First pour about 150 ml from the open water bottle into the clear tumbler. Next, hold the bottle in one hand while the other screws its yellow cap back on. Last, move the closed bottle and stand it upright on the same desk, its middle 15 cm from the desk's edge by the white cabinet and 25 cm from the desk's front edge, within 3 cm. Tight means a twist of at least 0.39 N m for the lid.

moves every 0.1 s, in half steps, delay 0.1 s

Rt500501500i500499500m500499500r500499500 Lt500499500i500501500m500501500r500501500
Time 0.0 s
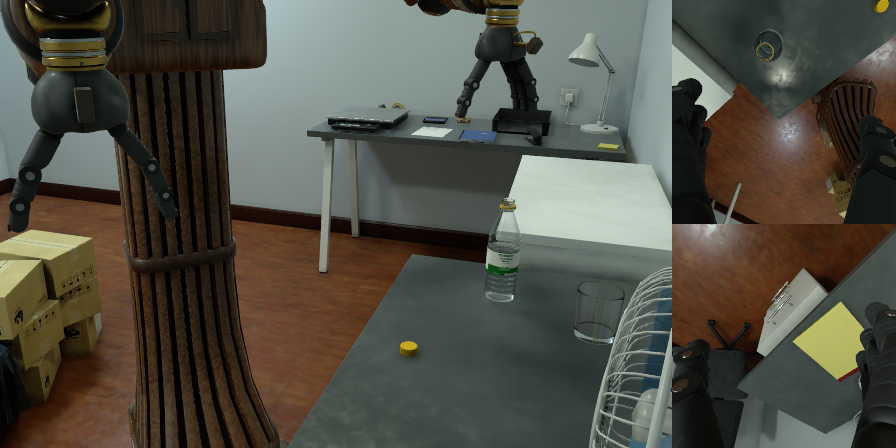C520 R437554409500600500590500543126t500425645i523574647m500574647r477574647e402523483 L575548548500600500410500457126t500576645i523426647m500426647r477426647e558497632

R502510501504508491500t500509500i500491500m500491500r500491500 L493500504501492510500t500491500i500509500m500509500r500509500
R507528504506520478500t500512500i500488500m500488500r500488500 L482502509503480526500t500488500i500512500m500512500r500512500
R509538512515530469500t500511500i500489500m500489500r500489500 L474502513506470538500t500489500i500511500m500511500r500511500
R506538523524536465500t500509499i500490499m500490499r500490499 L471504516510466545500t500491500i500511500m500511500r500511500
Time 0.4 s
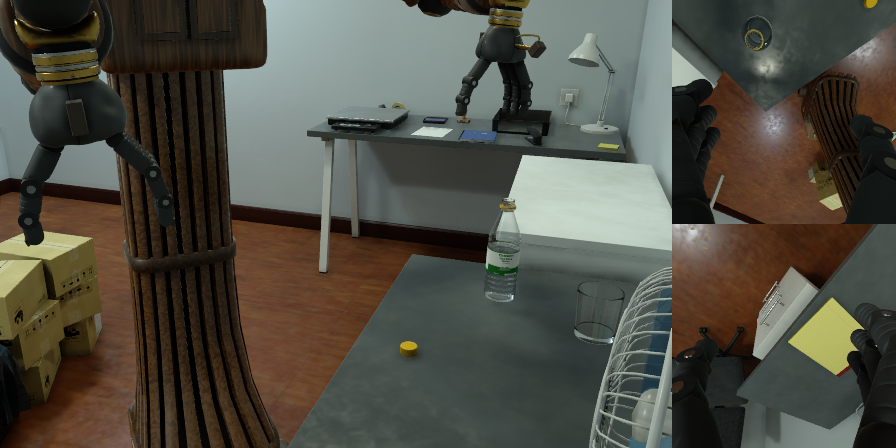C520 R438558410511599503594489533112t500434646i523564647m500564647r477564647e399525483 L573549550487599501415489448113t500567645i523436647m500436647r477436647e558498632

R503534534530540463500t500507499i500490499m500490499r500490499 L471504516510464547500t500493500i500510500m500510500r500510500
R501530543534540466500t500506500i500496500m500496500r500496500 L471506516511464549500t500494500i500504500m500504500r500504500
R498524548539538467500t500506500i500496500m500496500r500496500 L471506516513466548500t500494500i500504500m500504500r500504500
R495522551541536468500t500498500i500497500m500497500r500497500 L471508514513466548500t500501500i500501500m500501500r500501500
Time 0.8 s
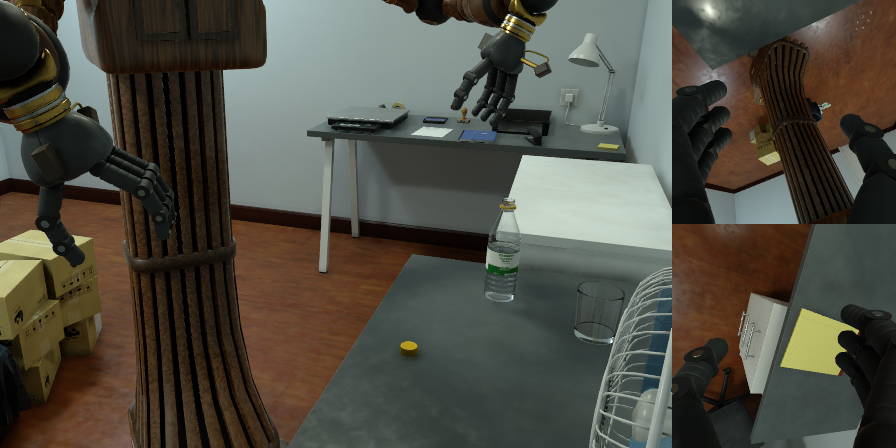C520 R439565418539590518592461499095t500441645i523555647m500555647r477555647e388532485 L566550553452588500441468426096t500559646i523445647m500445647r477445647e557502630

R494520553544534470500t500506501i500492500m500492500r500492500 L473508514515466548500t500494501i500507500m500507500r500507500
R494518553544534472500t500503499i500499500m500499500r500499500 L472508512515468550500t500498499i500501500m500501500r500501500
R495518553544534472500t500505500i500498500m500498500r500498500 L474508511515470550500t500494500i500502500m500502500r500502500
R495516553546534471500t500502499i500502500m500502500r500502500 L476508511515470550500t500487499i500505500m500505500r500505500
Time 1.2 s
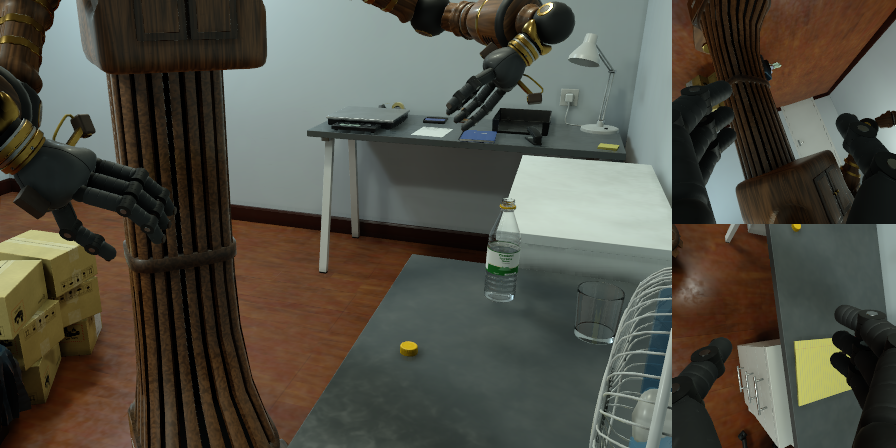C520 R439569430564571531576449461087t500445645i523550647m500550647r477550647e375541491 L559551555424565492475461411089t500555646i523449647m500449647r477449647e555508630

R495514553547532473500i500502500m500502500r500502500 L475508509515470550500t500500499i500498500m500498500r500498500
R495514551547532473500 L477510508515472550500
R495512551549530473500 L477510508516474552500i500496500m500496500r500496500
R493512552549530473500 L479510506516474552500
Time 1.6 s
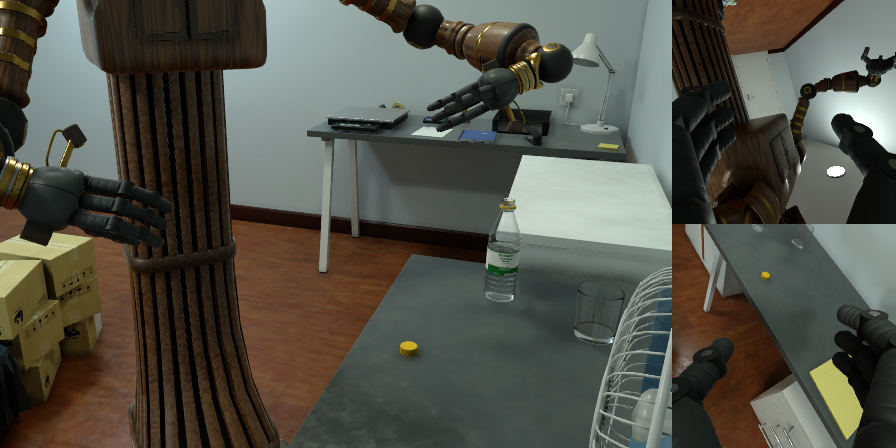C520 R438572441583544533552456427087t500446645i523552647m500552647r477552647e363549502 L554552557408534479510469405087t500552645i523448647m500448647r477448647e551516631

R493512552547530473500 L481510505514476552500
R492512550547528475500 L481512507514476554500
R493510545543524476500 L483514507514478554500
R494510541538520480500 L485516506514480554500
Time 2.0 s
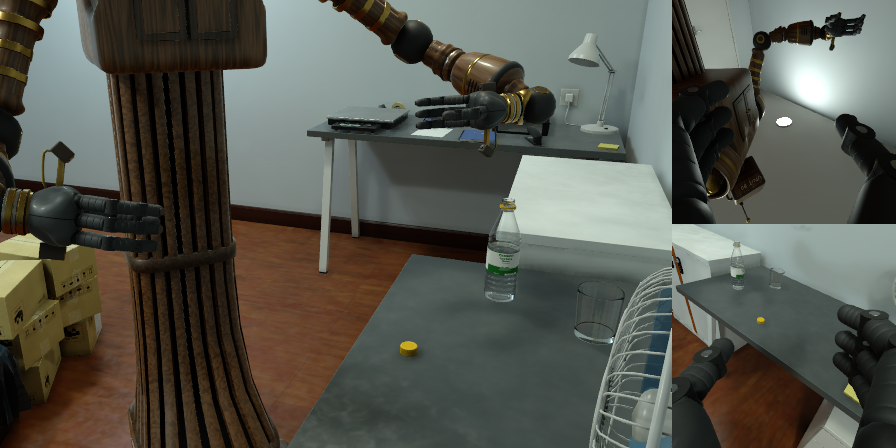C520 R437574452596517524527479406088t500446645i523552647m500552647r477552647e353556516 L549554557407498463537490407090t500555645i523447647m500447647r477447647e545524632

R495508535533518483500 L486516504512480555500
R497506526526514487500 L486518504513480557500
R498502517516510492500 L487520506511482557500
R500500506507504496500 L489520507511484557500
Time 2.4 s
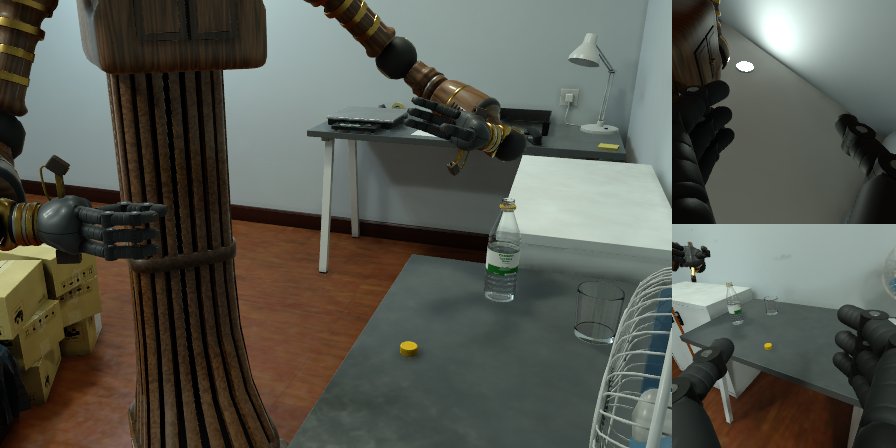C520 R436575459599501514514499401088t500446645i523552647m500552647r477552647e348559528 L547557558422465448549518414090t500555645i523447647m500447647r477447647e536533635

L491522506509486558500
L491524505509486558500
L493526504507486558500
L493526506505488559500
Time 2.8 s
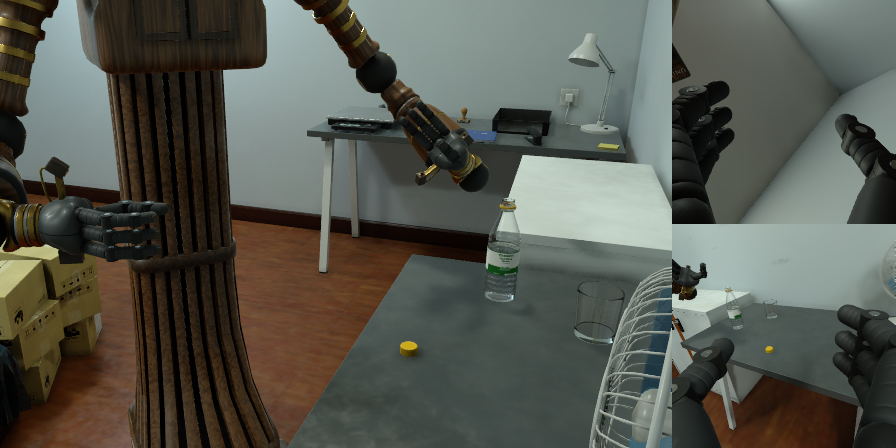C520 R436575459599500513513500401088t500446645i523552647m500552647r477552647e347559530 L546562559449440438544544422090t500555645i523447647m500447647r477447647e524542637

L494528508503488559500
L496528507503488559500
L497530505501490558500
L497532505499490558500
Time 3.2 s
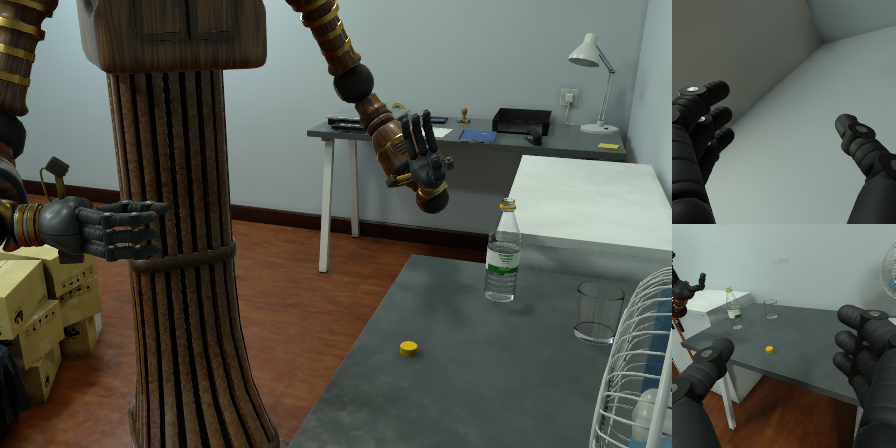C520 R436575459599500513513500401088t500446645i523552647m500552647r477552647e348559530 L545568560486427433526563426090t500555645i523447647m500447647r477447647e511549640

L497534505498490561500
L500536506495492559500
L502538506495492559500
L503538503493492560500
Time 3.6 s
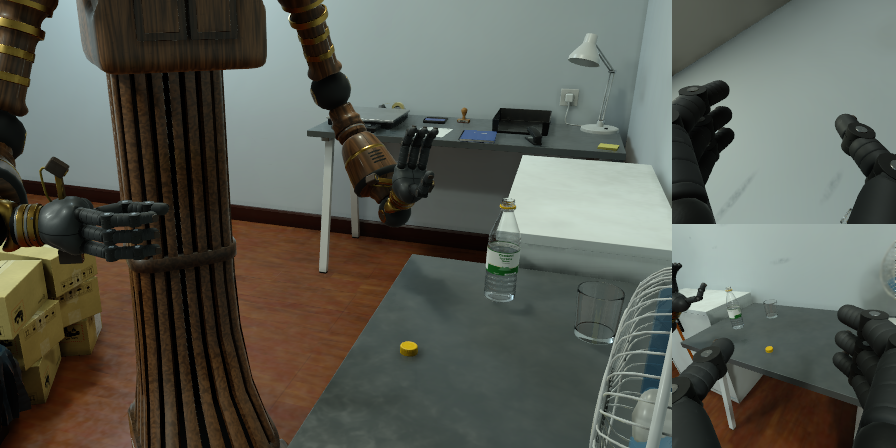C520 R436575459599500513513500401088t500446645i523552647m500552647r477552647e348559530 L546576561523427436501566425090t500555645i523447647m500447647r477447647e497553641

L503540505491494560500
L503542505491494558500
L503544505491494558500
L505544503489494559500
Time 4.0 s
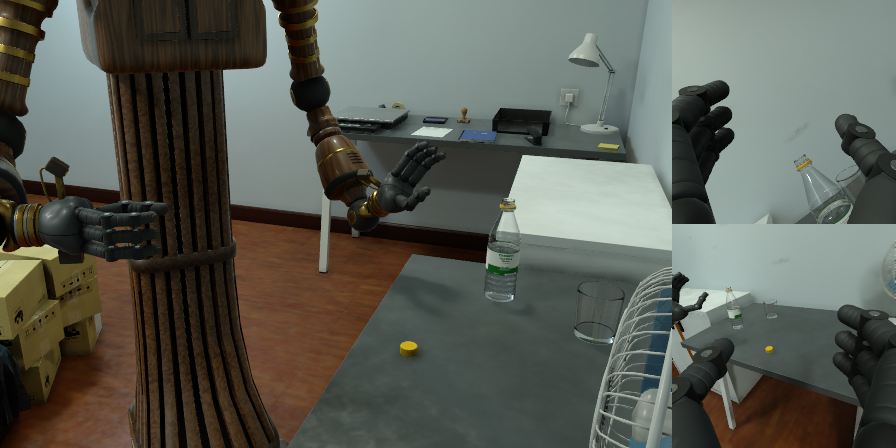C520 R436575459599500513513500401088t500446645i523552647m500552647r477552647e348559530 L548585563557442442476556420090t500555645i523447647m500447647r477447647e484555643

L507546504486494557500
L507546504484494558500
L505548505486494557500
L505546503486496556500
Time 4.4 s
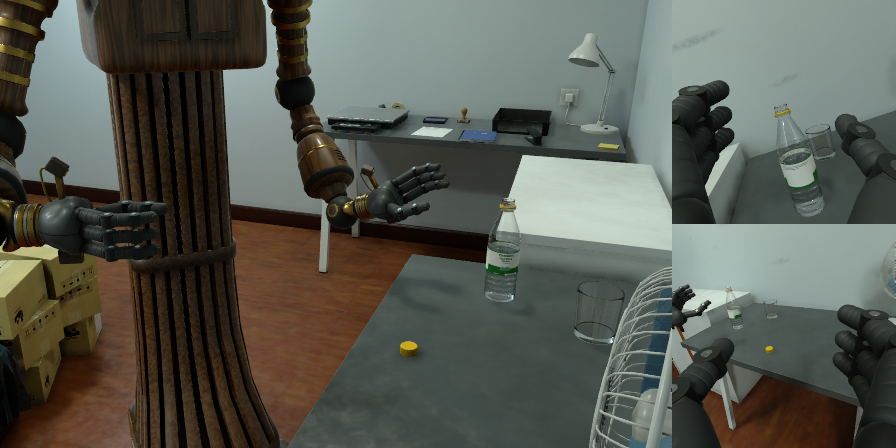C520 R436575459599500513513500401088t500446645i523552647m500552647r477552647e348559530 L550596564580467450460532414090t500555645i523447647m500447647r477447647e475554644

L507542502486496549500
L505538505489496542500
L503530503491498536500
L503522503493498527500
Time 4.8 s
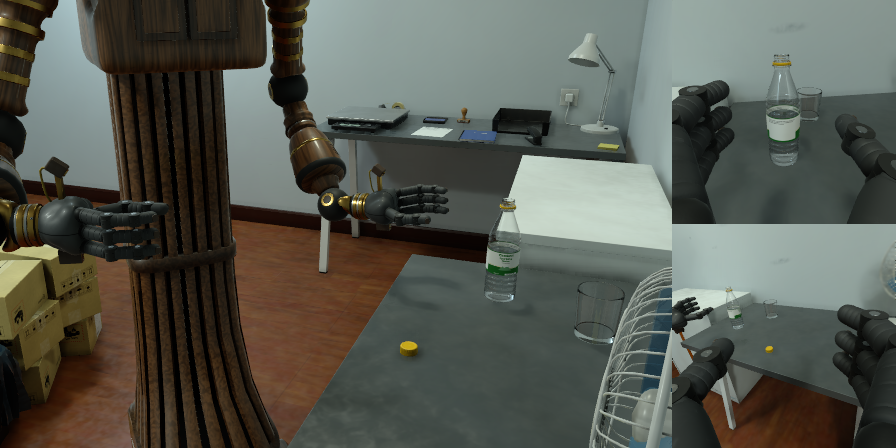C520 R436575459599500513513500401088t500446645i523552647m500552647r477552647e348559530 L551606564589492455455507411090t500555645i523447647m500447647r477447647e471553647

L502514501494498516500
L501506502498500507500
L500500500
hold
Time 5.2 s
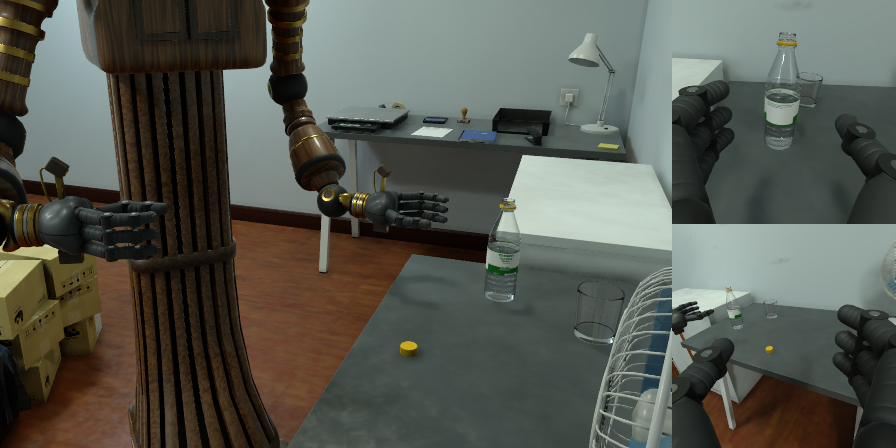C520 R436575459599500513513500401088t500446645i523552647m500552647r477552647e348559530 L552609565589500455455500411090t500555645i523447647m500447647r477447647e470552648

hold
hold
L520518490t500497500i500503500m500503500r500503500
L542536479t500493500i500501500m500501500r500501500
R500500500 L555544473t500497500i500502500m500502500r500502500
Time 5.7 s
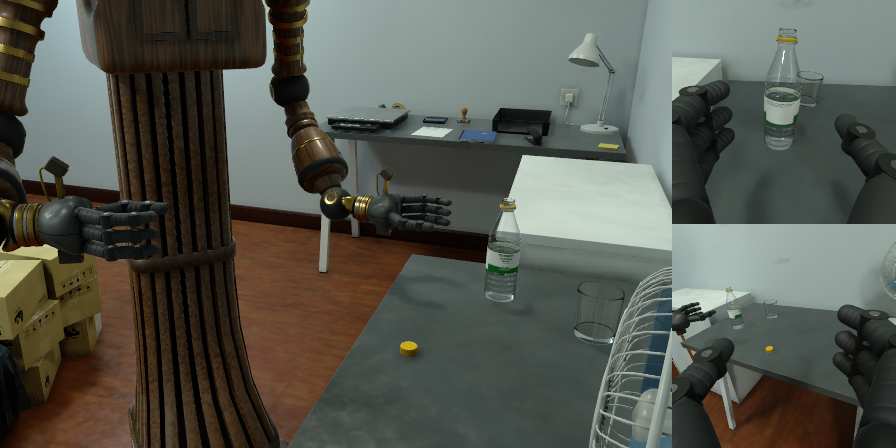C520 R436575459599500513513500401088t500446645i523552647m500552647r477552647e348559530 L554611563589500455455500411088t500553645i523448647m500448647r477448647e472553647

L561544471t500497501i500499500m500499500r500499500
L560536470t500495500i500502500m500502500r500502500
L560526470t500491500i500504500m500504500r500504500
L559518472t500491500
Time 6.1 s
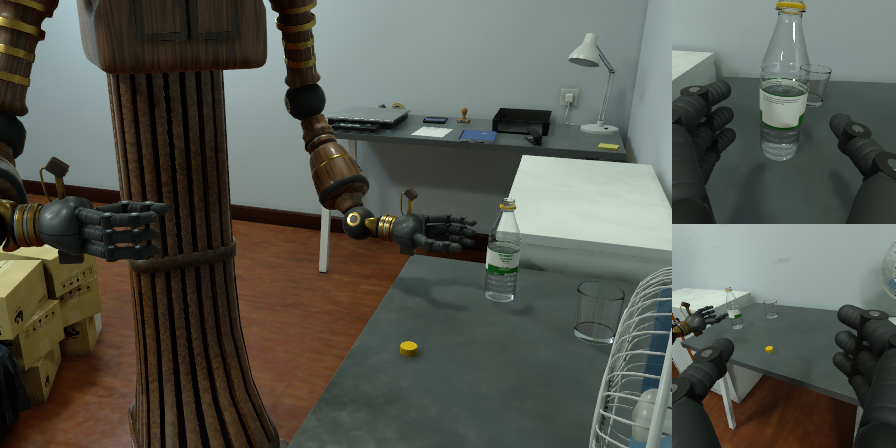C520 R436575459599500513513500401088t500446645i523552647m500552647r477552647e347559530 L568620557589499455455500411082t500549645i523449647m500449647r477449647e482558635

L557514472t500504500i500499500m500499500r500499500
L553508474i500499500m500499500r500499500
L549504475t500506500i500500499m500500499r500500499
L540502479t500499500i500503500m500503500r500503500
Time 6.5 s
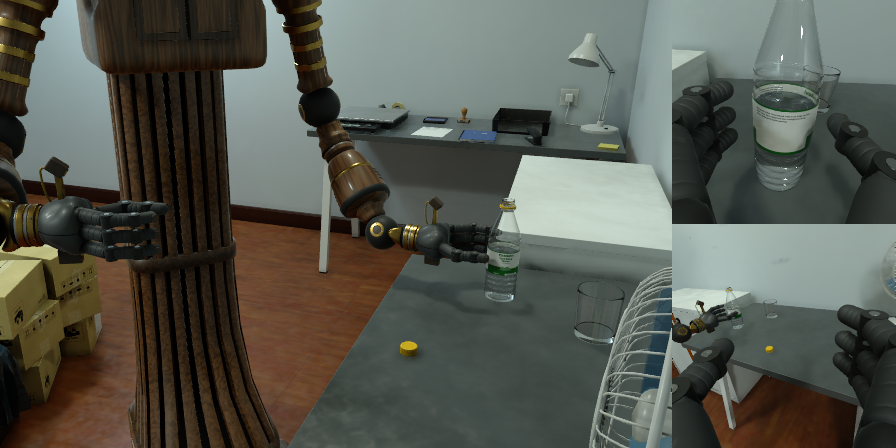C520 R436575459599500513513500401088t500446645i523552647m500552647r477552647e347559530 L580622551589500455455500411081t500549645i523450647m500450647r477450647e491561625

L531498484t500501500i500501500m500501500r500501500
L516498492
Lt500501500
hold
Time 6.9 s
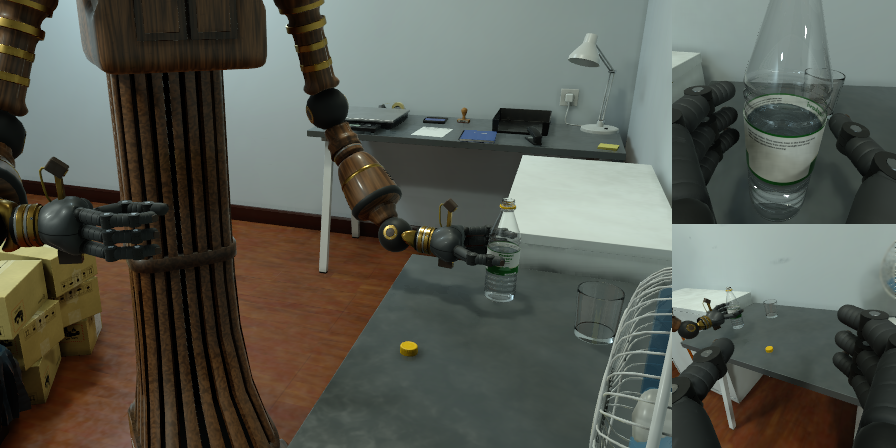C520 R436575459599500513513500401088t500446645i523552647m500552647r477552647e347559530 L586622548589500455455500411080t500549645i523452647m500452647r477452647e495561620

Lt500497500i500504500m500504500r500504500
Lt500496500i500505500m500505500r500505500
Lt500496500
Lt500497500i500505500m500505500r500505500
Li500505500m500505500r500505500
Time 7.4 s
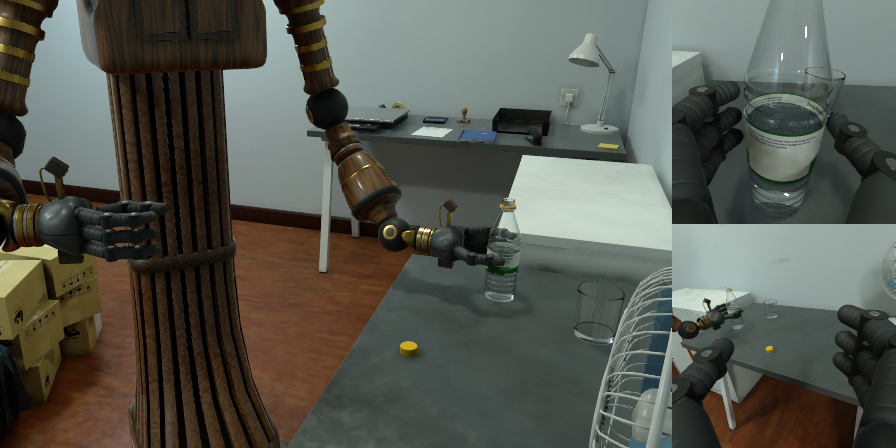C520 R436575459599500513513500401088t500446645i523552647m500552647r477552647e347559530 L585622548589500455455500411073t500546645i523456647m500456647r477456647e495561620

Lt500498500i500505500m500505500r500505500
Lt500497500i500505500m500505500r500505500
Lt500496500i500505500m500505500r500505500
Lt500495500i500505500m500505500r500505500
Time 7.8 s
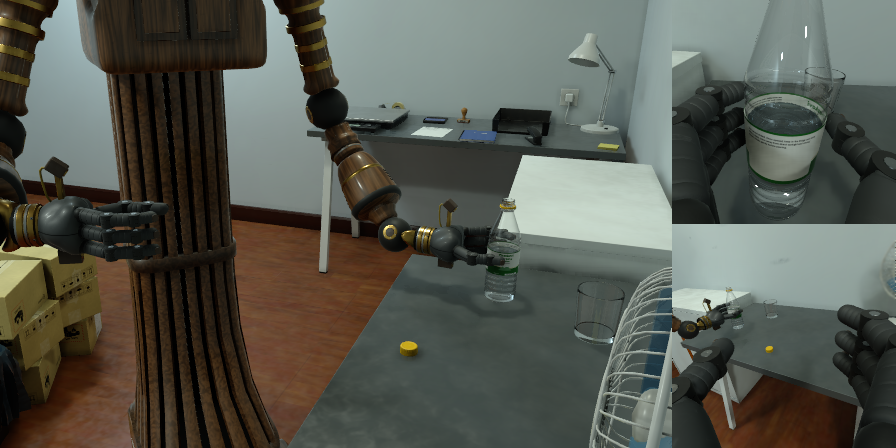C520 R436575459599500513513500401088t500446645i523552647m500552647r477552647e347559530 L585622548589500455455500411064t500544645i523462647m500462647r477462647e495561620

Li500505500m500505500r500505500
L500500500t500495500i500505500m500505500r500505500
Lt500497500i500501500m500501500r500501500
Lt500490498i500504499m500504499r500504499
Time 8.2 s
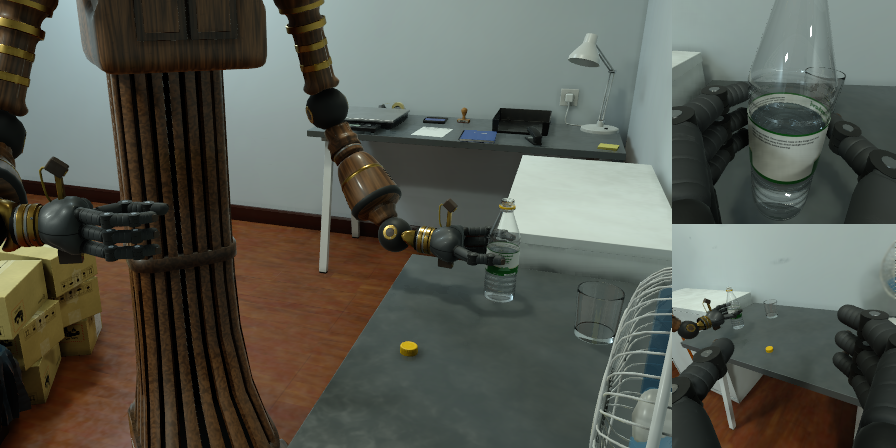C520 R436575459599500513513500401088t500446645i523552647m500552647r477552647e347559530 L585622548589500455455500411059t500542645i523465647m500465647r477465647e495561620

Lt500483497i500507499m500507499r500507499
Lt500482496i500509498m500509498r500509498
Lt500481496i500511498m500511498r500511498
Lt500482497i500512498m500511498r500511498
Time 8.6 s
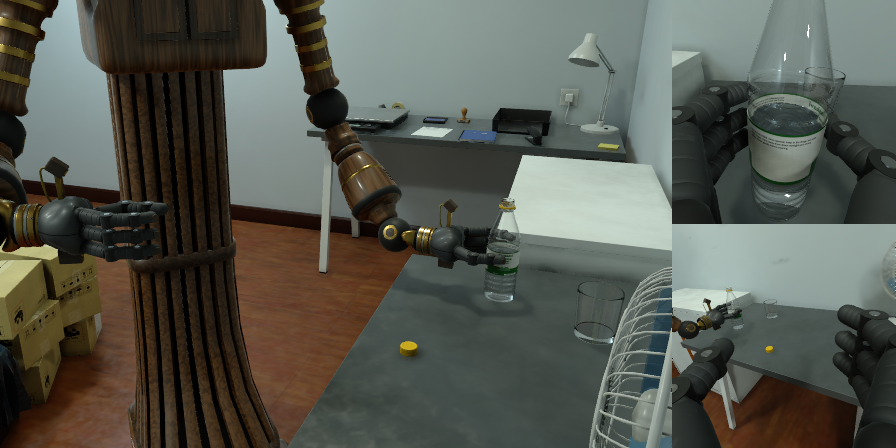C520 R436575459599500513513500401088t500446645i523552647m500552647r477552647e347559530 L586622548589500455455500411055t500538644i523466646m500466646r477466646e495561620

hold
hold
L502478501
L506454500503498497500
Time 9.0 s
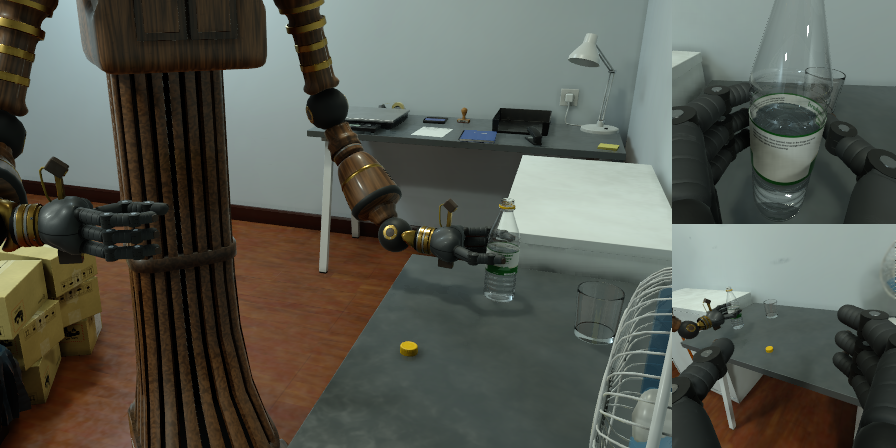C520 R436575459599500513513500401088t500446645i523552647m500552647r477552647e347559530 L585622548589500455455500411052t500537644i523467646m500467646r477467646e495561620

L525438500510496491500
L544438501520492489500
L564462500526490489500
L577492500531488492500
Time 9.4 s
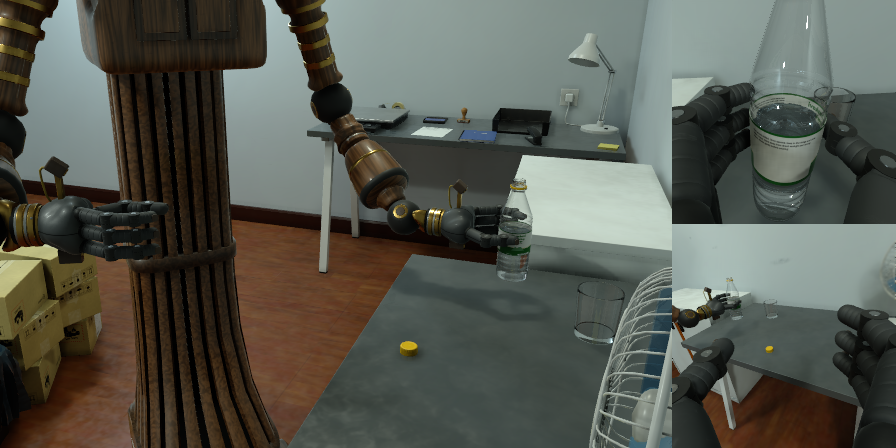C520 R436575459599500513513500401088t500446645i523552647m500552647r477552647e347559530 L593610548591499459460512409052t500537644i523468646m500468646r477467646e498559626

L585508500534486495500
L585512502533486500500
L576508505531488500500
L564504506527490501500
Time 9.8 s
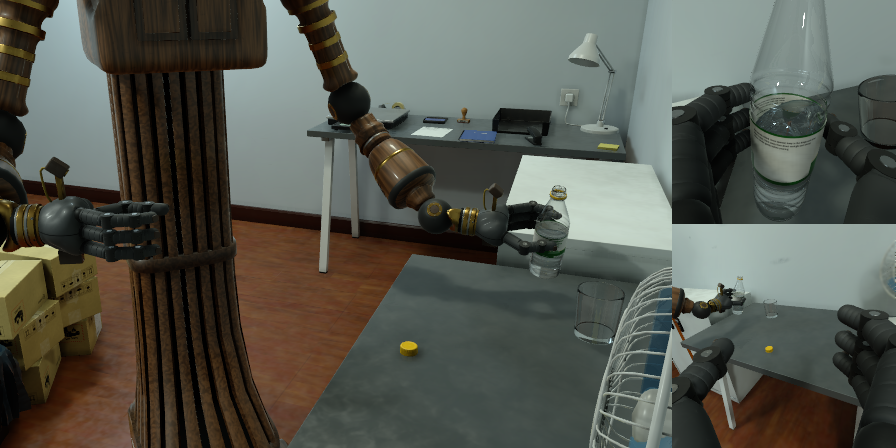C520 R436575459599500513513500401088t500446645i523552647m500552647r477552647e347559530 L611613549595506469469535412052t500537645i523468646m500468646r477468646e508557618

L549502506521490501500
L538500504516492500500
L521500501511496501500
hold
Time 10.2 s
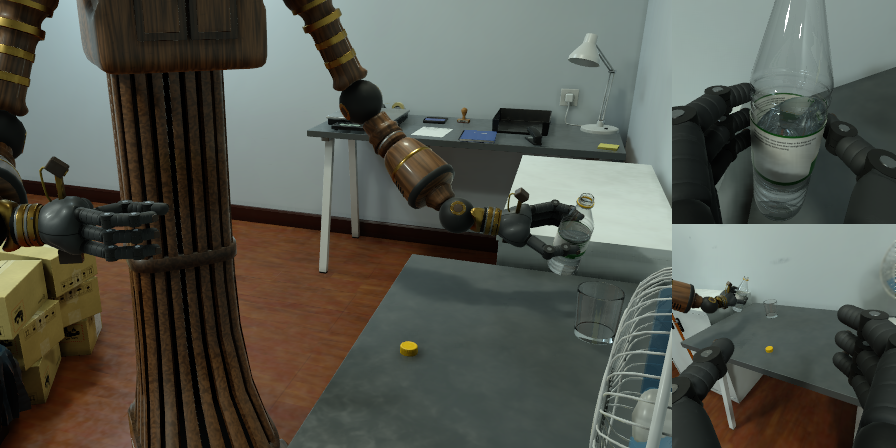C520 R436575459599500513513500401088t500446645i523552647m500552647r477552647e347559530 L622613550597510476474549416052t500537645i523468646m500468646r477468646e514556610

L498498501
hold
hold
hold
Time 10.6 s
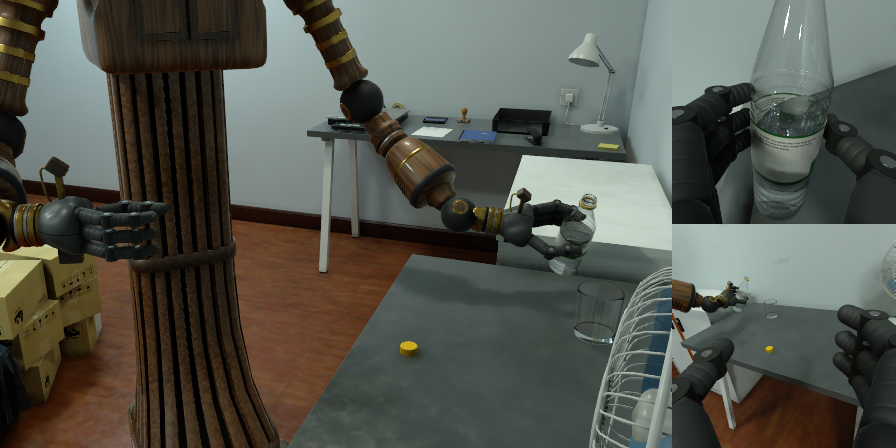C520 R436575459599500513513500401088t500446645i523552647m500552647r477552647e347559530 L622614550597511476474549417052t500537645i523468646m500468646r477468646e515555610

L498506494512500499500
L499512490522500498500
L498516484528500497500
L497516482532500498500
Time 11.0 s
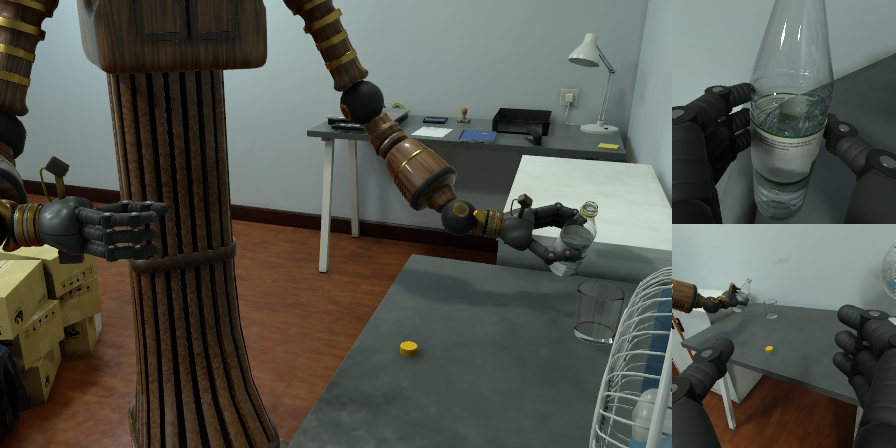C520 R436575459599500513513500401088t500446645i523552647m500552647r477552647e347559530 L622616548597512477474558422052t500538645i523468646m500468646r477468646e515556608

L497514482535500499500
L499514480533500500500
L497516482532500498500
L499514482532500498500
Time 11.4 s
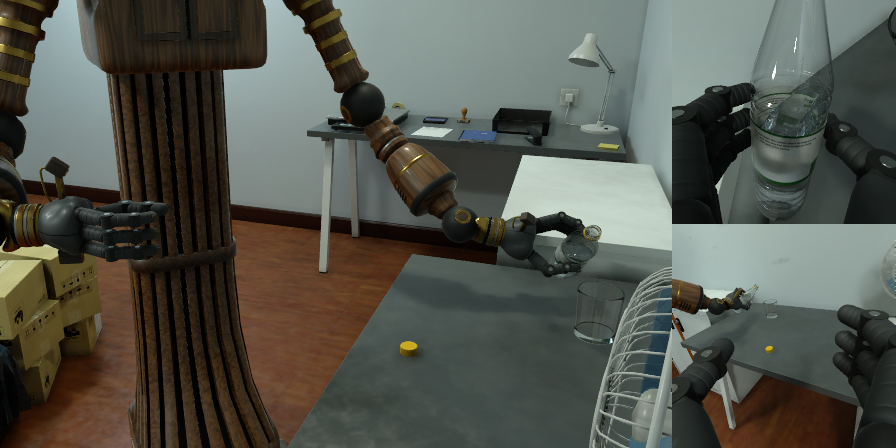C520 R436575459599500513513500401088t500446645i523552647m500552647r477552647e347559530 L621620544597517481476578442052t500538645i523468646m500468646r477468646e515556598

L499512482534500497500
L497508480534500497500
L497500488533500500500
L498494494531500500500
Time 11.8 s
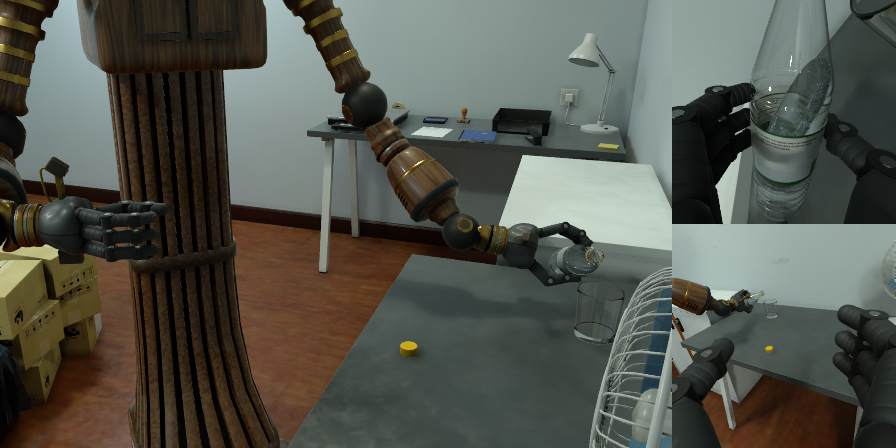C520 R436575459599500513513500401088t500446645i523552647m500552647r477552647e347559530 L621622540597519485477589461052t500538645i523468646m500468646r477468646e516555591

L499490498527500499500
L500486500524500498500
L501484502522500498500
L499486502520500499500t500481496m500509498r500509498
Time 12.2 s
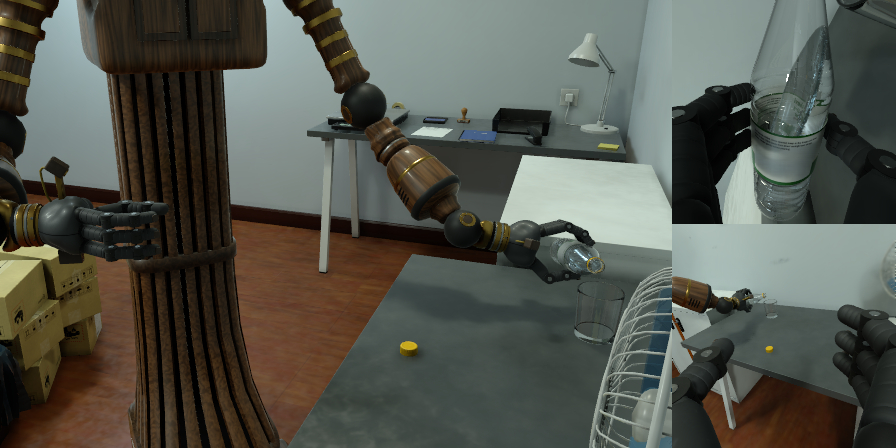C520 R436575459599500513513500401088t500446645i523552647m500552647r477552647e347559530 L621620540597521489478595479052t500538645i523468646m500468646r477468646e515555592

L498486501516500498500
L500486500514500498500
L500488500514500498500
L500488500512500499500
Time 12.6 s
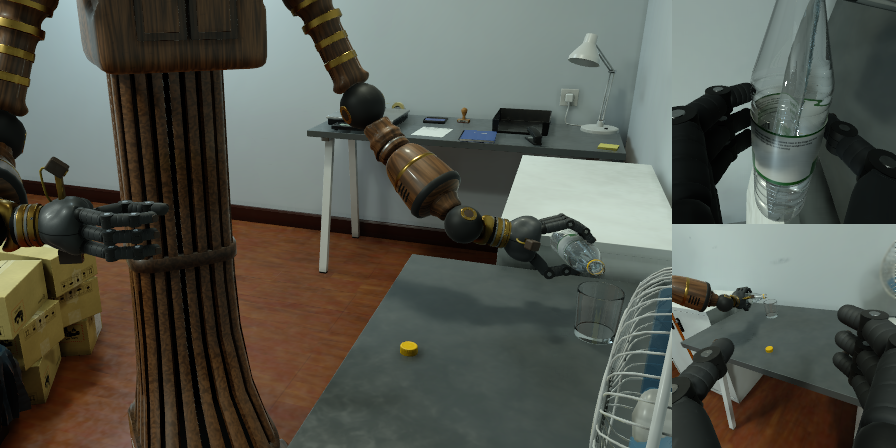C520 R436575459599500513513500401088t500446645i523552647m500552647r477552647e347559530 L621618540597521492478597491052t500538645i523468646m500468646r477468646e515555593

hold
L500494500504500499500
hold
L498494501502500499500
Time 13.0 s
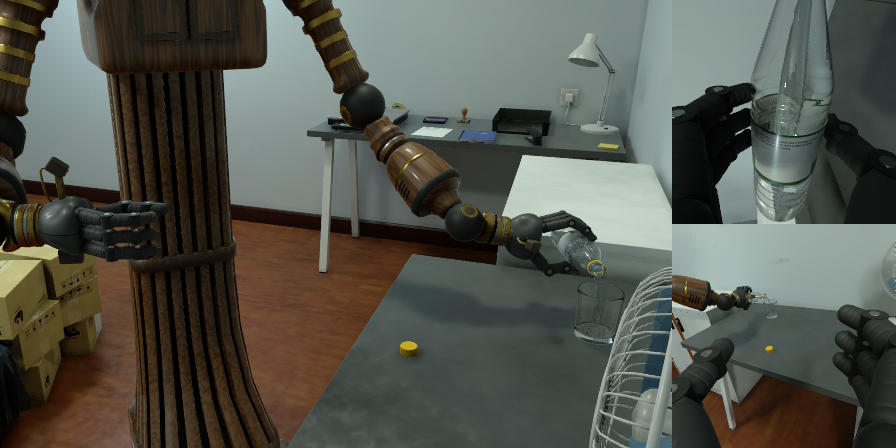C520 R436575459599500513513500401088t500446645i523552647m500552647r477552647e347559530 L621617540598521493479598496052t500538645i523468646m500468646r477468646e515555594

L498494501502500499500
L501496502504500499500
L500496500
L498494501502500499500
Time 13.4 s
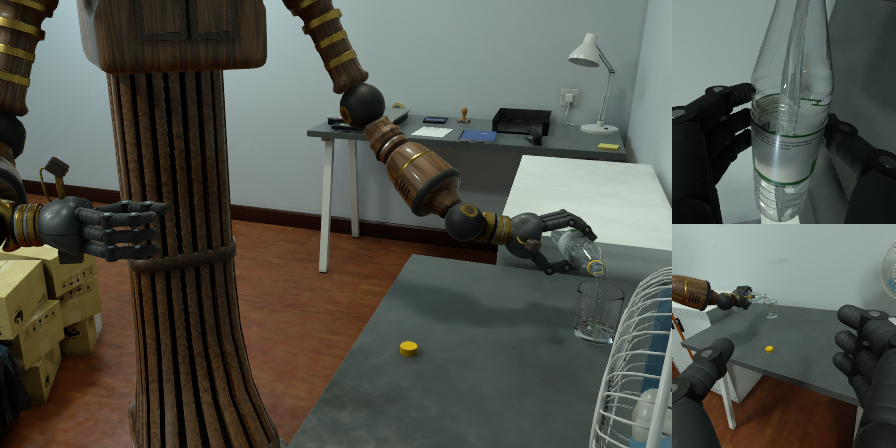C520 R436575459599500513513500401088t500446645i523552647m500552647r477552647e347559530 L621616540598521493479598498052t500538645i523468646m500468646r477468646e515555594

L498494501502500501500
L500496500504500501500
L500494500
L498496501502500499500
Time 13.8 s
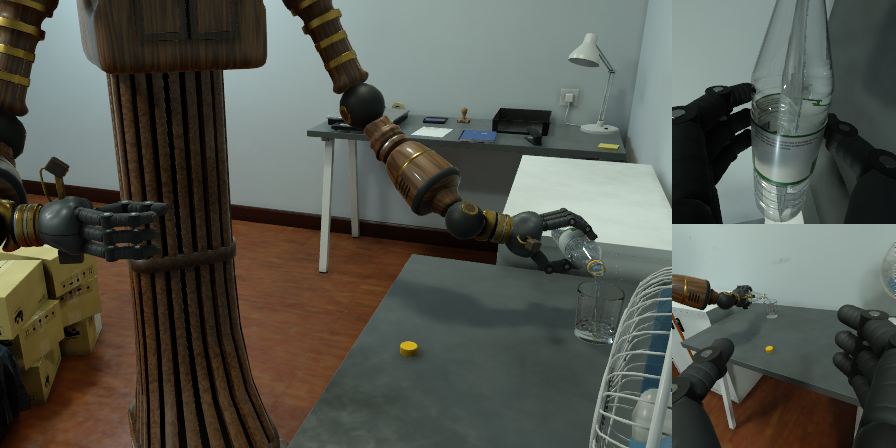C520 R436575459599500513513500401088t500446645i523552647m500552647r477552647e347559530 L621616540598521494479598500052t500538645i523468646m500468646r477468646e515556595

L498496501
L500494500504500499500
L500494500
L500496500502500499500
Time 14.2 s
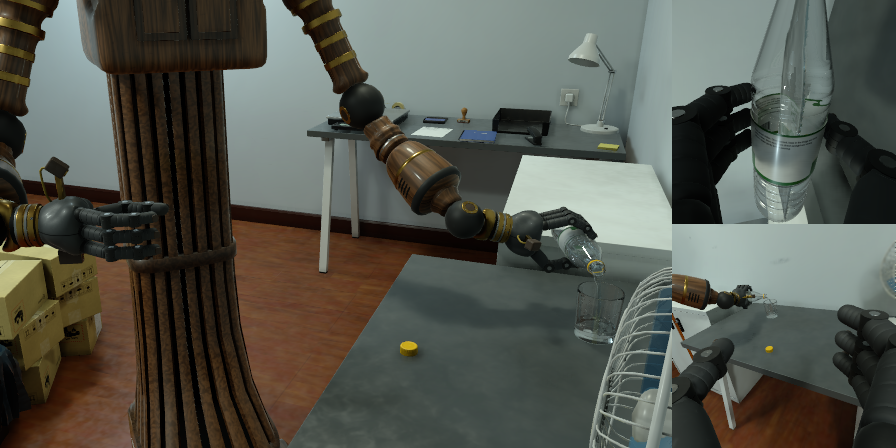C520 R436575459599500513513500401088t500446645i523552647m500552647r477552647e347559530 L621615540598521494479598502052t500538645i523468646m500468646r477468646e515556595

L500496500502500499500
L500496500502500499500
L498494499504500499500
hold
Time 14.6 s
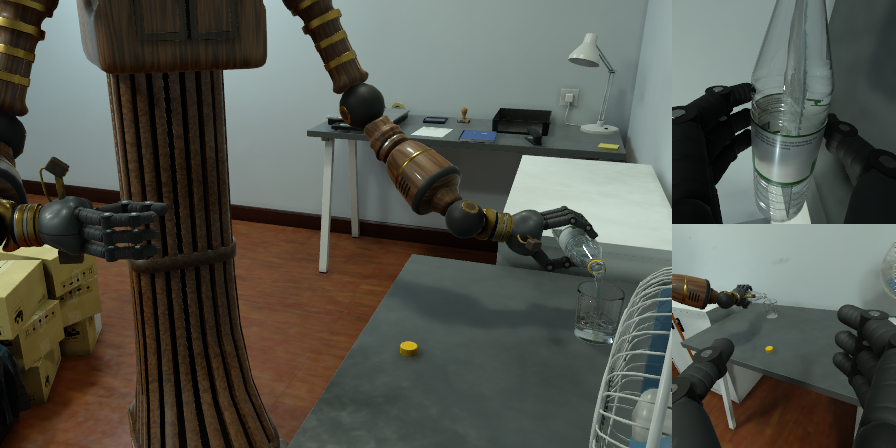C520 R436575459599500513513500401088t500446645i523552647m500552647r477552647e347559530 L621614540598521495480598503052t500538645i523468646m500468646r477468646e515556595

L498496501502500501500
L500496500
L500494500502500499500
L500494500504500499500
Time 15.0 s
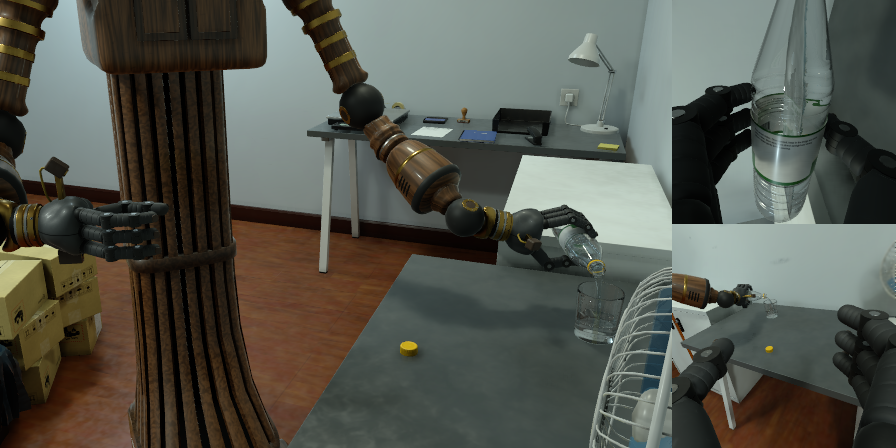C520 R436575459599500513513500401088t500446645i523552647m500552647r477552647e347559530 L621614540598521495479598506052t500538645i523468646m500468646r477468646e514556595

hold
L500496500502500499500
hold
hold
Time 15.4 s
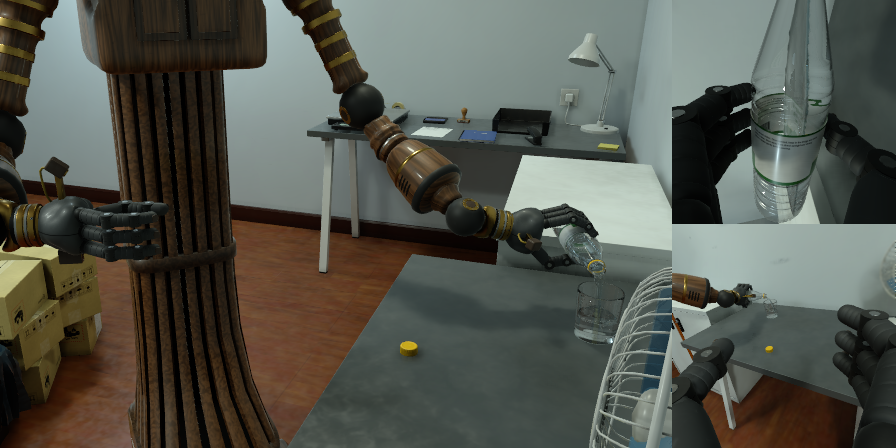C520 R436575459599500513513500401088t500446645i523552647m500552647r477552647e347559530 L621613539598521495480598507052t500538645i523468646m500468646r477468646e514556595

hold
hold
hold
hold
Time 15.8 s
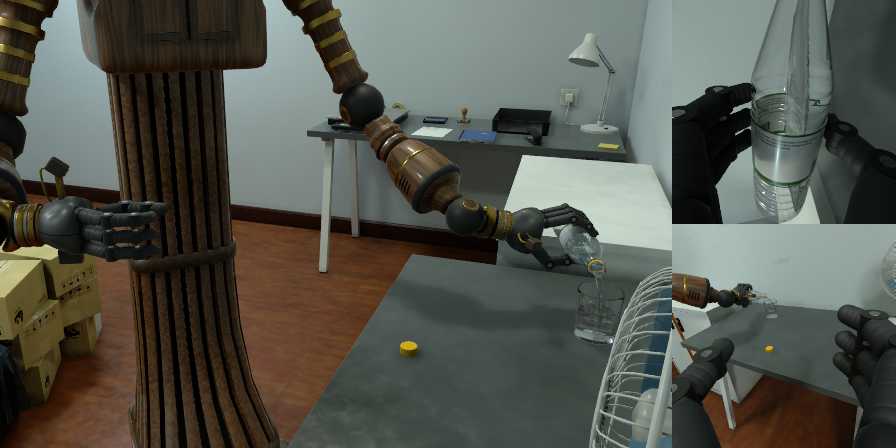C520 R436575459599500513513500401088t500446645i523552647m500552647r477552647e347559530 L621613539598521495480598507052t500538645i523468646m500468646r477468646e515556595

L499504502494500500500
L499510502488500501500
L499518502482500503500
L501522502476500502500
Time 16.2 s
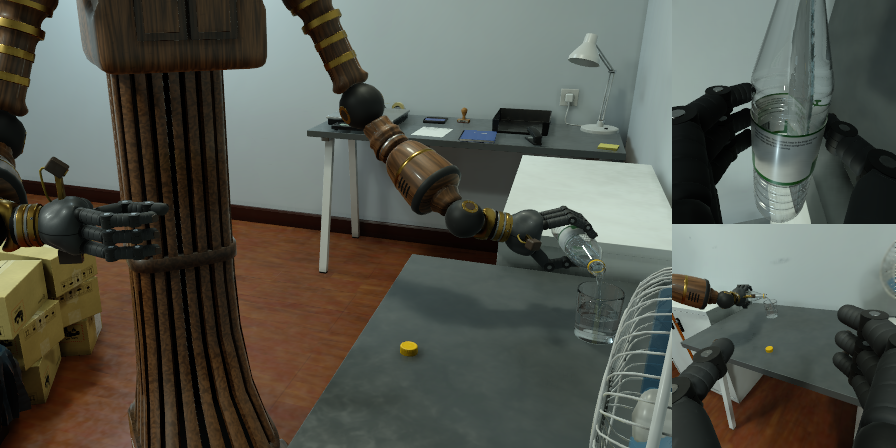C520 R436575459599500513513500401088t500446645i523552647m500552647r477552647e347559530 L621615540598521494479598501052t500538645i523468646m500468646r477468646e515556595

L499524502471500501500
L498522501468500502500
L500520500468500502500
L500516500468500502500
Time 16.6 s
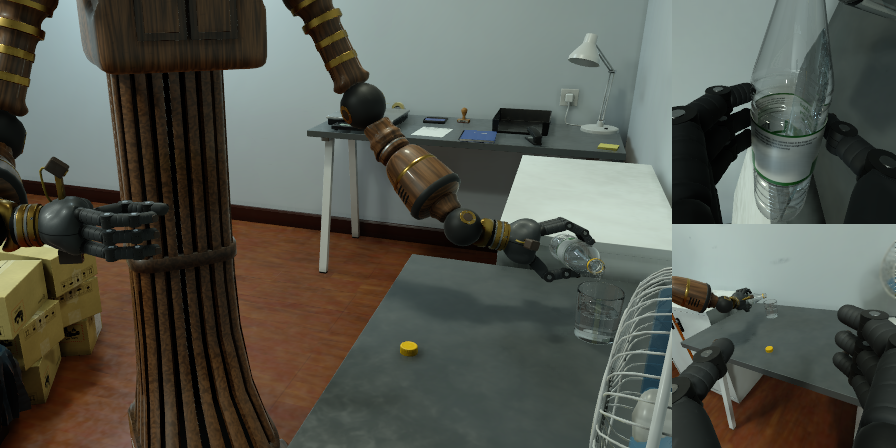C520 R436575459599500513513500401088t500446645i523552647m500552647r477552647e347559530 L621620540597520490478595479052t500538645i523468646m500468646r477468646e515555593

L499510504466500503500
L500502508465500501500
L500494516465500501500
L499488521466500503500
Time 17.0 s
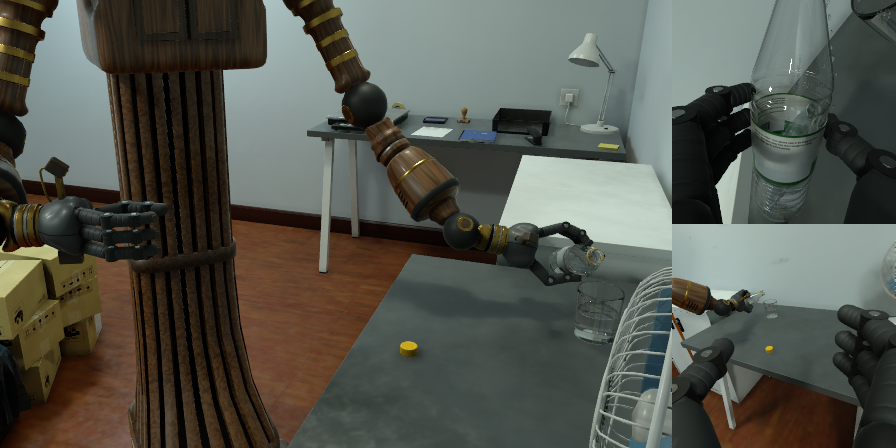C520 R436575459599500513513500401088t500446645i523552647m500552647r477552647e347559530 L621622541597518484477586455052t500538645i523468646m500468646r477468646e516555592

L502482522468500502500
L501480520467500500500
L501480520465500501500
L501480520466500503500
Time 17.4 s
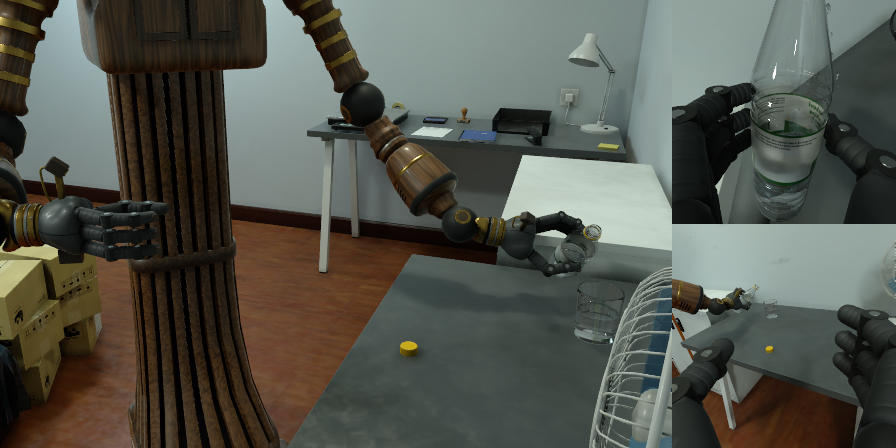C520 R436575459599500513513500401088t500446645i523552647m500552647r477552647e347559530 L621618546597515479475569432052t500538645i523468646m500468646r477468646e515556602

L501480520468500502500
L501480518467500500500
L500484516465500501500
L499488513465500501500
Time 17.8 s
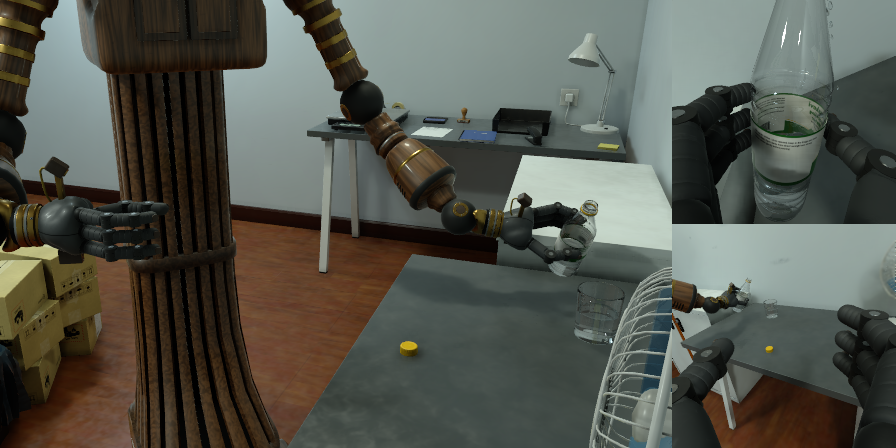C520 R436575459599500513513500401088t500446645i523552647m500552647r477552647e347559530 L622614549597511476474551418052t500538645i523468646m500468646r477468646e515556608

L499496513468500502500
L501498510468500502500
L501496510465500501500
L500494508465500501500
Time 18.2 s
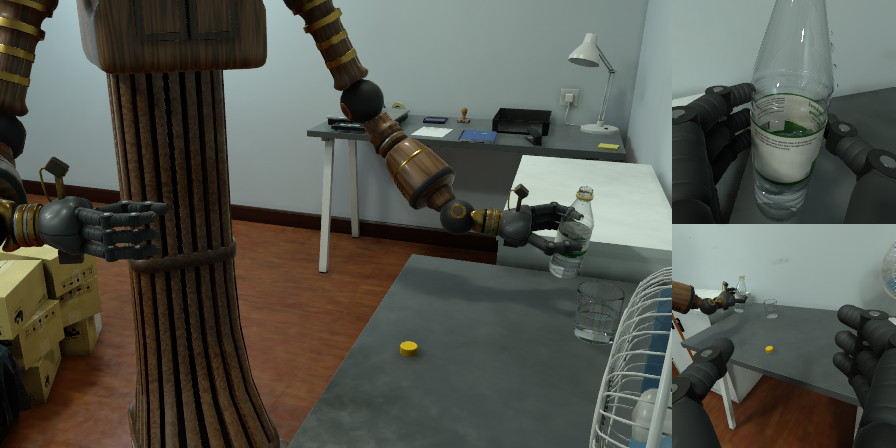C520 R436575459599500513513500401088t500446645i523552647m500552647r477552647e347559530 L622614552596506474474528408052t500538645i523468646m500468646r477468646e515555610

L500494506469500502500
L499492504474500503500
L499492504478500502500
L501492504482500501500
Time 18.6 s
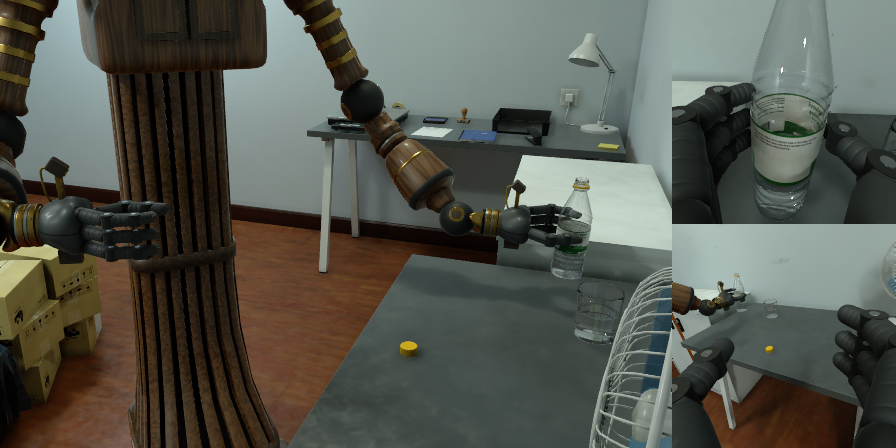C520 R436575459599500513513500401088t500446645i523552647m500552647r477552647e347559530 L622612553596502473473506404052t500538645i523468646m500468646r477468646e515555610

hold
hold
L498498501500500500500
hold
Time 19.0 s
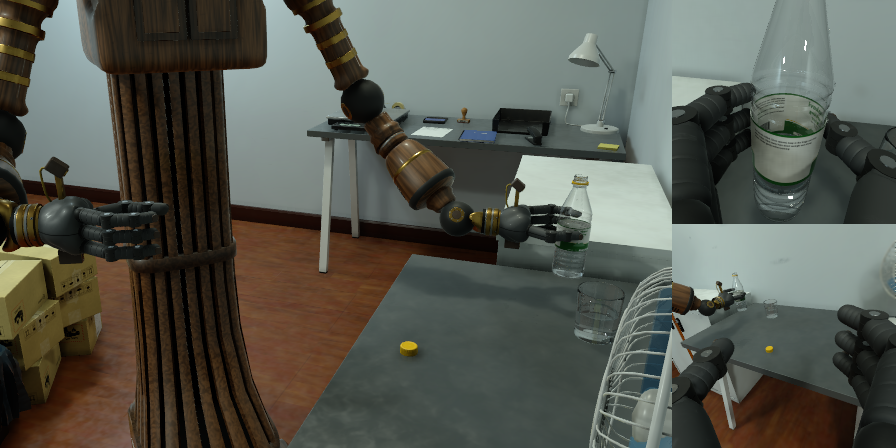C520 R436575459599500513513500401088t500446645i523552647m500552647r477552647e347559530 L622612553596500473473500404052t500538645i523468646m500468646r477468646e515555610

hold
hold
hold
hold
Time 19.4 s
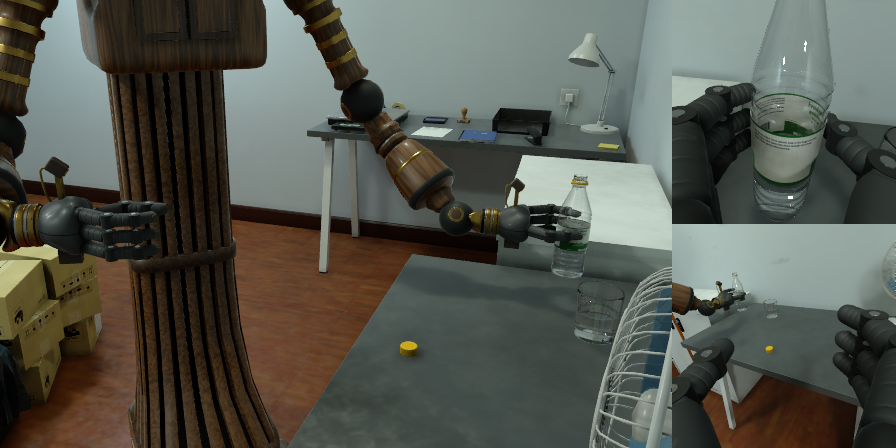C520 R436575459599500513513500401088t500446645i523552647m500552647r477552647e347559530 L622612553596500473473500404052t500538645i523468646m500468646r477468646e515555610

hold
hold
hold
L475488478500508500500
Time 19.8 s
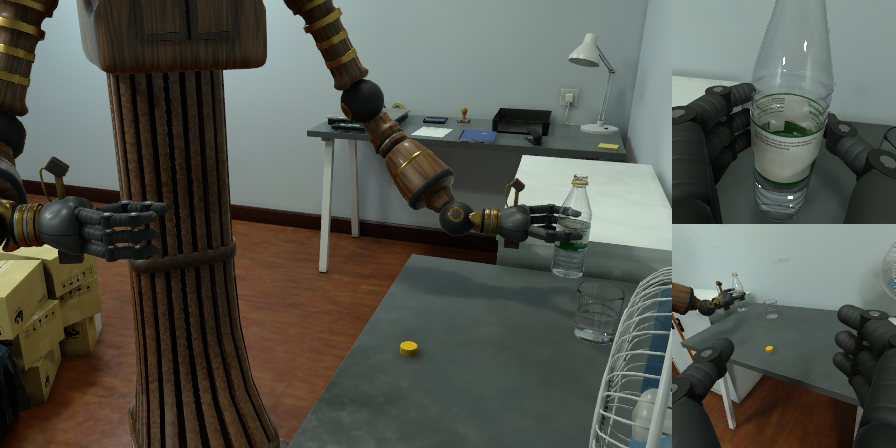C520 R436575459599500513513500401088t500446645i523552647m500552647r477552647e347559530 L622612553596500473473500404052t500538645i523468646m500468646r477468646e515555610

L451476455500518500500
L436470445500524500500
L428466440502528499500
L424466440502528501500
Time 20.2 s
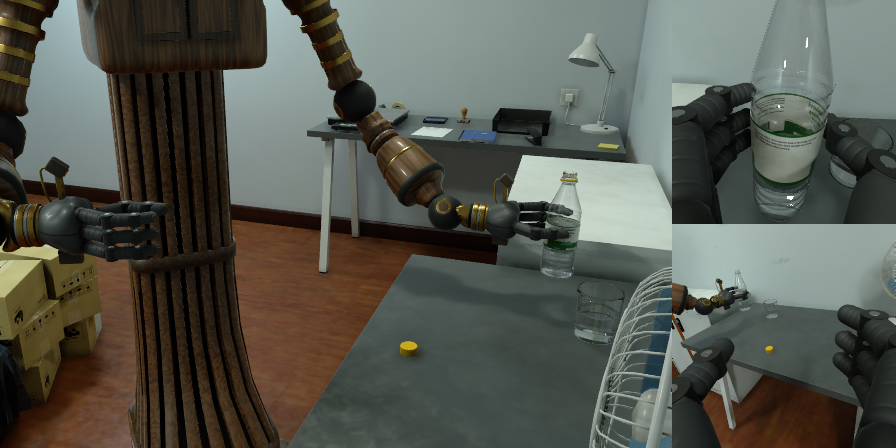C520 R436575459599500513513500401088t500446645i523552647m500552647r477552647e347559530 L611607543592501460460500408052t500538645i523468646m500468646r477468646e511556617

L424468440502528501500
L422468440502528501500
L422466440502528501500
L420466441503528503500
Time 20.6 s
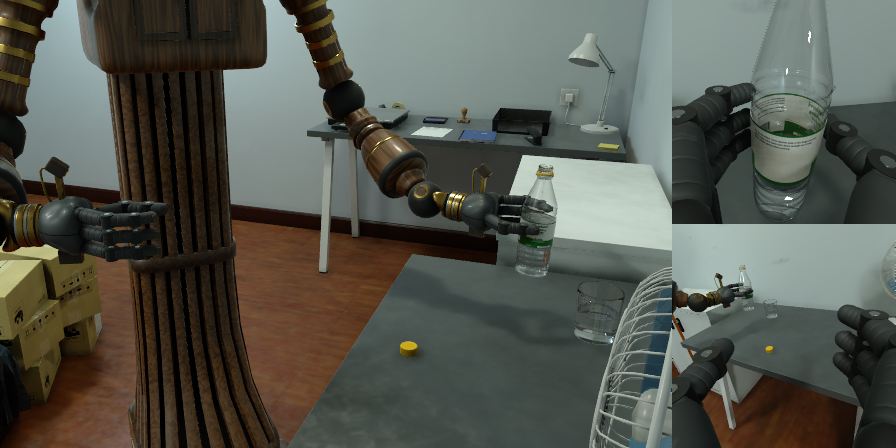C520 R436575459599500513513500401088t500446645i523552647m500552647r477552647e347559530 L594600529582503442442502418052t500538645i523468646m500468646r477468646e505557625

L421468442503528503500
L419468445503528503500
L419468445503530503500
L420466447503530503500
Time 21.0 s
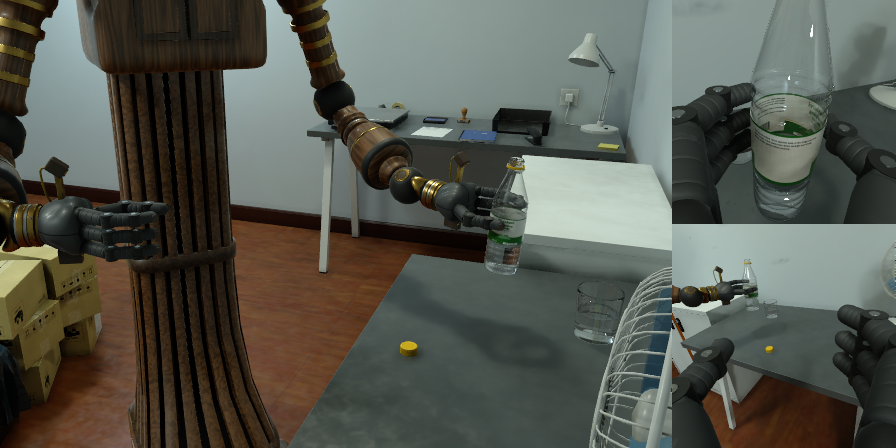C520 R436575459599500513513500401088t500446645i523552647m500552647r477552647e347559530 L576593516568507427427502432052t500538645i523468646m500468646r477468646e499557629

L418466447502530501500
L416466450502530501500
L416466450503530503500
L415464452501530504500
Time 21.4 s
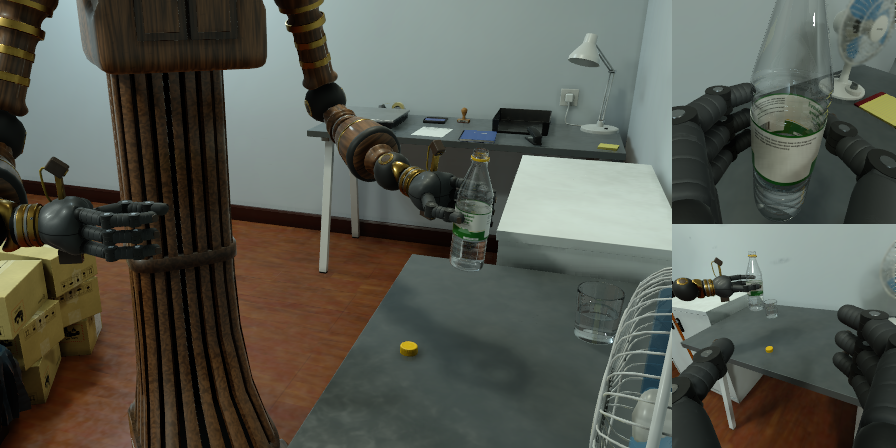C520 R436575459599500513513500401088t500446645i523552647m500552647r477552647e347559530 L558586505550510414414502450052t500538645i523468646m500468646r477468646e494558630

L415464452501530502500
L415464454501532502500
L413464455499532502500
L412466457499532502500
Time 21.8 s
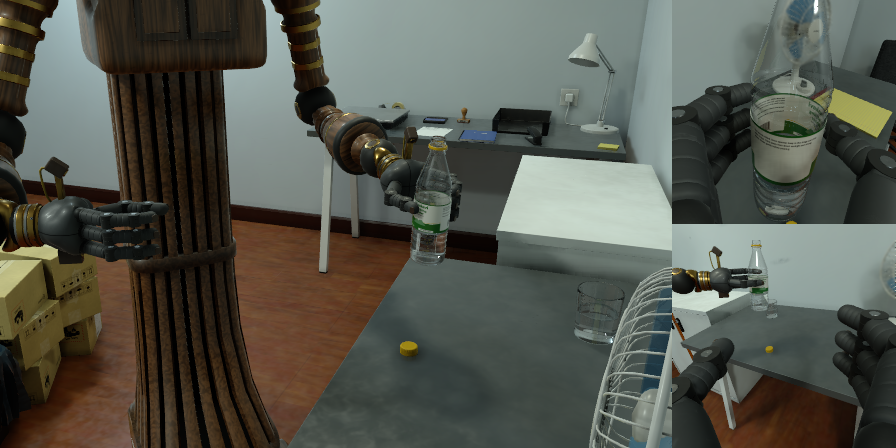C520 R436575459599500513513500401088t500446645i523552647m500552647r477552647e347559530 L538579494530510405405500470052t500538645i523468646m500468646r477468646e488560628

L412466457496534501500
L412466457496536501500
R504500501 L413468459496536501500
R523500508 L411468460494534502500
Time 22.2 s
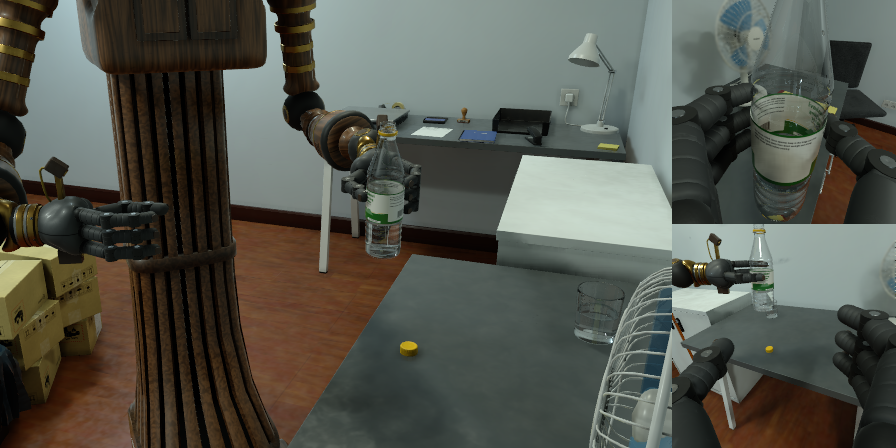C520 R436575459599500513513500401088t500446645i523552647m500552647r477552647e347559530 L518572485505508400400499495052t500538645i523468646m500468646r477468646e481562622

R543498515 L411468462494534502500
R560496521 L412470463494536502500
R566496522 L414472465494536502500
R563498520 L423476469494532502500
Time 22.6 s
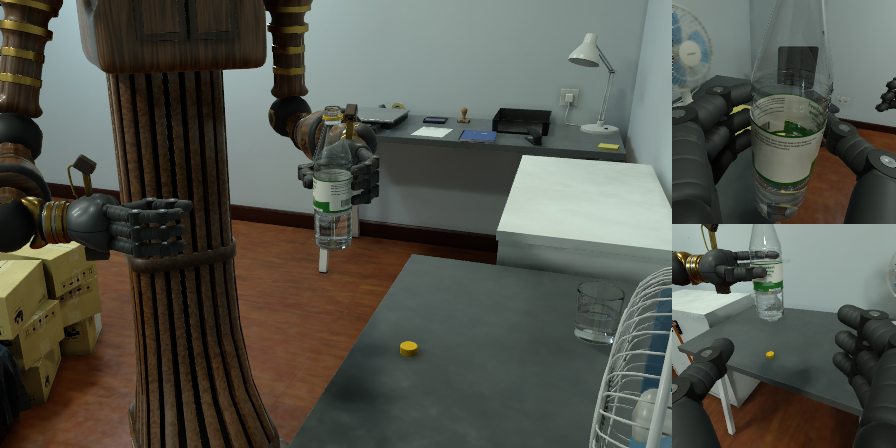C520 R446575462599500513513500401088t500446645i523552647m500552647r477552647e354561532 L498565476480504402402499520052t500538645i523468646m500468646r477468646e474564612

R557500518 L435478472496526501500
R545504513 L446482477496522501500
R536506509 L459488484498516501500
R520504505 L478492494500510500500
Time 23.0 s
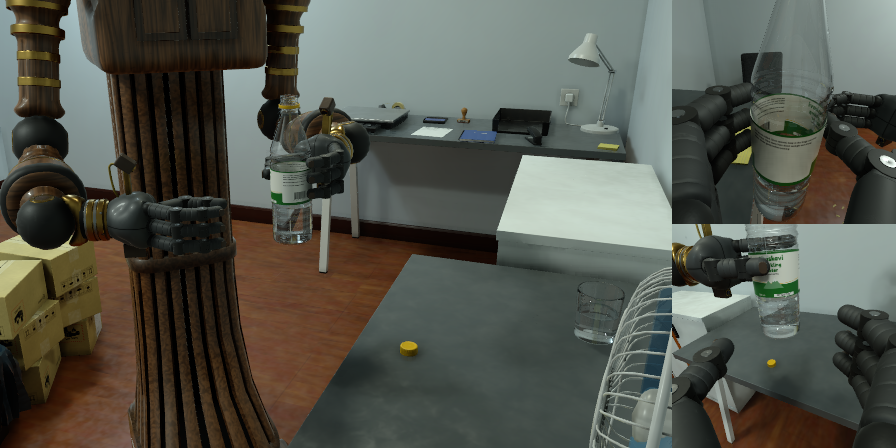C520 R458575466599500513513500401088t500446645i523552647m500552647r477552647e364563536 L484561471462500407407500538052t500538645i523468646m500468646r477468646e469564603

L494496500500504500500
hold
hold
hold
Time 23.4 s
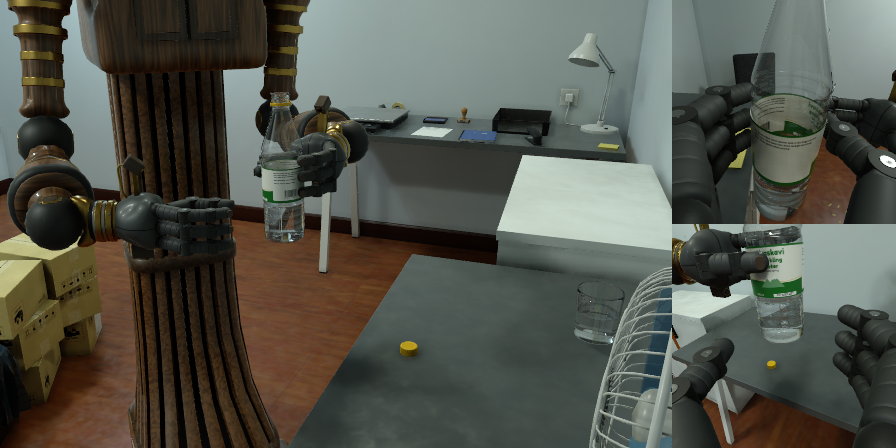C520 R460576466599500513513500401088t500446645i523552647m500552647r477552647e367563536 L483560470460500408408500540052t500538645i523468646m500468646r477468646e468564601

R500500500
R513500503t500503500i500499500m500499500r500499500
R536498505t500507500i500497500m500497500r500497500
R554498508t500502500i500499500m500499500r500499500
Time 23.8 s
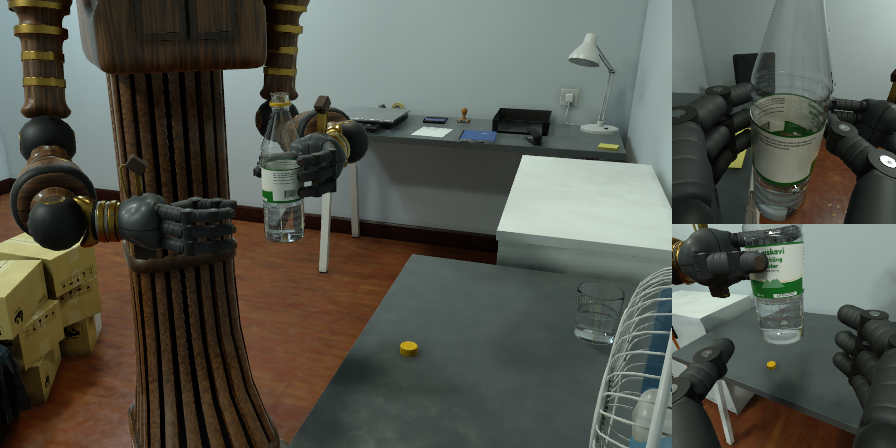C520 R462576466599500513513500401086t500447645i523552647m500552647r477552647e368563536 L483560470460500408408500540052t500538645i523468646m500468646r477468646e468564601

R560498509t500504500i500498500m500498500r500498500
R556498508t500498500
R550498508
R543498507t500499500i500499500m500499500r500499500
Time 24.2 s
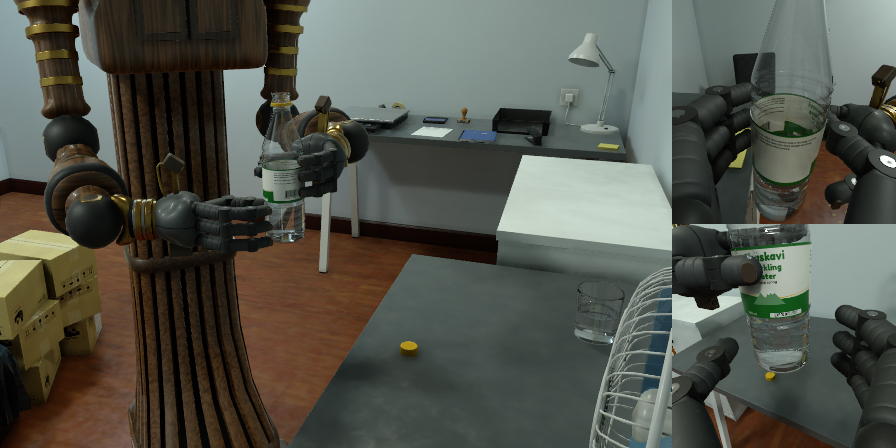C520 R476575468599500513513500401082t500450645i523550647m500550647r477550647e380563537 L483560470460500408408500540052t500538645i523468646m500468646r477468646e468564601

R535498505t500504500i500497500m500497500r500497500
R522500505t500502500i500499500m500499500r500499500
R509500502t500505500i500497500m500497500r500497500
Rt500499500i500499500m500499500r500499500
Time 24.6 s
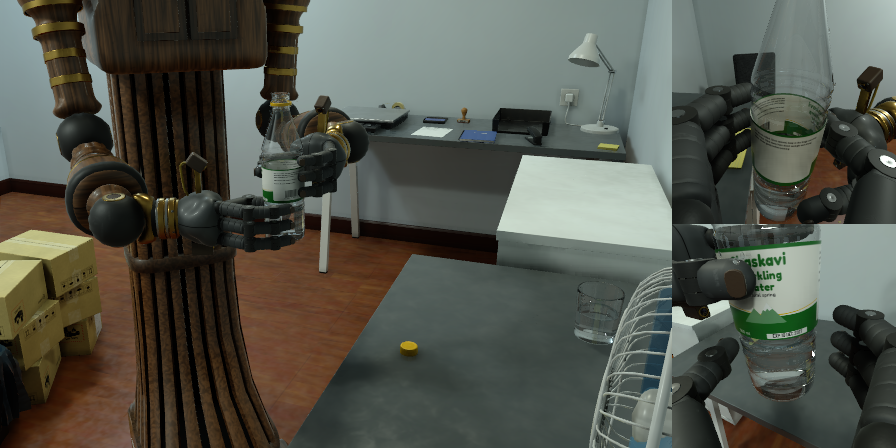C520 R481576469599500513513500401079t500451645i523548647m500548647r477548647e384562537 L483560470460500408408500540052t500538645i523468646m500468646r477468646e468564601

Rt500502500i500496500m500496500r500496500
Rt500502500i500495500m500495500r500495500
Rt500503500i500495500m500495500r500495500
Rt500503500i500495500m500495500r500495500
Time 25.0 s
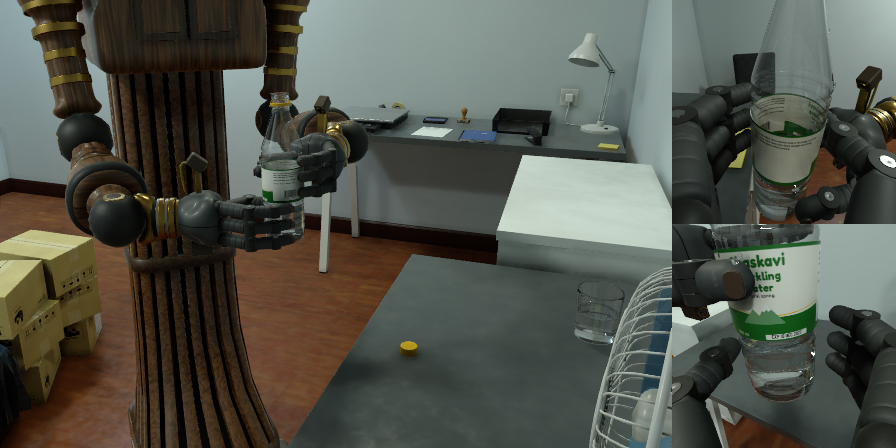C520 R481575469599500513513500401073t500453645i523544647m500544647r477544647e385562537 L483560470460500408408500540052t500538645i523468646m500468646r477468646e468564601

Rt500503500i500495500m500495500r500495500
Rt500504500i500495500m500495500r500495500
Rt500505500i500495500m500495500r500495500
Rt500505500i500495500m500495500r500495500
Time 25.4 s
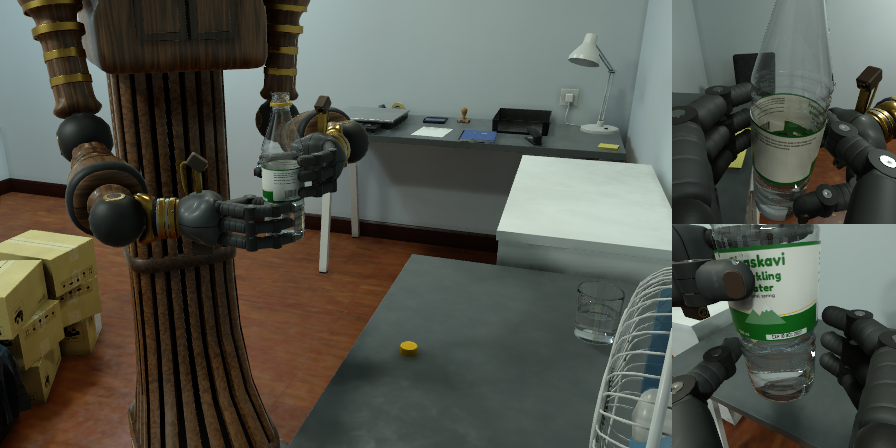C520 R481575469599500513513500401064t500457645i523538647m500538647r477538647e385562537 L483560470460500408408500540052t500538645i523468646m500468646r477468646e468564601

Rt500499500i500495500m500495500r500495500
Rt500499500i500495500m500495500r500495500
Ri500495500m500495500r500495500
Ri500495500m500495500r500495500
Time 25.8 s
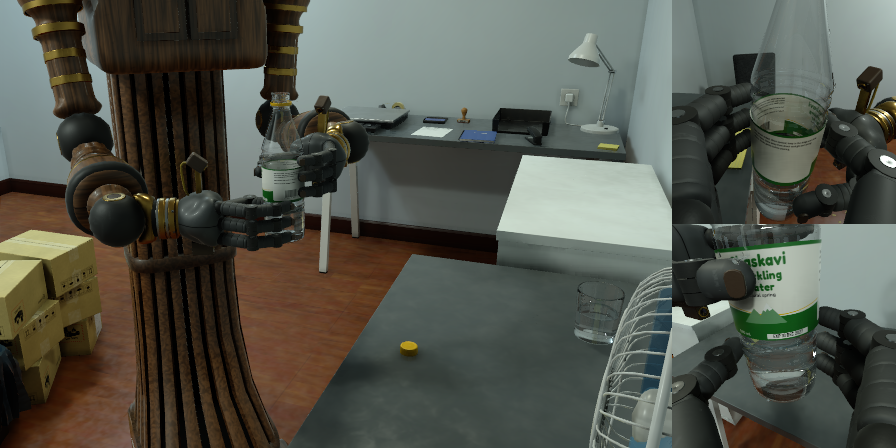C520 R481575469599500513513500401059t500457645i523533647m500533647r477533647e385562537 L483560470460500408408500540052t500538645i523468646m500468646r477468646e468564601

Ri500495500m500495500r500495500
Ri500499500m500499500r500499500
Rt500509499i500497499m500497499r500498499
Rt500517498i500494499m500494499r500494499
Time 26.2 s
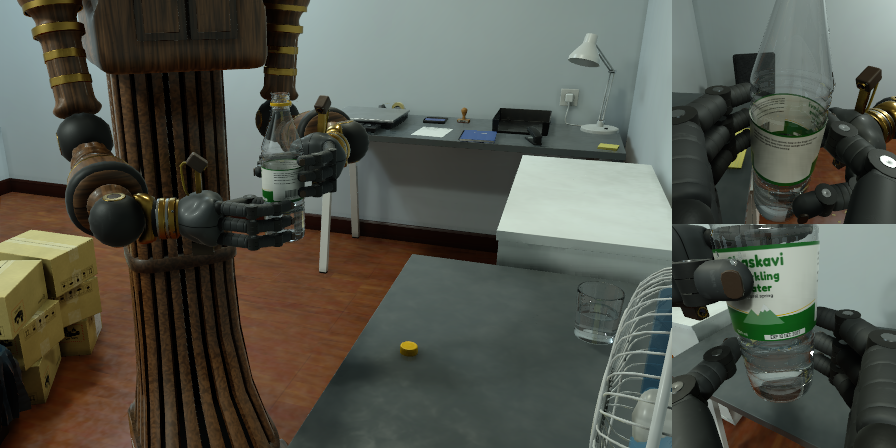C520 R481575469599500513513500401057t500456645i523531647m500531647r477531647e385562537 L483560470460500408408500540052t500538645i523468646m500468646r477468646e468564601

Rt500523497i500490498m500491498r500490498
Rt500521497m500490498
Rt500521497i500488498m500488498r500488498
Rt500520496
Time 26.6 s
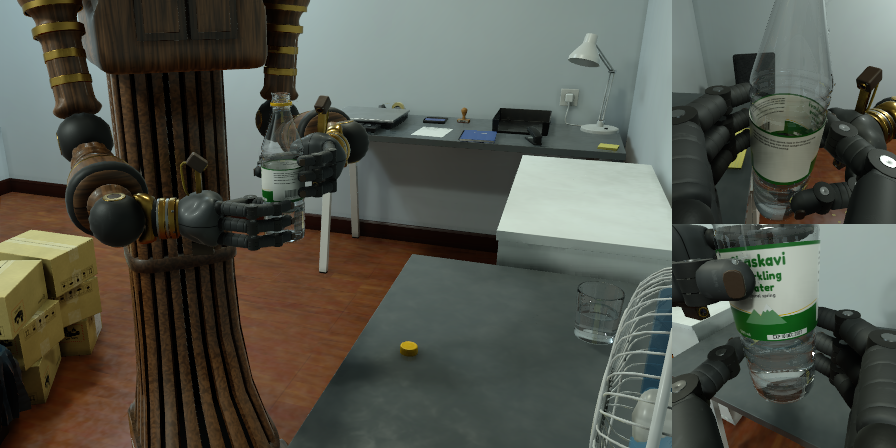C520 R481575469599500513513500401052t500460645i523530647m500530646r477530646e385562537 L483560470460500408408500540052t500538645i523468646m500468646r477468646e468564601

hold
L500500500t500483497m500509499r500505499
Lt500489500i500502501m500502501r500501501
Lt500507505i500489504m500486505r500474504
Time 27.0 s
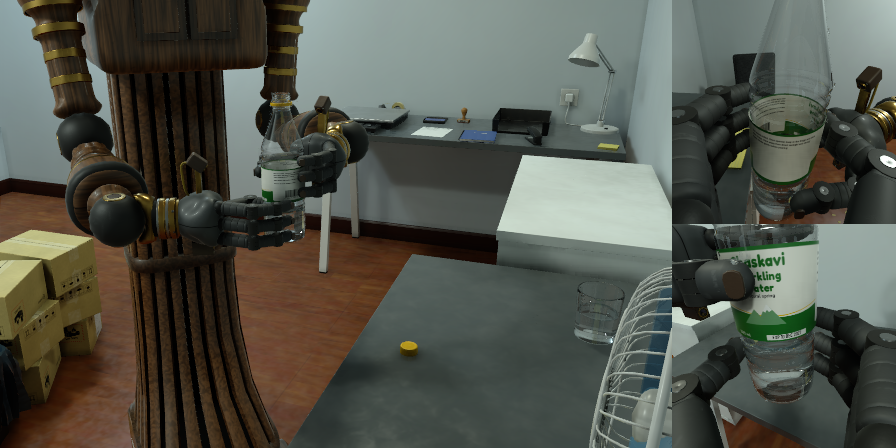C520 R481575469599500513513500401052t500460645i523529647m500529647r477529647e385562537 L483560470460500408408500540052t500538645i523468646m500468646r477468646e468564601

R501498502 Lt500527504i500468503m500468503r500445493
Lt500537499i500465500m500464499r500442487
Li500473497m500475497r500459484
Lt500517496i500484496m500484496r500480489
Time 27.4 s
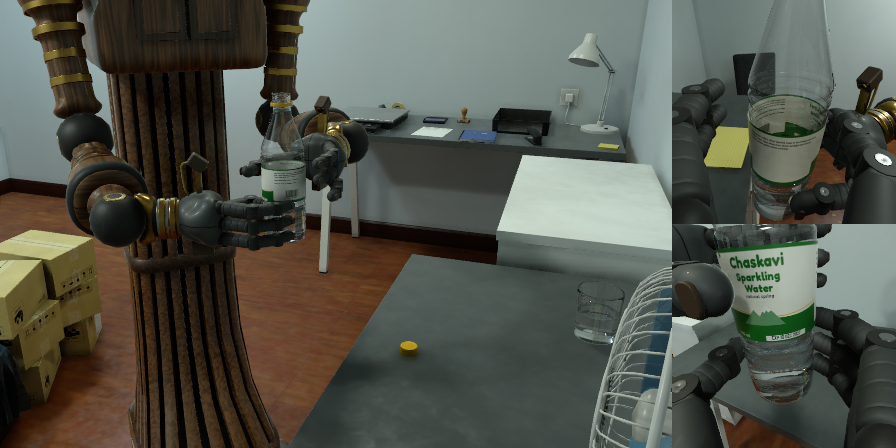C520 R481576469599500513513500401051t500460645i523529647m500529647r477529647e385562537 L483560470460500408408500540108t500563649i523438650m500437649r477415641e468564601

Lt500508498r500490493
Lt500505499r500493495
L502498506t500498499i500503500m500504500r500494495
L513498532t500489499i500512500m500512500
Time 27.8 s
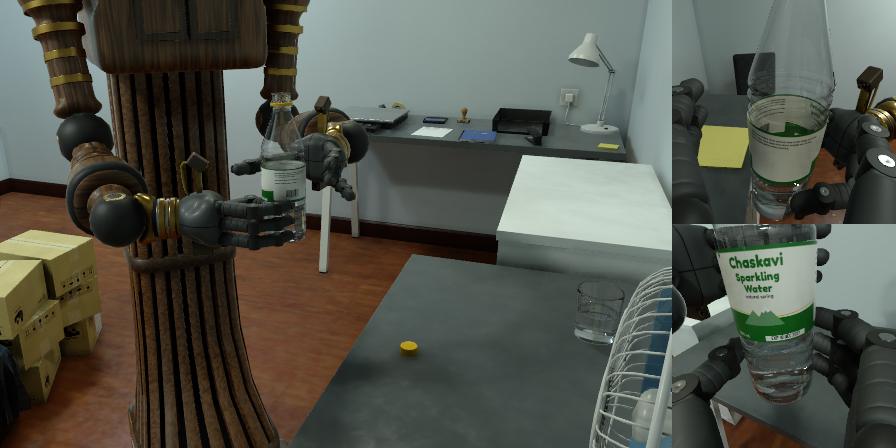C520 R481575469599500513513500401051t500460645i523529647m500529647r477529647e385562537 L483560470460500408408500540126t500575646i523427647m500426647r477401632e468564601

L526500559m500512500
L529500569508500500500t500491499i500510499m500511499
L526498559518500497500t500493499i500510499m500511499
L522508536531500494500t500493500i500511500m500511500
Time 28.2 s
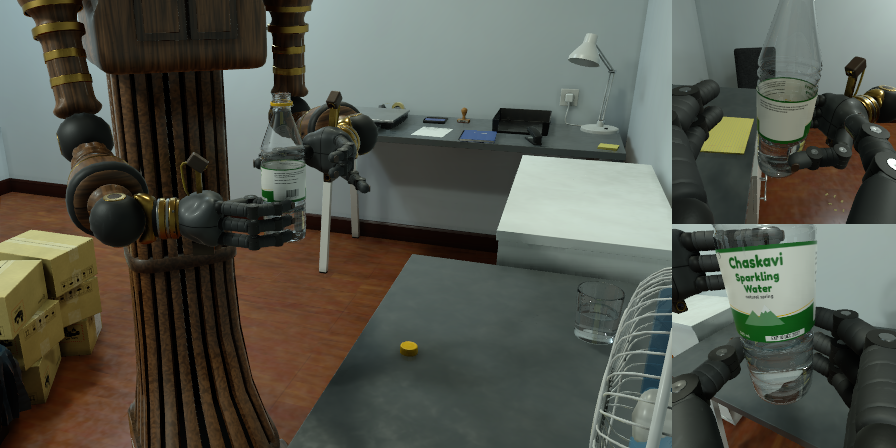C520 R481575469599500513513500401051t500460645i523529647m500529647r477529647e385562537 L488560482460505408408498540104t500563645i523441647m500441647r477398629e474564611

L520522513544498493500t500494500i500512500m500512500
L527540499549496491500t500493500i500512500m500513500
R499500498 L538558496549492491500t500492500i500512500m500512500
R504506493494500502500 L551572497550490493500t500491499i500512500m500512500
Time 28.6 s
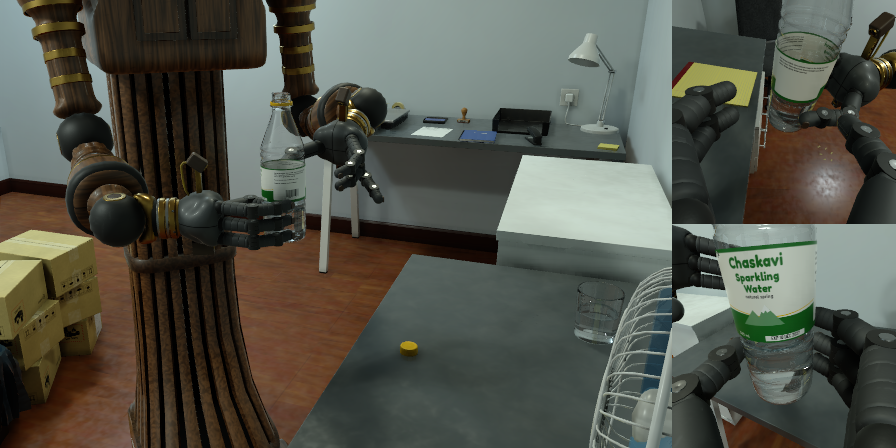C520 R481575469599500513513500401051t500460645i523529647m500529647r477529647e385562537 L494568485463536414407491536083t500556645i523455647m500455646r477398629e481564613

R509512485487498506500 L555580498549488491500t500491499i500512500m500511500
R513514478483498507500 L557584497547488492500t500490500i500505500m500505500
R514518474481498507500 L555586498547488492500t500490500i500505500m500505500
R514518474479498508500 L554586502547488490500t500490500i500503500
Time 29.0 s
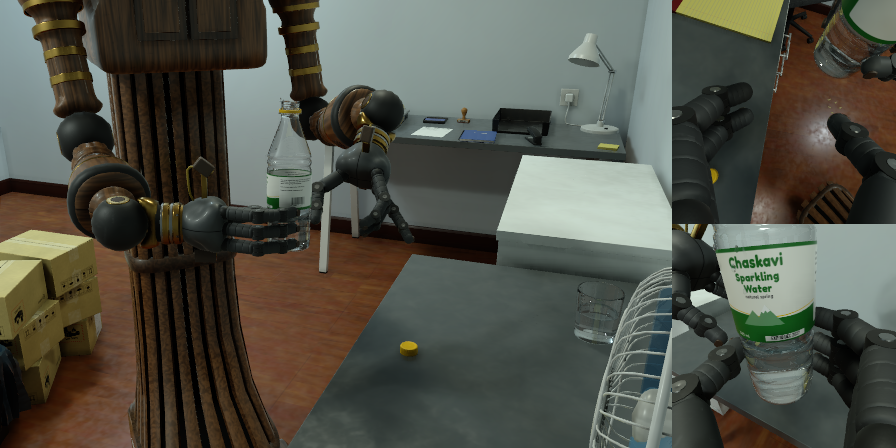C520 R483578465599505514514491401051t500460645i523529647m500529647r477529647e386561533 L506586485473566430404485524063t500546645i523466647m500466646r477398629e487564604

R512518474480498510500 L553586505545486490500t500488500
R514518476482498509500 L554586510547486490500t500497500i500504500m500504500r500501501
R514518476481498507500 L553586513548486487500t500498500i500501500m500501500r500499500
R514518476479498508500 L551582513546484488500t500498500i500502500m500502500
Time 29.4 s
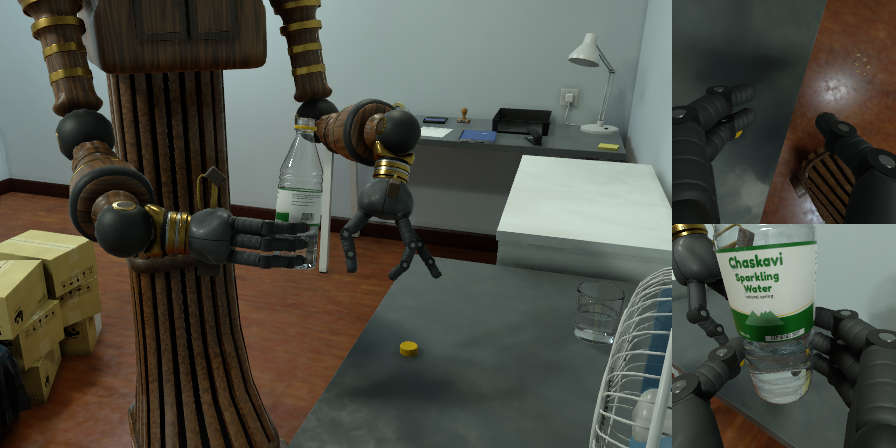C520 R486583460598513514517477404051t500460645i523529647m500529647r477529647e389559526 L519606487484588456401486509050t500537645i523469647m500469647r477398629e491563591

R514518474480498510500 L549576514546484488500t500491499i500505499m500505499r500504503
R514518476482498509500 L545566515542486487500t500498500i500501500m500500499r500501501
R514518476481498507500 L537556513536488488500t500498500i500498500m500498500r500498498
R513518478481498507500 L530544513528490490500r500496496
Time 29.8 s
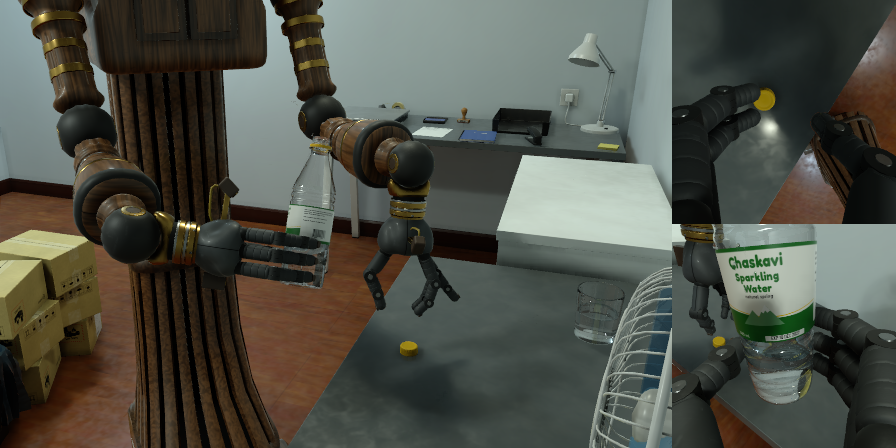C520 R489588454597521513520464409051t500460645i523529647m500529647r477529647e393556520 L529623491495599486400495494044t500533645i523472646m500472646r477401632e493559577

R513516478481498507500 L523532510523492492500r500497497
R511514480483498507500 L512518507r500497497
R510512483485498506500 L502504501504498499500r500497498
R507510488489500505500
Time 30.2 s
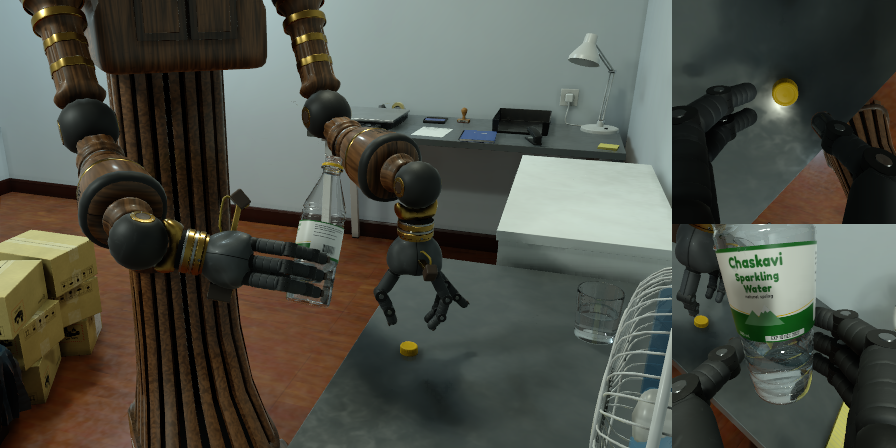C520 R492592449595527512524453415051t500460645i523529647m500529647r477529647e396552515 L534629493500600500401500489047t500533645i523469647m500469646r477400632e496556568

R506506490493500504500 L498498501r500497497
Lr500499499
R501500498498500501500 Lr500499499
hold
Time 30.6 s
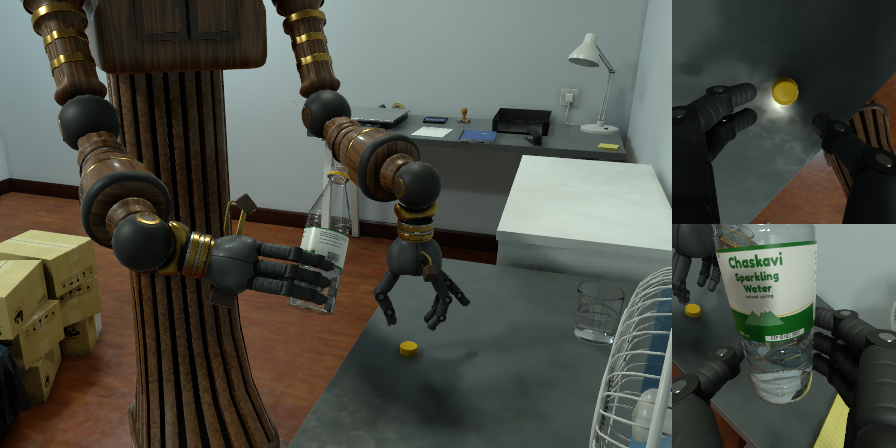C520 R493593447595530511525450417051t500460645i523529647m500529647r477529647e398550512 L533629493500600500401500489047t500533645i523469647m500469646r477398629e496556568

hold
hold
R499498502
hold
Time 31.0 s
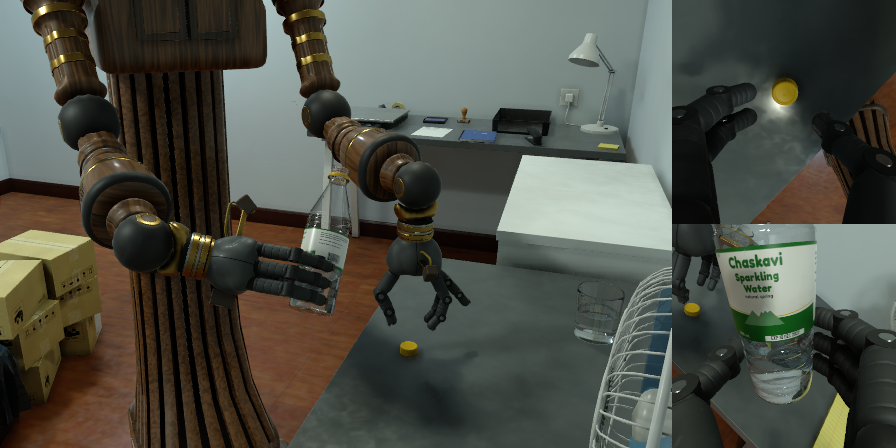C520 R493593447595530511525449417051t500460645i523529647m500529647r477529647e398550512 L533629493500600500401500489047t500533645i523469647m500469646r477397629e496556568

hold
hold
L497520505t500499500
L496542507
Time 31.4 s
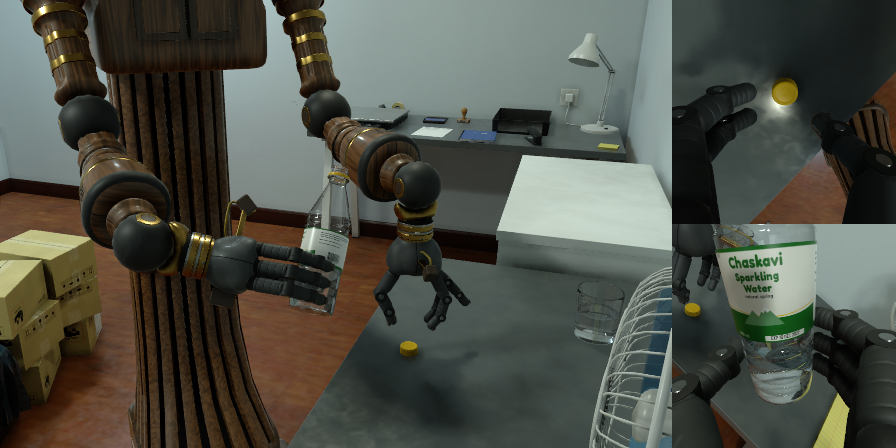C520 R493593447595530511525450417051t500460645i523529647m500529647r477529647e398551512 L533630493500600500401500489047t500533645i523469647m500469646r477397629e496556568

L498548507
L499544504
L499536502
L498528501
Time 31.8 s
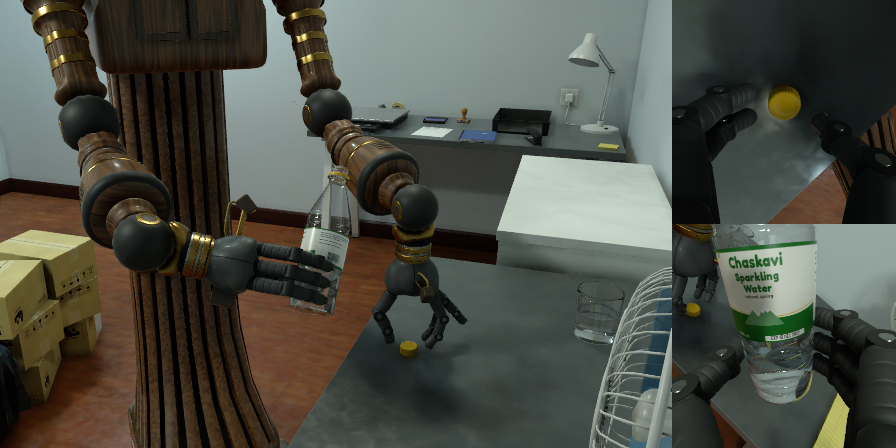C520 R493593447595530511525450417051t500460645i523529647m500529647r477529647e398551512 L533640494500600500401500489046t500533645i523469647m500469646r477397629e496555567

L500516500
hold
Li500500501
Lt500496500i500504500m500504500
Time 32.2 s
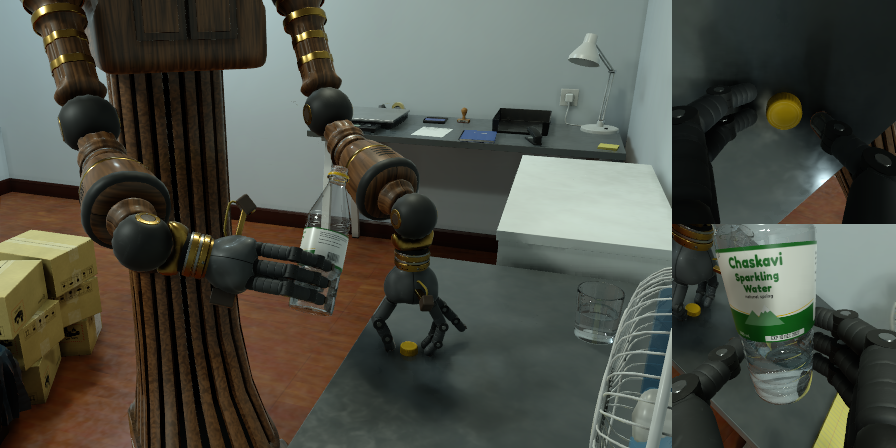C520 R493593447595530511525449417051t500460645i523529647m500529647r477529647e398550512 L533643494500600500401500489046t500533645i523469646m500469646r477397629e497554565

Lt500495500i500505500
Lm500504500
Lt500495500i500505500m500504500
Lt500495500i500505500m500504500
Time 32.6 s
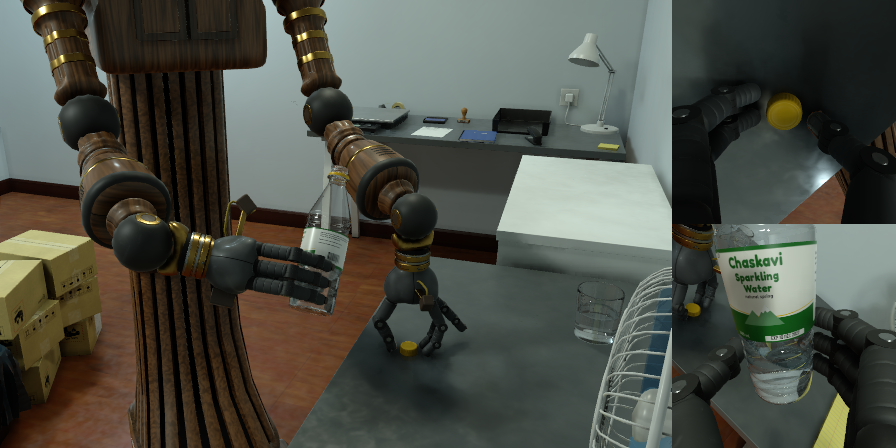C520 R493593447595530511525449417051t500460645i523529647m500529647r477529647e398550512 L533643494500600500401500489039t500529645i523472646m500473646r477397629e497554565

R500498500 Lt500495500m500504500
Lt500495500i500505500m500504500
Lt500495500i500504500m500504500
Lt500495500i500504500m500504500
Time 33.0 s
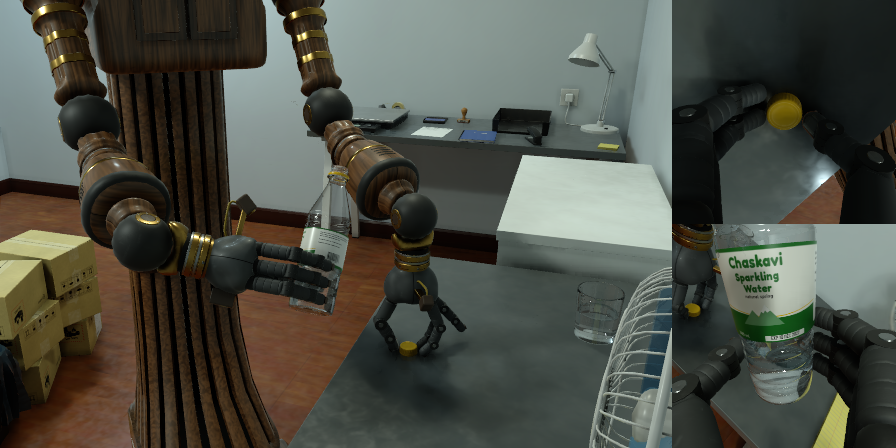C520 R493593447595530511525449417051t500460645i523529647m500529647r477529647e398550512 L533643494500600500401500489030t500525645i523477646m500477646r477397629e497554565

Lt500495500i500504500m500504500
Lt500499500i500504500m500499500
Li500504500
Li500504500
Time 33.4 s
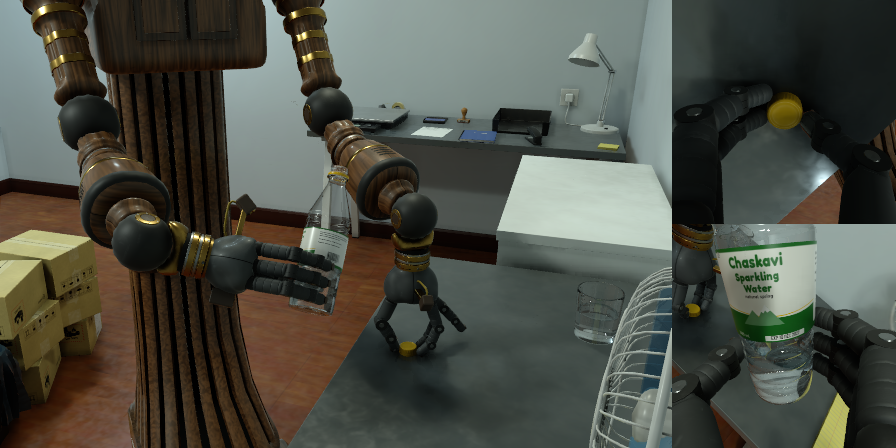C520 R493593447595530511525449417051t500460645i523529647m500529647r477529647e398550512 L533643494499600500401499489028t500524645i523482646m500478647r477397629e497554565

Li500504500
Li500504500
Li500505500
Lt500497499i500501500m500501500
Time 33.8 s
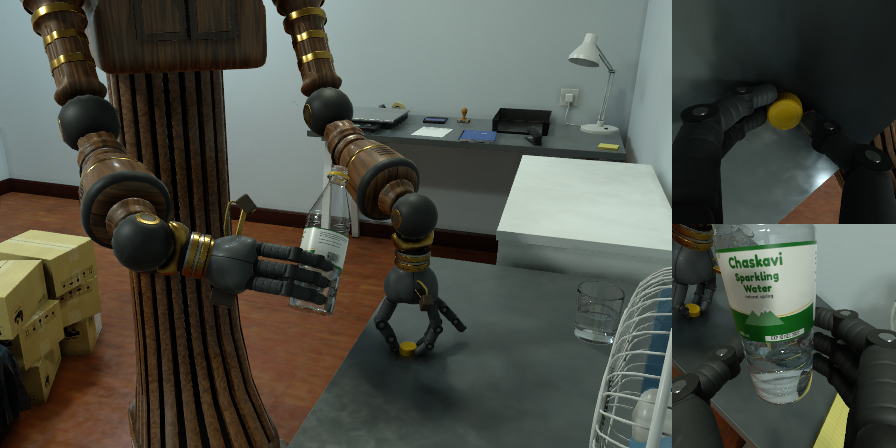C520 R493593447595530511525449417051t500460645i523529647m500529647r477529647e398550512 L533643494499600500401499489029t500524645i523485647m500477646r477397629e497554565

Lt500493498i500503499m500504499r500503503
Lt500489497i500505498m500507499r500506505
Li500506498m500507498
Lt500490497m500507498r500506505
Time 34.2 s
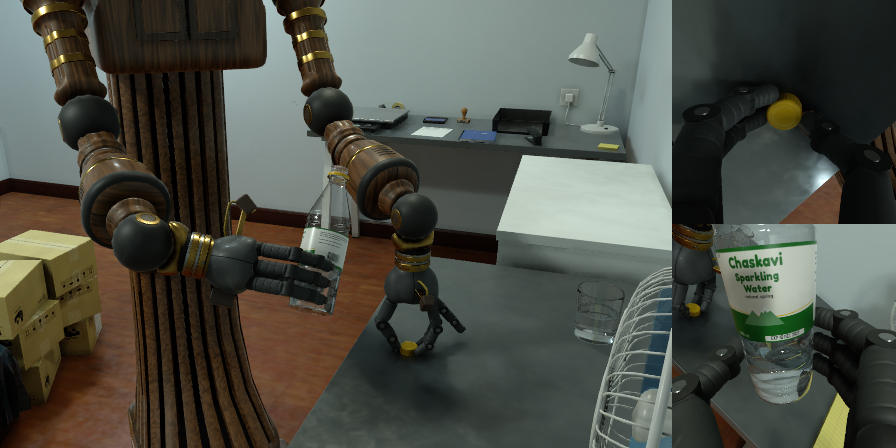C520 R493593447595530511525449417051t500460645i523529647m500529647r477529647e398551512 L533643494500600500401500489026t500522645i523486646m500478646r477401632e497554565

Li500507497m500508498r500506505
Lr500507505
Lr500507505
hold
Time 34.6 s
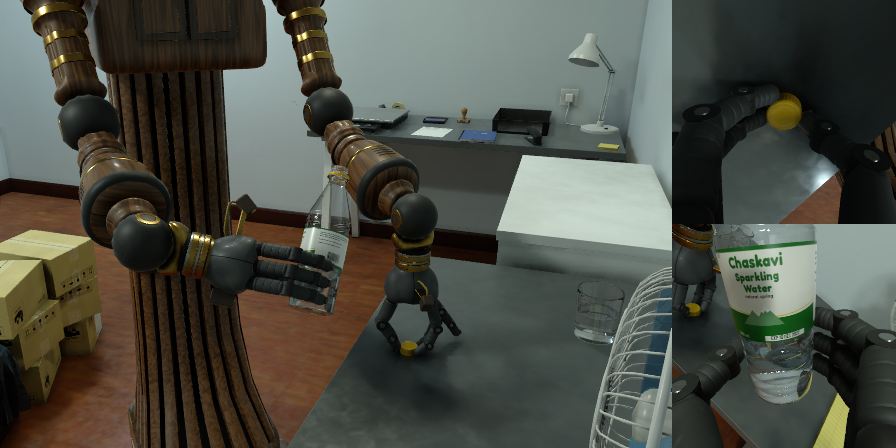C520 R493593447595530511525449417051t500460645i523529647m500529647r477529647e398550512 L533643494500600500401500489025t500521645i523487646m500478646r477408638e497554565

L499498502i500506498r500505503
L499478502
L498452501500498500500
L498428499495486505500r500504502
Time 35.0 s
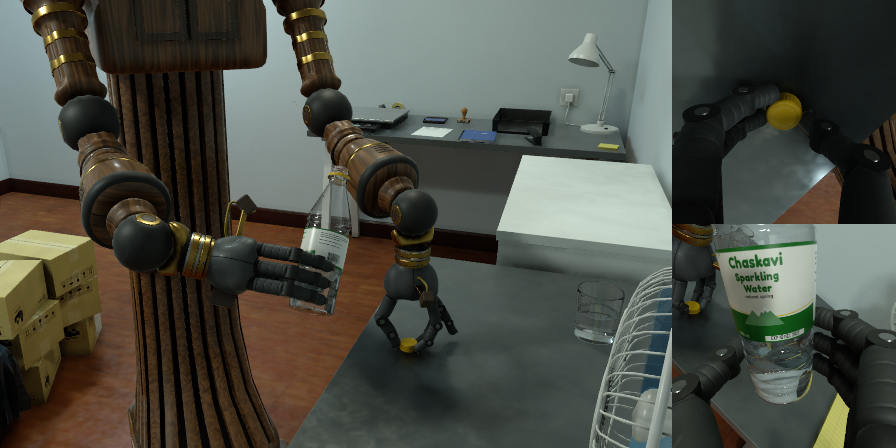C520 R493593447595530511525450417051t500460645i523529647m500529647r477529647e398551512 L533640494500600500401500489025t500521645i523487646m500479646r477414641e496555566

L494412500492472510500
L492400500491466513500
L489394499490464515500r500504502
L489394499488462516500
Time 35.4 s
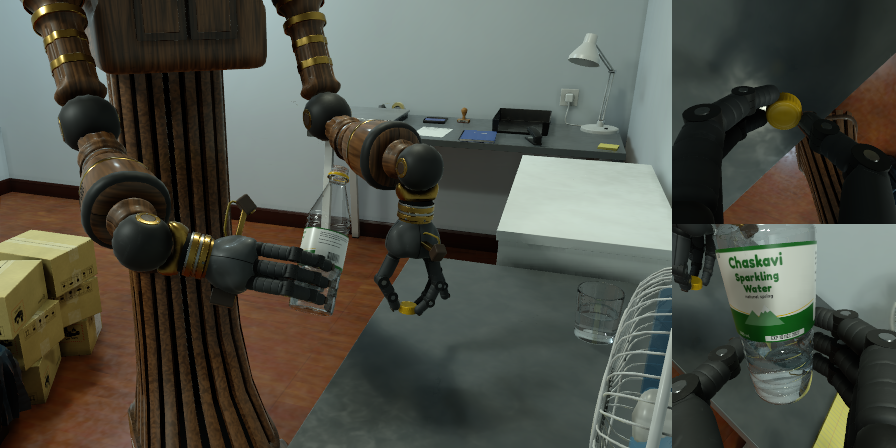C520 R493593447595530511525450417051t500460645i523529647m500529647r477529647e398550512 L531620493493600493405491469025t500521645i523487646m500479646r477417643e496557573

L489394499487462514500
L487394499487464514500
L487392497487466514500
L487394499489466511500r500502501
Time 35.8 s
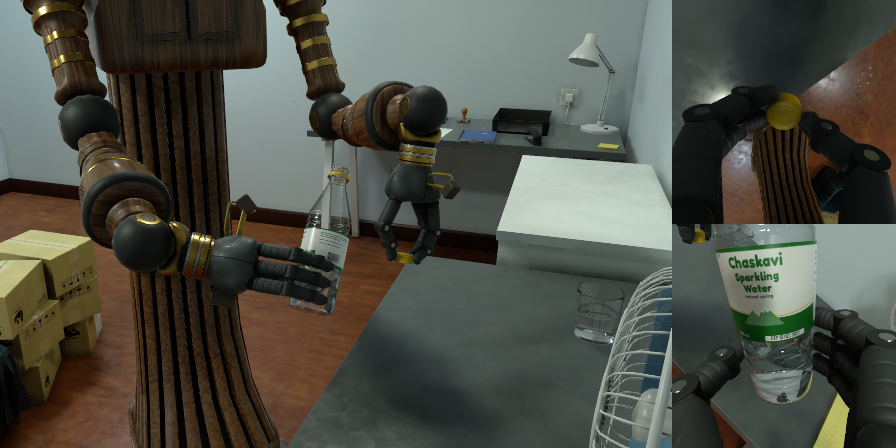C520 R493593447595530511525450417051t500460645i523529647m500529647r477529647e398550512 L528596492487597480419478446025t500521645i523487646m500479646r477420644e499559579

L485394500489466511500
L482396501487466512500
L480396501485466512500
L476396502485464514500
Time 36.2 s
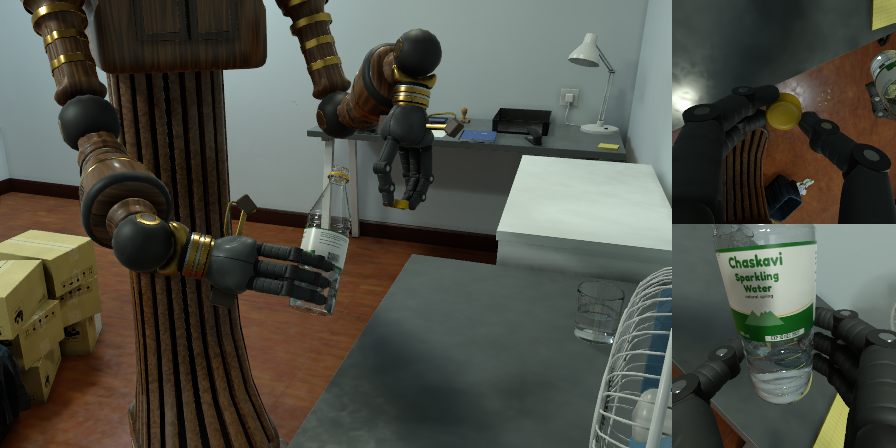C520 R493593447595530511525450417051t500460645i523529647m500529647r477529647e398550512 L525573492486593467438466429025t500521645i523487646m500479646r477421645e503558582

L469398500486464516500
L460404498484462519500
L455410493485460523500
L447428481487462528500
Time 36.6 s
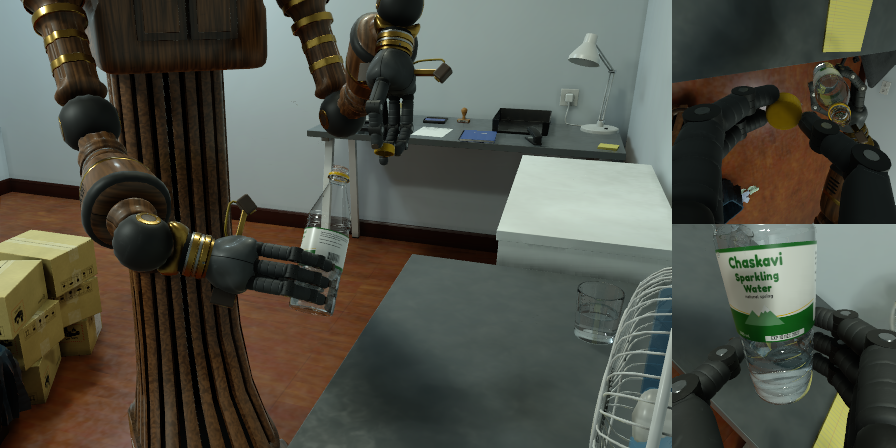C520 R493593447595530511525450417051t500460645i523529647m500529647r477529647e398550512 L518551492487587452465451420025t500521645i523487646m500479646r477421645e504557581

L440452470492464531500
L441484464497468528500
L444506459500476523500
L452518467505484517500
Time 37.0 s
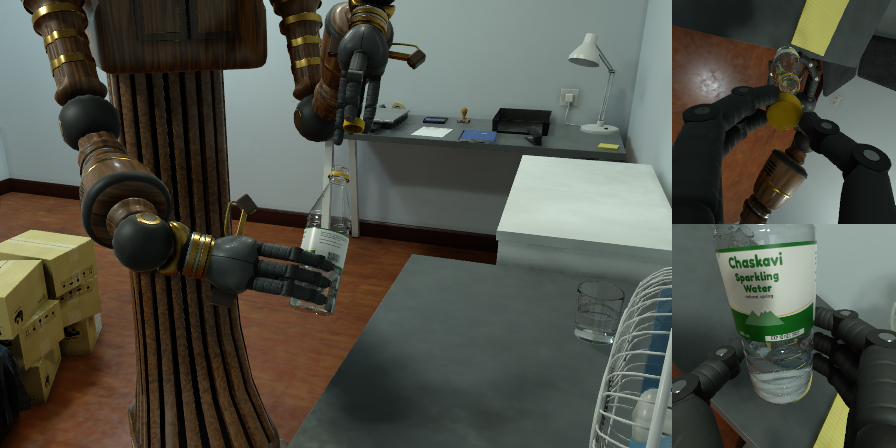C520 R493593447595530511525450417051t500460645i523529647m500529647r477529647e398550512 L505543485483581444498442418025t500521645i523487646m500479646r477421645e491558572

L463518479505490511500
L481512491503496505500
L495504497501498502500
hold
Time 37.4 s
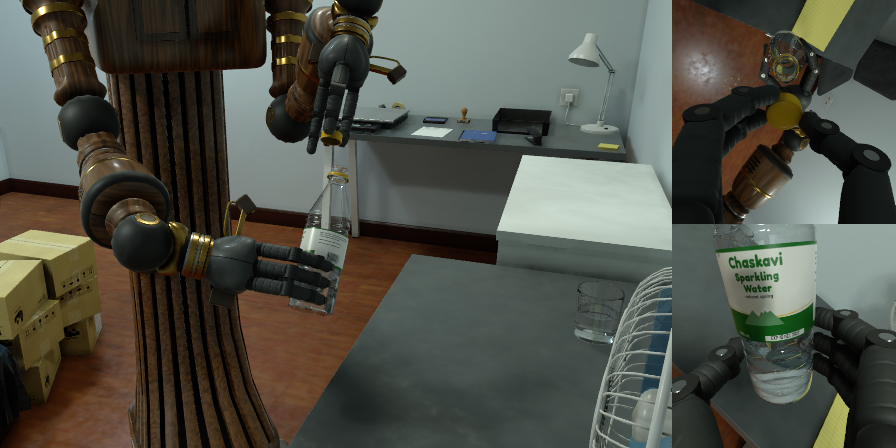C520 R493593447595530511525450417051t500460645i523529647m500529647r477529647e398551512 L498546480480581445507445417025t500521645i523487646m500479646r477421645e478557567

hold
L509512495
L520524489
L521528484501502502500
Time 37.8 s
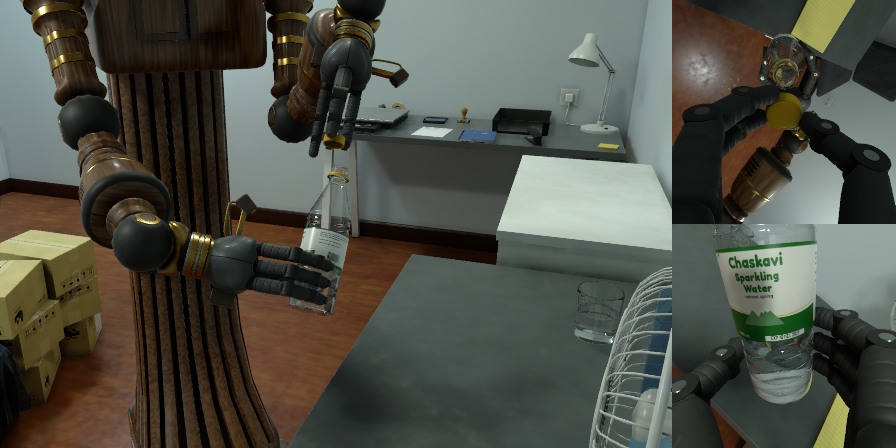C520 R493593447595530511525450417051t500460645i523529647m500529647r477529647e398550512 L500548479481581445508445417025t500521645i523487646m500479646r477421645e479558567

L514526484
L507520488
L499516490
L496512493
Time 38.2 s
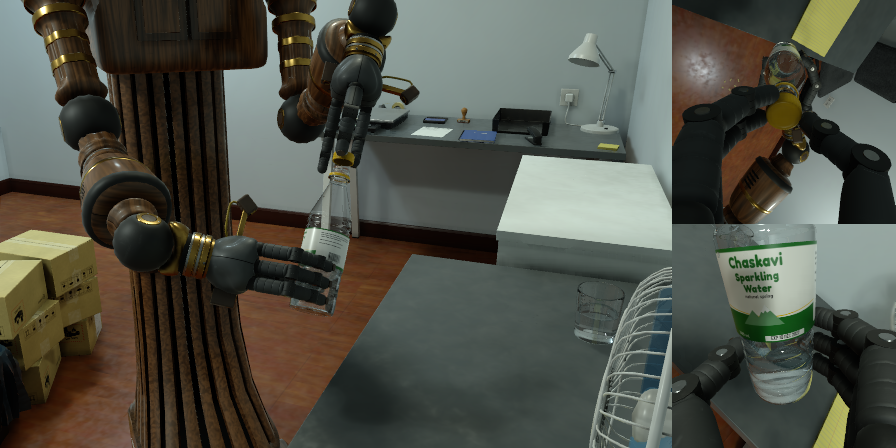C520 R493593447595530511525450417051t500460645i523529647m500529647r477529647e398551512 L503554476479581445508445417025t500521645i523487646m500479646r477421645e483558569

L495508495
L497506497
L499506496
L499506496
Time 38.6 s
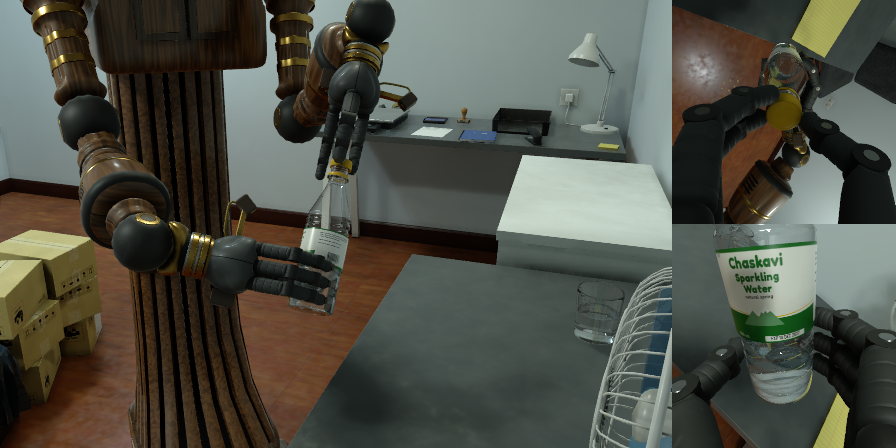C520 R493593447595530511525450417051t500460645i523529647m500529647r477529647e398551512 L502556475479581445508445417025t500521645i523487646m500479646r477421645e482558569

L497506497
L497506497
L498504499499502498500
L500504500495516489500
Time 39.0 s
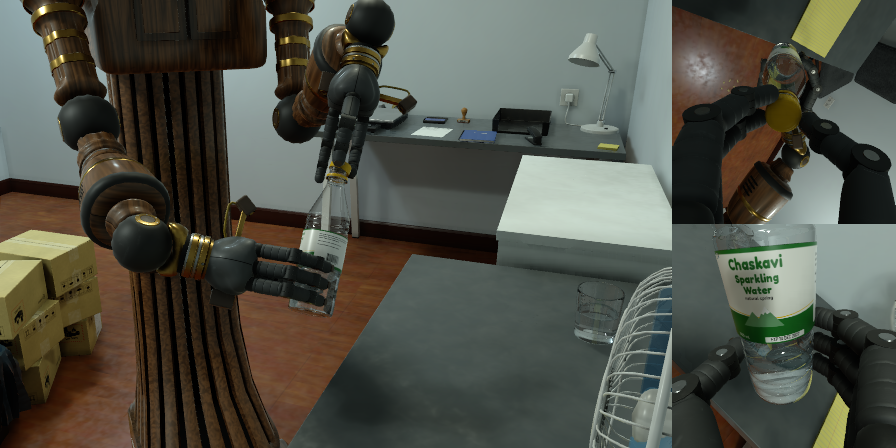C520 R493594447595530511525450417051t500460645i523529647m500529647r477529647e397550512 L502556474479581445507445417025t500521644i523486646m500478646r477421645e481558569

L501504502492532477500
L501506502486552464500
L501506502483570451500
L501504504479578445500
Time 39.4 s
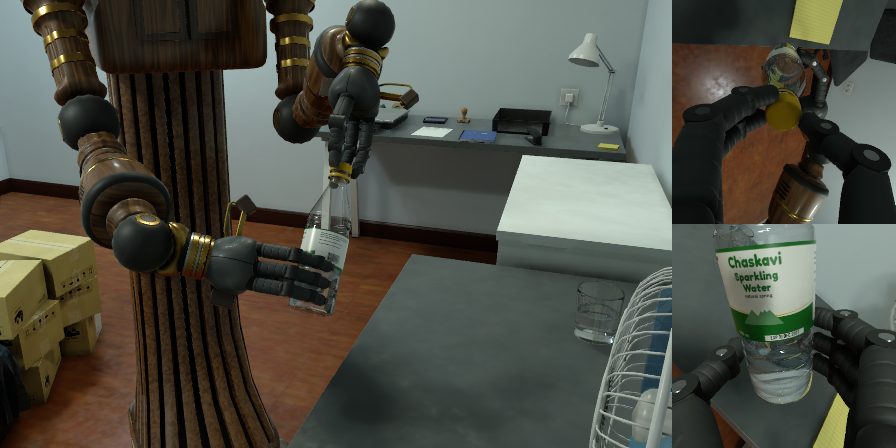C520 R493593447595530511525449418051t500460645i523529647m500529647r477529647e397550512 L502557474479581445471441425025t500521644i523487646m500478646r477421645e481558569

L501502504479580445500
L503502503480578447500
L504502501480578447500
L504502501479578445500
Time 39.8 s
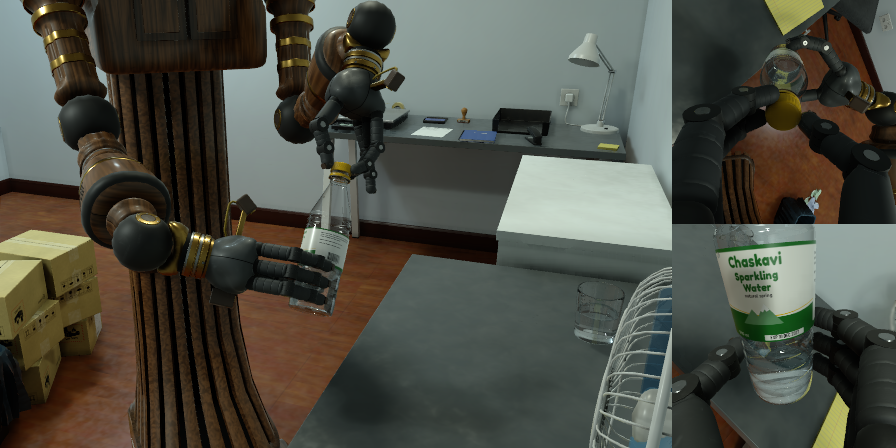C520 R493593447595530510525449418051t500460645i523529647m500529647r477529647e398551512 L503558475479581445416457468025t500521644i523487646m500478646r477421645e482559570

L504502501479580445500
L504502499480580447500
L506500498480578447500
Rt500519497i500489497 L506500498479578445500t500492498m500509497
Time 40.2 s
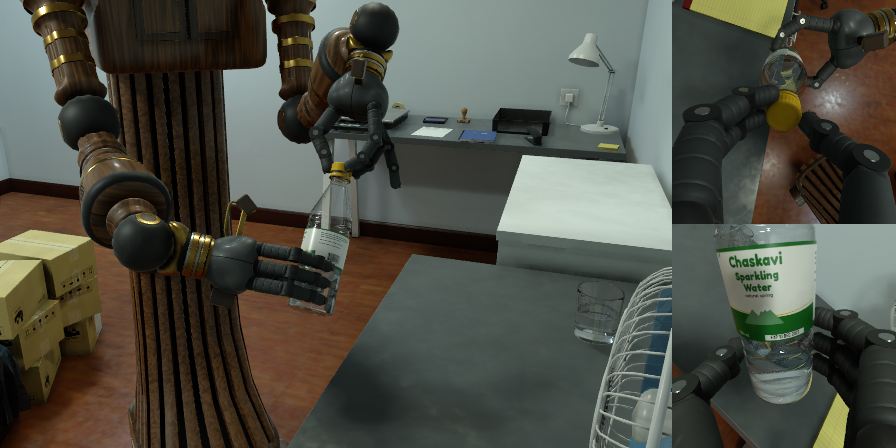C520 R493593447595530510525449417051t500460645i523529647m500529647r477529647e398551512 L504558475479581445404495529025t500521644i523487646m500478646r477421645e483559571

L503500497479578445500
L503498495479578445500
L503498495479578445500
L501498496480578447500
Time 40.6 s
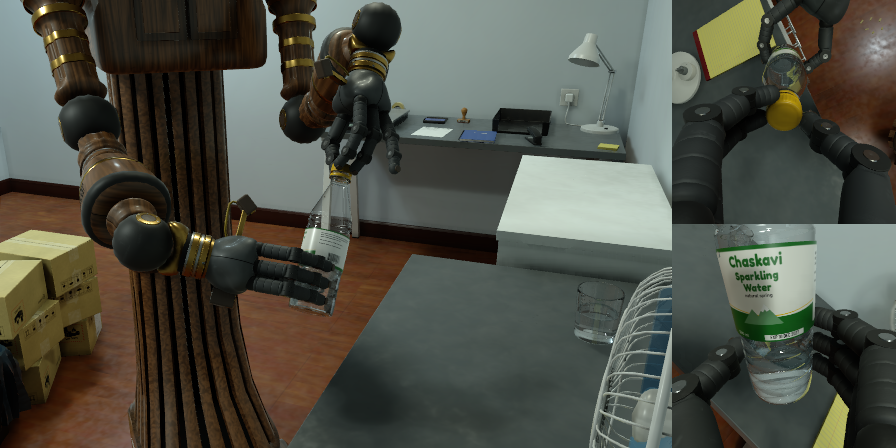C520 R493593447595530510525450417051t500460645i523529647m500529647r477529647e398551512 L505558474480581444443536573025t500522645i523487646m500479646r477421645e484558570

L501498496482578447500
L499496496479578445500
L499496496480574449500
L499498498487546468500
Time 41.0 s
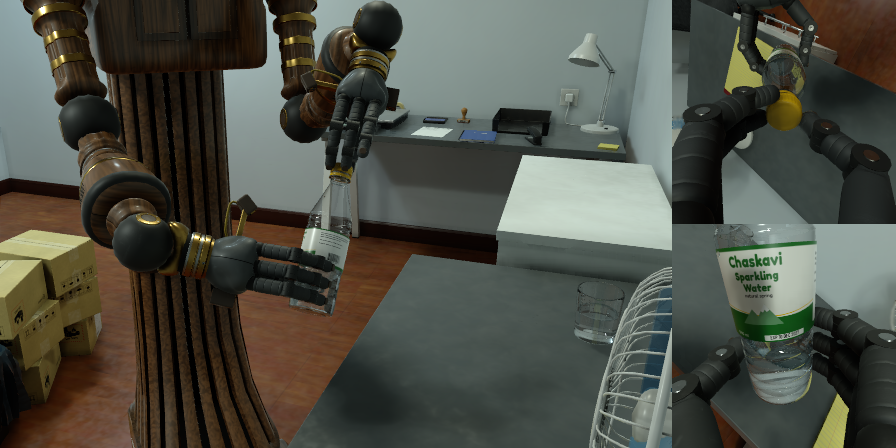C520 R493593447595530510525450417051t500460645i523529647m500529647r477529647e398551512 L505558473479581444510558581025t500522645i523487646m500479646r477421645e485558569

hold
L498500501499502498500
hold
hold
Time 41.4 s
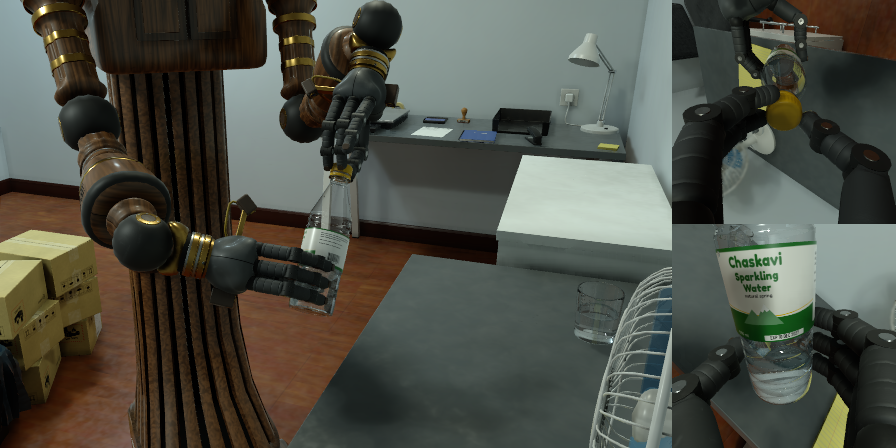C520 R493593447595530510525450417051t500460645i523529647m500529647r477529647e398551512 L505558473480581445526559576025t500522645i523487646m500479646r477421645e484558569

L500500500t500489497i500507498m500510497r500500499
L500500500499504498500t500482493i500512495m500515495r500499499
L500498500494520487500t500479492i500515494m500517494r500499499
L499498498489538474500m500518494r500500501
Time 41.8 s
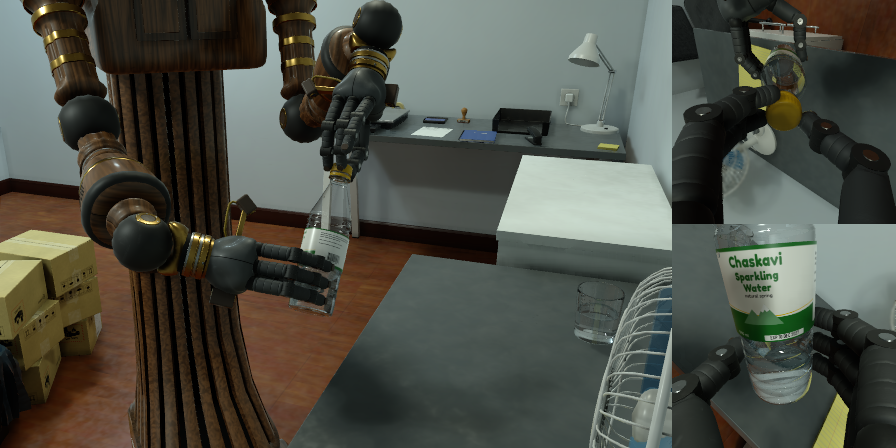C520 R493593447595530510525450417051t500460645i523529647m500529647r477528647e398551512 L505558473479581445530559575024t500521645i523488646m500479646r477421644e484558569

L498498499487546468500t500479491m500518493r500501501
L498498499487548468500
L498498499487548468500r500500499
L498498499487548466500
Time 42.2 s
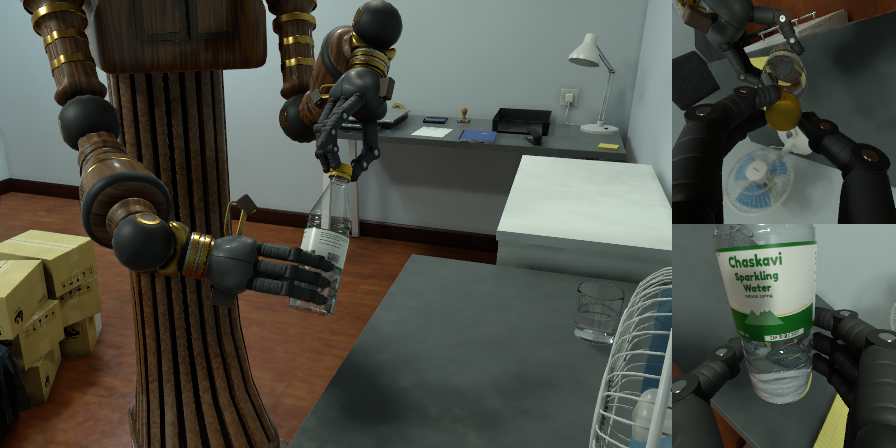C520 R493593447595530510525450417051t500460645i523529647m500529647r477528647e398551512 L505557472479581445566554553024t500521644i523488646m500479646r477422645e484558568

L496498499487546466500t500480492r500501500
L496498499489546468500
L496498499489548468500
L496498499487548468500
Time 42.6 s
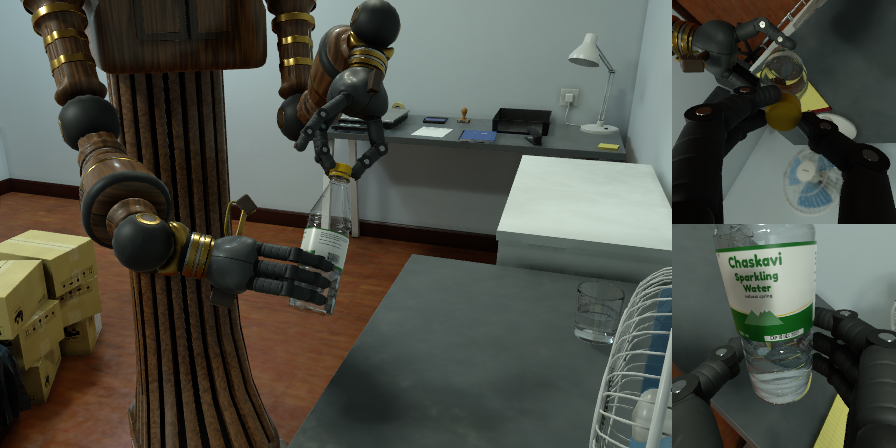C520 R493593447595530510525450417051t500460645i523529647m500529647r477528647e398551512 L504557472479581445591537520024t500521644i523488646m500479646r477422645e483558568

L496498501487548468500
L496498501487548466500
L496498501487548466500
L496500501488544470500
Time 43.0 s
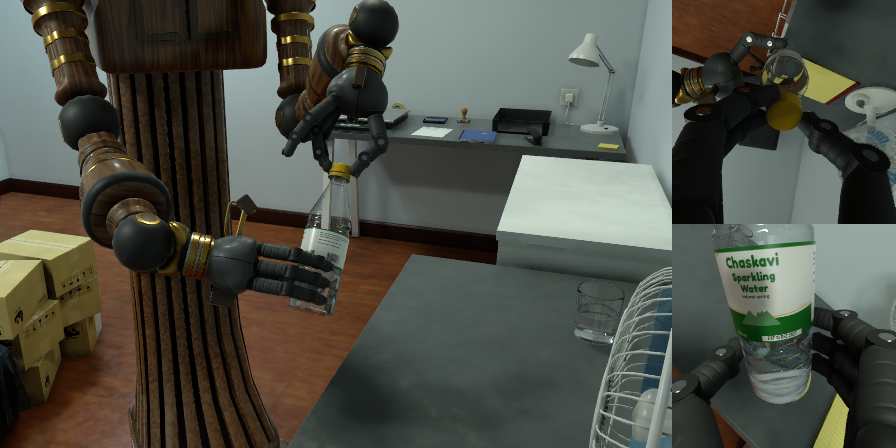C520 R493593447595530510525449417051t500459645i523528646m500528646r477528646e397551512 L503557472479581445597510479024t500521645i523487646m500479646r477423645e482557567

L498500501493528481500
hold
hold
Rt500521496i500491498r500492498 L498500501494518487500
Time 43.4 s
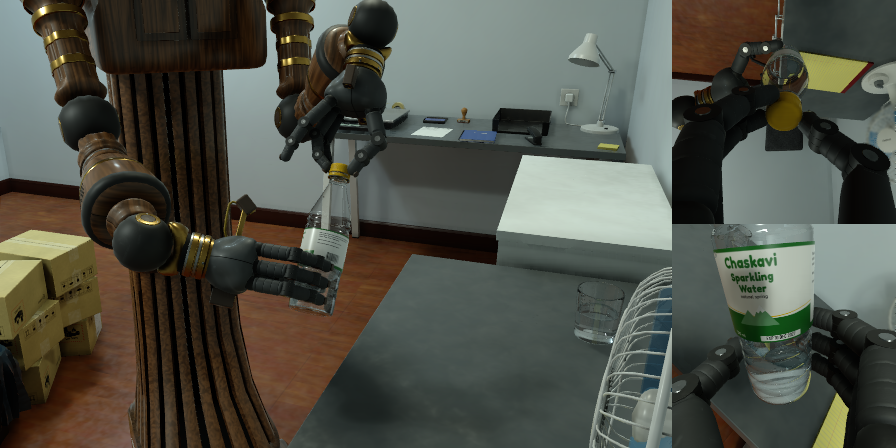C520 R493593447595530510524449417051t500459645i523528646m500528646r477528646e397551513 L503557472479581445594502467023t500521645i523487646m500480646r477423645e482557567

L498500501489534476500
L497500503489538474500
L497500503491536475500
L498500501493522483500i500518493m500515495
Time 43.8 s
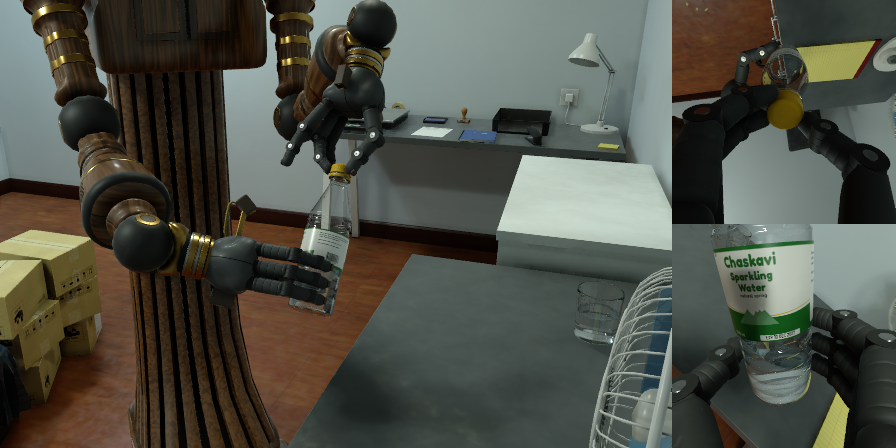C520 R493593447595529510524449417051t500459645i523528646m500528646r477528646e397551513 L502557472479581445584486448021t500521645i523486646m500482645r477423645e482558568

hold
L500500500499502498500
Li500519492m500513496
Lt500483493i500515494m500510496
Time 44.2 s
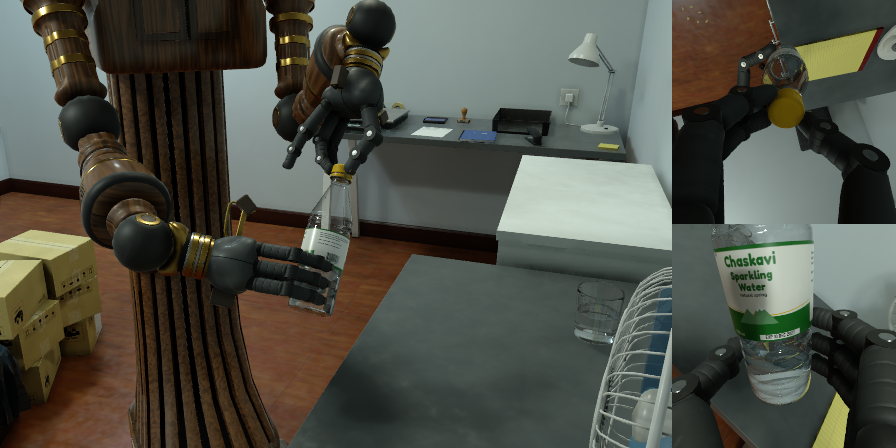C520 R493593447595530510524449417051t500459645i523528646m500528646r477528646e397551513 L502557472480581445580482443021t500521645i523485647m500483645r477423645e481558567

Lt500490498i500509497m500503500
Lt500512506i500484505m500485505r500501501
Lt500539505i500466505m500462505r500503501
Lt500551500i500447500m500454503
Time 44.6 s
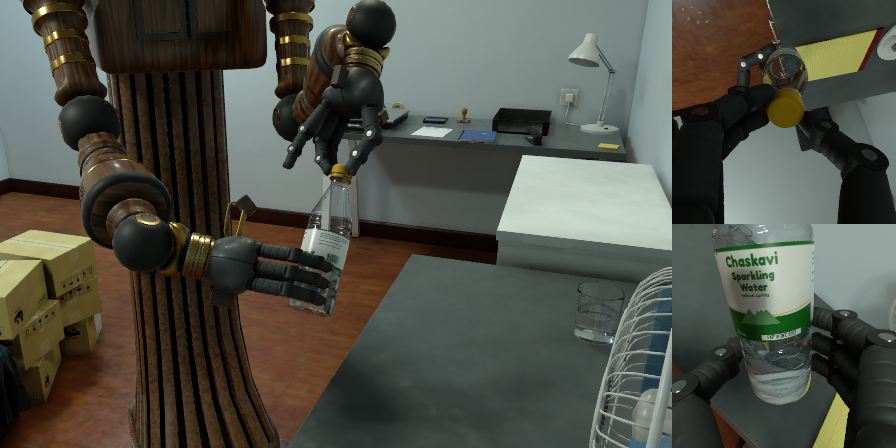C520 R493594447595530510525449417051t500459645i523528646m500528646r477528646e397551513 L502557472480581445580481443031t500525647i523479649m500476648r477423645e481558567

Lt500545496i500463499m500465499
Lt500526494i500477496m500479496
L499498502t500513496i500485496m500486496
Lt500507497
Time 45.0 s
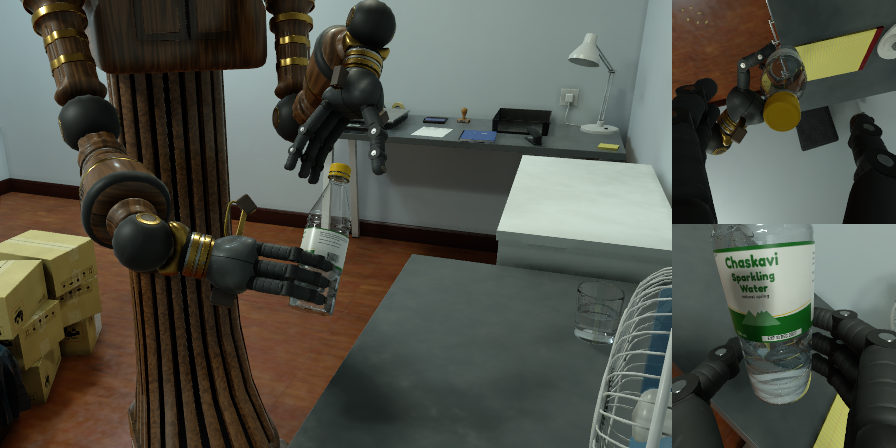C520 R493593447595530511525449417051t500459645i523528646m500528646r477528646e398551512 L502557472480581445580481443119t500571647i523435649m500434649r477426646e481558567

R499498502 L502496506t500500499i500499498m500500499r500505501
R494490510508500498500 L511480524t500490499i500510499m500510499r500513500
R489484520515502494500 L518464545
R484478527518502491500 L523470556502498506500t500489499i500510499m500510499r500511499
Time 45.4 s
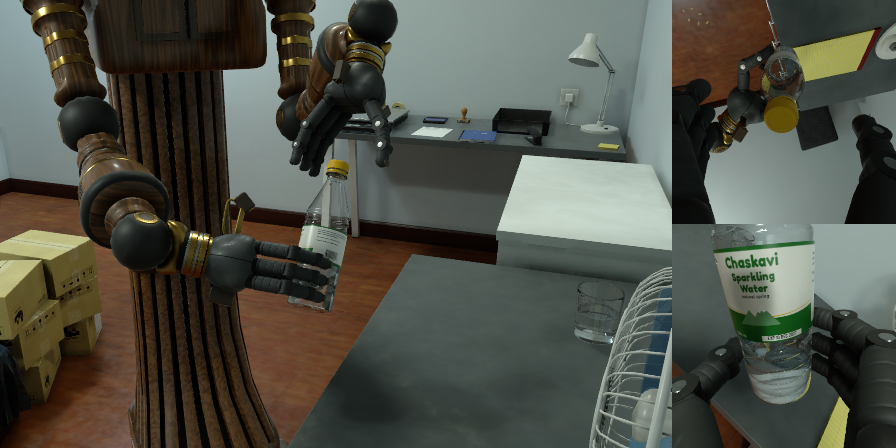C520 R492592448595529512524453415051t500459645i523528646m500528646r477528646e397551513 L504554475480581445580481443115t500568646i523435647m500435647r477435647e483558569

R483476531520502490500 L525482553504492514500t500492500i500511500m500511500r500511500
R485476529522502490500 L517492533509484525500t500493500i500504500m500505500r500505500
R485476529524502489500 L507498511511476534500t500494500i500505500m500505500r500506500
R482476527522502490500 L501502502513472540500t500497500i500500499m500500499r500501500
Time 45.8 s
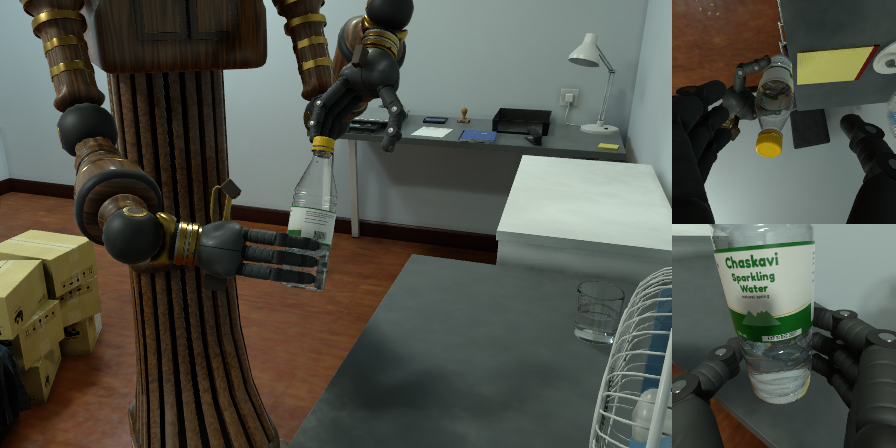C520 R489587455597520514520465408051t500459645i523528646m500528646r477528646e393555519 L508551485474580446586495450096t500559646i523445647m500445647r477445647e496559577

R481478528522502490500 L496502501515470540500i500505500m500504500r500505500
R483476529522502490500 L495500503515470540500t500501499i500502500m500502500r500502500
R483474531522502490500 L495502505513472540500t500499499r500501500
R483476531522502490500 L495504505513472542500t500491500i500505500m500506500r500505500
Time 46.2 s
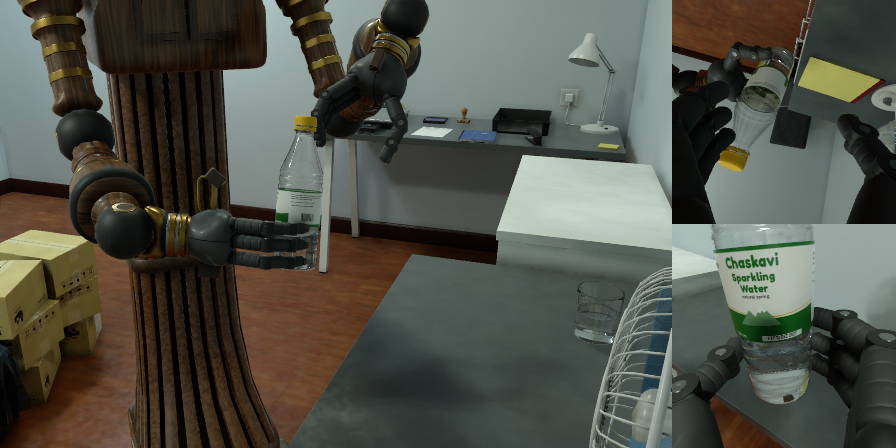C520 R485582461598511514516480403051t500459645i523528646m500528646r477528646e389559526 L507551485462576447592526472092t500557645i523448647m500448647r477448647e503557580

R485478529522502490500 L493504504515472541500t500497500i500501500m500501500r500499500
R486480524518502491500 L490504503515474541500i500499500r500499500
R487482522517502493500 L488504503515474541500
R491486519513502494500 L488506503515474541500m500498500
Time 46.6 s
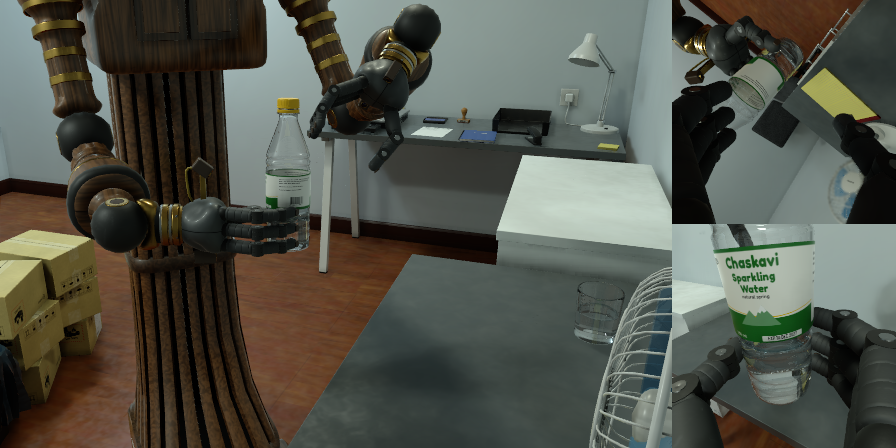C520 R482577467599502513514494401051t500459645i523528646m500528646r477528646e386561533 L505552485450568446582556495086t500553645i523449647m500449647r477449647e508557585

R493488514509500495500 L488506503515476541500
R496492507505500497500 L487506506515476541500
L487506506517476541500
L486506504517476541500
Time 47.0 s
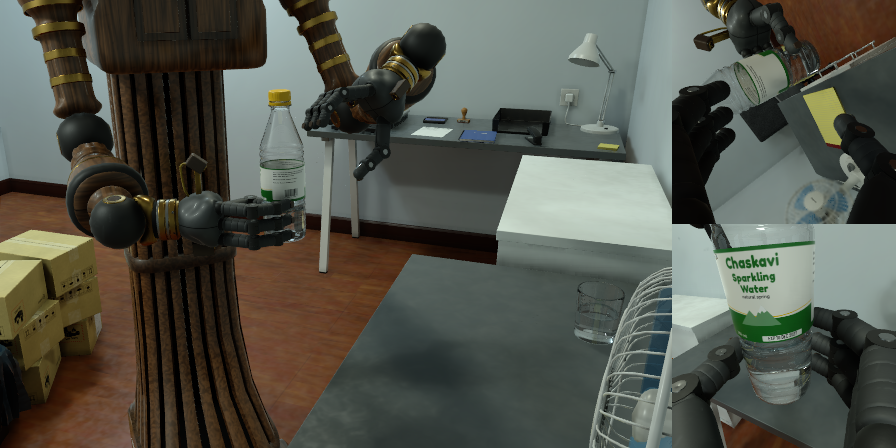C520 R481575469599499513513500401051t500459645i523528646m500528646r477528646e385562537 L502554486441557443559579517088t500554645i523448647m500448647r477448647e509557591

L486508504516478543500
L486508504516478543500
L486506504518478543500
L487506506518478543500
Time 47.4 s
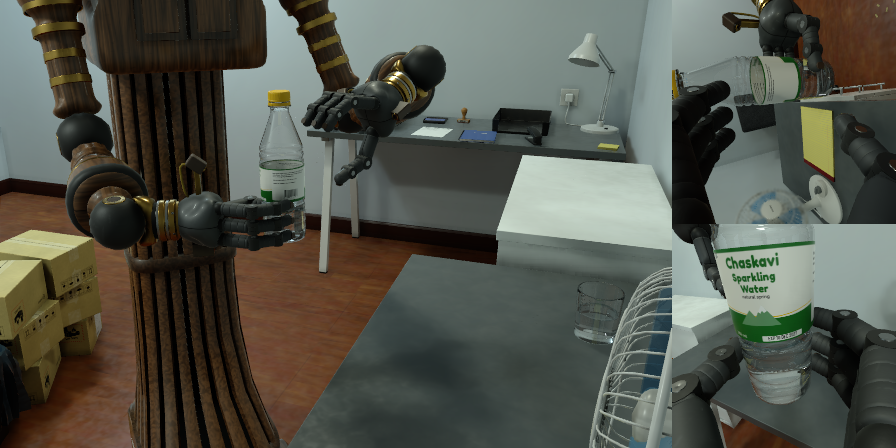C520 R481575469599499513513500401051t500459645i523528646m500528646r477528646e385562537 L499555486434544439527589536088t500554645i523448647m500448647r477448647e509558597

L487506506517478541500
L487506506517478541500
L486504504516480543500
L488506503516480543500
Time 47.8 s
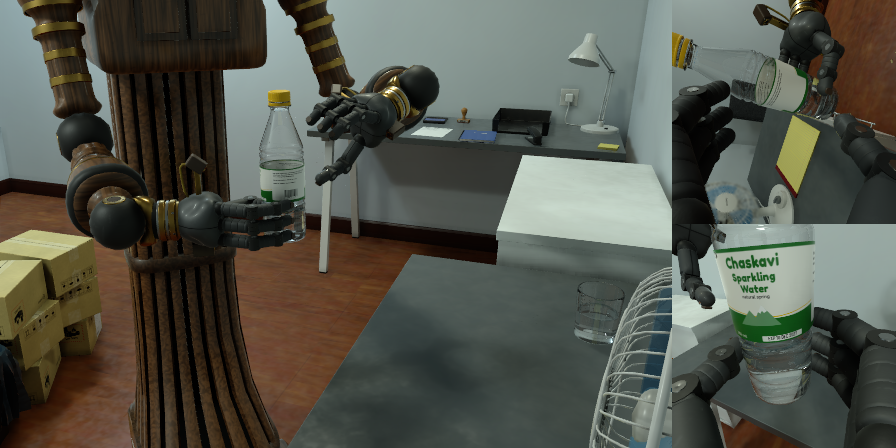C520 R481575469599499513513500401051t500459645i523528646m500528646r477528646e385562537 L496556487433529432486585550088t500554645i523448647m500448647r477448647e505560604

L491506505518480543500
L491506506518480543500
L491506506518480543500
L491506506518480545500
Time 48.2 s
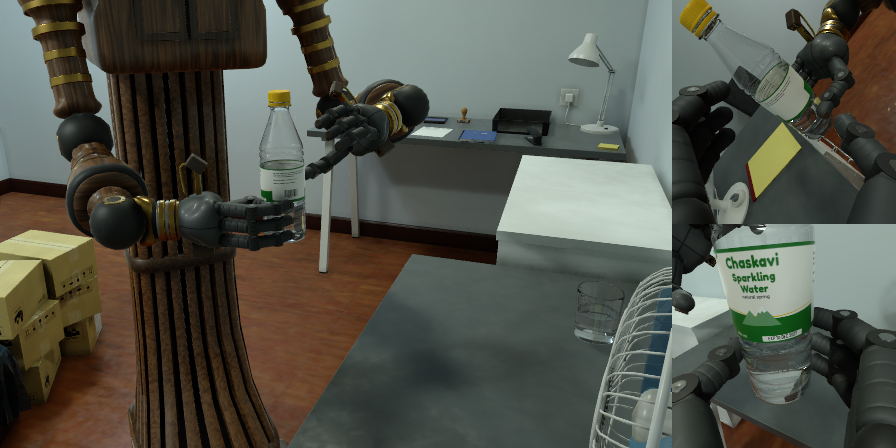C520 R481576469599499513513500401051t500459645i523528646m500528646r477528646e385562537 L495557488435518426456570556088t500554645i523448647m500448647r477448647e501561609

L491504506518480545500
L491504505518482543500
L491504506518482543500
L493504506516482543500
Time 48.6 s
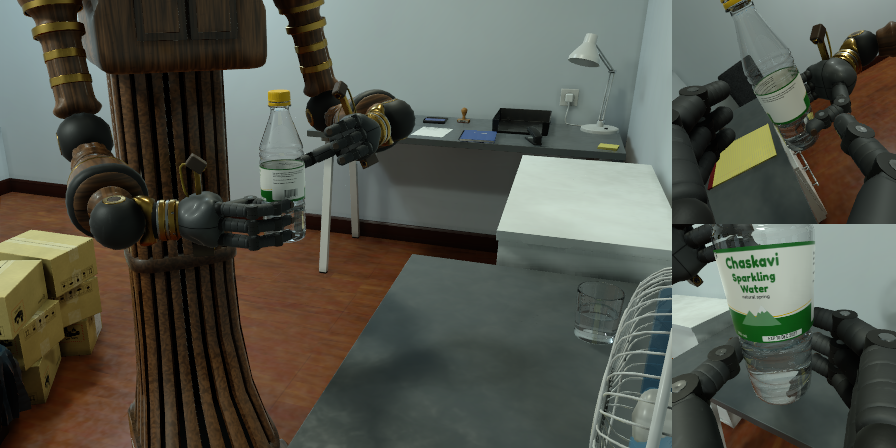C520 R481575469599499513513500401051t500459645i523528646m500528646r477528646e385562537 L493558489442509419428542555088t500554645i523448647m500448647r477448647e495562615

L493504506515482541500
L493504506514484536500
L495504505511488532500
L497502503509490525500
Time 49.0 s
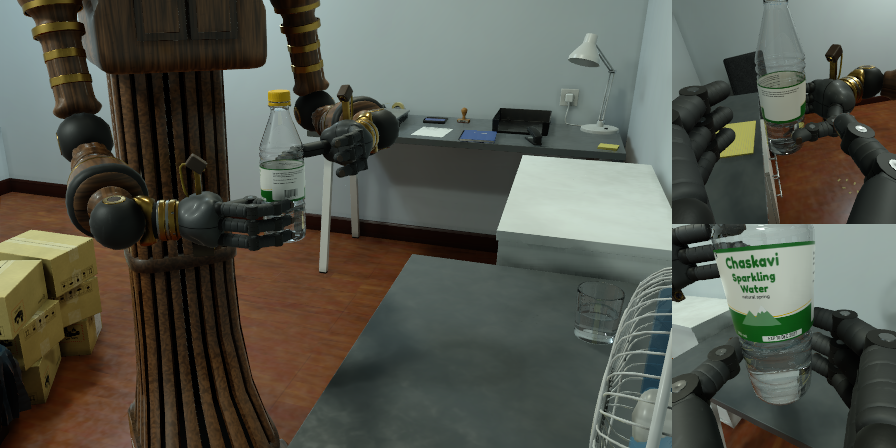C520 R481575469599499513513500401051t500459645i523528646m500528646r477528646e385562537 L492559490451502413413512548088t500554645i523448647m500448647r477448647e488562620

L497502503507492519500
hold
hold
L501500502500500500500
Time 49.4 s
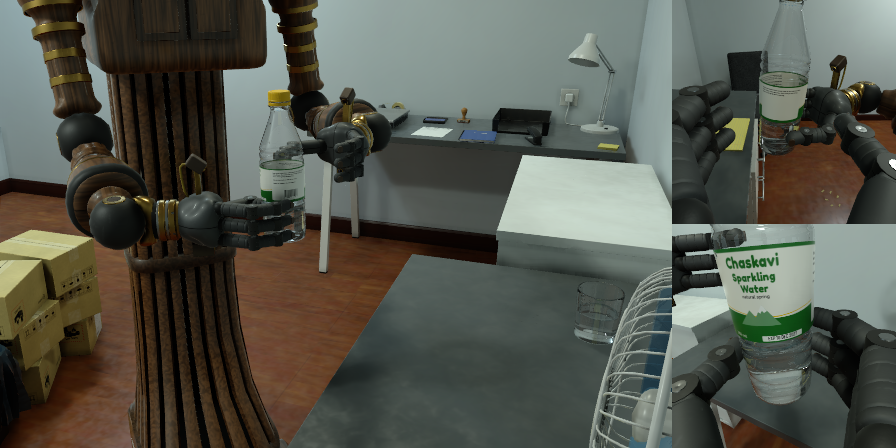C520 R481575469599499513513500401051t500459645i523528646m500528646r477528646e385562537 L491560490455500411411500545088t500554645i523448647m500448647r477448647e484562622

hold
Rr500493499
hold
hold
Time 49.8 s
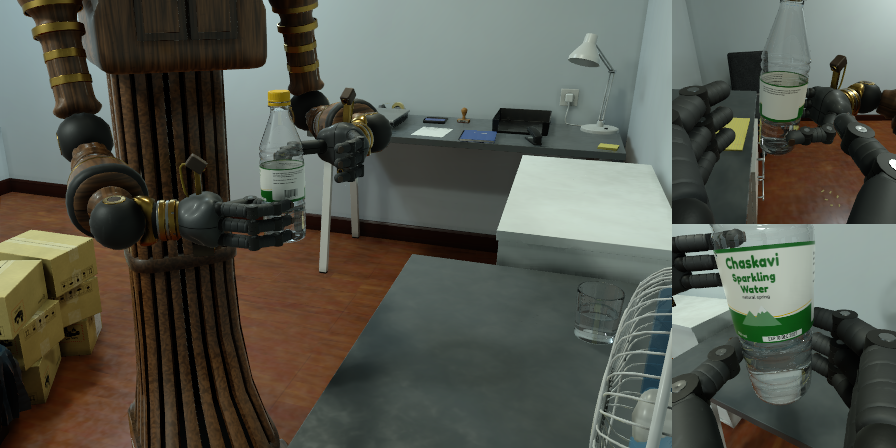C520 R481575469599499513513500401051t500460645i523528646m500528646r477528646e385562537 L492560490455500411411500545088t500554645i523448647m500448647r477448647e485562622

R501498502
hold
hold
hold
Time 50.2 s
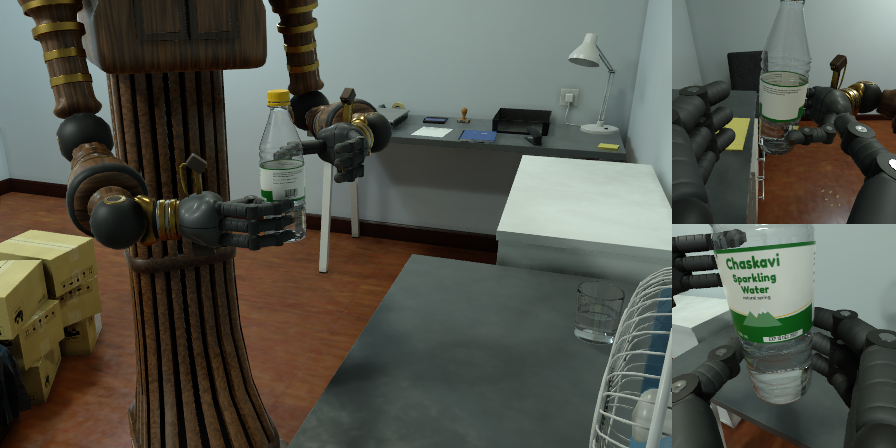C520 R481575469599499513513500401051t500460645i523528646m500528647r477529646e385562537 L492560490455500411411500545088t500554645i523448647m500448647r477448647e485562622

R498498501 L490498478t500497500i500501500m500501500r500501500
L478498456t500493500i500503500m500503500r500503500
L473498447t500498500i500501500m500501500r500501500
L476500448t500496500i500502500m500502500r500503500
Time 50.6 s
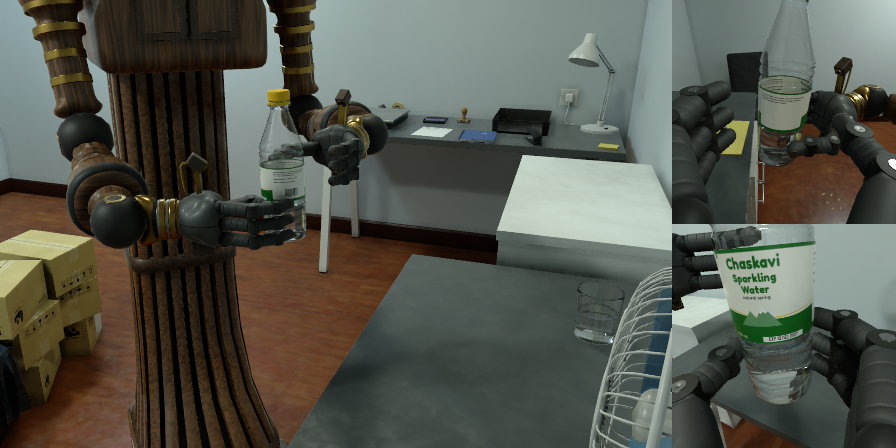C520 R481575469599499513513500401051t500460645i523528646m500528647r477529646e385562537 L489560484455500411411500545083t500550645i523449647m500449647r477450646e481563616

L477498452t500502500r500501500
L481498460t500499500i500503500m500502500r500502500
L485498469t500499500i500502500m500502500r500502500
L487498474t500499500r500501500
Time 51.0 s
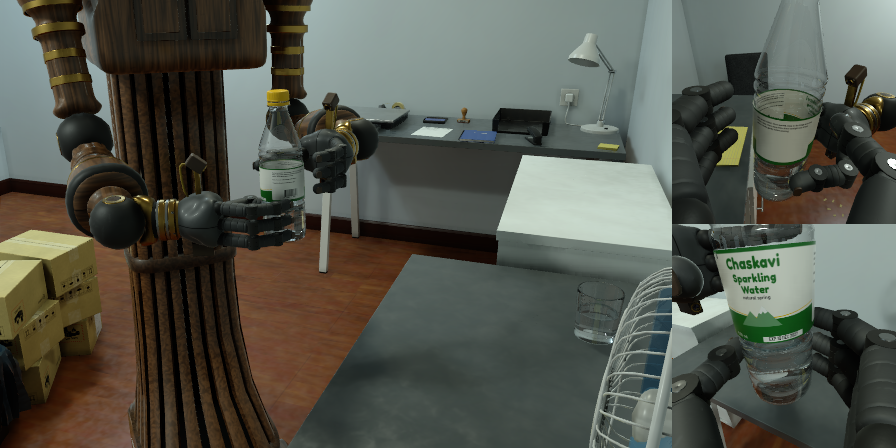C520 R481575469599499513513500401051t500460645i523528646m500528647r477529646e385562537 L484559474455500411411500545082t500550645i523451647m500451647r477451646e474565605

L492498486t500498500i500502500m500502500r500502500
Lt500501500i500501500m500501500r500501500
Lt500501500r500501500
Lt500497500i500504500m500504500r500504500
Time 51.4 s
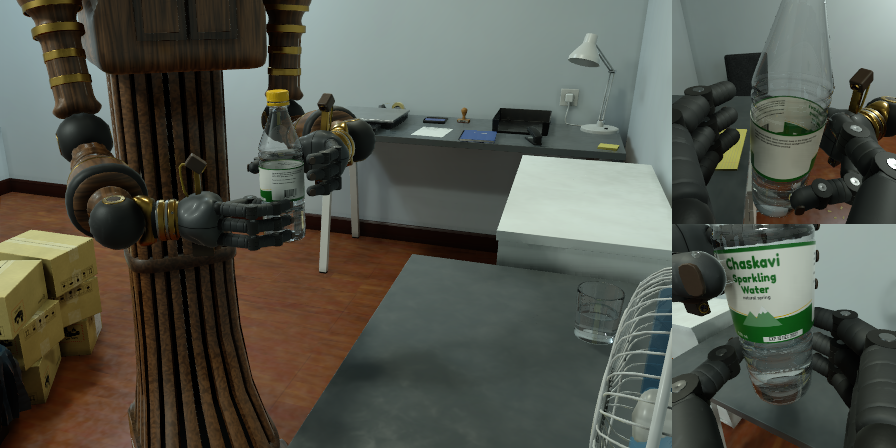C520 R481575469599499513513500401051t500460645i523528646m500528647r477529646e385562537 L483559471455500411411500545080t500549645i523452647m500452647r477452646e471565601

Lt500496500i500505500m500505500r500505500
Li500505500m500505500r500505500
Lt500497500i500505500m500505500r500505500
Lt500497500i500505500m500505500r500505500
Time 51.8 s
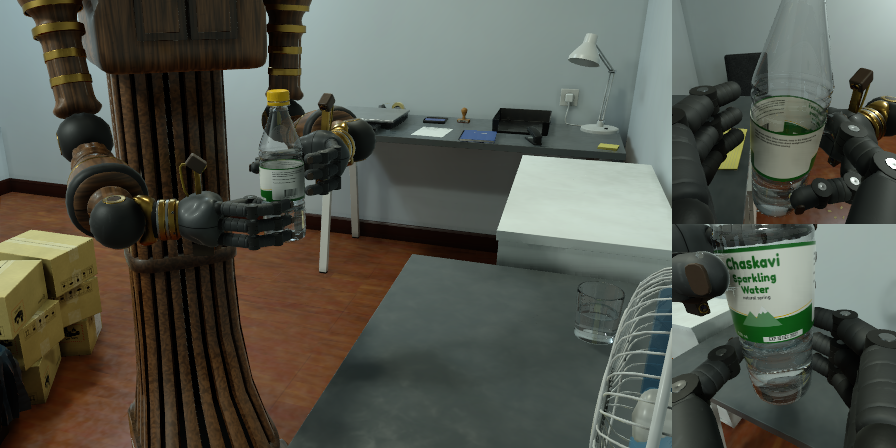C520 R481575469599499513513500401051t500460645i523528646m500528647r477529646e385562537 L483559472455500411411500545072t500546645i523457647m500457647r477457646e471565601

Li500505500m500505500r500505500
Lt500496500i500505500m500505500r500505500
Lt500496500i500505500m500505500r500505500
Lt500495500i500505500m500505500r500505500
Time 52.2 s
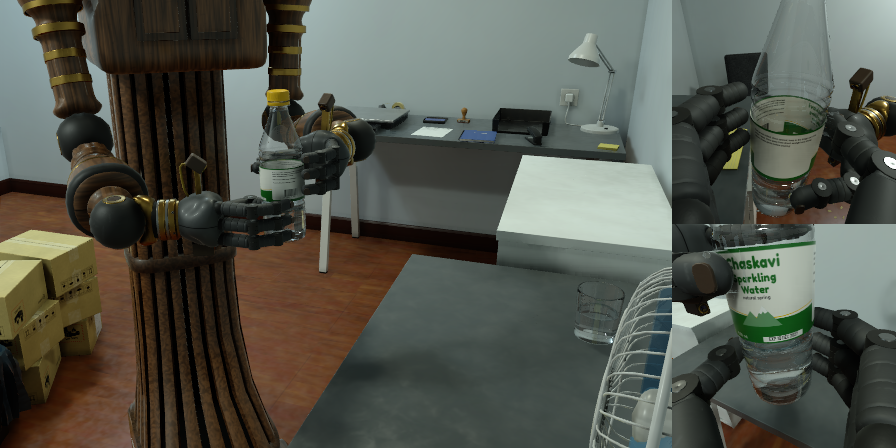C520 R481575469599499513513500401051t500460645i523528646m500528647r477529646e385562537 L483559472455500411411500545064t500544645i523462647m500462647r477462646e471565601

Lt500495500i500505500m500505500r500505500
Lt500500499i500505500m500505500r500505500
Lt500501500i500501500m500501500r500499500
Lt500492499i500503500m500503500r500503500
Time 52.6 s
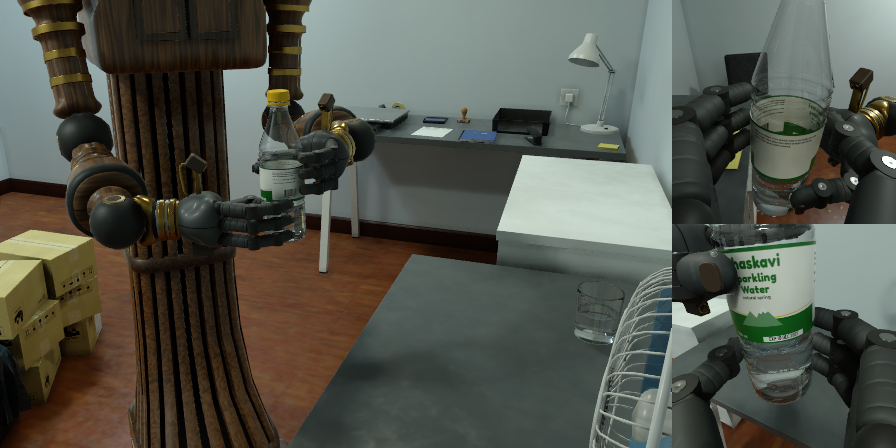C520 R481575469599499513513500401051t500460645i523528646m500529647r477529647e385562537 L483559472455500411411500545058t500542645i523467647m500466647r477466647e471565601

Lt500483498i500506499m500506499r500506499
Lt500477496i500509498m500509498r500511498
Lt500479496i500510498m500510498
Lt500479496i500512498m500512498r500512498
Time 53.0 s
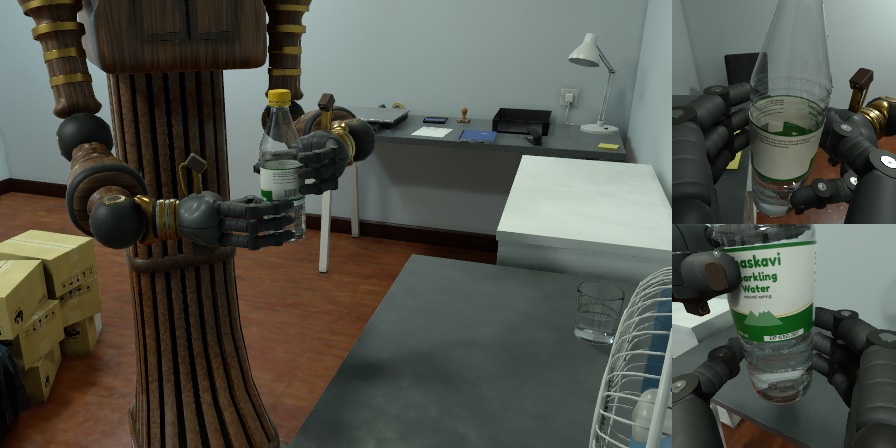C520 R481575469599499513513500401051t500460645i523529646m500529647r477529647e385562537 L483559472455500411411500545055t500539645i523467646m500467646r477466646e471565601

hold
hold
Rt500517497i500493499m500492498r500497500
Rt500505503i500506503m500505502r500513504
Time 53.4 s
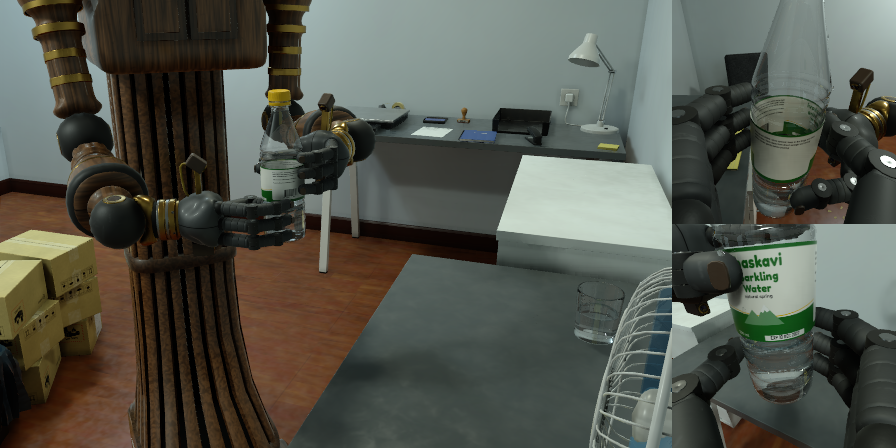C520 R481575469599499513513500401051t500460645i523529646m500529647r477529647e385562537 L483559471455500411411500545053t500538645i523468646m500468646r477467646e471565601

Rt500485505i500526504m500522504r500543500
Rt500470502i500532503m500536503r500558491
Rt500467498i500536498m500535499r500559479
Rt500475496
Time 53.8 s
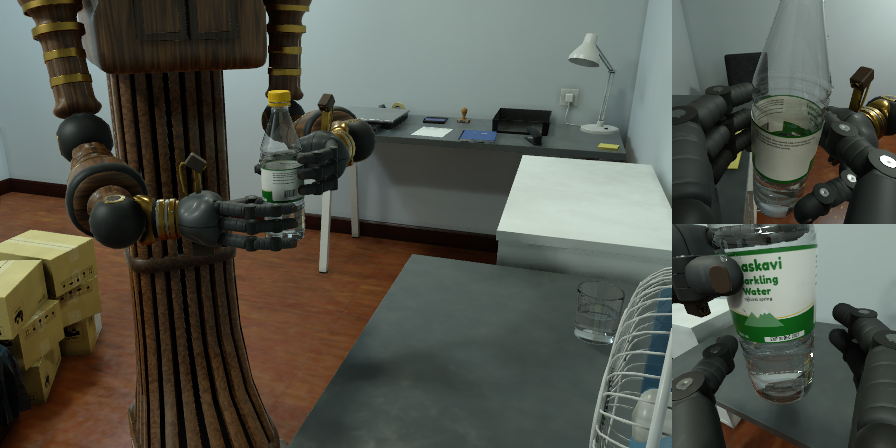C520 R481575469599498513513500401094t500443649i523555651m500555651r477574646e385562537 L483560472455500411411500545052t500538645i523468646m500468646r477468647e471565601

Rt500487496i500514496m500513496r500517489
Rr500507494
hold
R483498498t500506499i500493499m500493499r500502498
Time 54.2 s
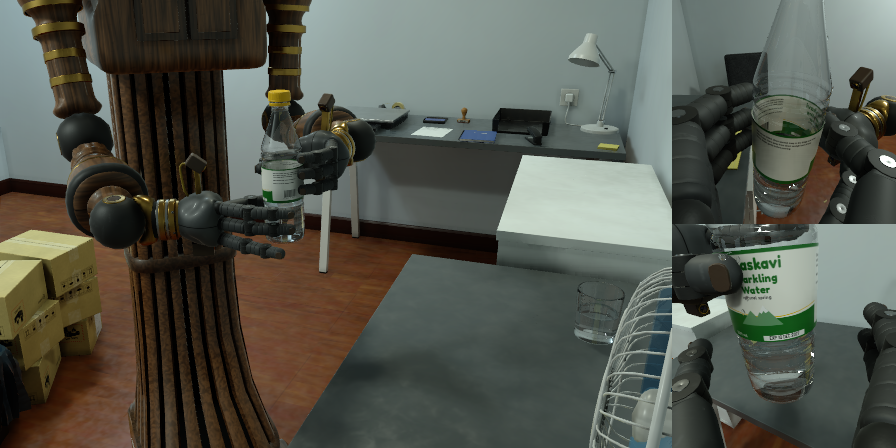C520 R481575469599499513513500401126t500426646i523573647m500572647r477601630e385562537 L483559472455500411411500545052t500538645i523468646m500468646r477468647e471565601

R455496493t500511500i500488500m500489500
R432490487501500504500t500511500i500489500m500489500 L499504498501500496500
R429482482499498511500t500509499i500489499m500490499 L503512495503502487500
R439478481497498519500t500507499i500489499m500490499 L506520492505504480500
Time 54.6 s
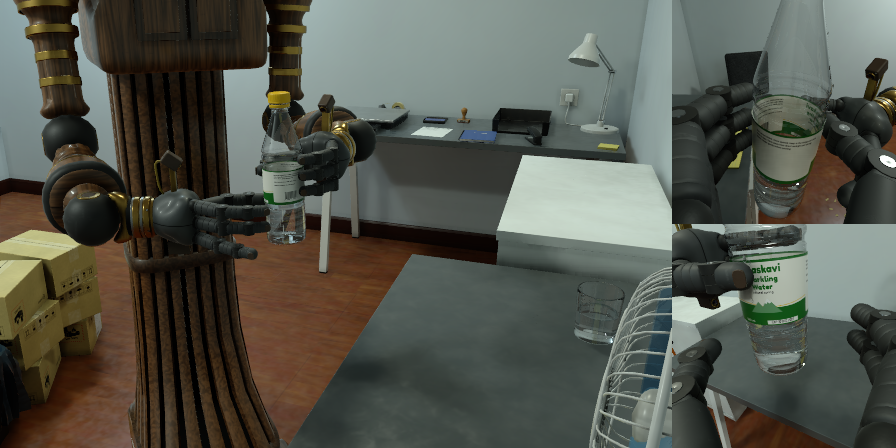C520 R470574467599501513513500401108t500436646i523561647m500561647r477602629e378563537 L483560471455502411411502545052t500538645i523468646m500468646r477468647e472565601

R456478481496498524500t500506500i500489500m500490500 L510524491508504475500
R471478483497498526500t500506500i500487500m500488500 L512526491507504473500
R480478487495498528500t500507500i500487501m500488500 L512526491507506473500
R482480488495498528500t500508500i500488500m500489500 L510526491507506473500
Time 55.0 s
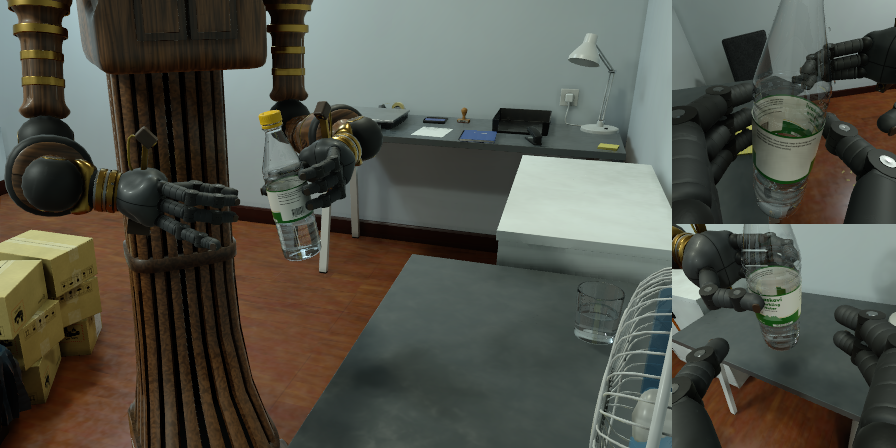C520 R461570463597520514514500401088t500443645i523547646m500548647r477602629e369563533 L485566469454515413414516548052t500538645i523468646m500468646r477468647e475565598

R486480487495498528500t500509500i500488500m500488500 L508526490507504473500
R491480488495498528500t500510500i500489500m500488500 L508526490507504473500
R493482489497498528500t500510500i500495500m500495500 L510526489507506473500
R495482489497498526500t500510500i500496500m500495500 L510526491507506473500
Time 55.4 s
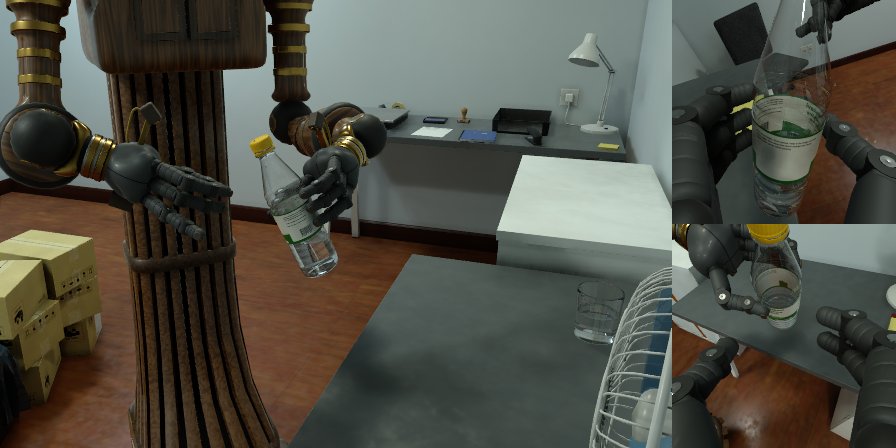C520 R458566460590541514516499401065t500452645i523534647m500535647r477602629e369562528 L487573467455529416421531553052t500538645i523468646m500468646r477468647e476564594

R497484490495498526500t500510500m500497500 L510526491507504473500
R499484490495498528500t500511500 L510524489507504473500
R502484491497498528500t500502499i500497499m500497499r500500501 L508526490507504473500
R508490492497498521500t500507499i500492499m500492499r500497503 L508524492506504476500
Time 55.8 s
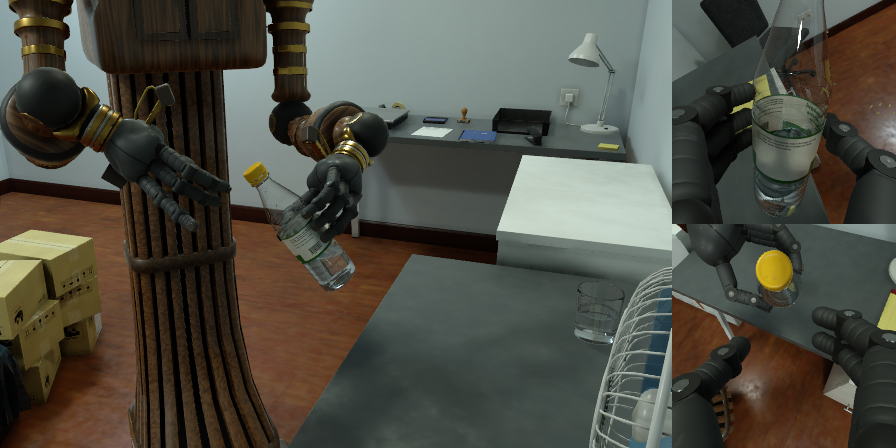C520 R458563458580559514517500401051t500463646i523532647m500532647r477602629e375560522 L489579465459543419430542558052t500538645i523468646m500468646r477468647e477564589

R515498494498498515500t500501499i500499500m500499500r500500501 L506520492505504478500
R515502496499498511500t500507499i500497500m500496500r500498502 L505516495505504480500
Rt500502500i500504500m500503500r500501499 L503514497504502484500
R501500502498500501500i500503500m500503500 L501508498504502491500
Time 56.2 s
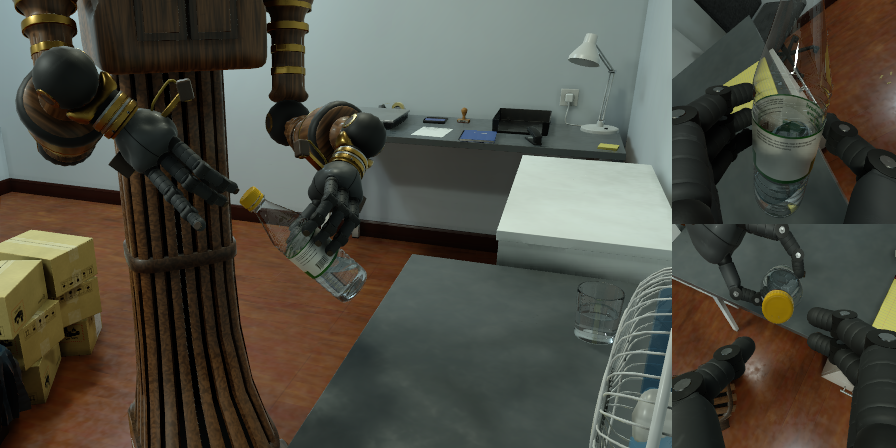C520 R460563456573567514518501402043t500466644i523528646m500528646r477601631e383558519 L491584463464552422440550562052t500538645i523468646m500468647r477468647e475563585

Rr500502498 L499502498501500496500
Rr500503497
hold
hold
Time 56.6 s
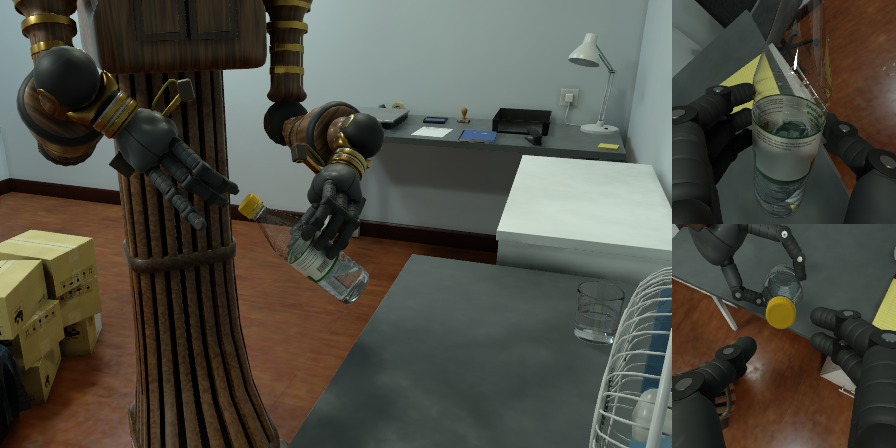C520 R460563456573567513518500402046t500467645i523530646m500531646r477600631e384558520 L491585462465553423441552562052t500538645i523468646m500468647r477468647e475563585

R518512506
R534524510500502500500
R534524510
R527518507498502499500
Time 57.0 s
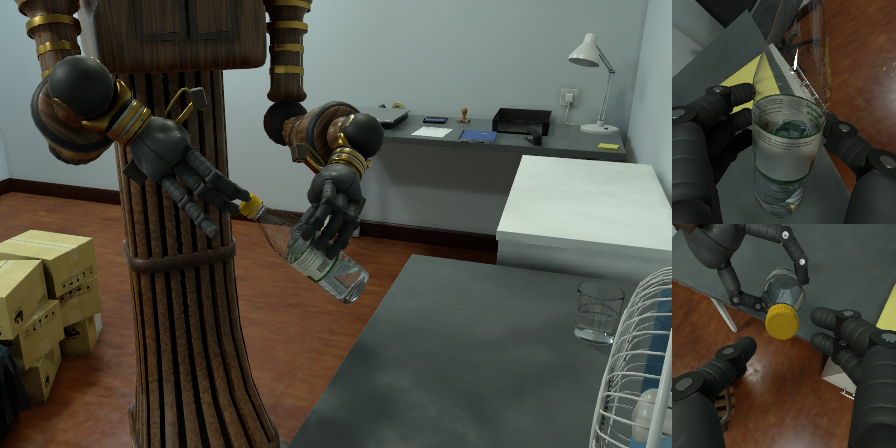C520 R465567458573567513518500402046t500467645i523531646m500531646r477600631e387558522 L491585462465553423441552562052t500538645i523468646m500468647r477468647e475563585

R514510505
R502504501
hold
Rt500504500i500497500m500496500r500502498
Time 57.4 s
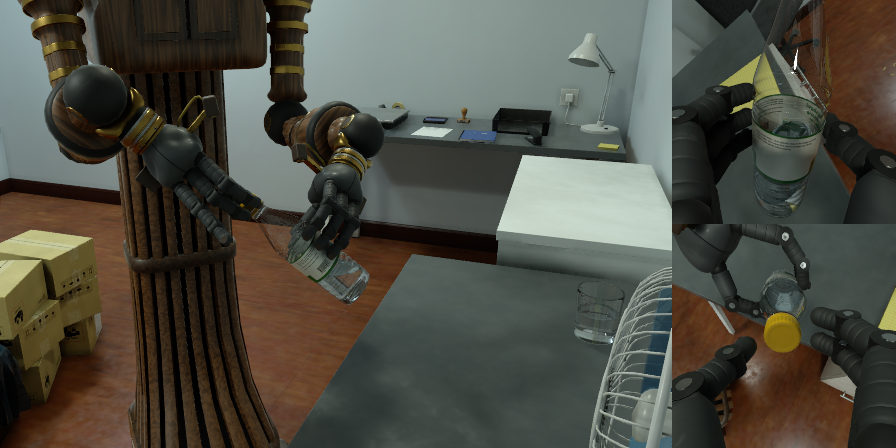C520 R467569458574567512517499401046t500467645i523531646m500531646r477600631e390558524 L491585462465553423441552562052t500538645i523468646m500468647r477468647e475563585

Rt500505500i500496500
Rm500496500
Rt500505500i500496500m500496500
Rt500505500i500496500m500496500
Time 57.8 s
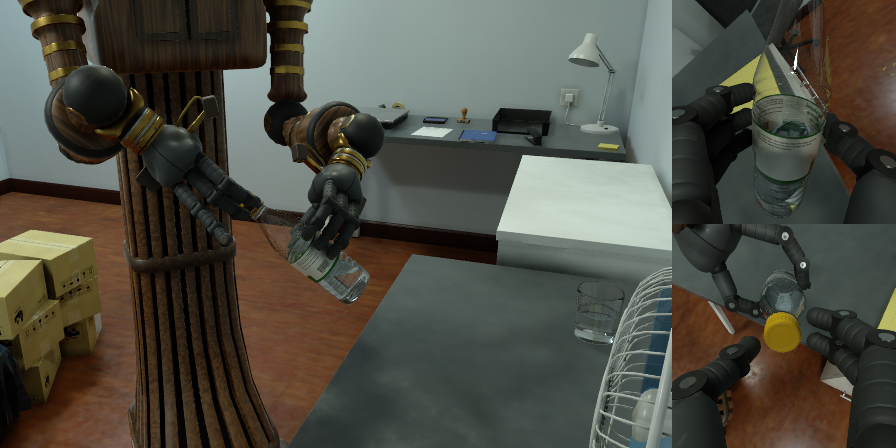C520 R467569458574567512517499401038t500471645i523527646m500527646r477600632e390558524 L491585462465553423441552562052t500538645i523468646m500468647r477468647e475563585

Ri500496500m500496500
Rt500505500i500496500m500496500
Rt500504500i500496500m500496500
Rt500504500i500496500m500496500
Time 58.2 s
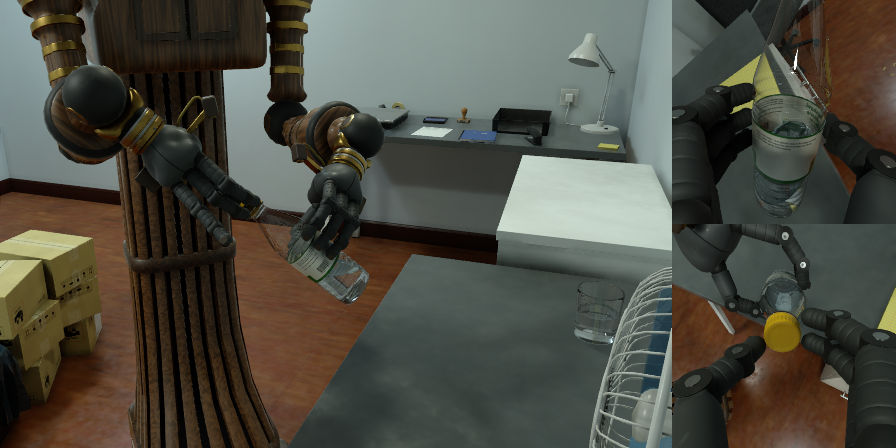C520 R467569458574567512517499401029t500476645i523523646m500522646r477600632e390558524 L491585462465553423441552562052t500538645i523468646m500468647r477468647e475563585

Rt500504500i500496500m500496500
Rt500499500i500496500m500496500
Rt500499500i500496500m500501500
Ri500496501
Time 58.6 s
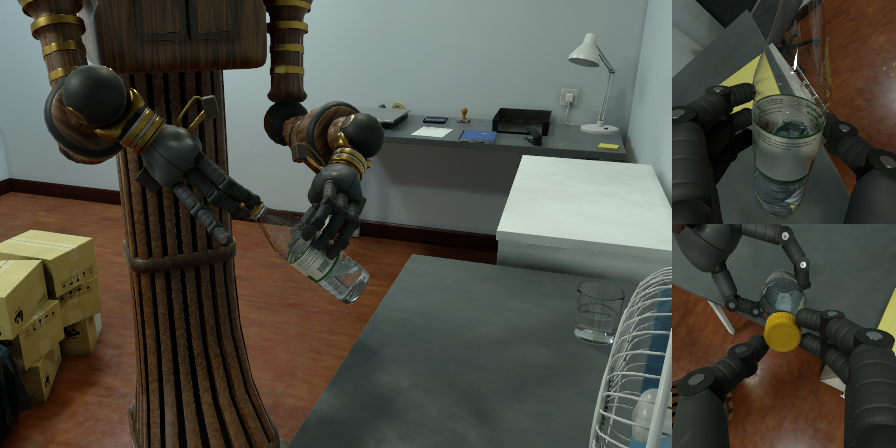C520 R467569458574567512517499401025t500477645i523518646m500520647r477600632e390558524 L491585462465553423441552562052t500538645i523468646m500468647r477468647e475563585

Ri500496501
Rt500505499i500498499m500496499
Rt500512497i500494497m500491498r500499500
Rr500496503
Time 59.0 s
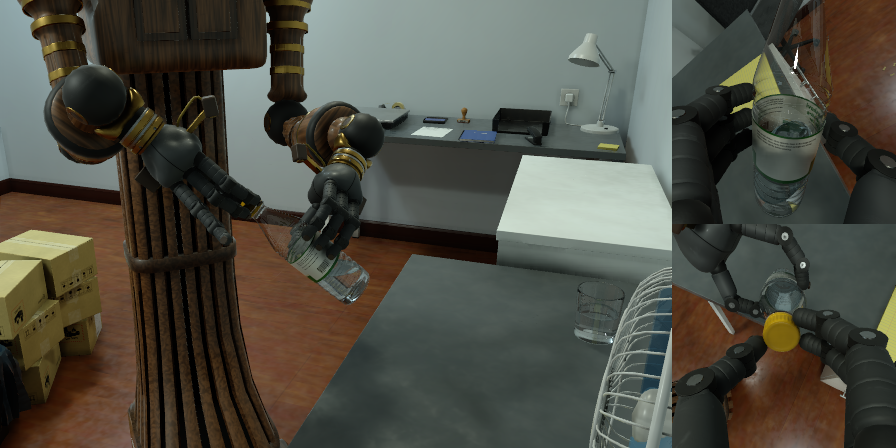C520 R467569458574566512517499401025t500477645i523516647m500520646r477600632e390558524 L491585462465553423441552562052t500538645i523468646m500468646r477468647e475563585

Rt500511496i500493497m500492498r500494505
Rt500512495i500491496m500490497r500495504
Rt500514494i500489495m500489496r500497502
Rt500513495i500489496r500497502
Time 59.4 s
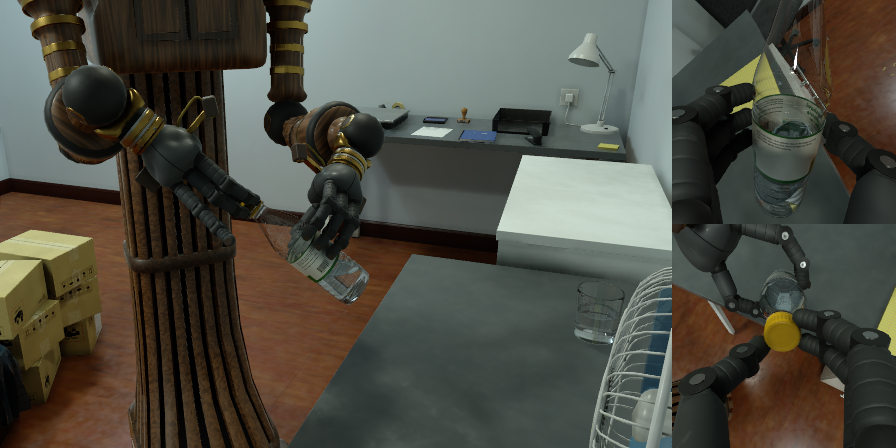C520 R467569458574567512517499401021t500479644i523516646m500519646r477591638e390558524 L491585462465553423441552562052t500538645i523468646m500468647r477468647e475563585

R501498502502502501500m500489496
R499498502519516503500r500497502
R499498504536532505500
R500498506543540507500t500514495i500489496m500488496
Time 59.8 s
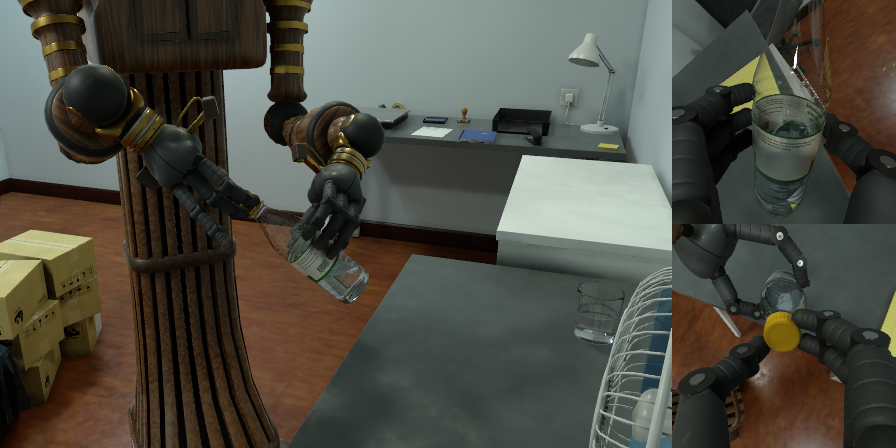C520 R467569458574567512509509401021t500479644i523516646m500519646r477589640e390558524 L491585462465553423441552562052t500538645i523468646m500468647r477468647e475563585

R500498506546542509500t500516493i500488495m500486495
R500498506546542509500t500518492i500487494m500485494
R500498506543538507500t500519491i500486494m500484494
R499498504528524503500t500519492i500487495
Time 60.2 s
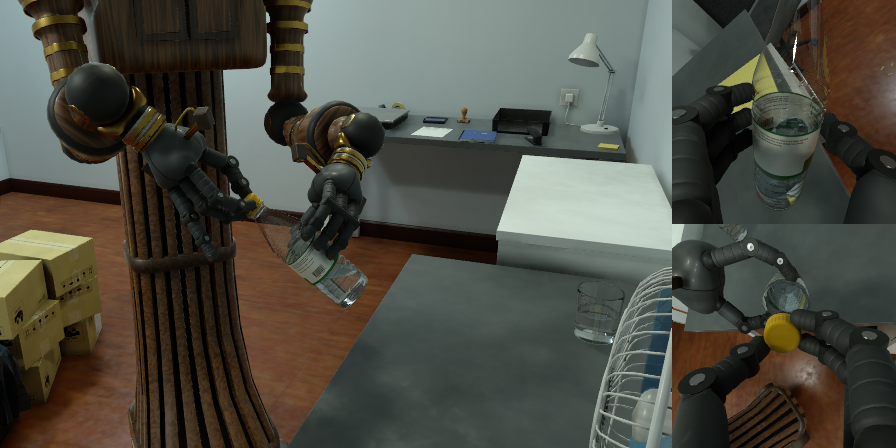C520 R468568459573567512478540411021t500480644i523514645m500518646r477587641e391558526 L491585463465554424442551563051t500537644i523468647m500468647r477468647e475563584

R499498502511510501500
hold
hold
R501498502519516503500
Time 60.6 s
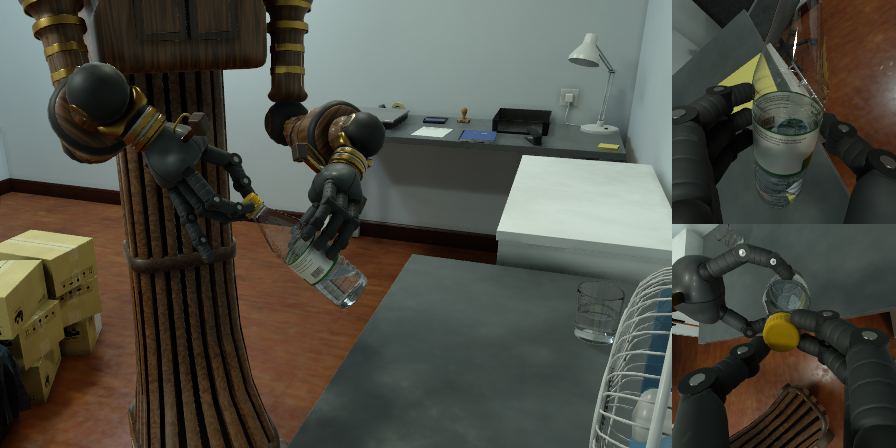C520 R468568460573567511471546416021t500480644i523515645m500518646r477587641e391558526 L491585463464554424442551563051t500537644i523468647m500468647r477468647e475563584

R501498504535530505500
R501498504526522503500
R501498502m500488496 Lt500483497i500511497m500511497r500511497
hold
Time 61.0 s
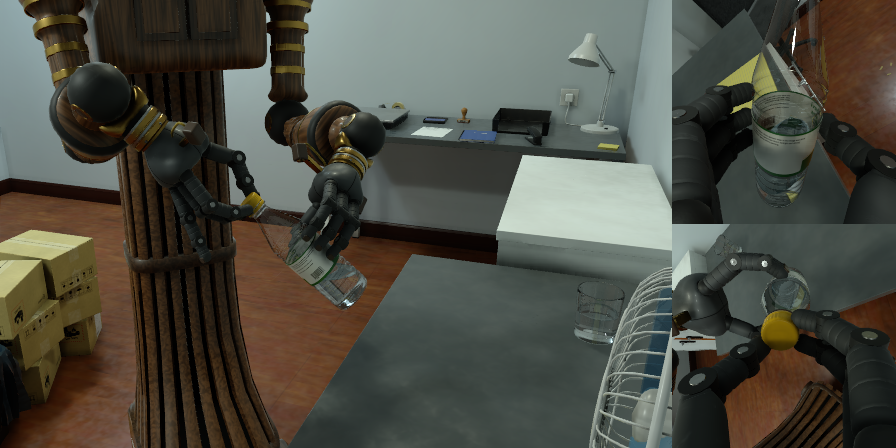C520 R468568460573567512459557429018t500480644i523515645m500516645r477587641e391558527 L491585463464554424442551563051t500536644i523468647m500468647r477468647e475563584

hold
Rt500510497i500493498m500494498
Rt500499500i500499500m500499500
Rt500498500i500501500m500501500
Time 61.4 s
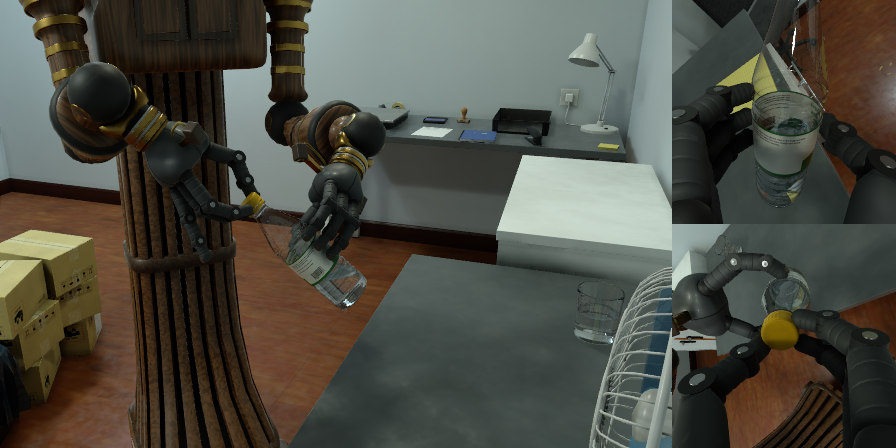C520 R468568460573567512460557428019t500479644i523515646m500516645r477587641e391558526 L491585463464554424441551563051t500536644i523468647m500468647r477468647e475563584

Rt500497500i500503500m500503500
Rt500498500i500504500m500503500
R500500500502502499500t500493500i500511500m500508500r500504497
Rt500491500i500513501m500510501r500508494
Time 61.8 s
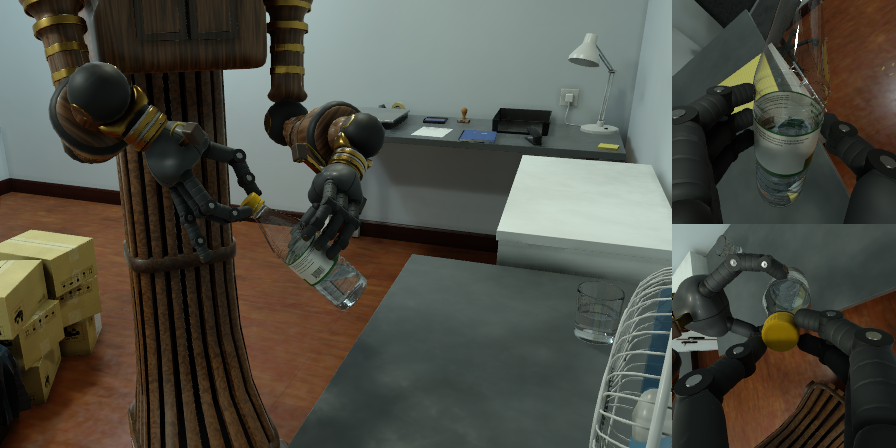C520 R468568460573567512459558429026t500476645i523518646m500519646r477587641e391558526 L491585462465553423441551562051t500538645i523469646m500469646r477469646e475563584

Rt500493500i500509501r500508494
R499498502t500497500r500510492
Rr500509493
R485486500t500497500i500505500m500505500
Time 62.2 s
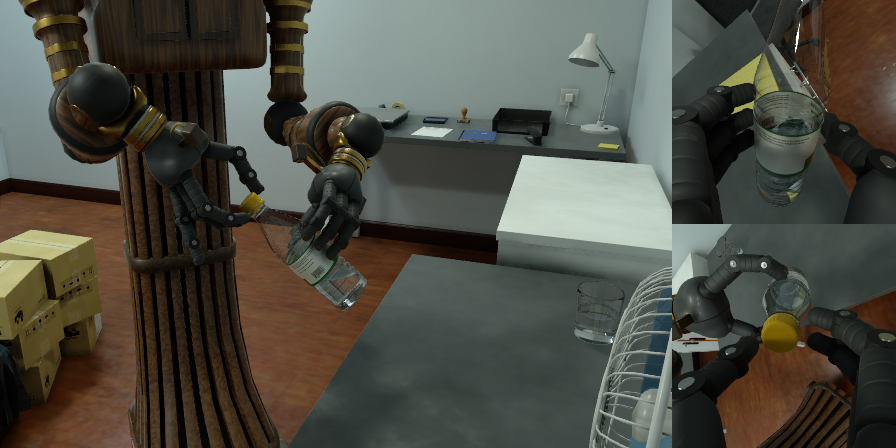C520 R468568460574567512459558430042t500469645i523528647m500528646r477597634e391558526 L491585462465553423441552562051t500538645i523469646m500469646r477469646e475563585

R461464494r500504497
R446450492t500497500i500504500 L512506507498494501500
R442446491 L532520518495484503500
R447452494 L549530530493474506500
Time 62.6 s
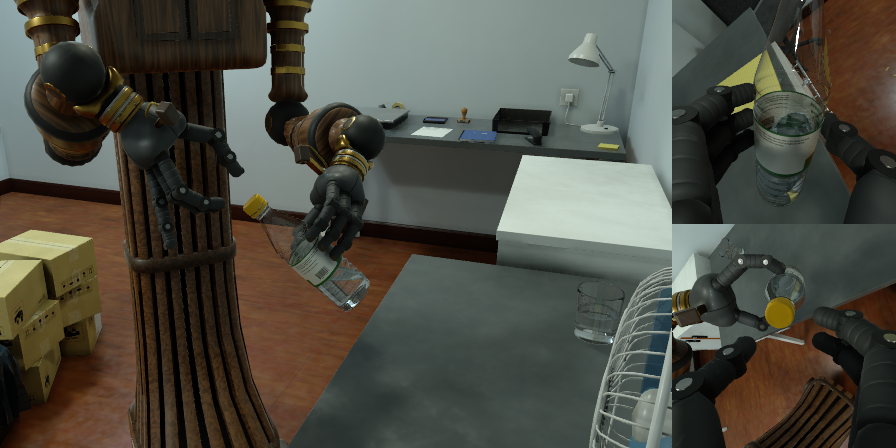C520 R458559458574567511458558430049t500466645i523533647m500533646r477602629e382558521 L495587464469551420437552558051t500538645i523470646m500469646r477469646e476564588

R458462497 L560534538491470506500
R475474498 L565532541491466505500
R489488499 L565532543491466505500
L564528547489466505500
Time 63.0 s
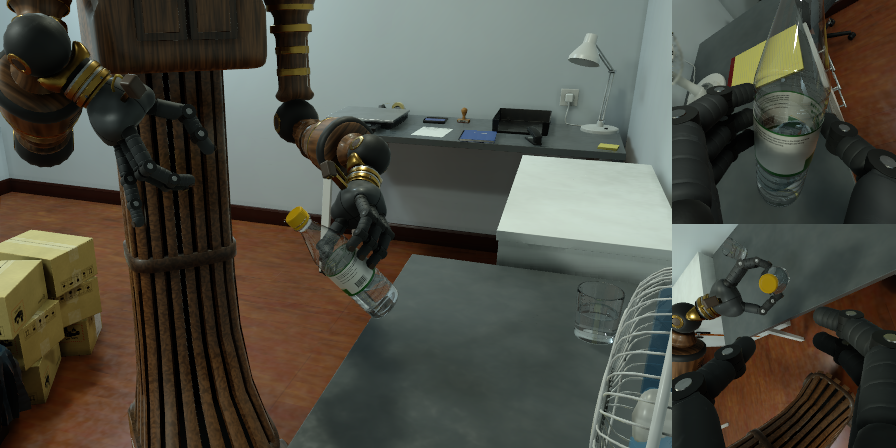C520 R451553458574567512459558430049t500466645i523533647m500533646r477602629e375558517 L509595472487545412423552537051t500538645i523470646m500469646r477469646e479565601

L566524553489464505500
L569518556489464505500
L570516562489466505500
L569512566487468506500
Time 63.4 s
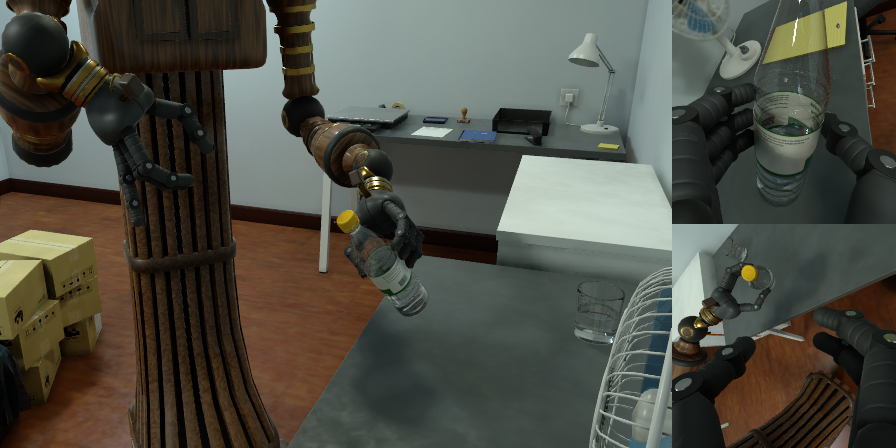C520 R451553458574567512459558430049t500466645i523533647m500533646r477602629e375558517 L522599483507538408415550515051t500538645i523470646m500469646r477469646e482564612

L570510568487468506500
L572506570487468506500
L571504572486468504500
L569502573486470504500
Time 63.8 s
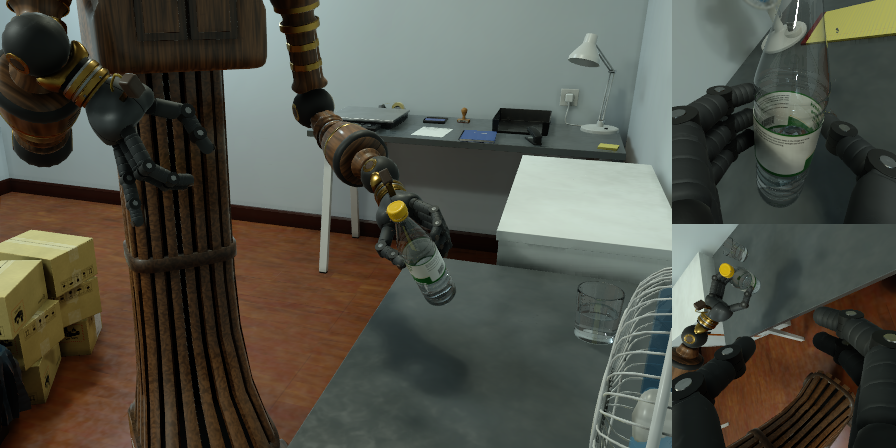C520 R451553458574567512459558430049t500466645i523533647m500533646r477602629e375558517 L539600498527530408412546489051t500538645i523470646m500469646r477469646e487561625

L569502573485470506500
L571500572485470506500
L571502572486470504500
L570502570486470504500
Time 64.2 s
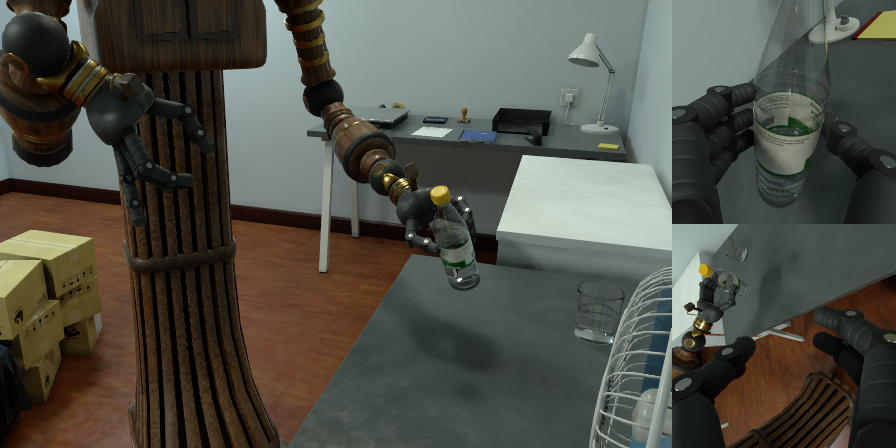C520 R451553458574567512459558430049t500466645i523533647m500533646r477602629e375558517 L555600514546522414415540465051t500538645i523470646m500469646r477469646e493557635

L568504571485468504500
L568506571483468505500
L568510569483468505500
L564510564483468505500
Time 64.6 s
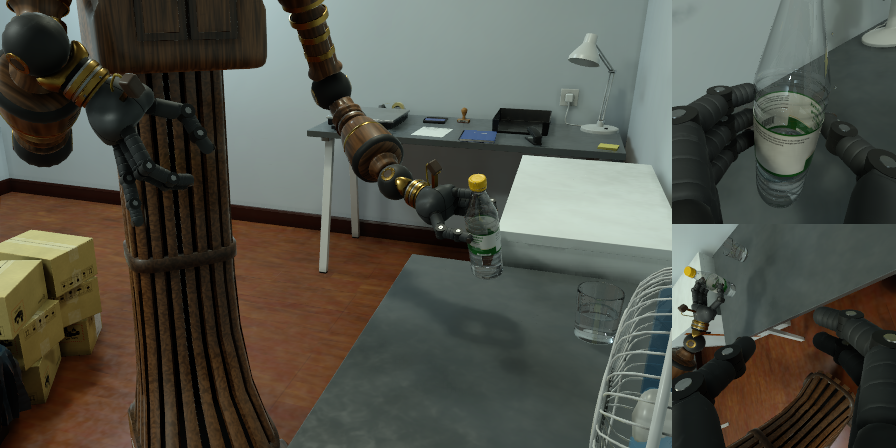C520 R451553458574567512459558430049t500466645i523533647m500533646r477602629e375558517 L570601530564514424425531442051t500538645i523470646m500469646r477469646e497553641

L560514561483468505500
L554520554483468505500
L546526548483468507500
L537530540483468507500
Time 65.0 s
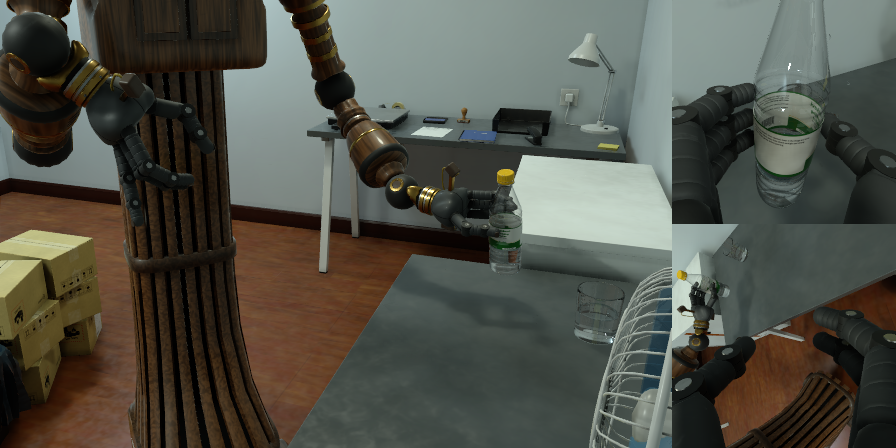C520 R451553458574567512459558430049t500466645i523533647m500533646r477602629e375558517 L583605544579508440440520423051t500538645i523470646m500469646r477469646e500553640

L531532529483470507500
L522534521483472507500
L514530515485476506500
L508526508489480505500
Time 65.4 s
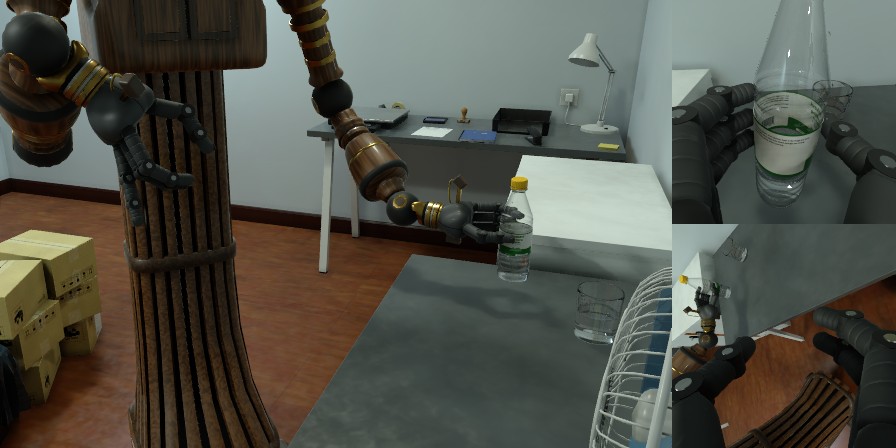C520 R451553458574567512459558430049t500466645i523533647m500533646r477602629e375558517 L590612550590505457457506410051t500538645i523470646m500469646r477469646e498557632

L506518507491484505500
L503512503495490503500
L502504501499496502500
hold
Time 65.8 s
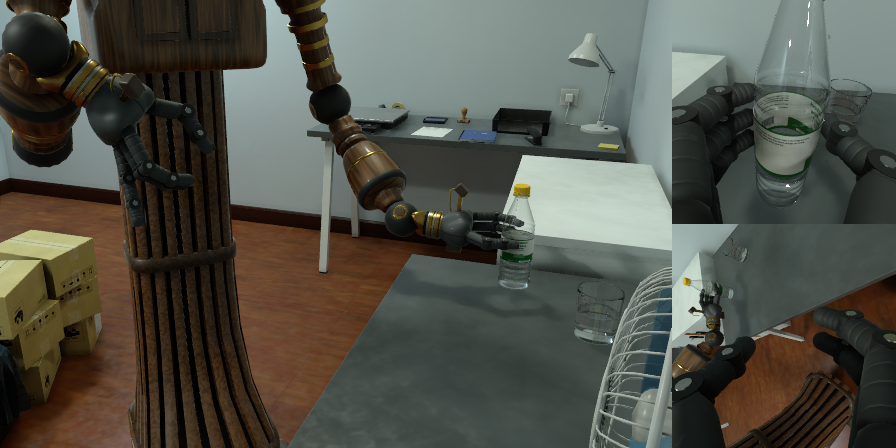C520 R451553458574567512459558430049t500466645i523533647m500533646r477602629e375558517 L591616552594506466466500406051t500538645i523470646m500469646r477469646e497559626

hold
hold
L500516500
L500530500
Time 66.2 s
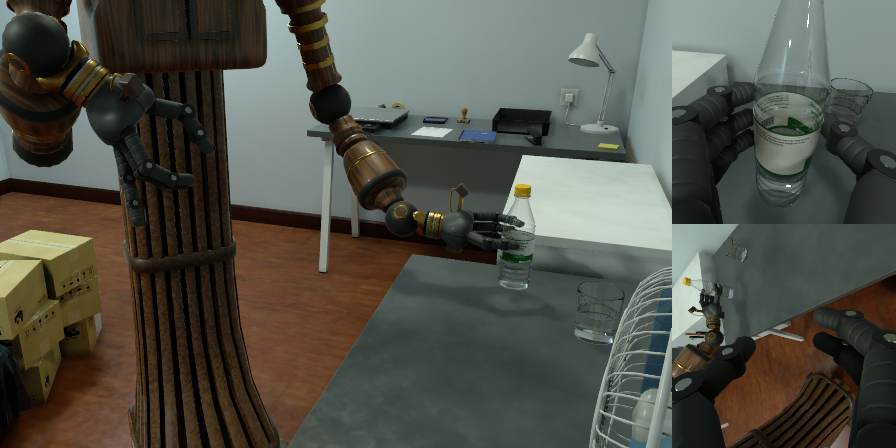C520 R451553458574567512459558430049t500466645i523533647m500533646r477602629e375558517 L592616552594506466466500406051t500538645i523470646m500469646r477469646e497559626

L498530501
L498522501
L500510500
hold
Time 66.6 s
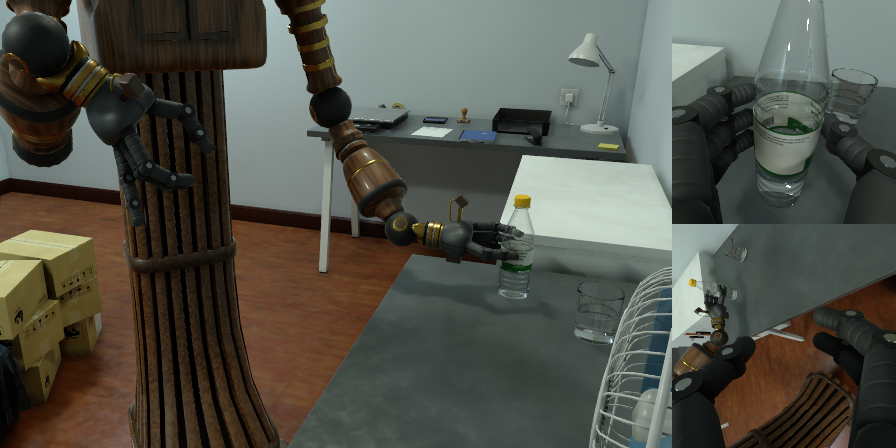C520 R451553458574567512459558430049t500466645i523533647m500533646r477602629e375558517 L592622552594505466466500406051t500538645i523469646m500469646r477469646e497560620

hold
hold
Lt500486498i500507499m500507499r500507499
Lt500495500i500502500m500502500r500502500
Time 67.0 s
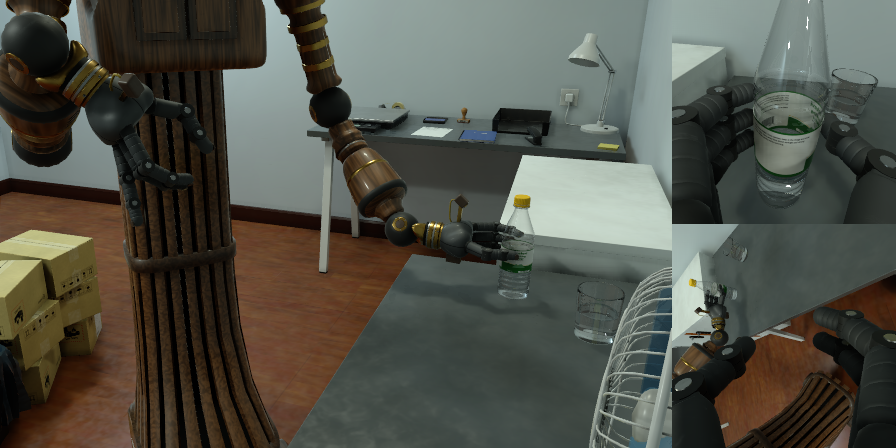C520 R451553458574567512459558430049t500466645i523533647m500533646r477602629e375558517 L592622552594505466466500406051t500538645i523469646m500469646r477469646e497560620

Lt500501500i500499500m500499500r500499500
Lt500502500i500498500m500498500r500498500
Lt500503500i500497500m500497500r500497500
L498504501t500503500i500497500m500497500r500496500
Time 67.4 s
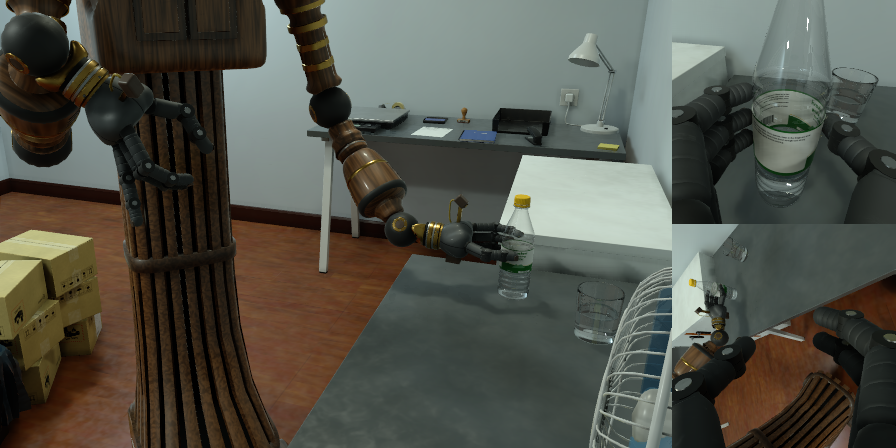C520 R451553458574567512459558430049t500466645i523533647m500533646r477602629e375558517 L591622552594506466466500406056t500541645i523467646m500467646r477467646e497560620

Lt500511500i500485500m500485500r500486500
Lt500511499i500487500m500487500r500488500
Lt500506500i500490500m500490500
Lt500501500
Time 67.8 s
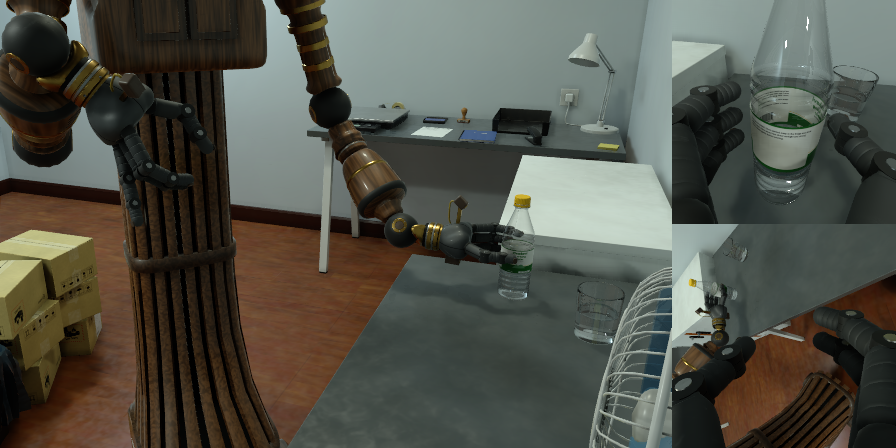C520 R451553458574567512459558430049t500466645i523533647m500533646r477602629e375558517 L591623552594506466466500406077t500549645i523455647m500455647r477455646e497560620

L499498502t500502500i500496500m500496500r500496500
L480494510t500505500i500494500m500494500r500493500
L457490518
L442488522i500496500
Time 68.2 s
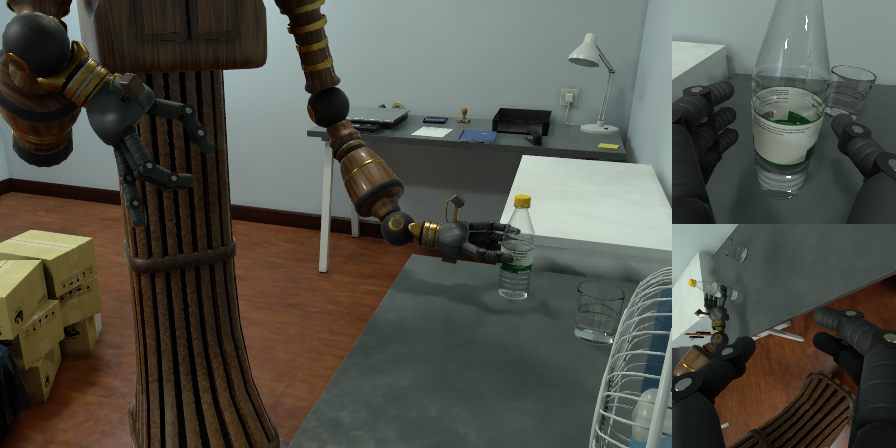C520 R452553457574567512459558430049t500466645i523533647m500533646r477602629e375558517 L588622553594506466466500406085t500552645i523450647m500450647r477450646e496560622

L436484523
L436484523m500499500
L444486521
L453490517
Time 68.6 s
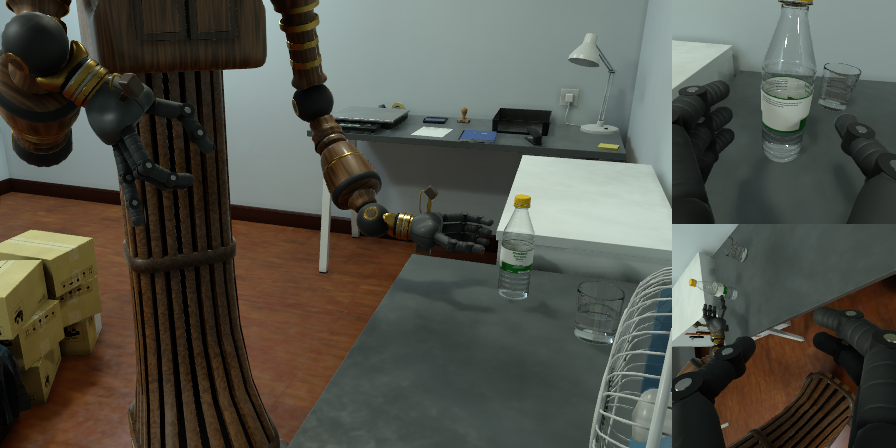C520 R451553458574567512459558430049t500466645i523533647m500533646r477602629e375558517 L575619558594506466466500406089t500554645i523447647m500448647r477447646e487559632

L462492512
L477494508
hold
hold
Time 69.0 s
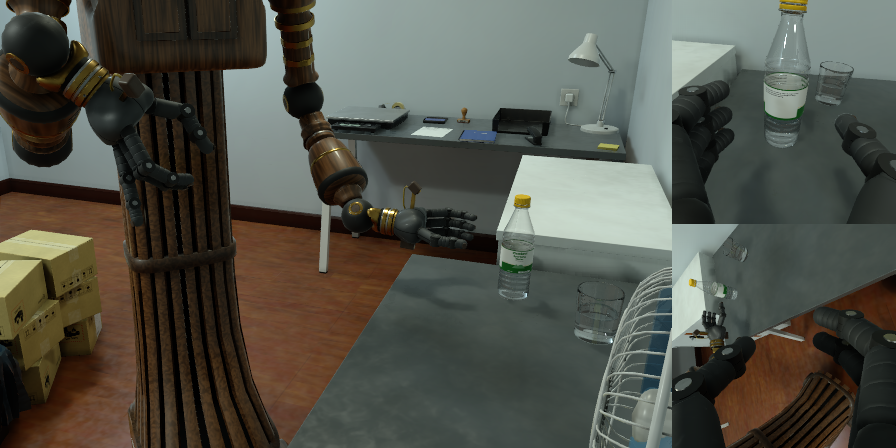C520 R451553458574567512459558430049t500466645i523533647m500533646r477602629e375558517 L568617560594506466466500406090t500555645i523447647m500447647r477447646e480558636

hold
hold
hold
hold
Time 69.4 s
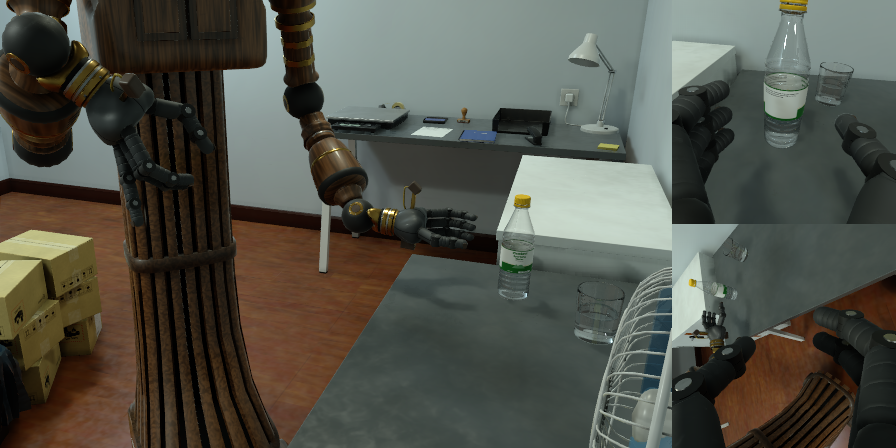C520 R451553458574567512459558430049t500466645i523533647m500533646r477602629e375558517 L568617560594506466466500406090t500555645i523447647m500447647r477447646e481558636

hold
hold
hold
hold
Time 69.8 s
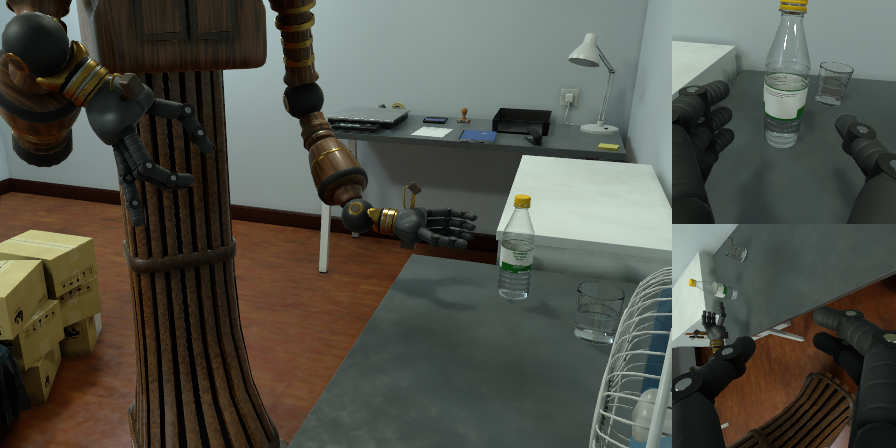C520 R451553458574567512459558430049t500466645i523533647m500533646r477602629e375558517 L568617560594506466466500406090t500555645i523447647m500447647r477447646e481558636

hold
hold
hold
hold
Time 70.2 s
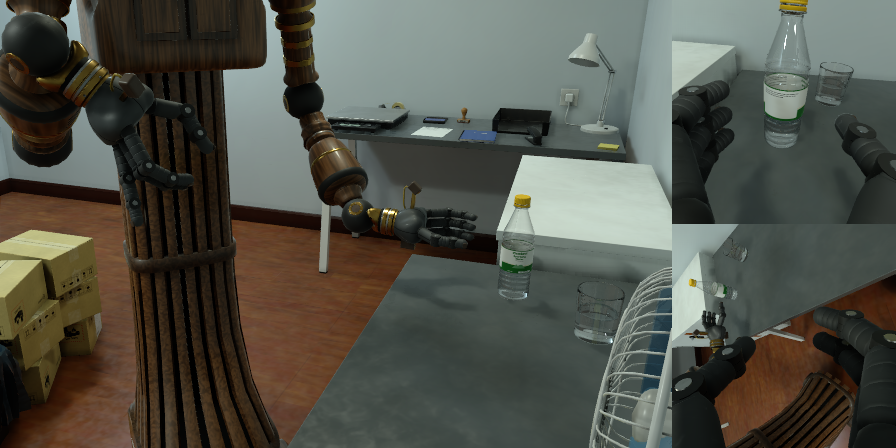C520 R451553458574567512459558430049t500466645i523533647m500533646r477602629e375558517 L568617560594506466466500406090t500555645i523447647m500447647r477447646e481558636

hold
hold
hold
hold
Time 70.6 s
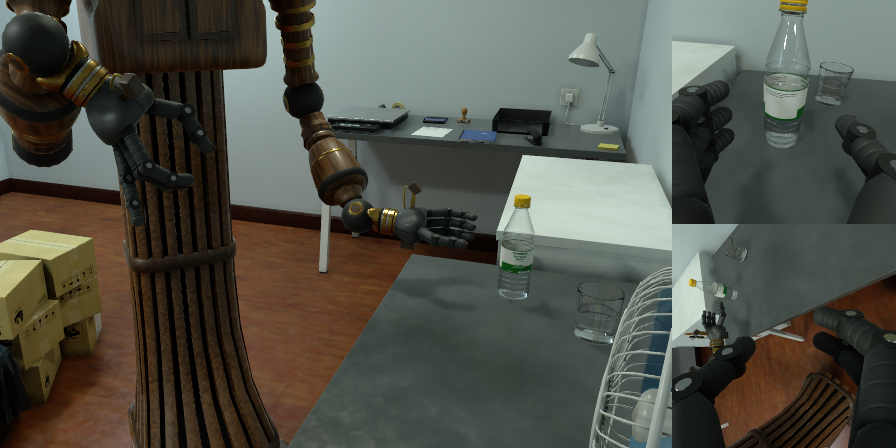C520 R451553458574567512459558430049t500466645i523533647m500533646r477602629e375558517 L568617560594506466466500406090t500555645i523447647m500447647r477447646e481558636

done
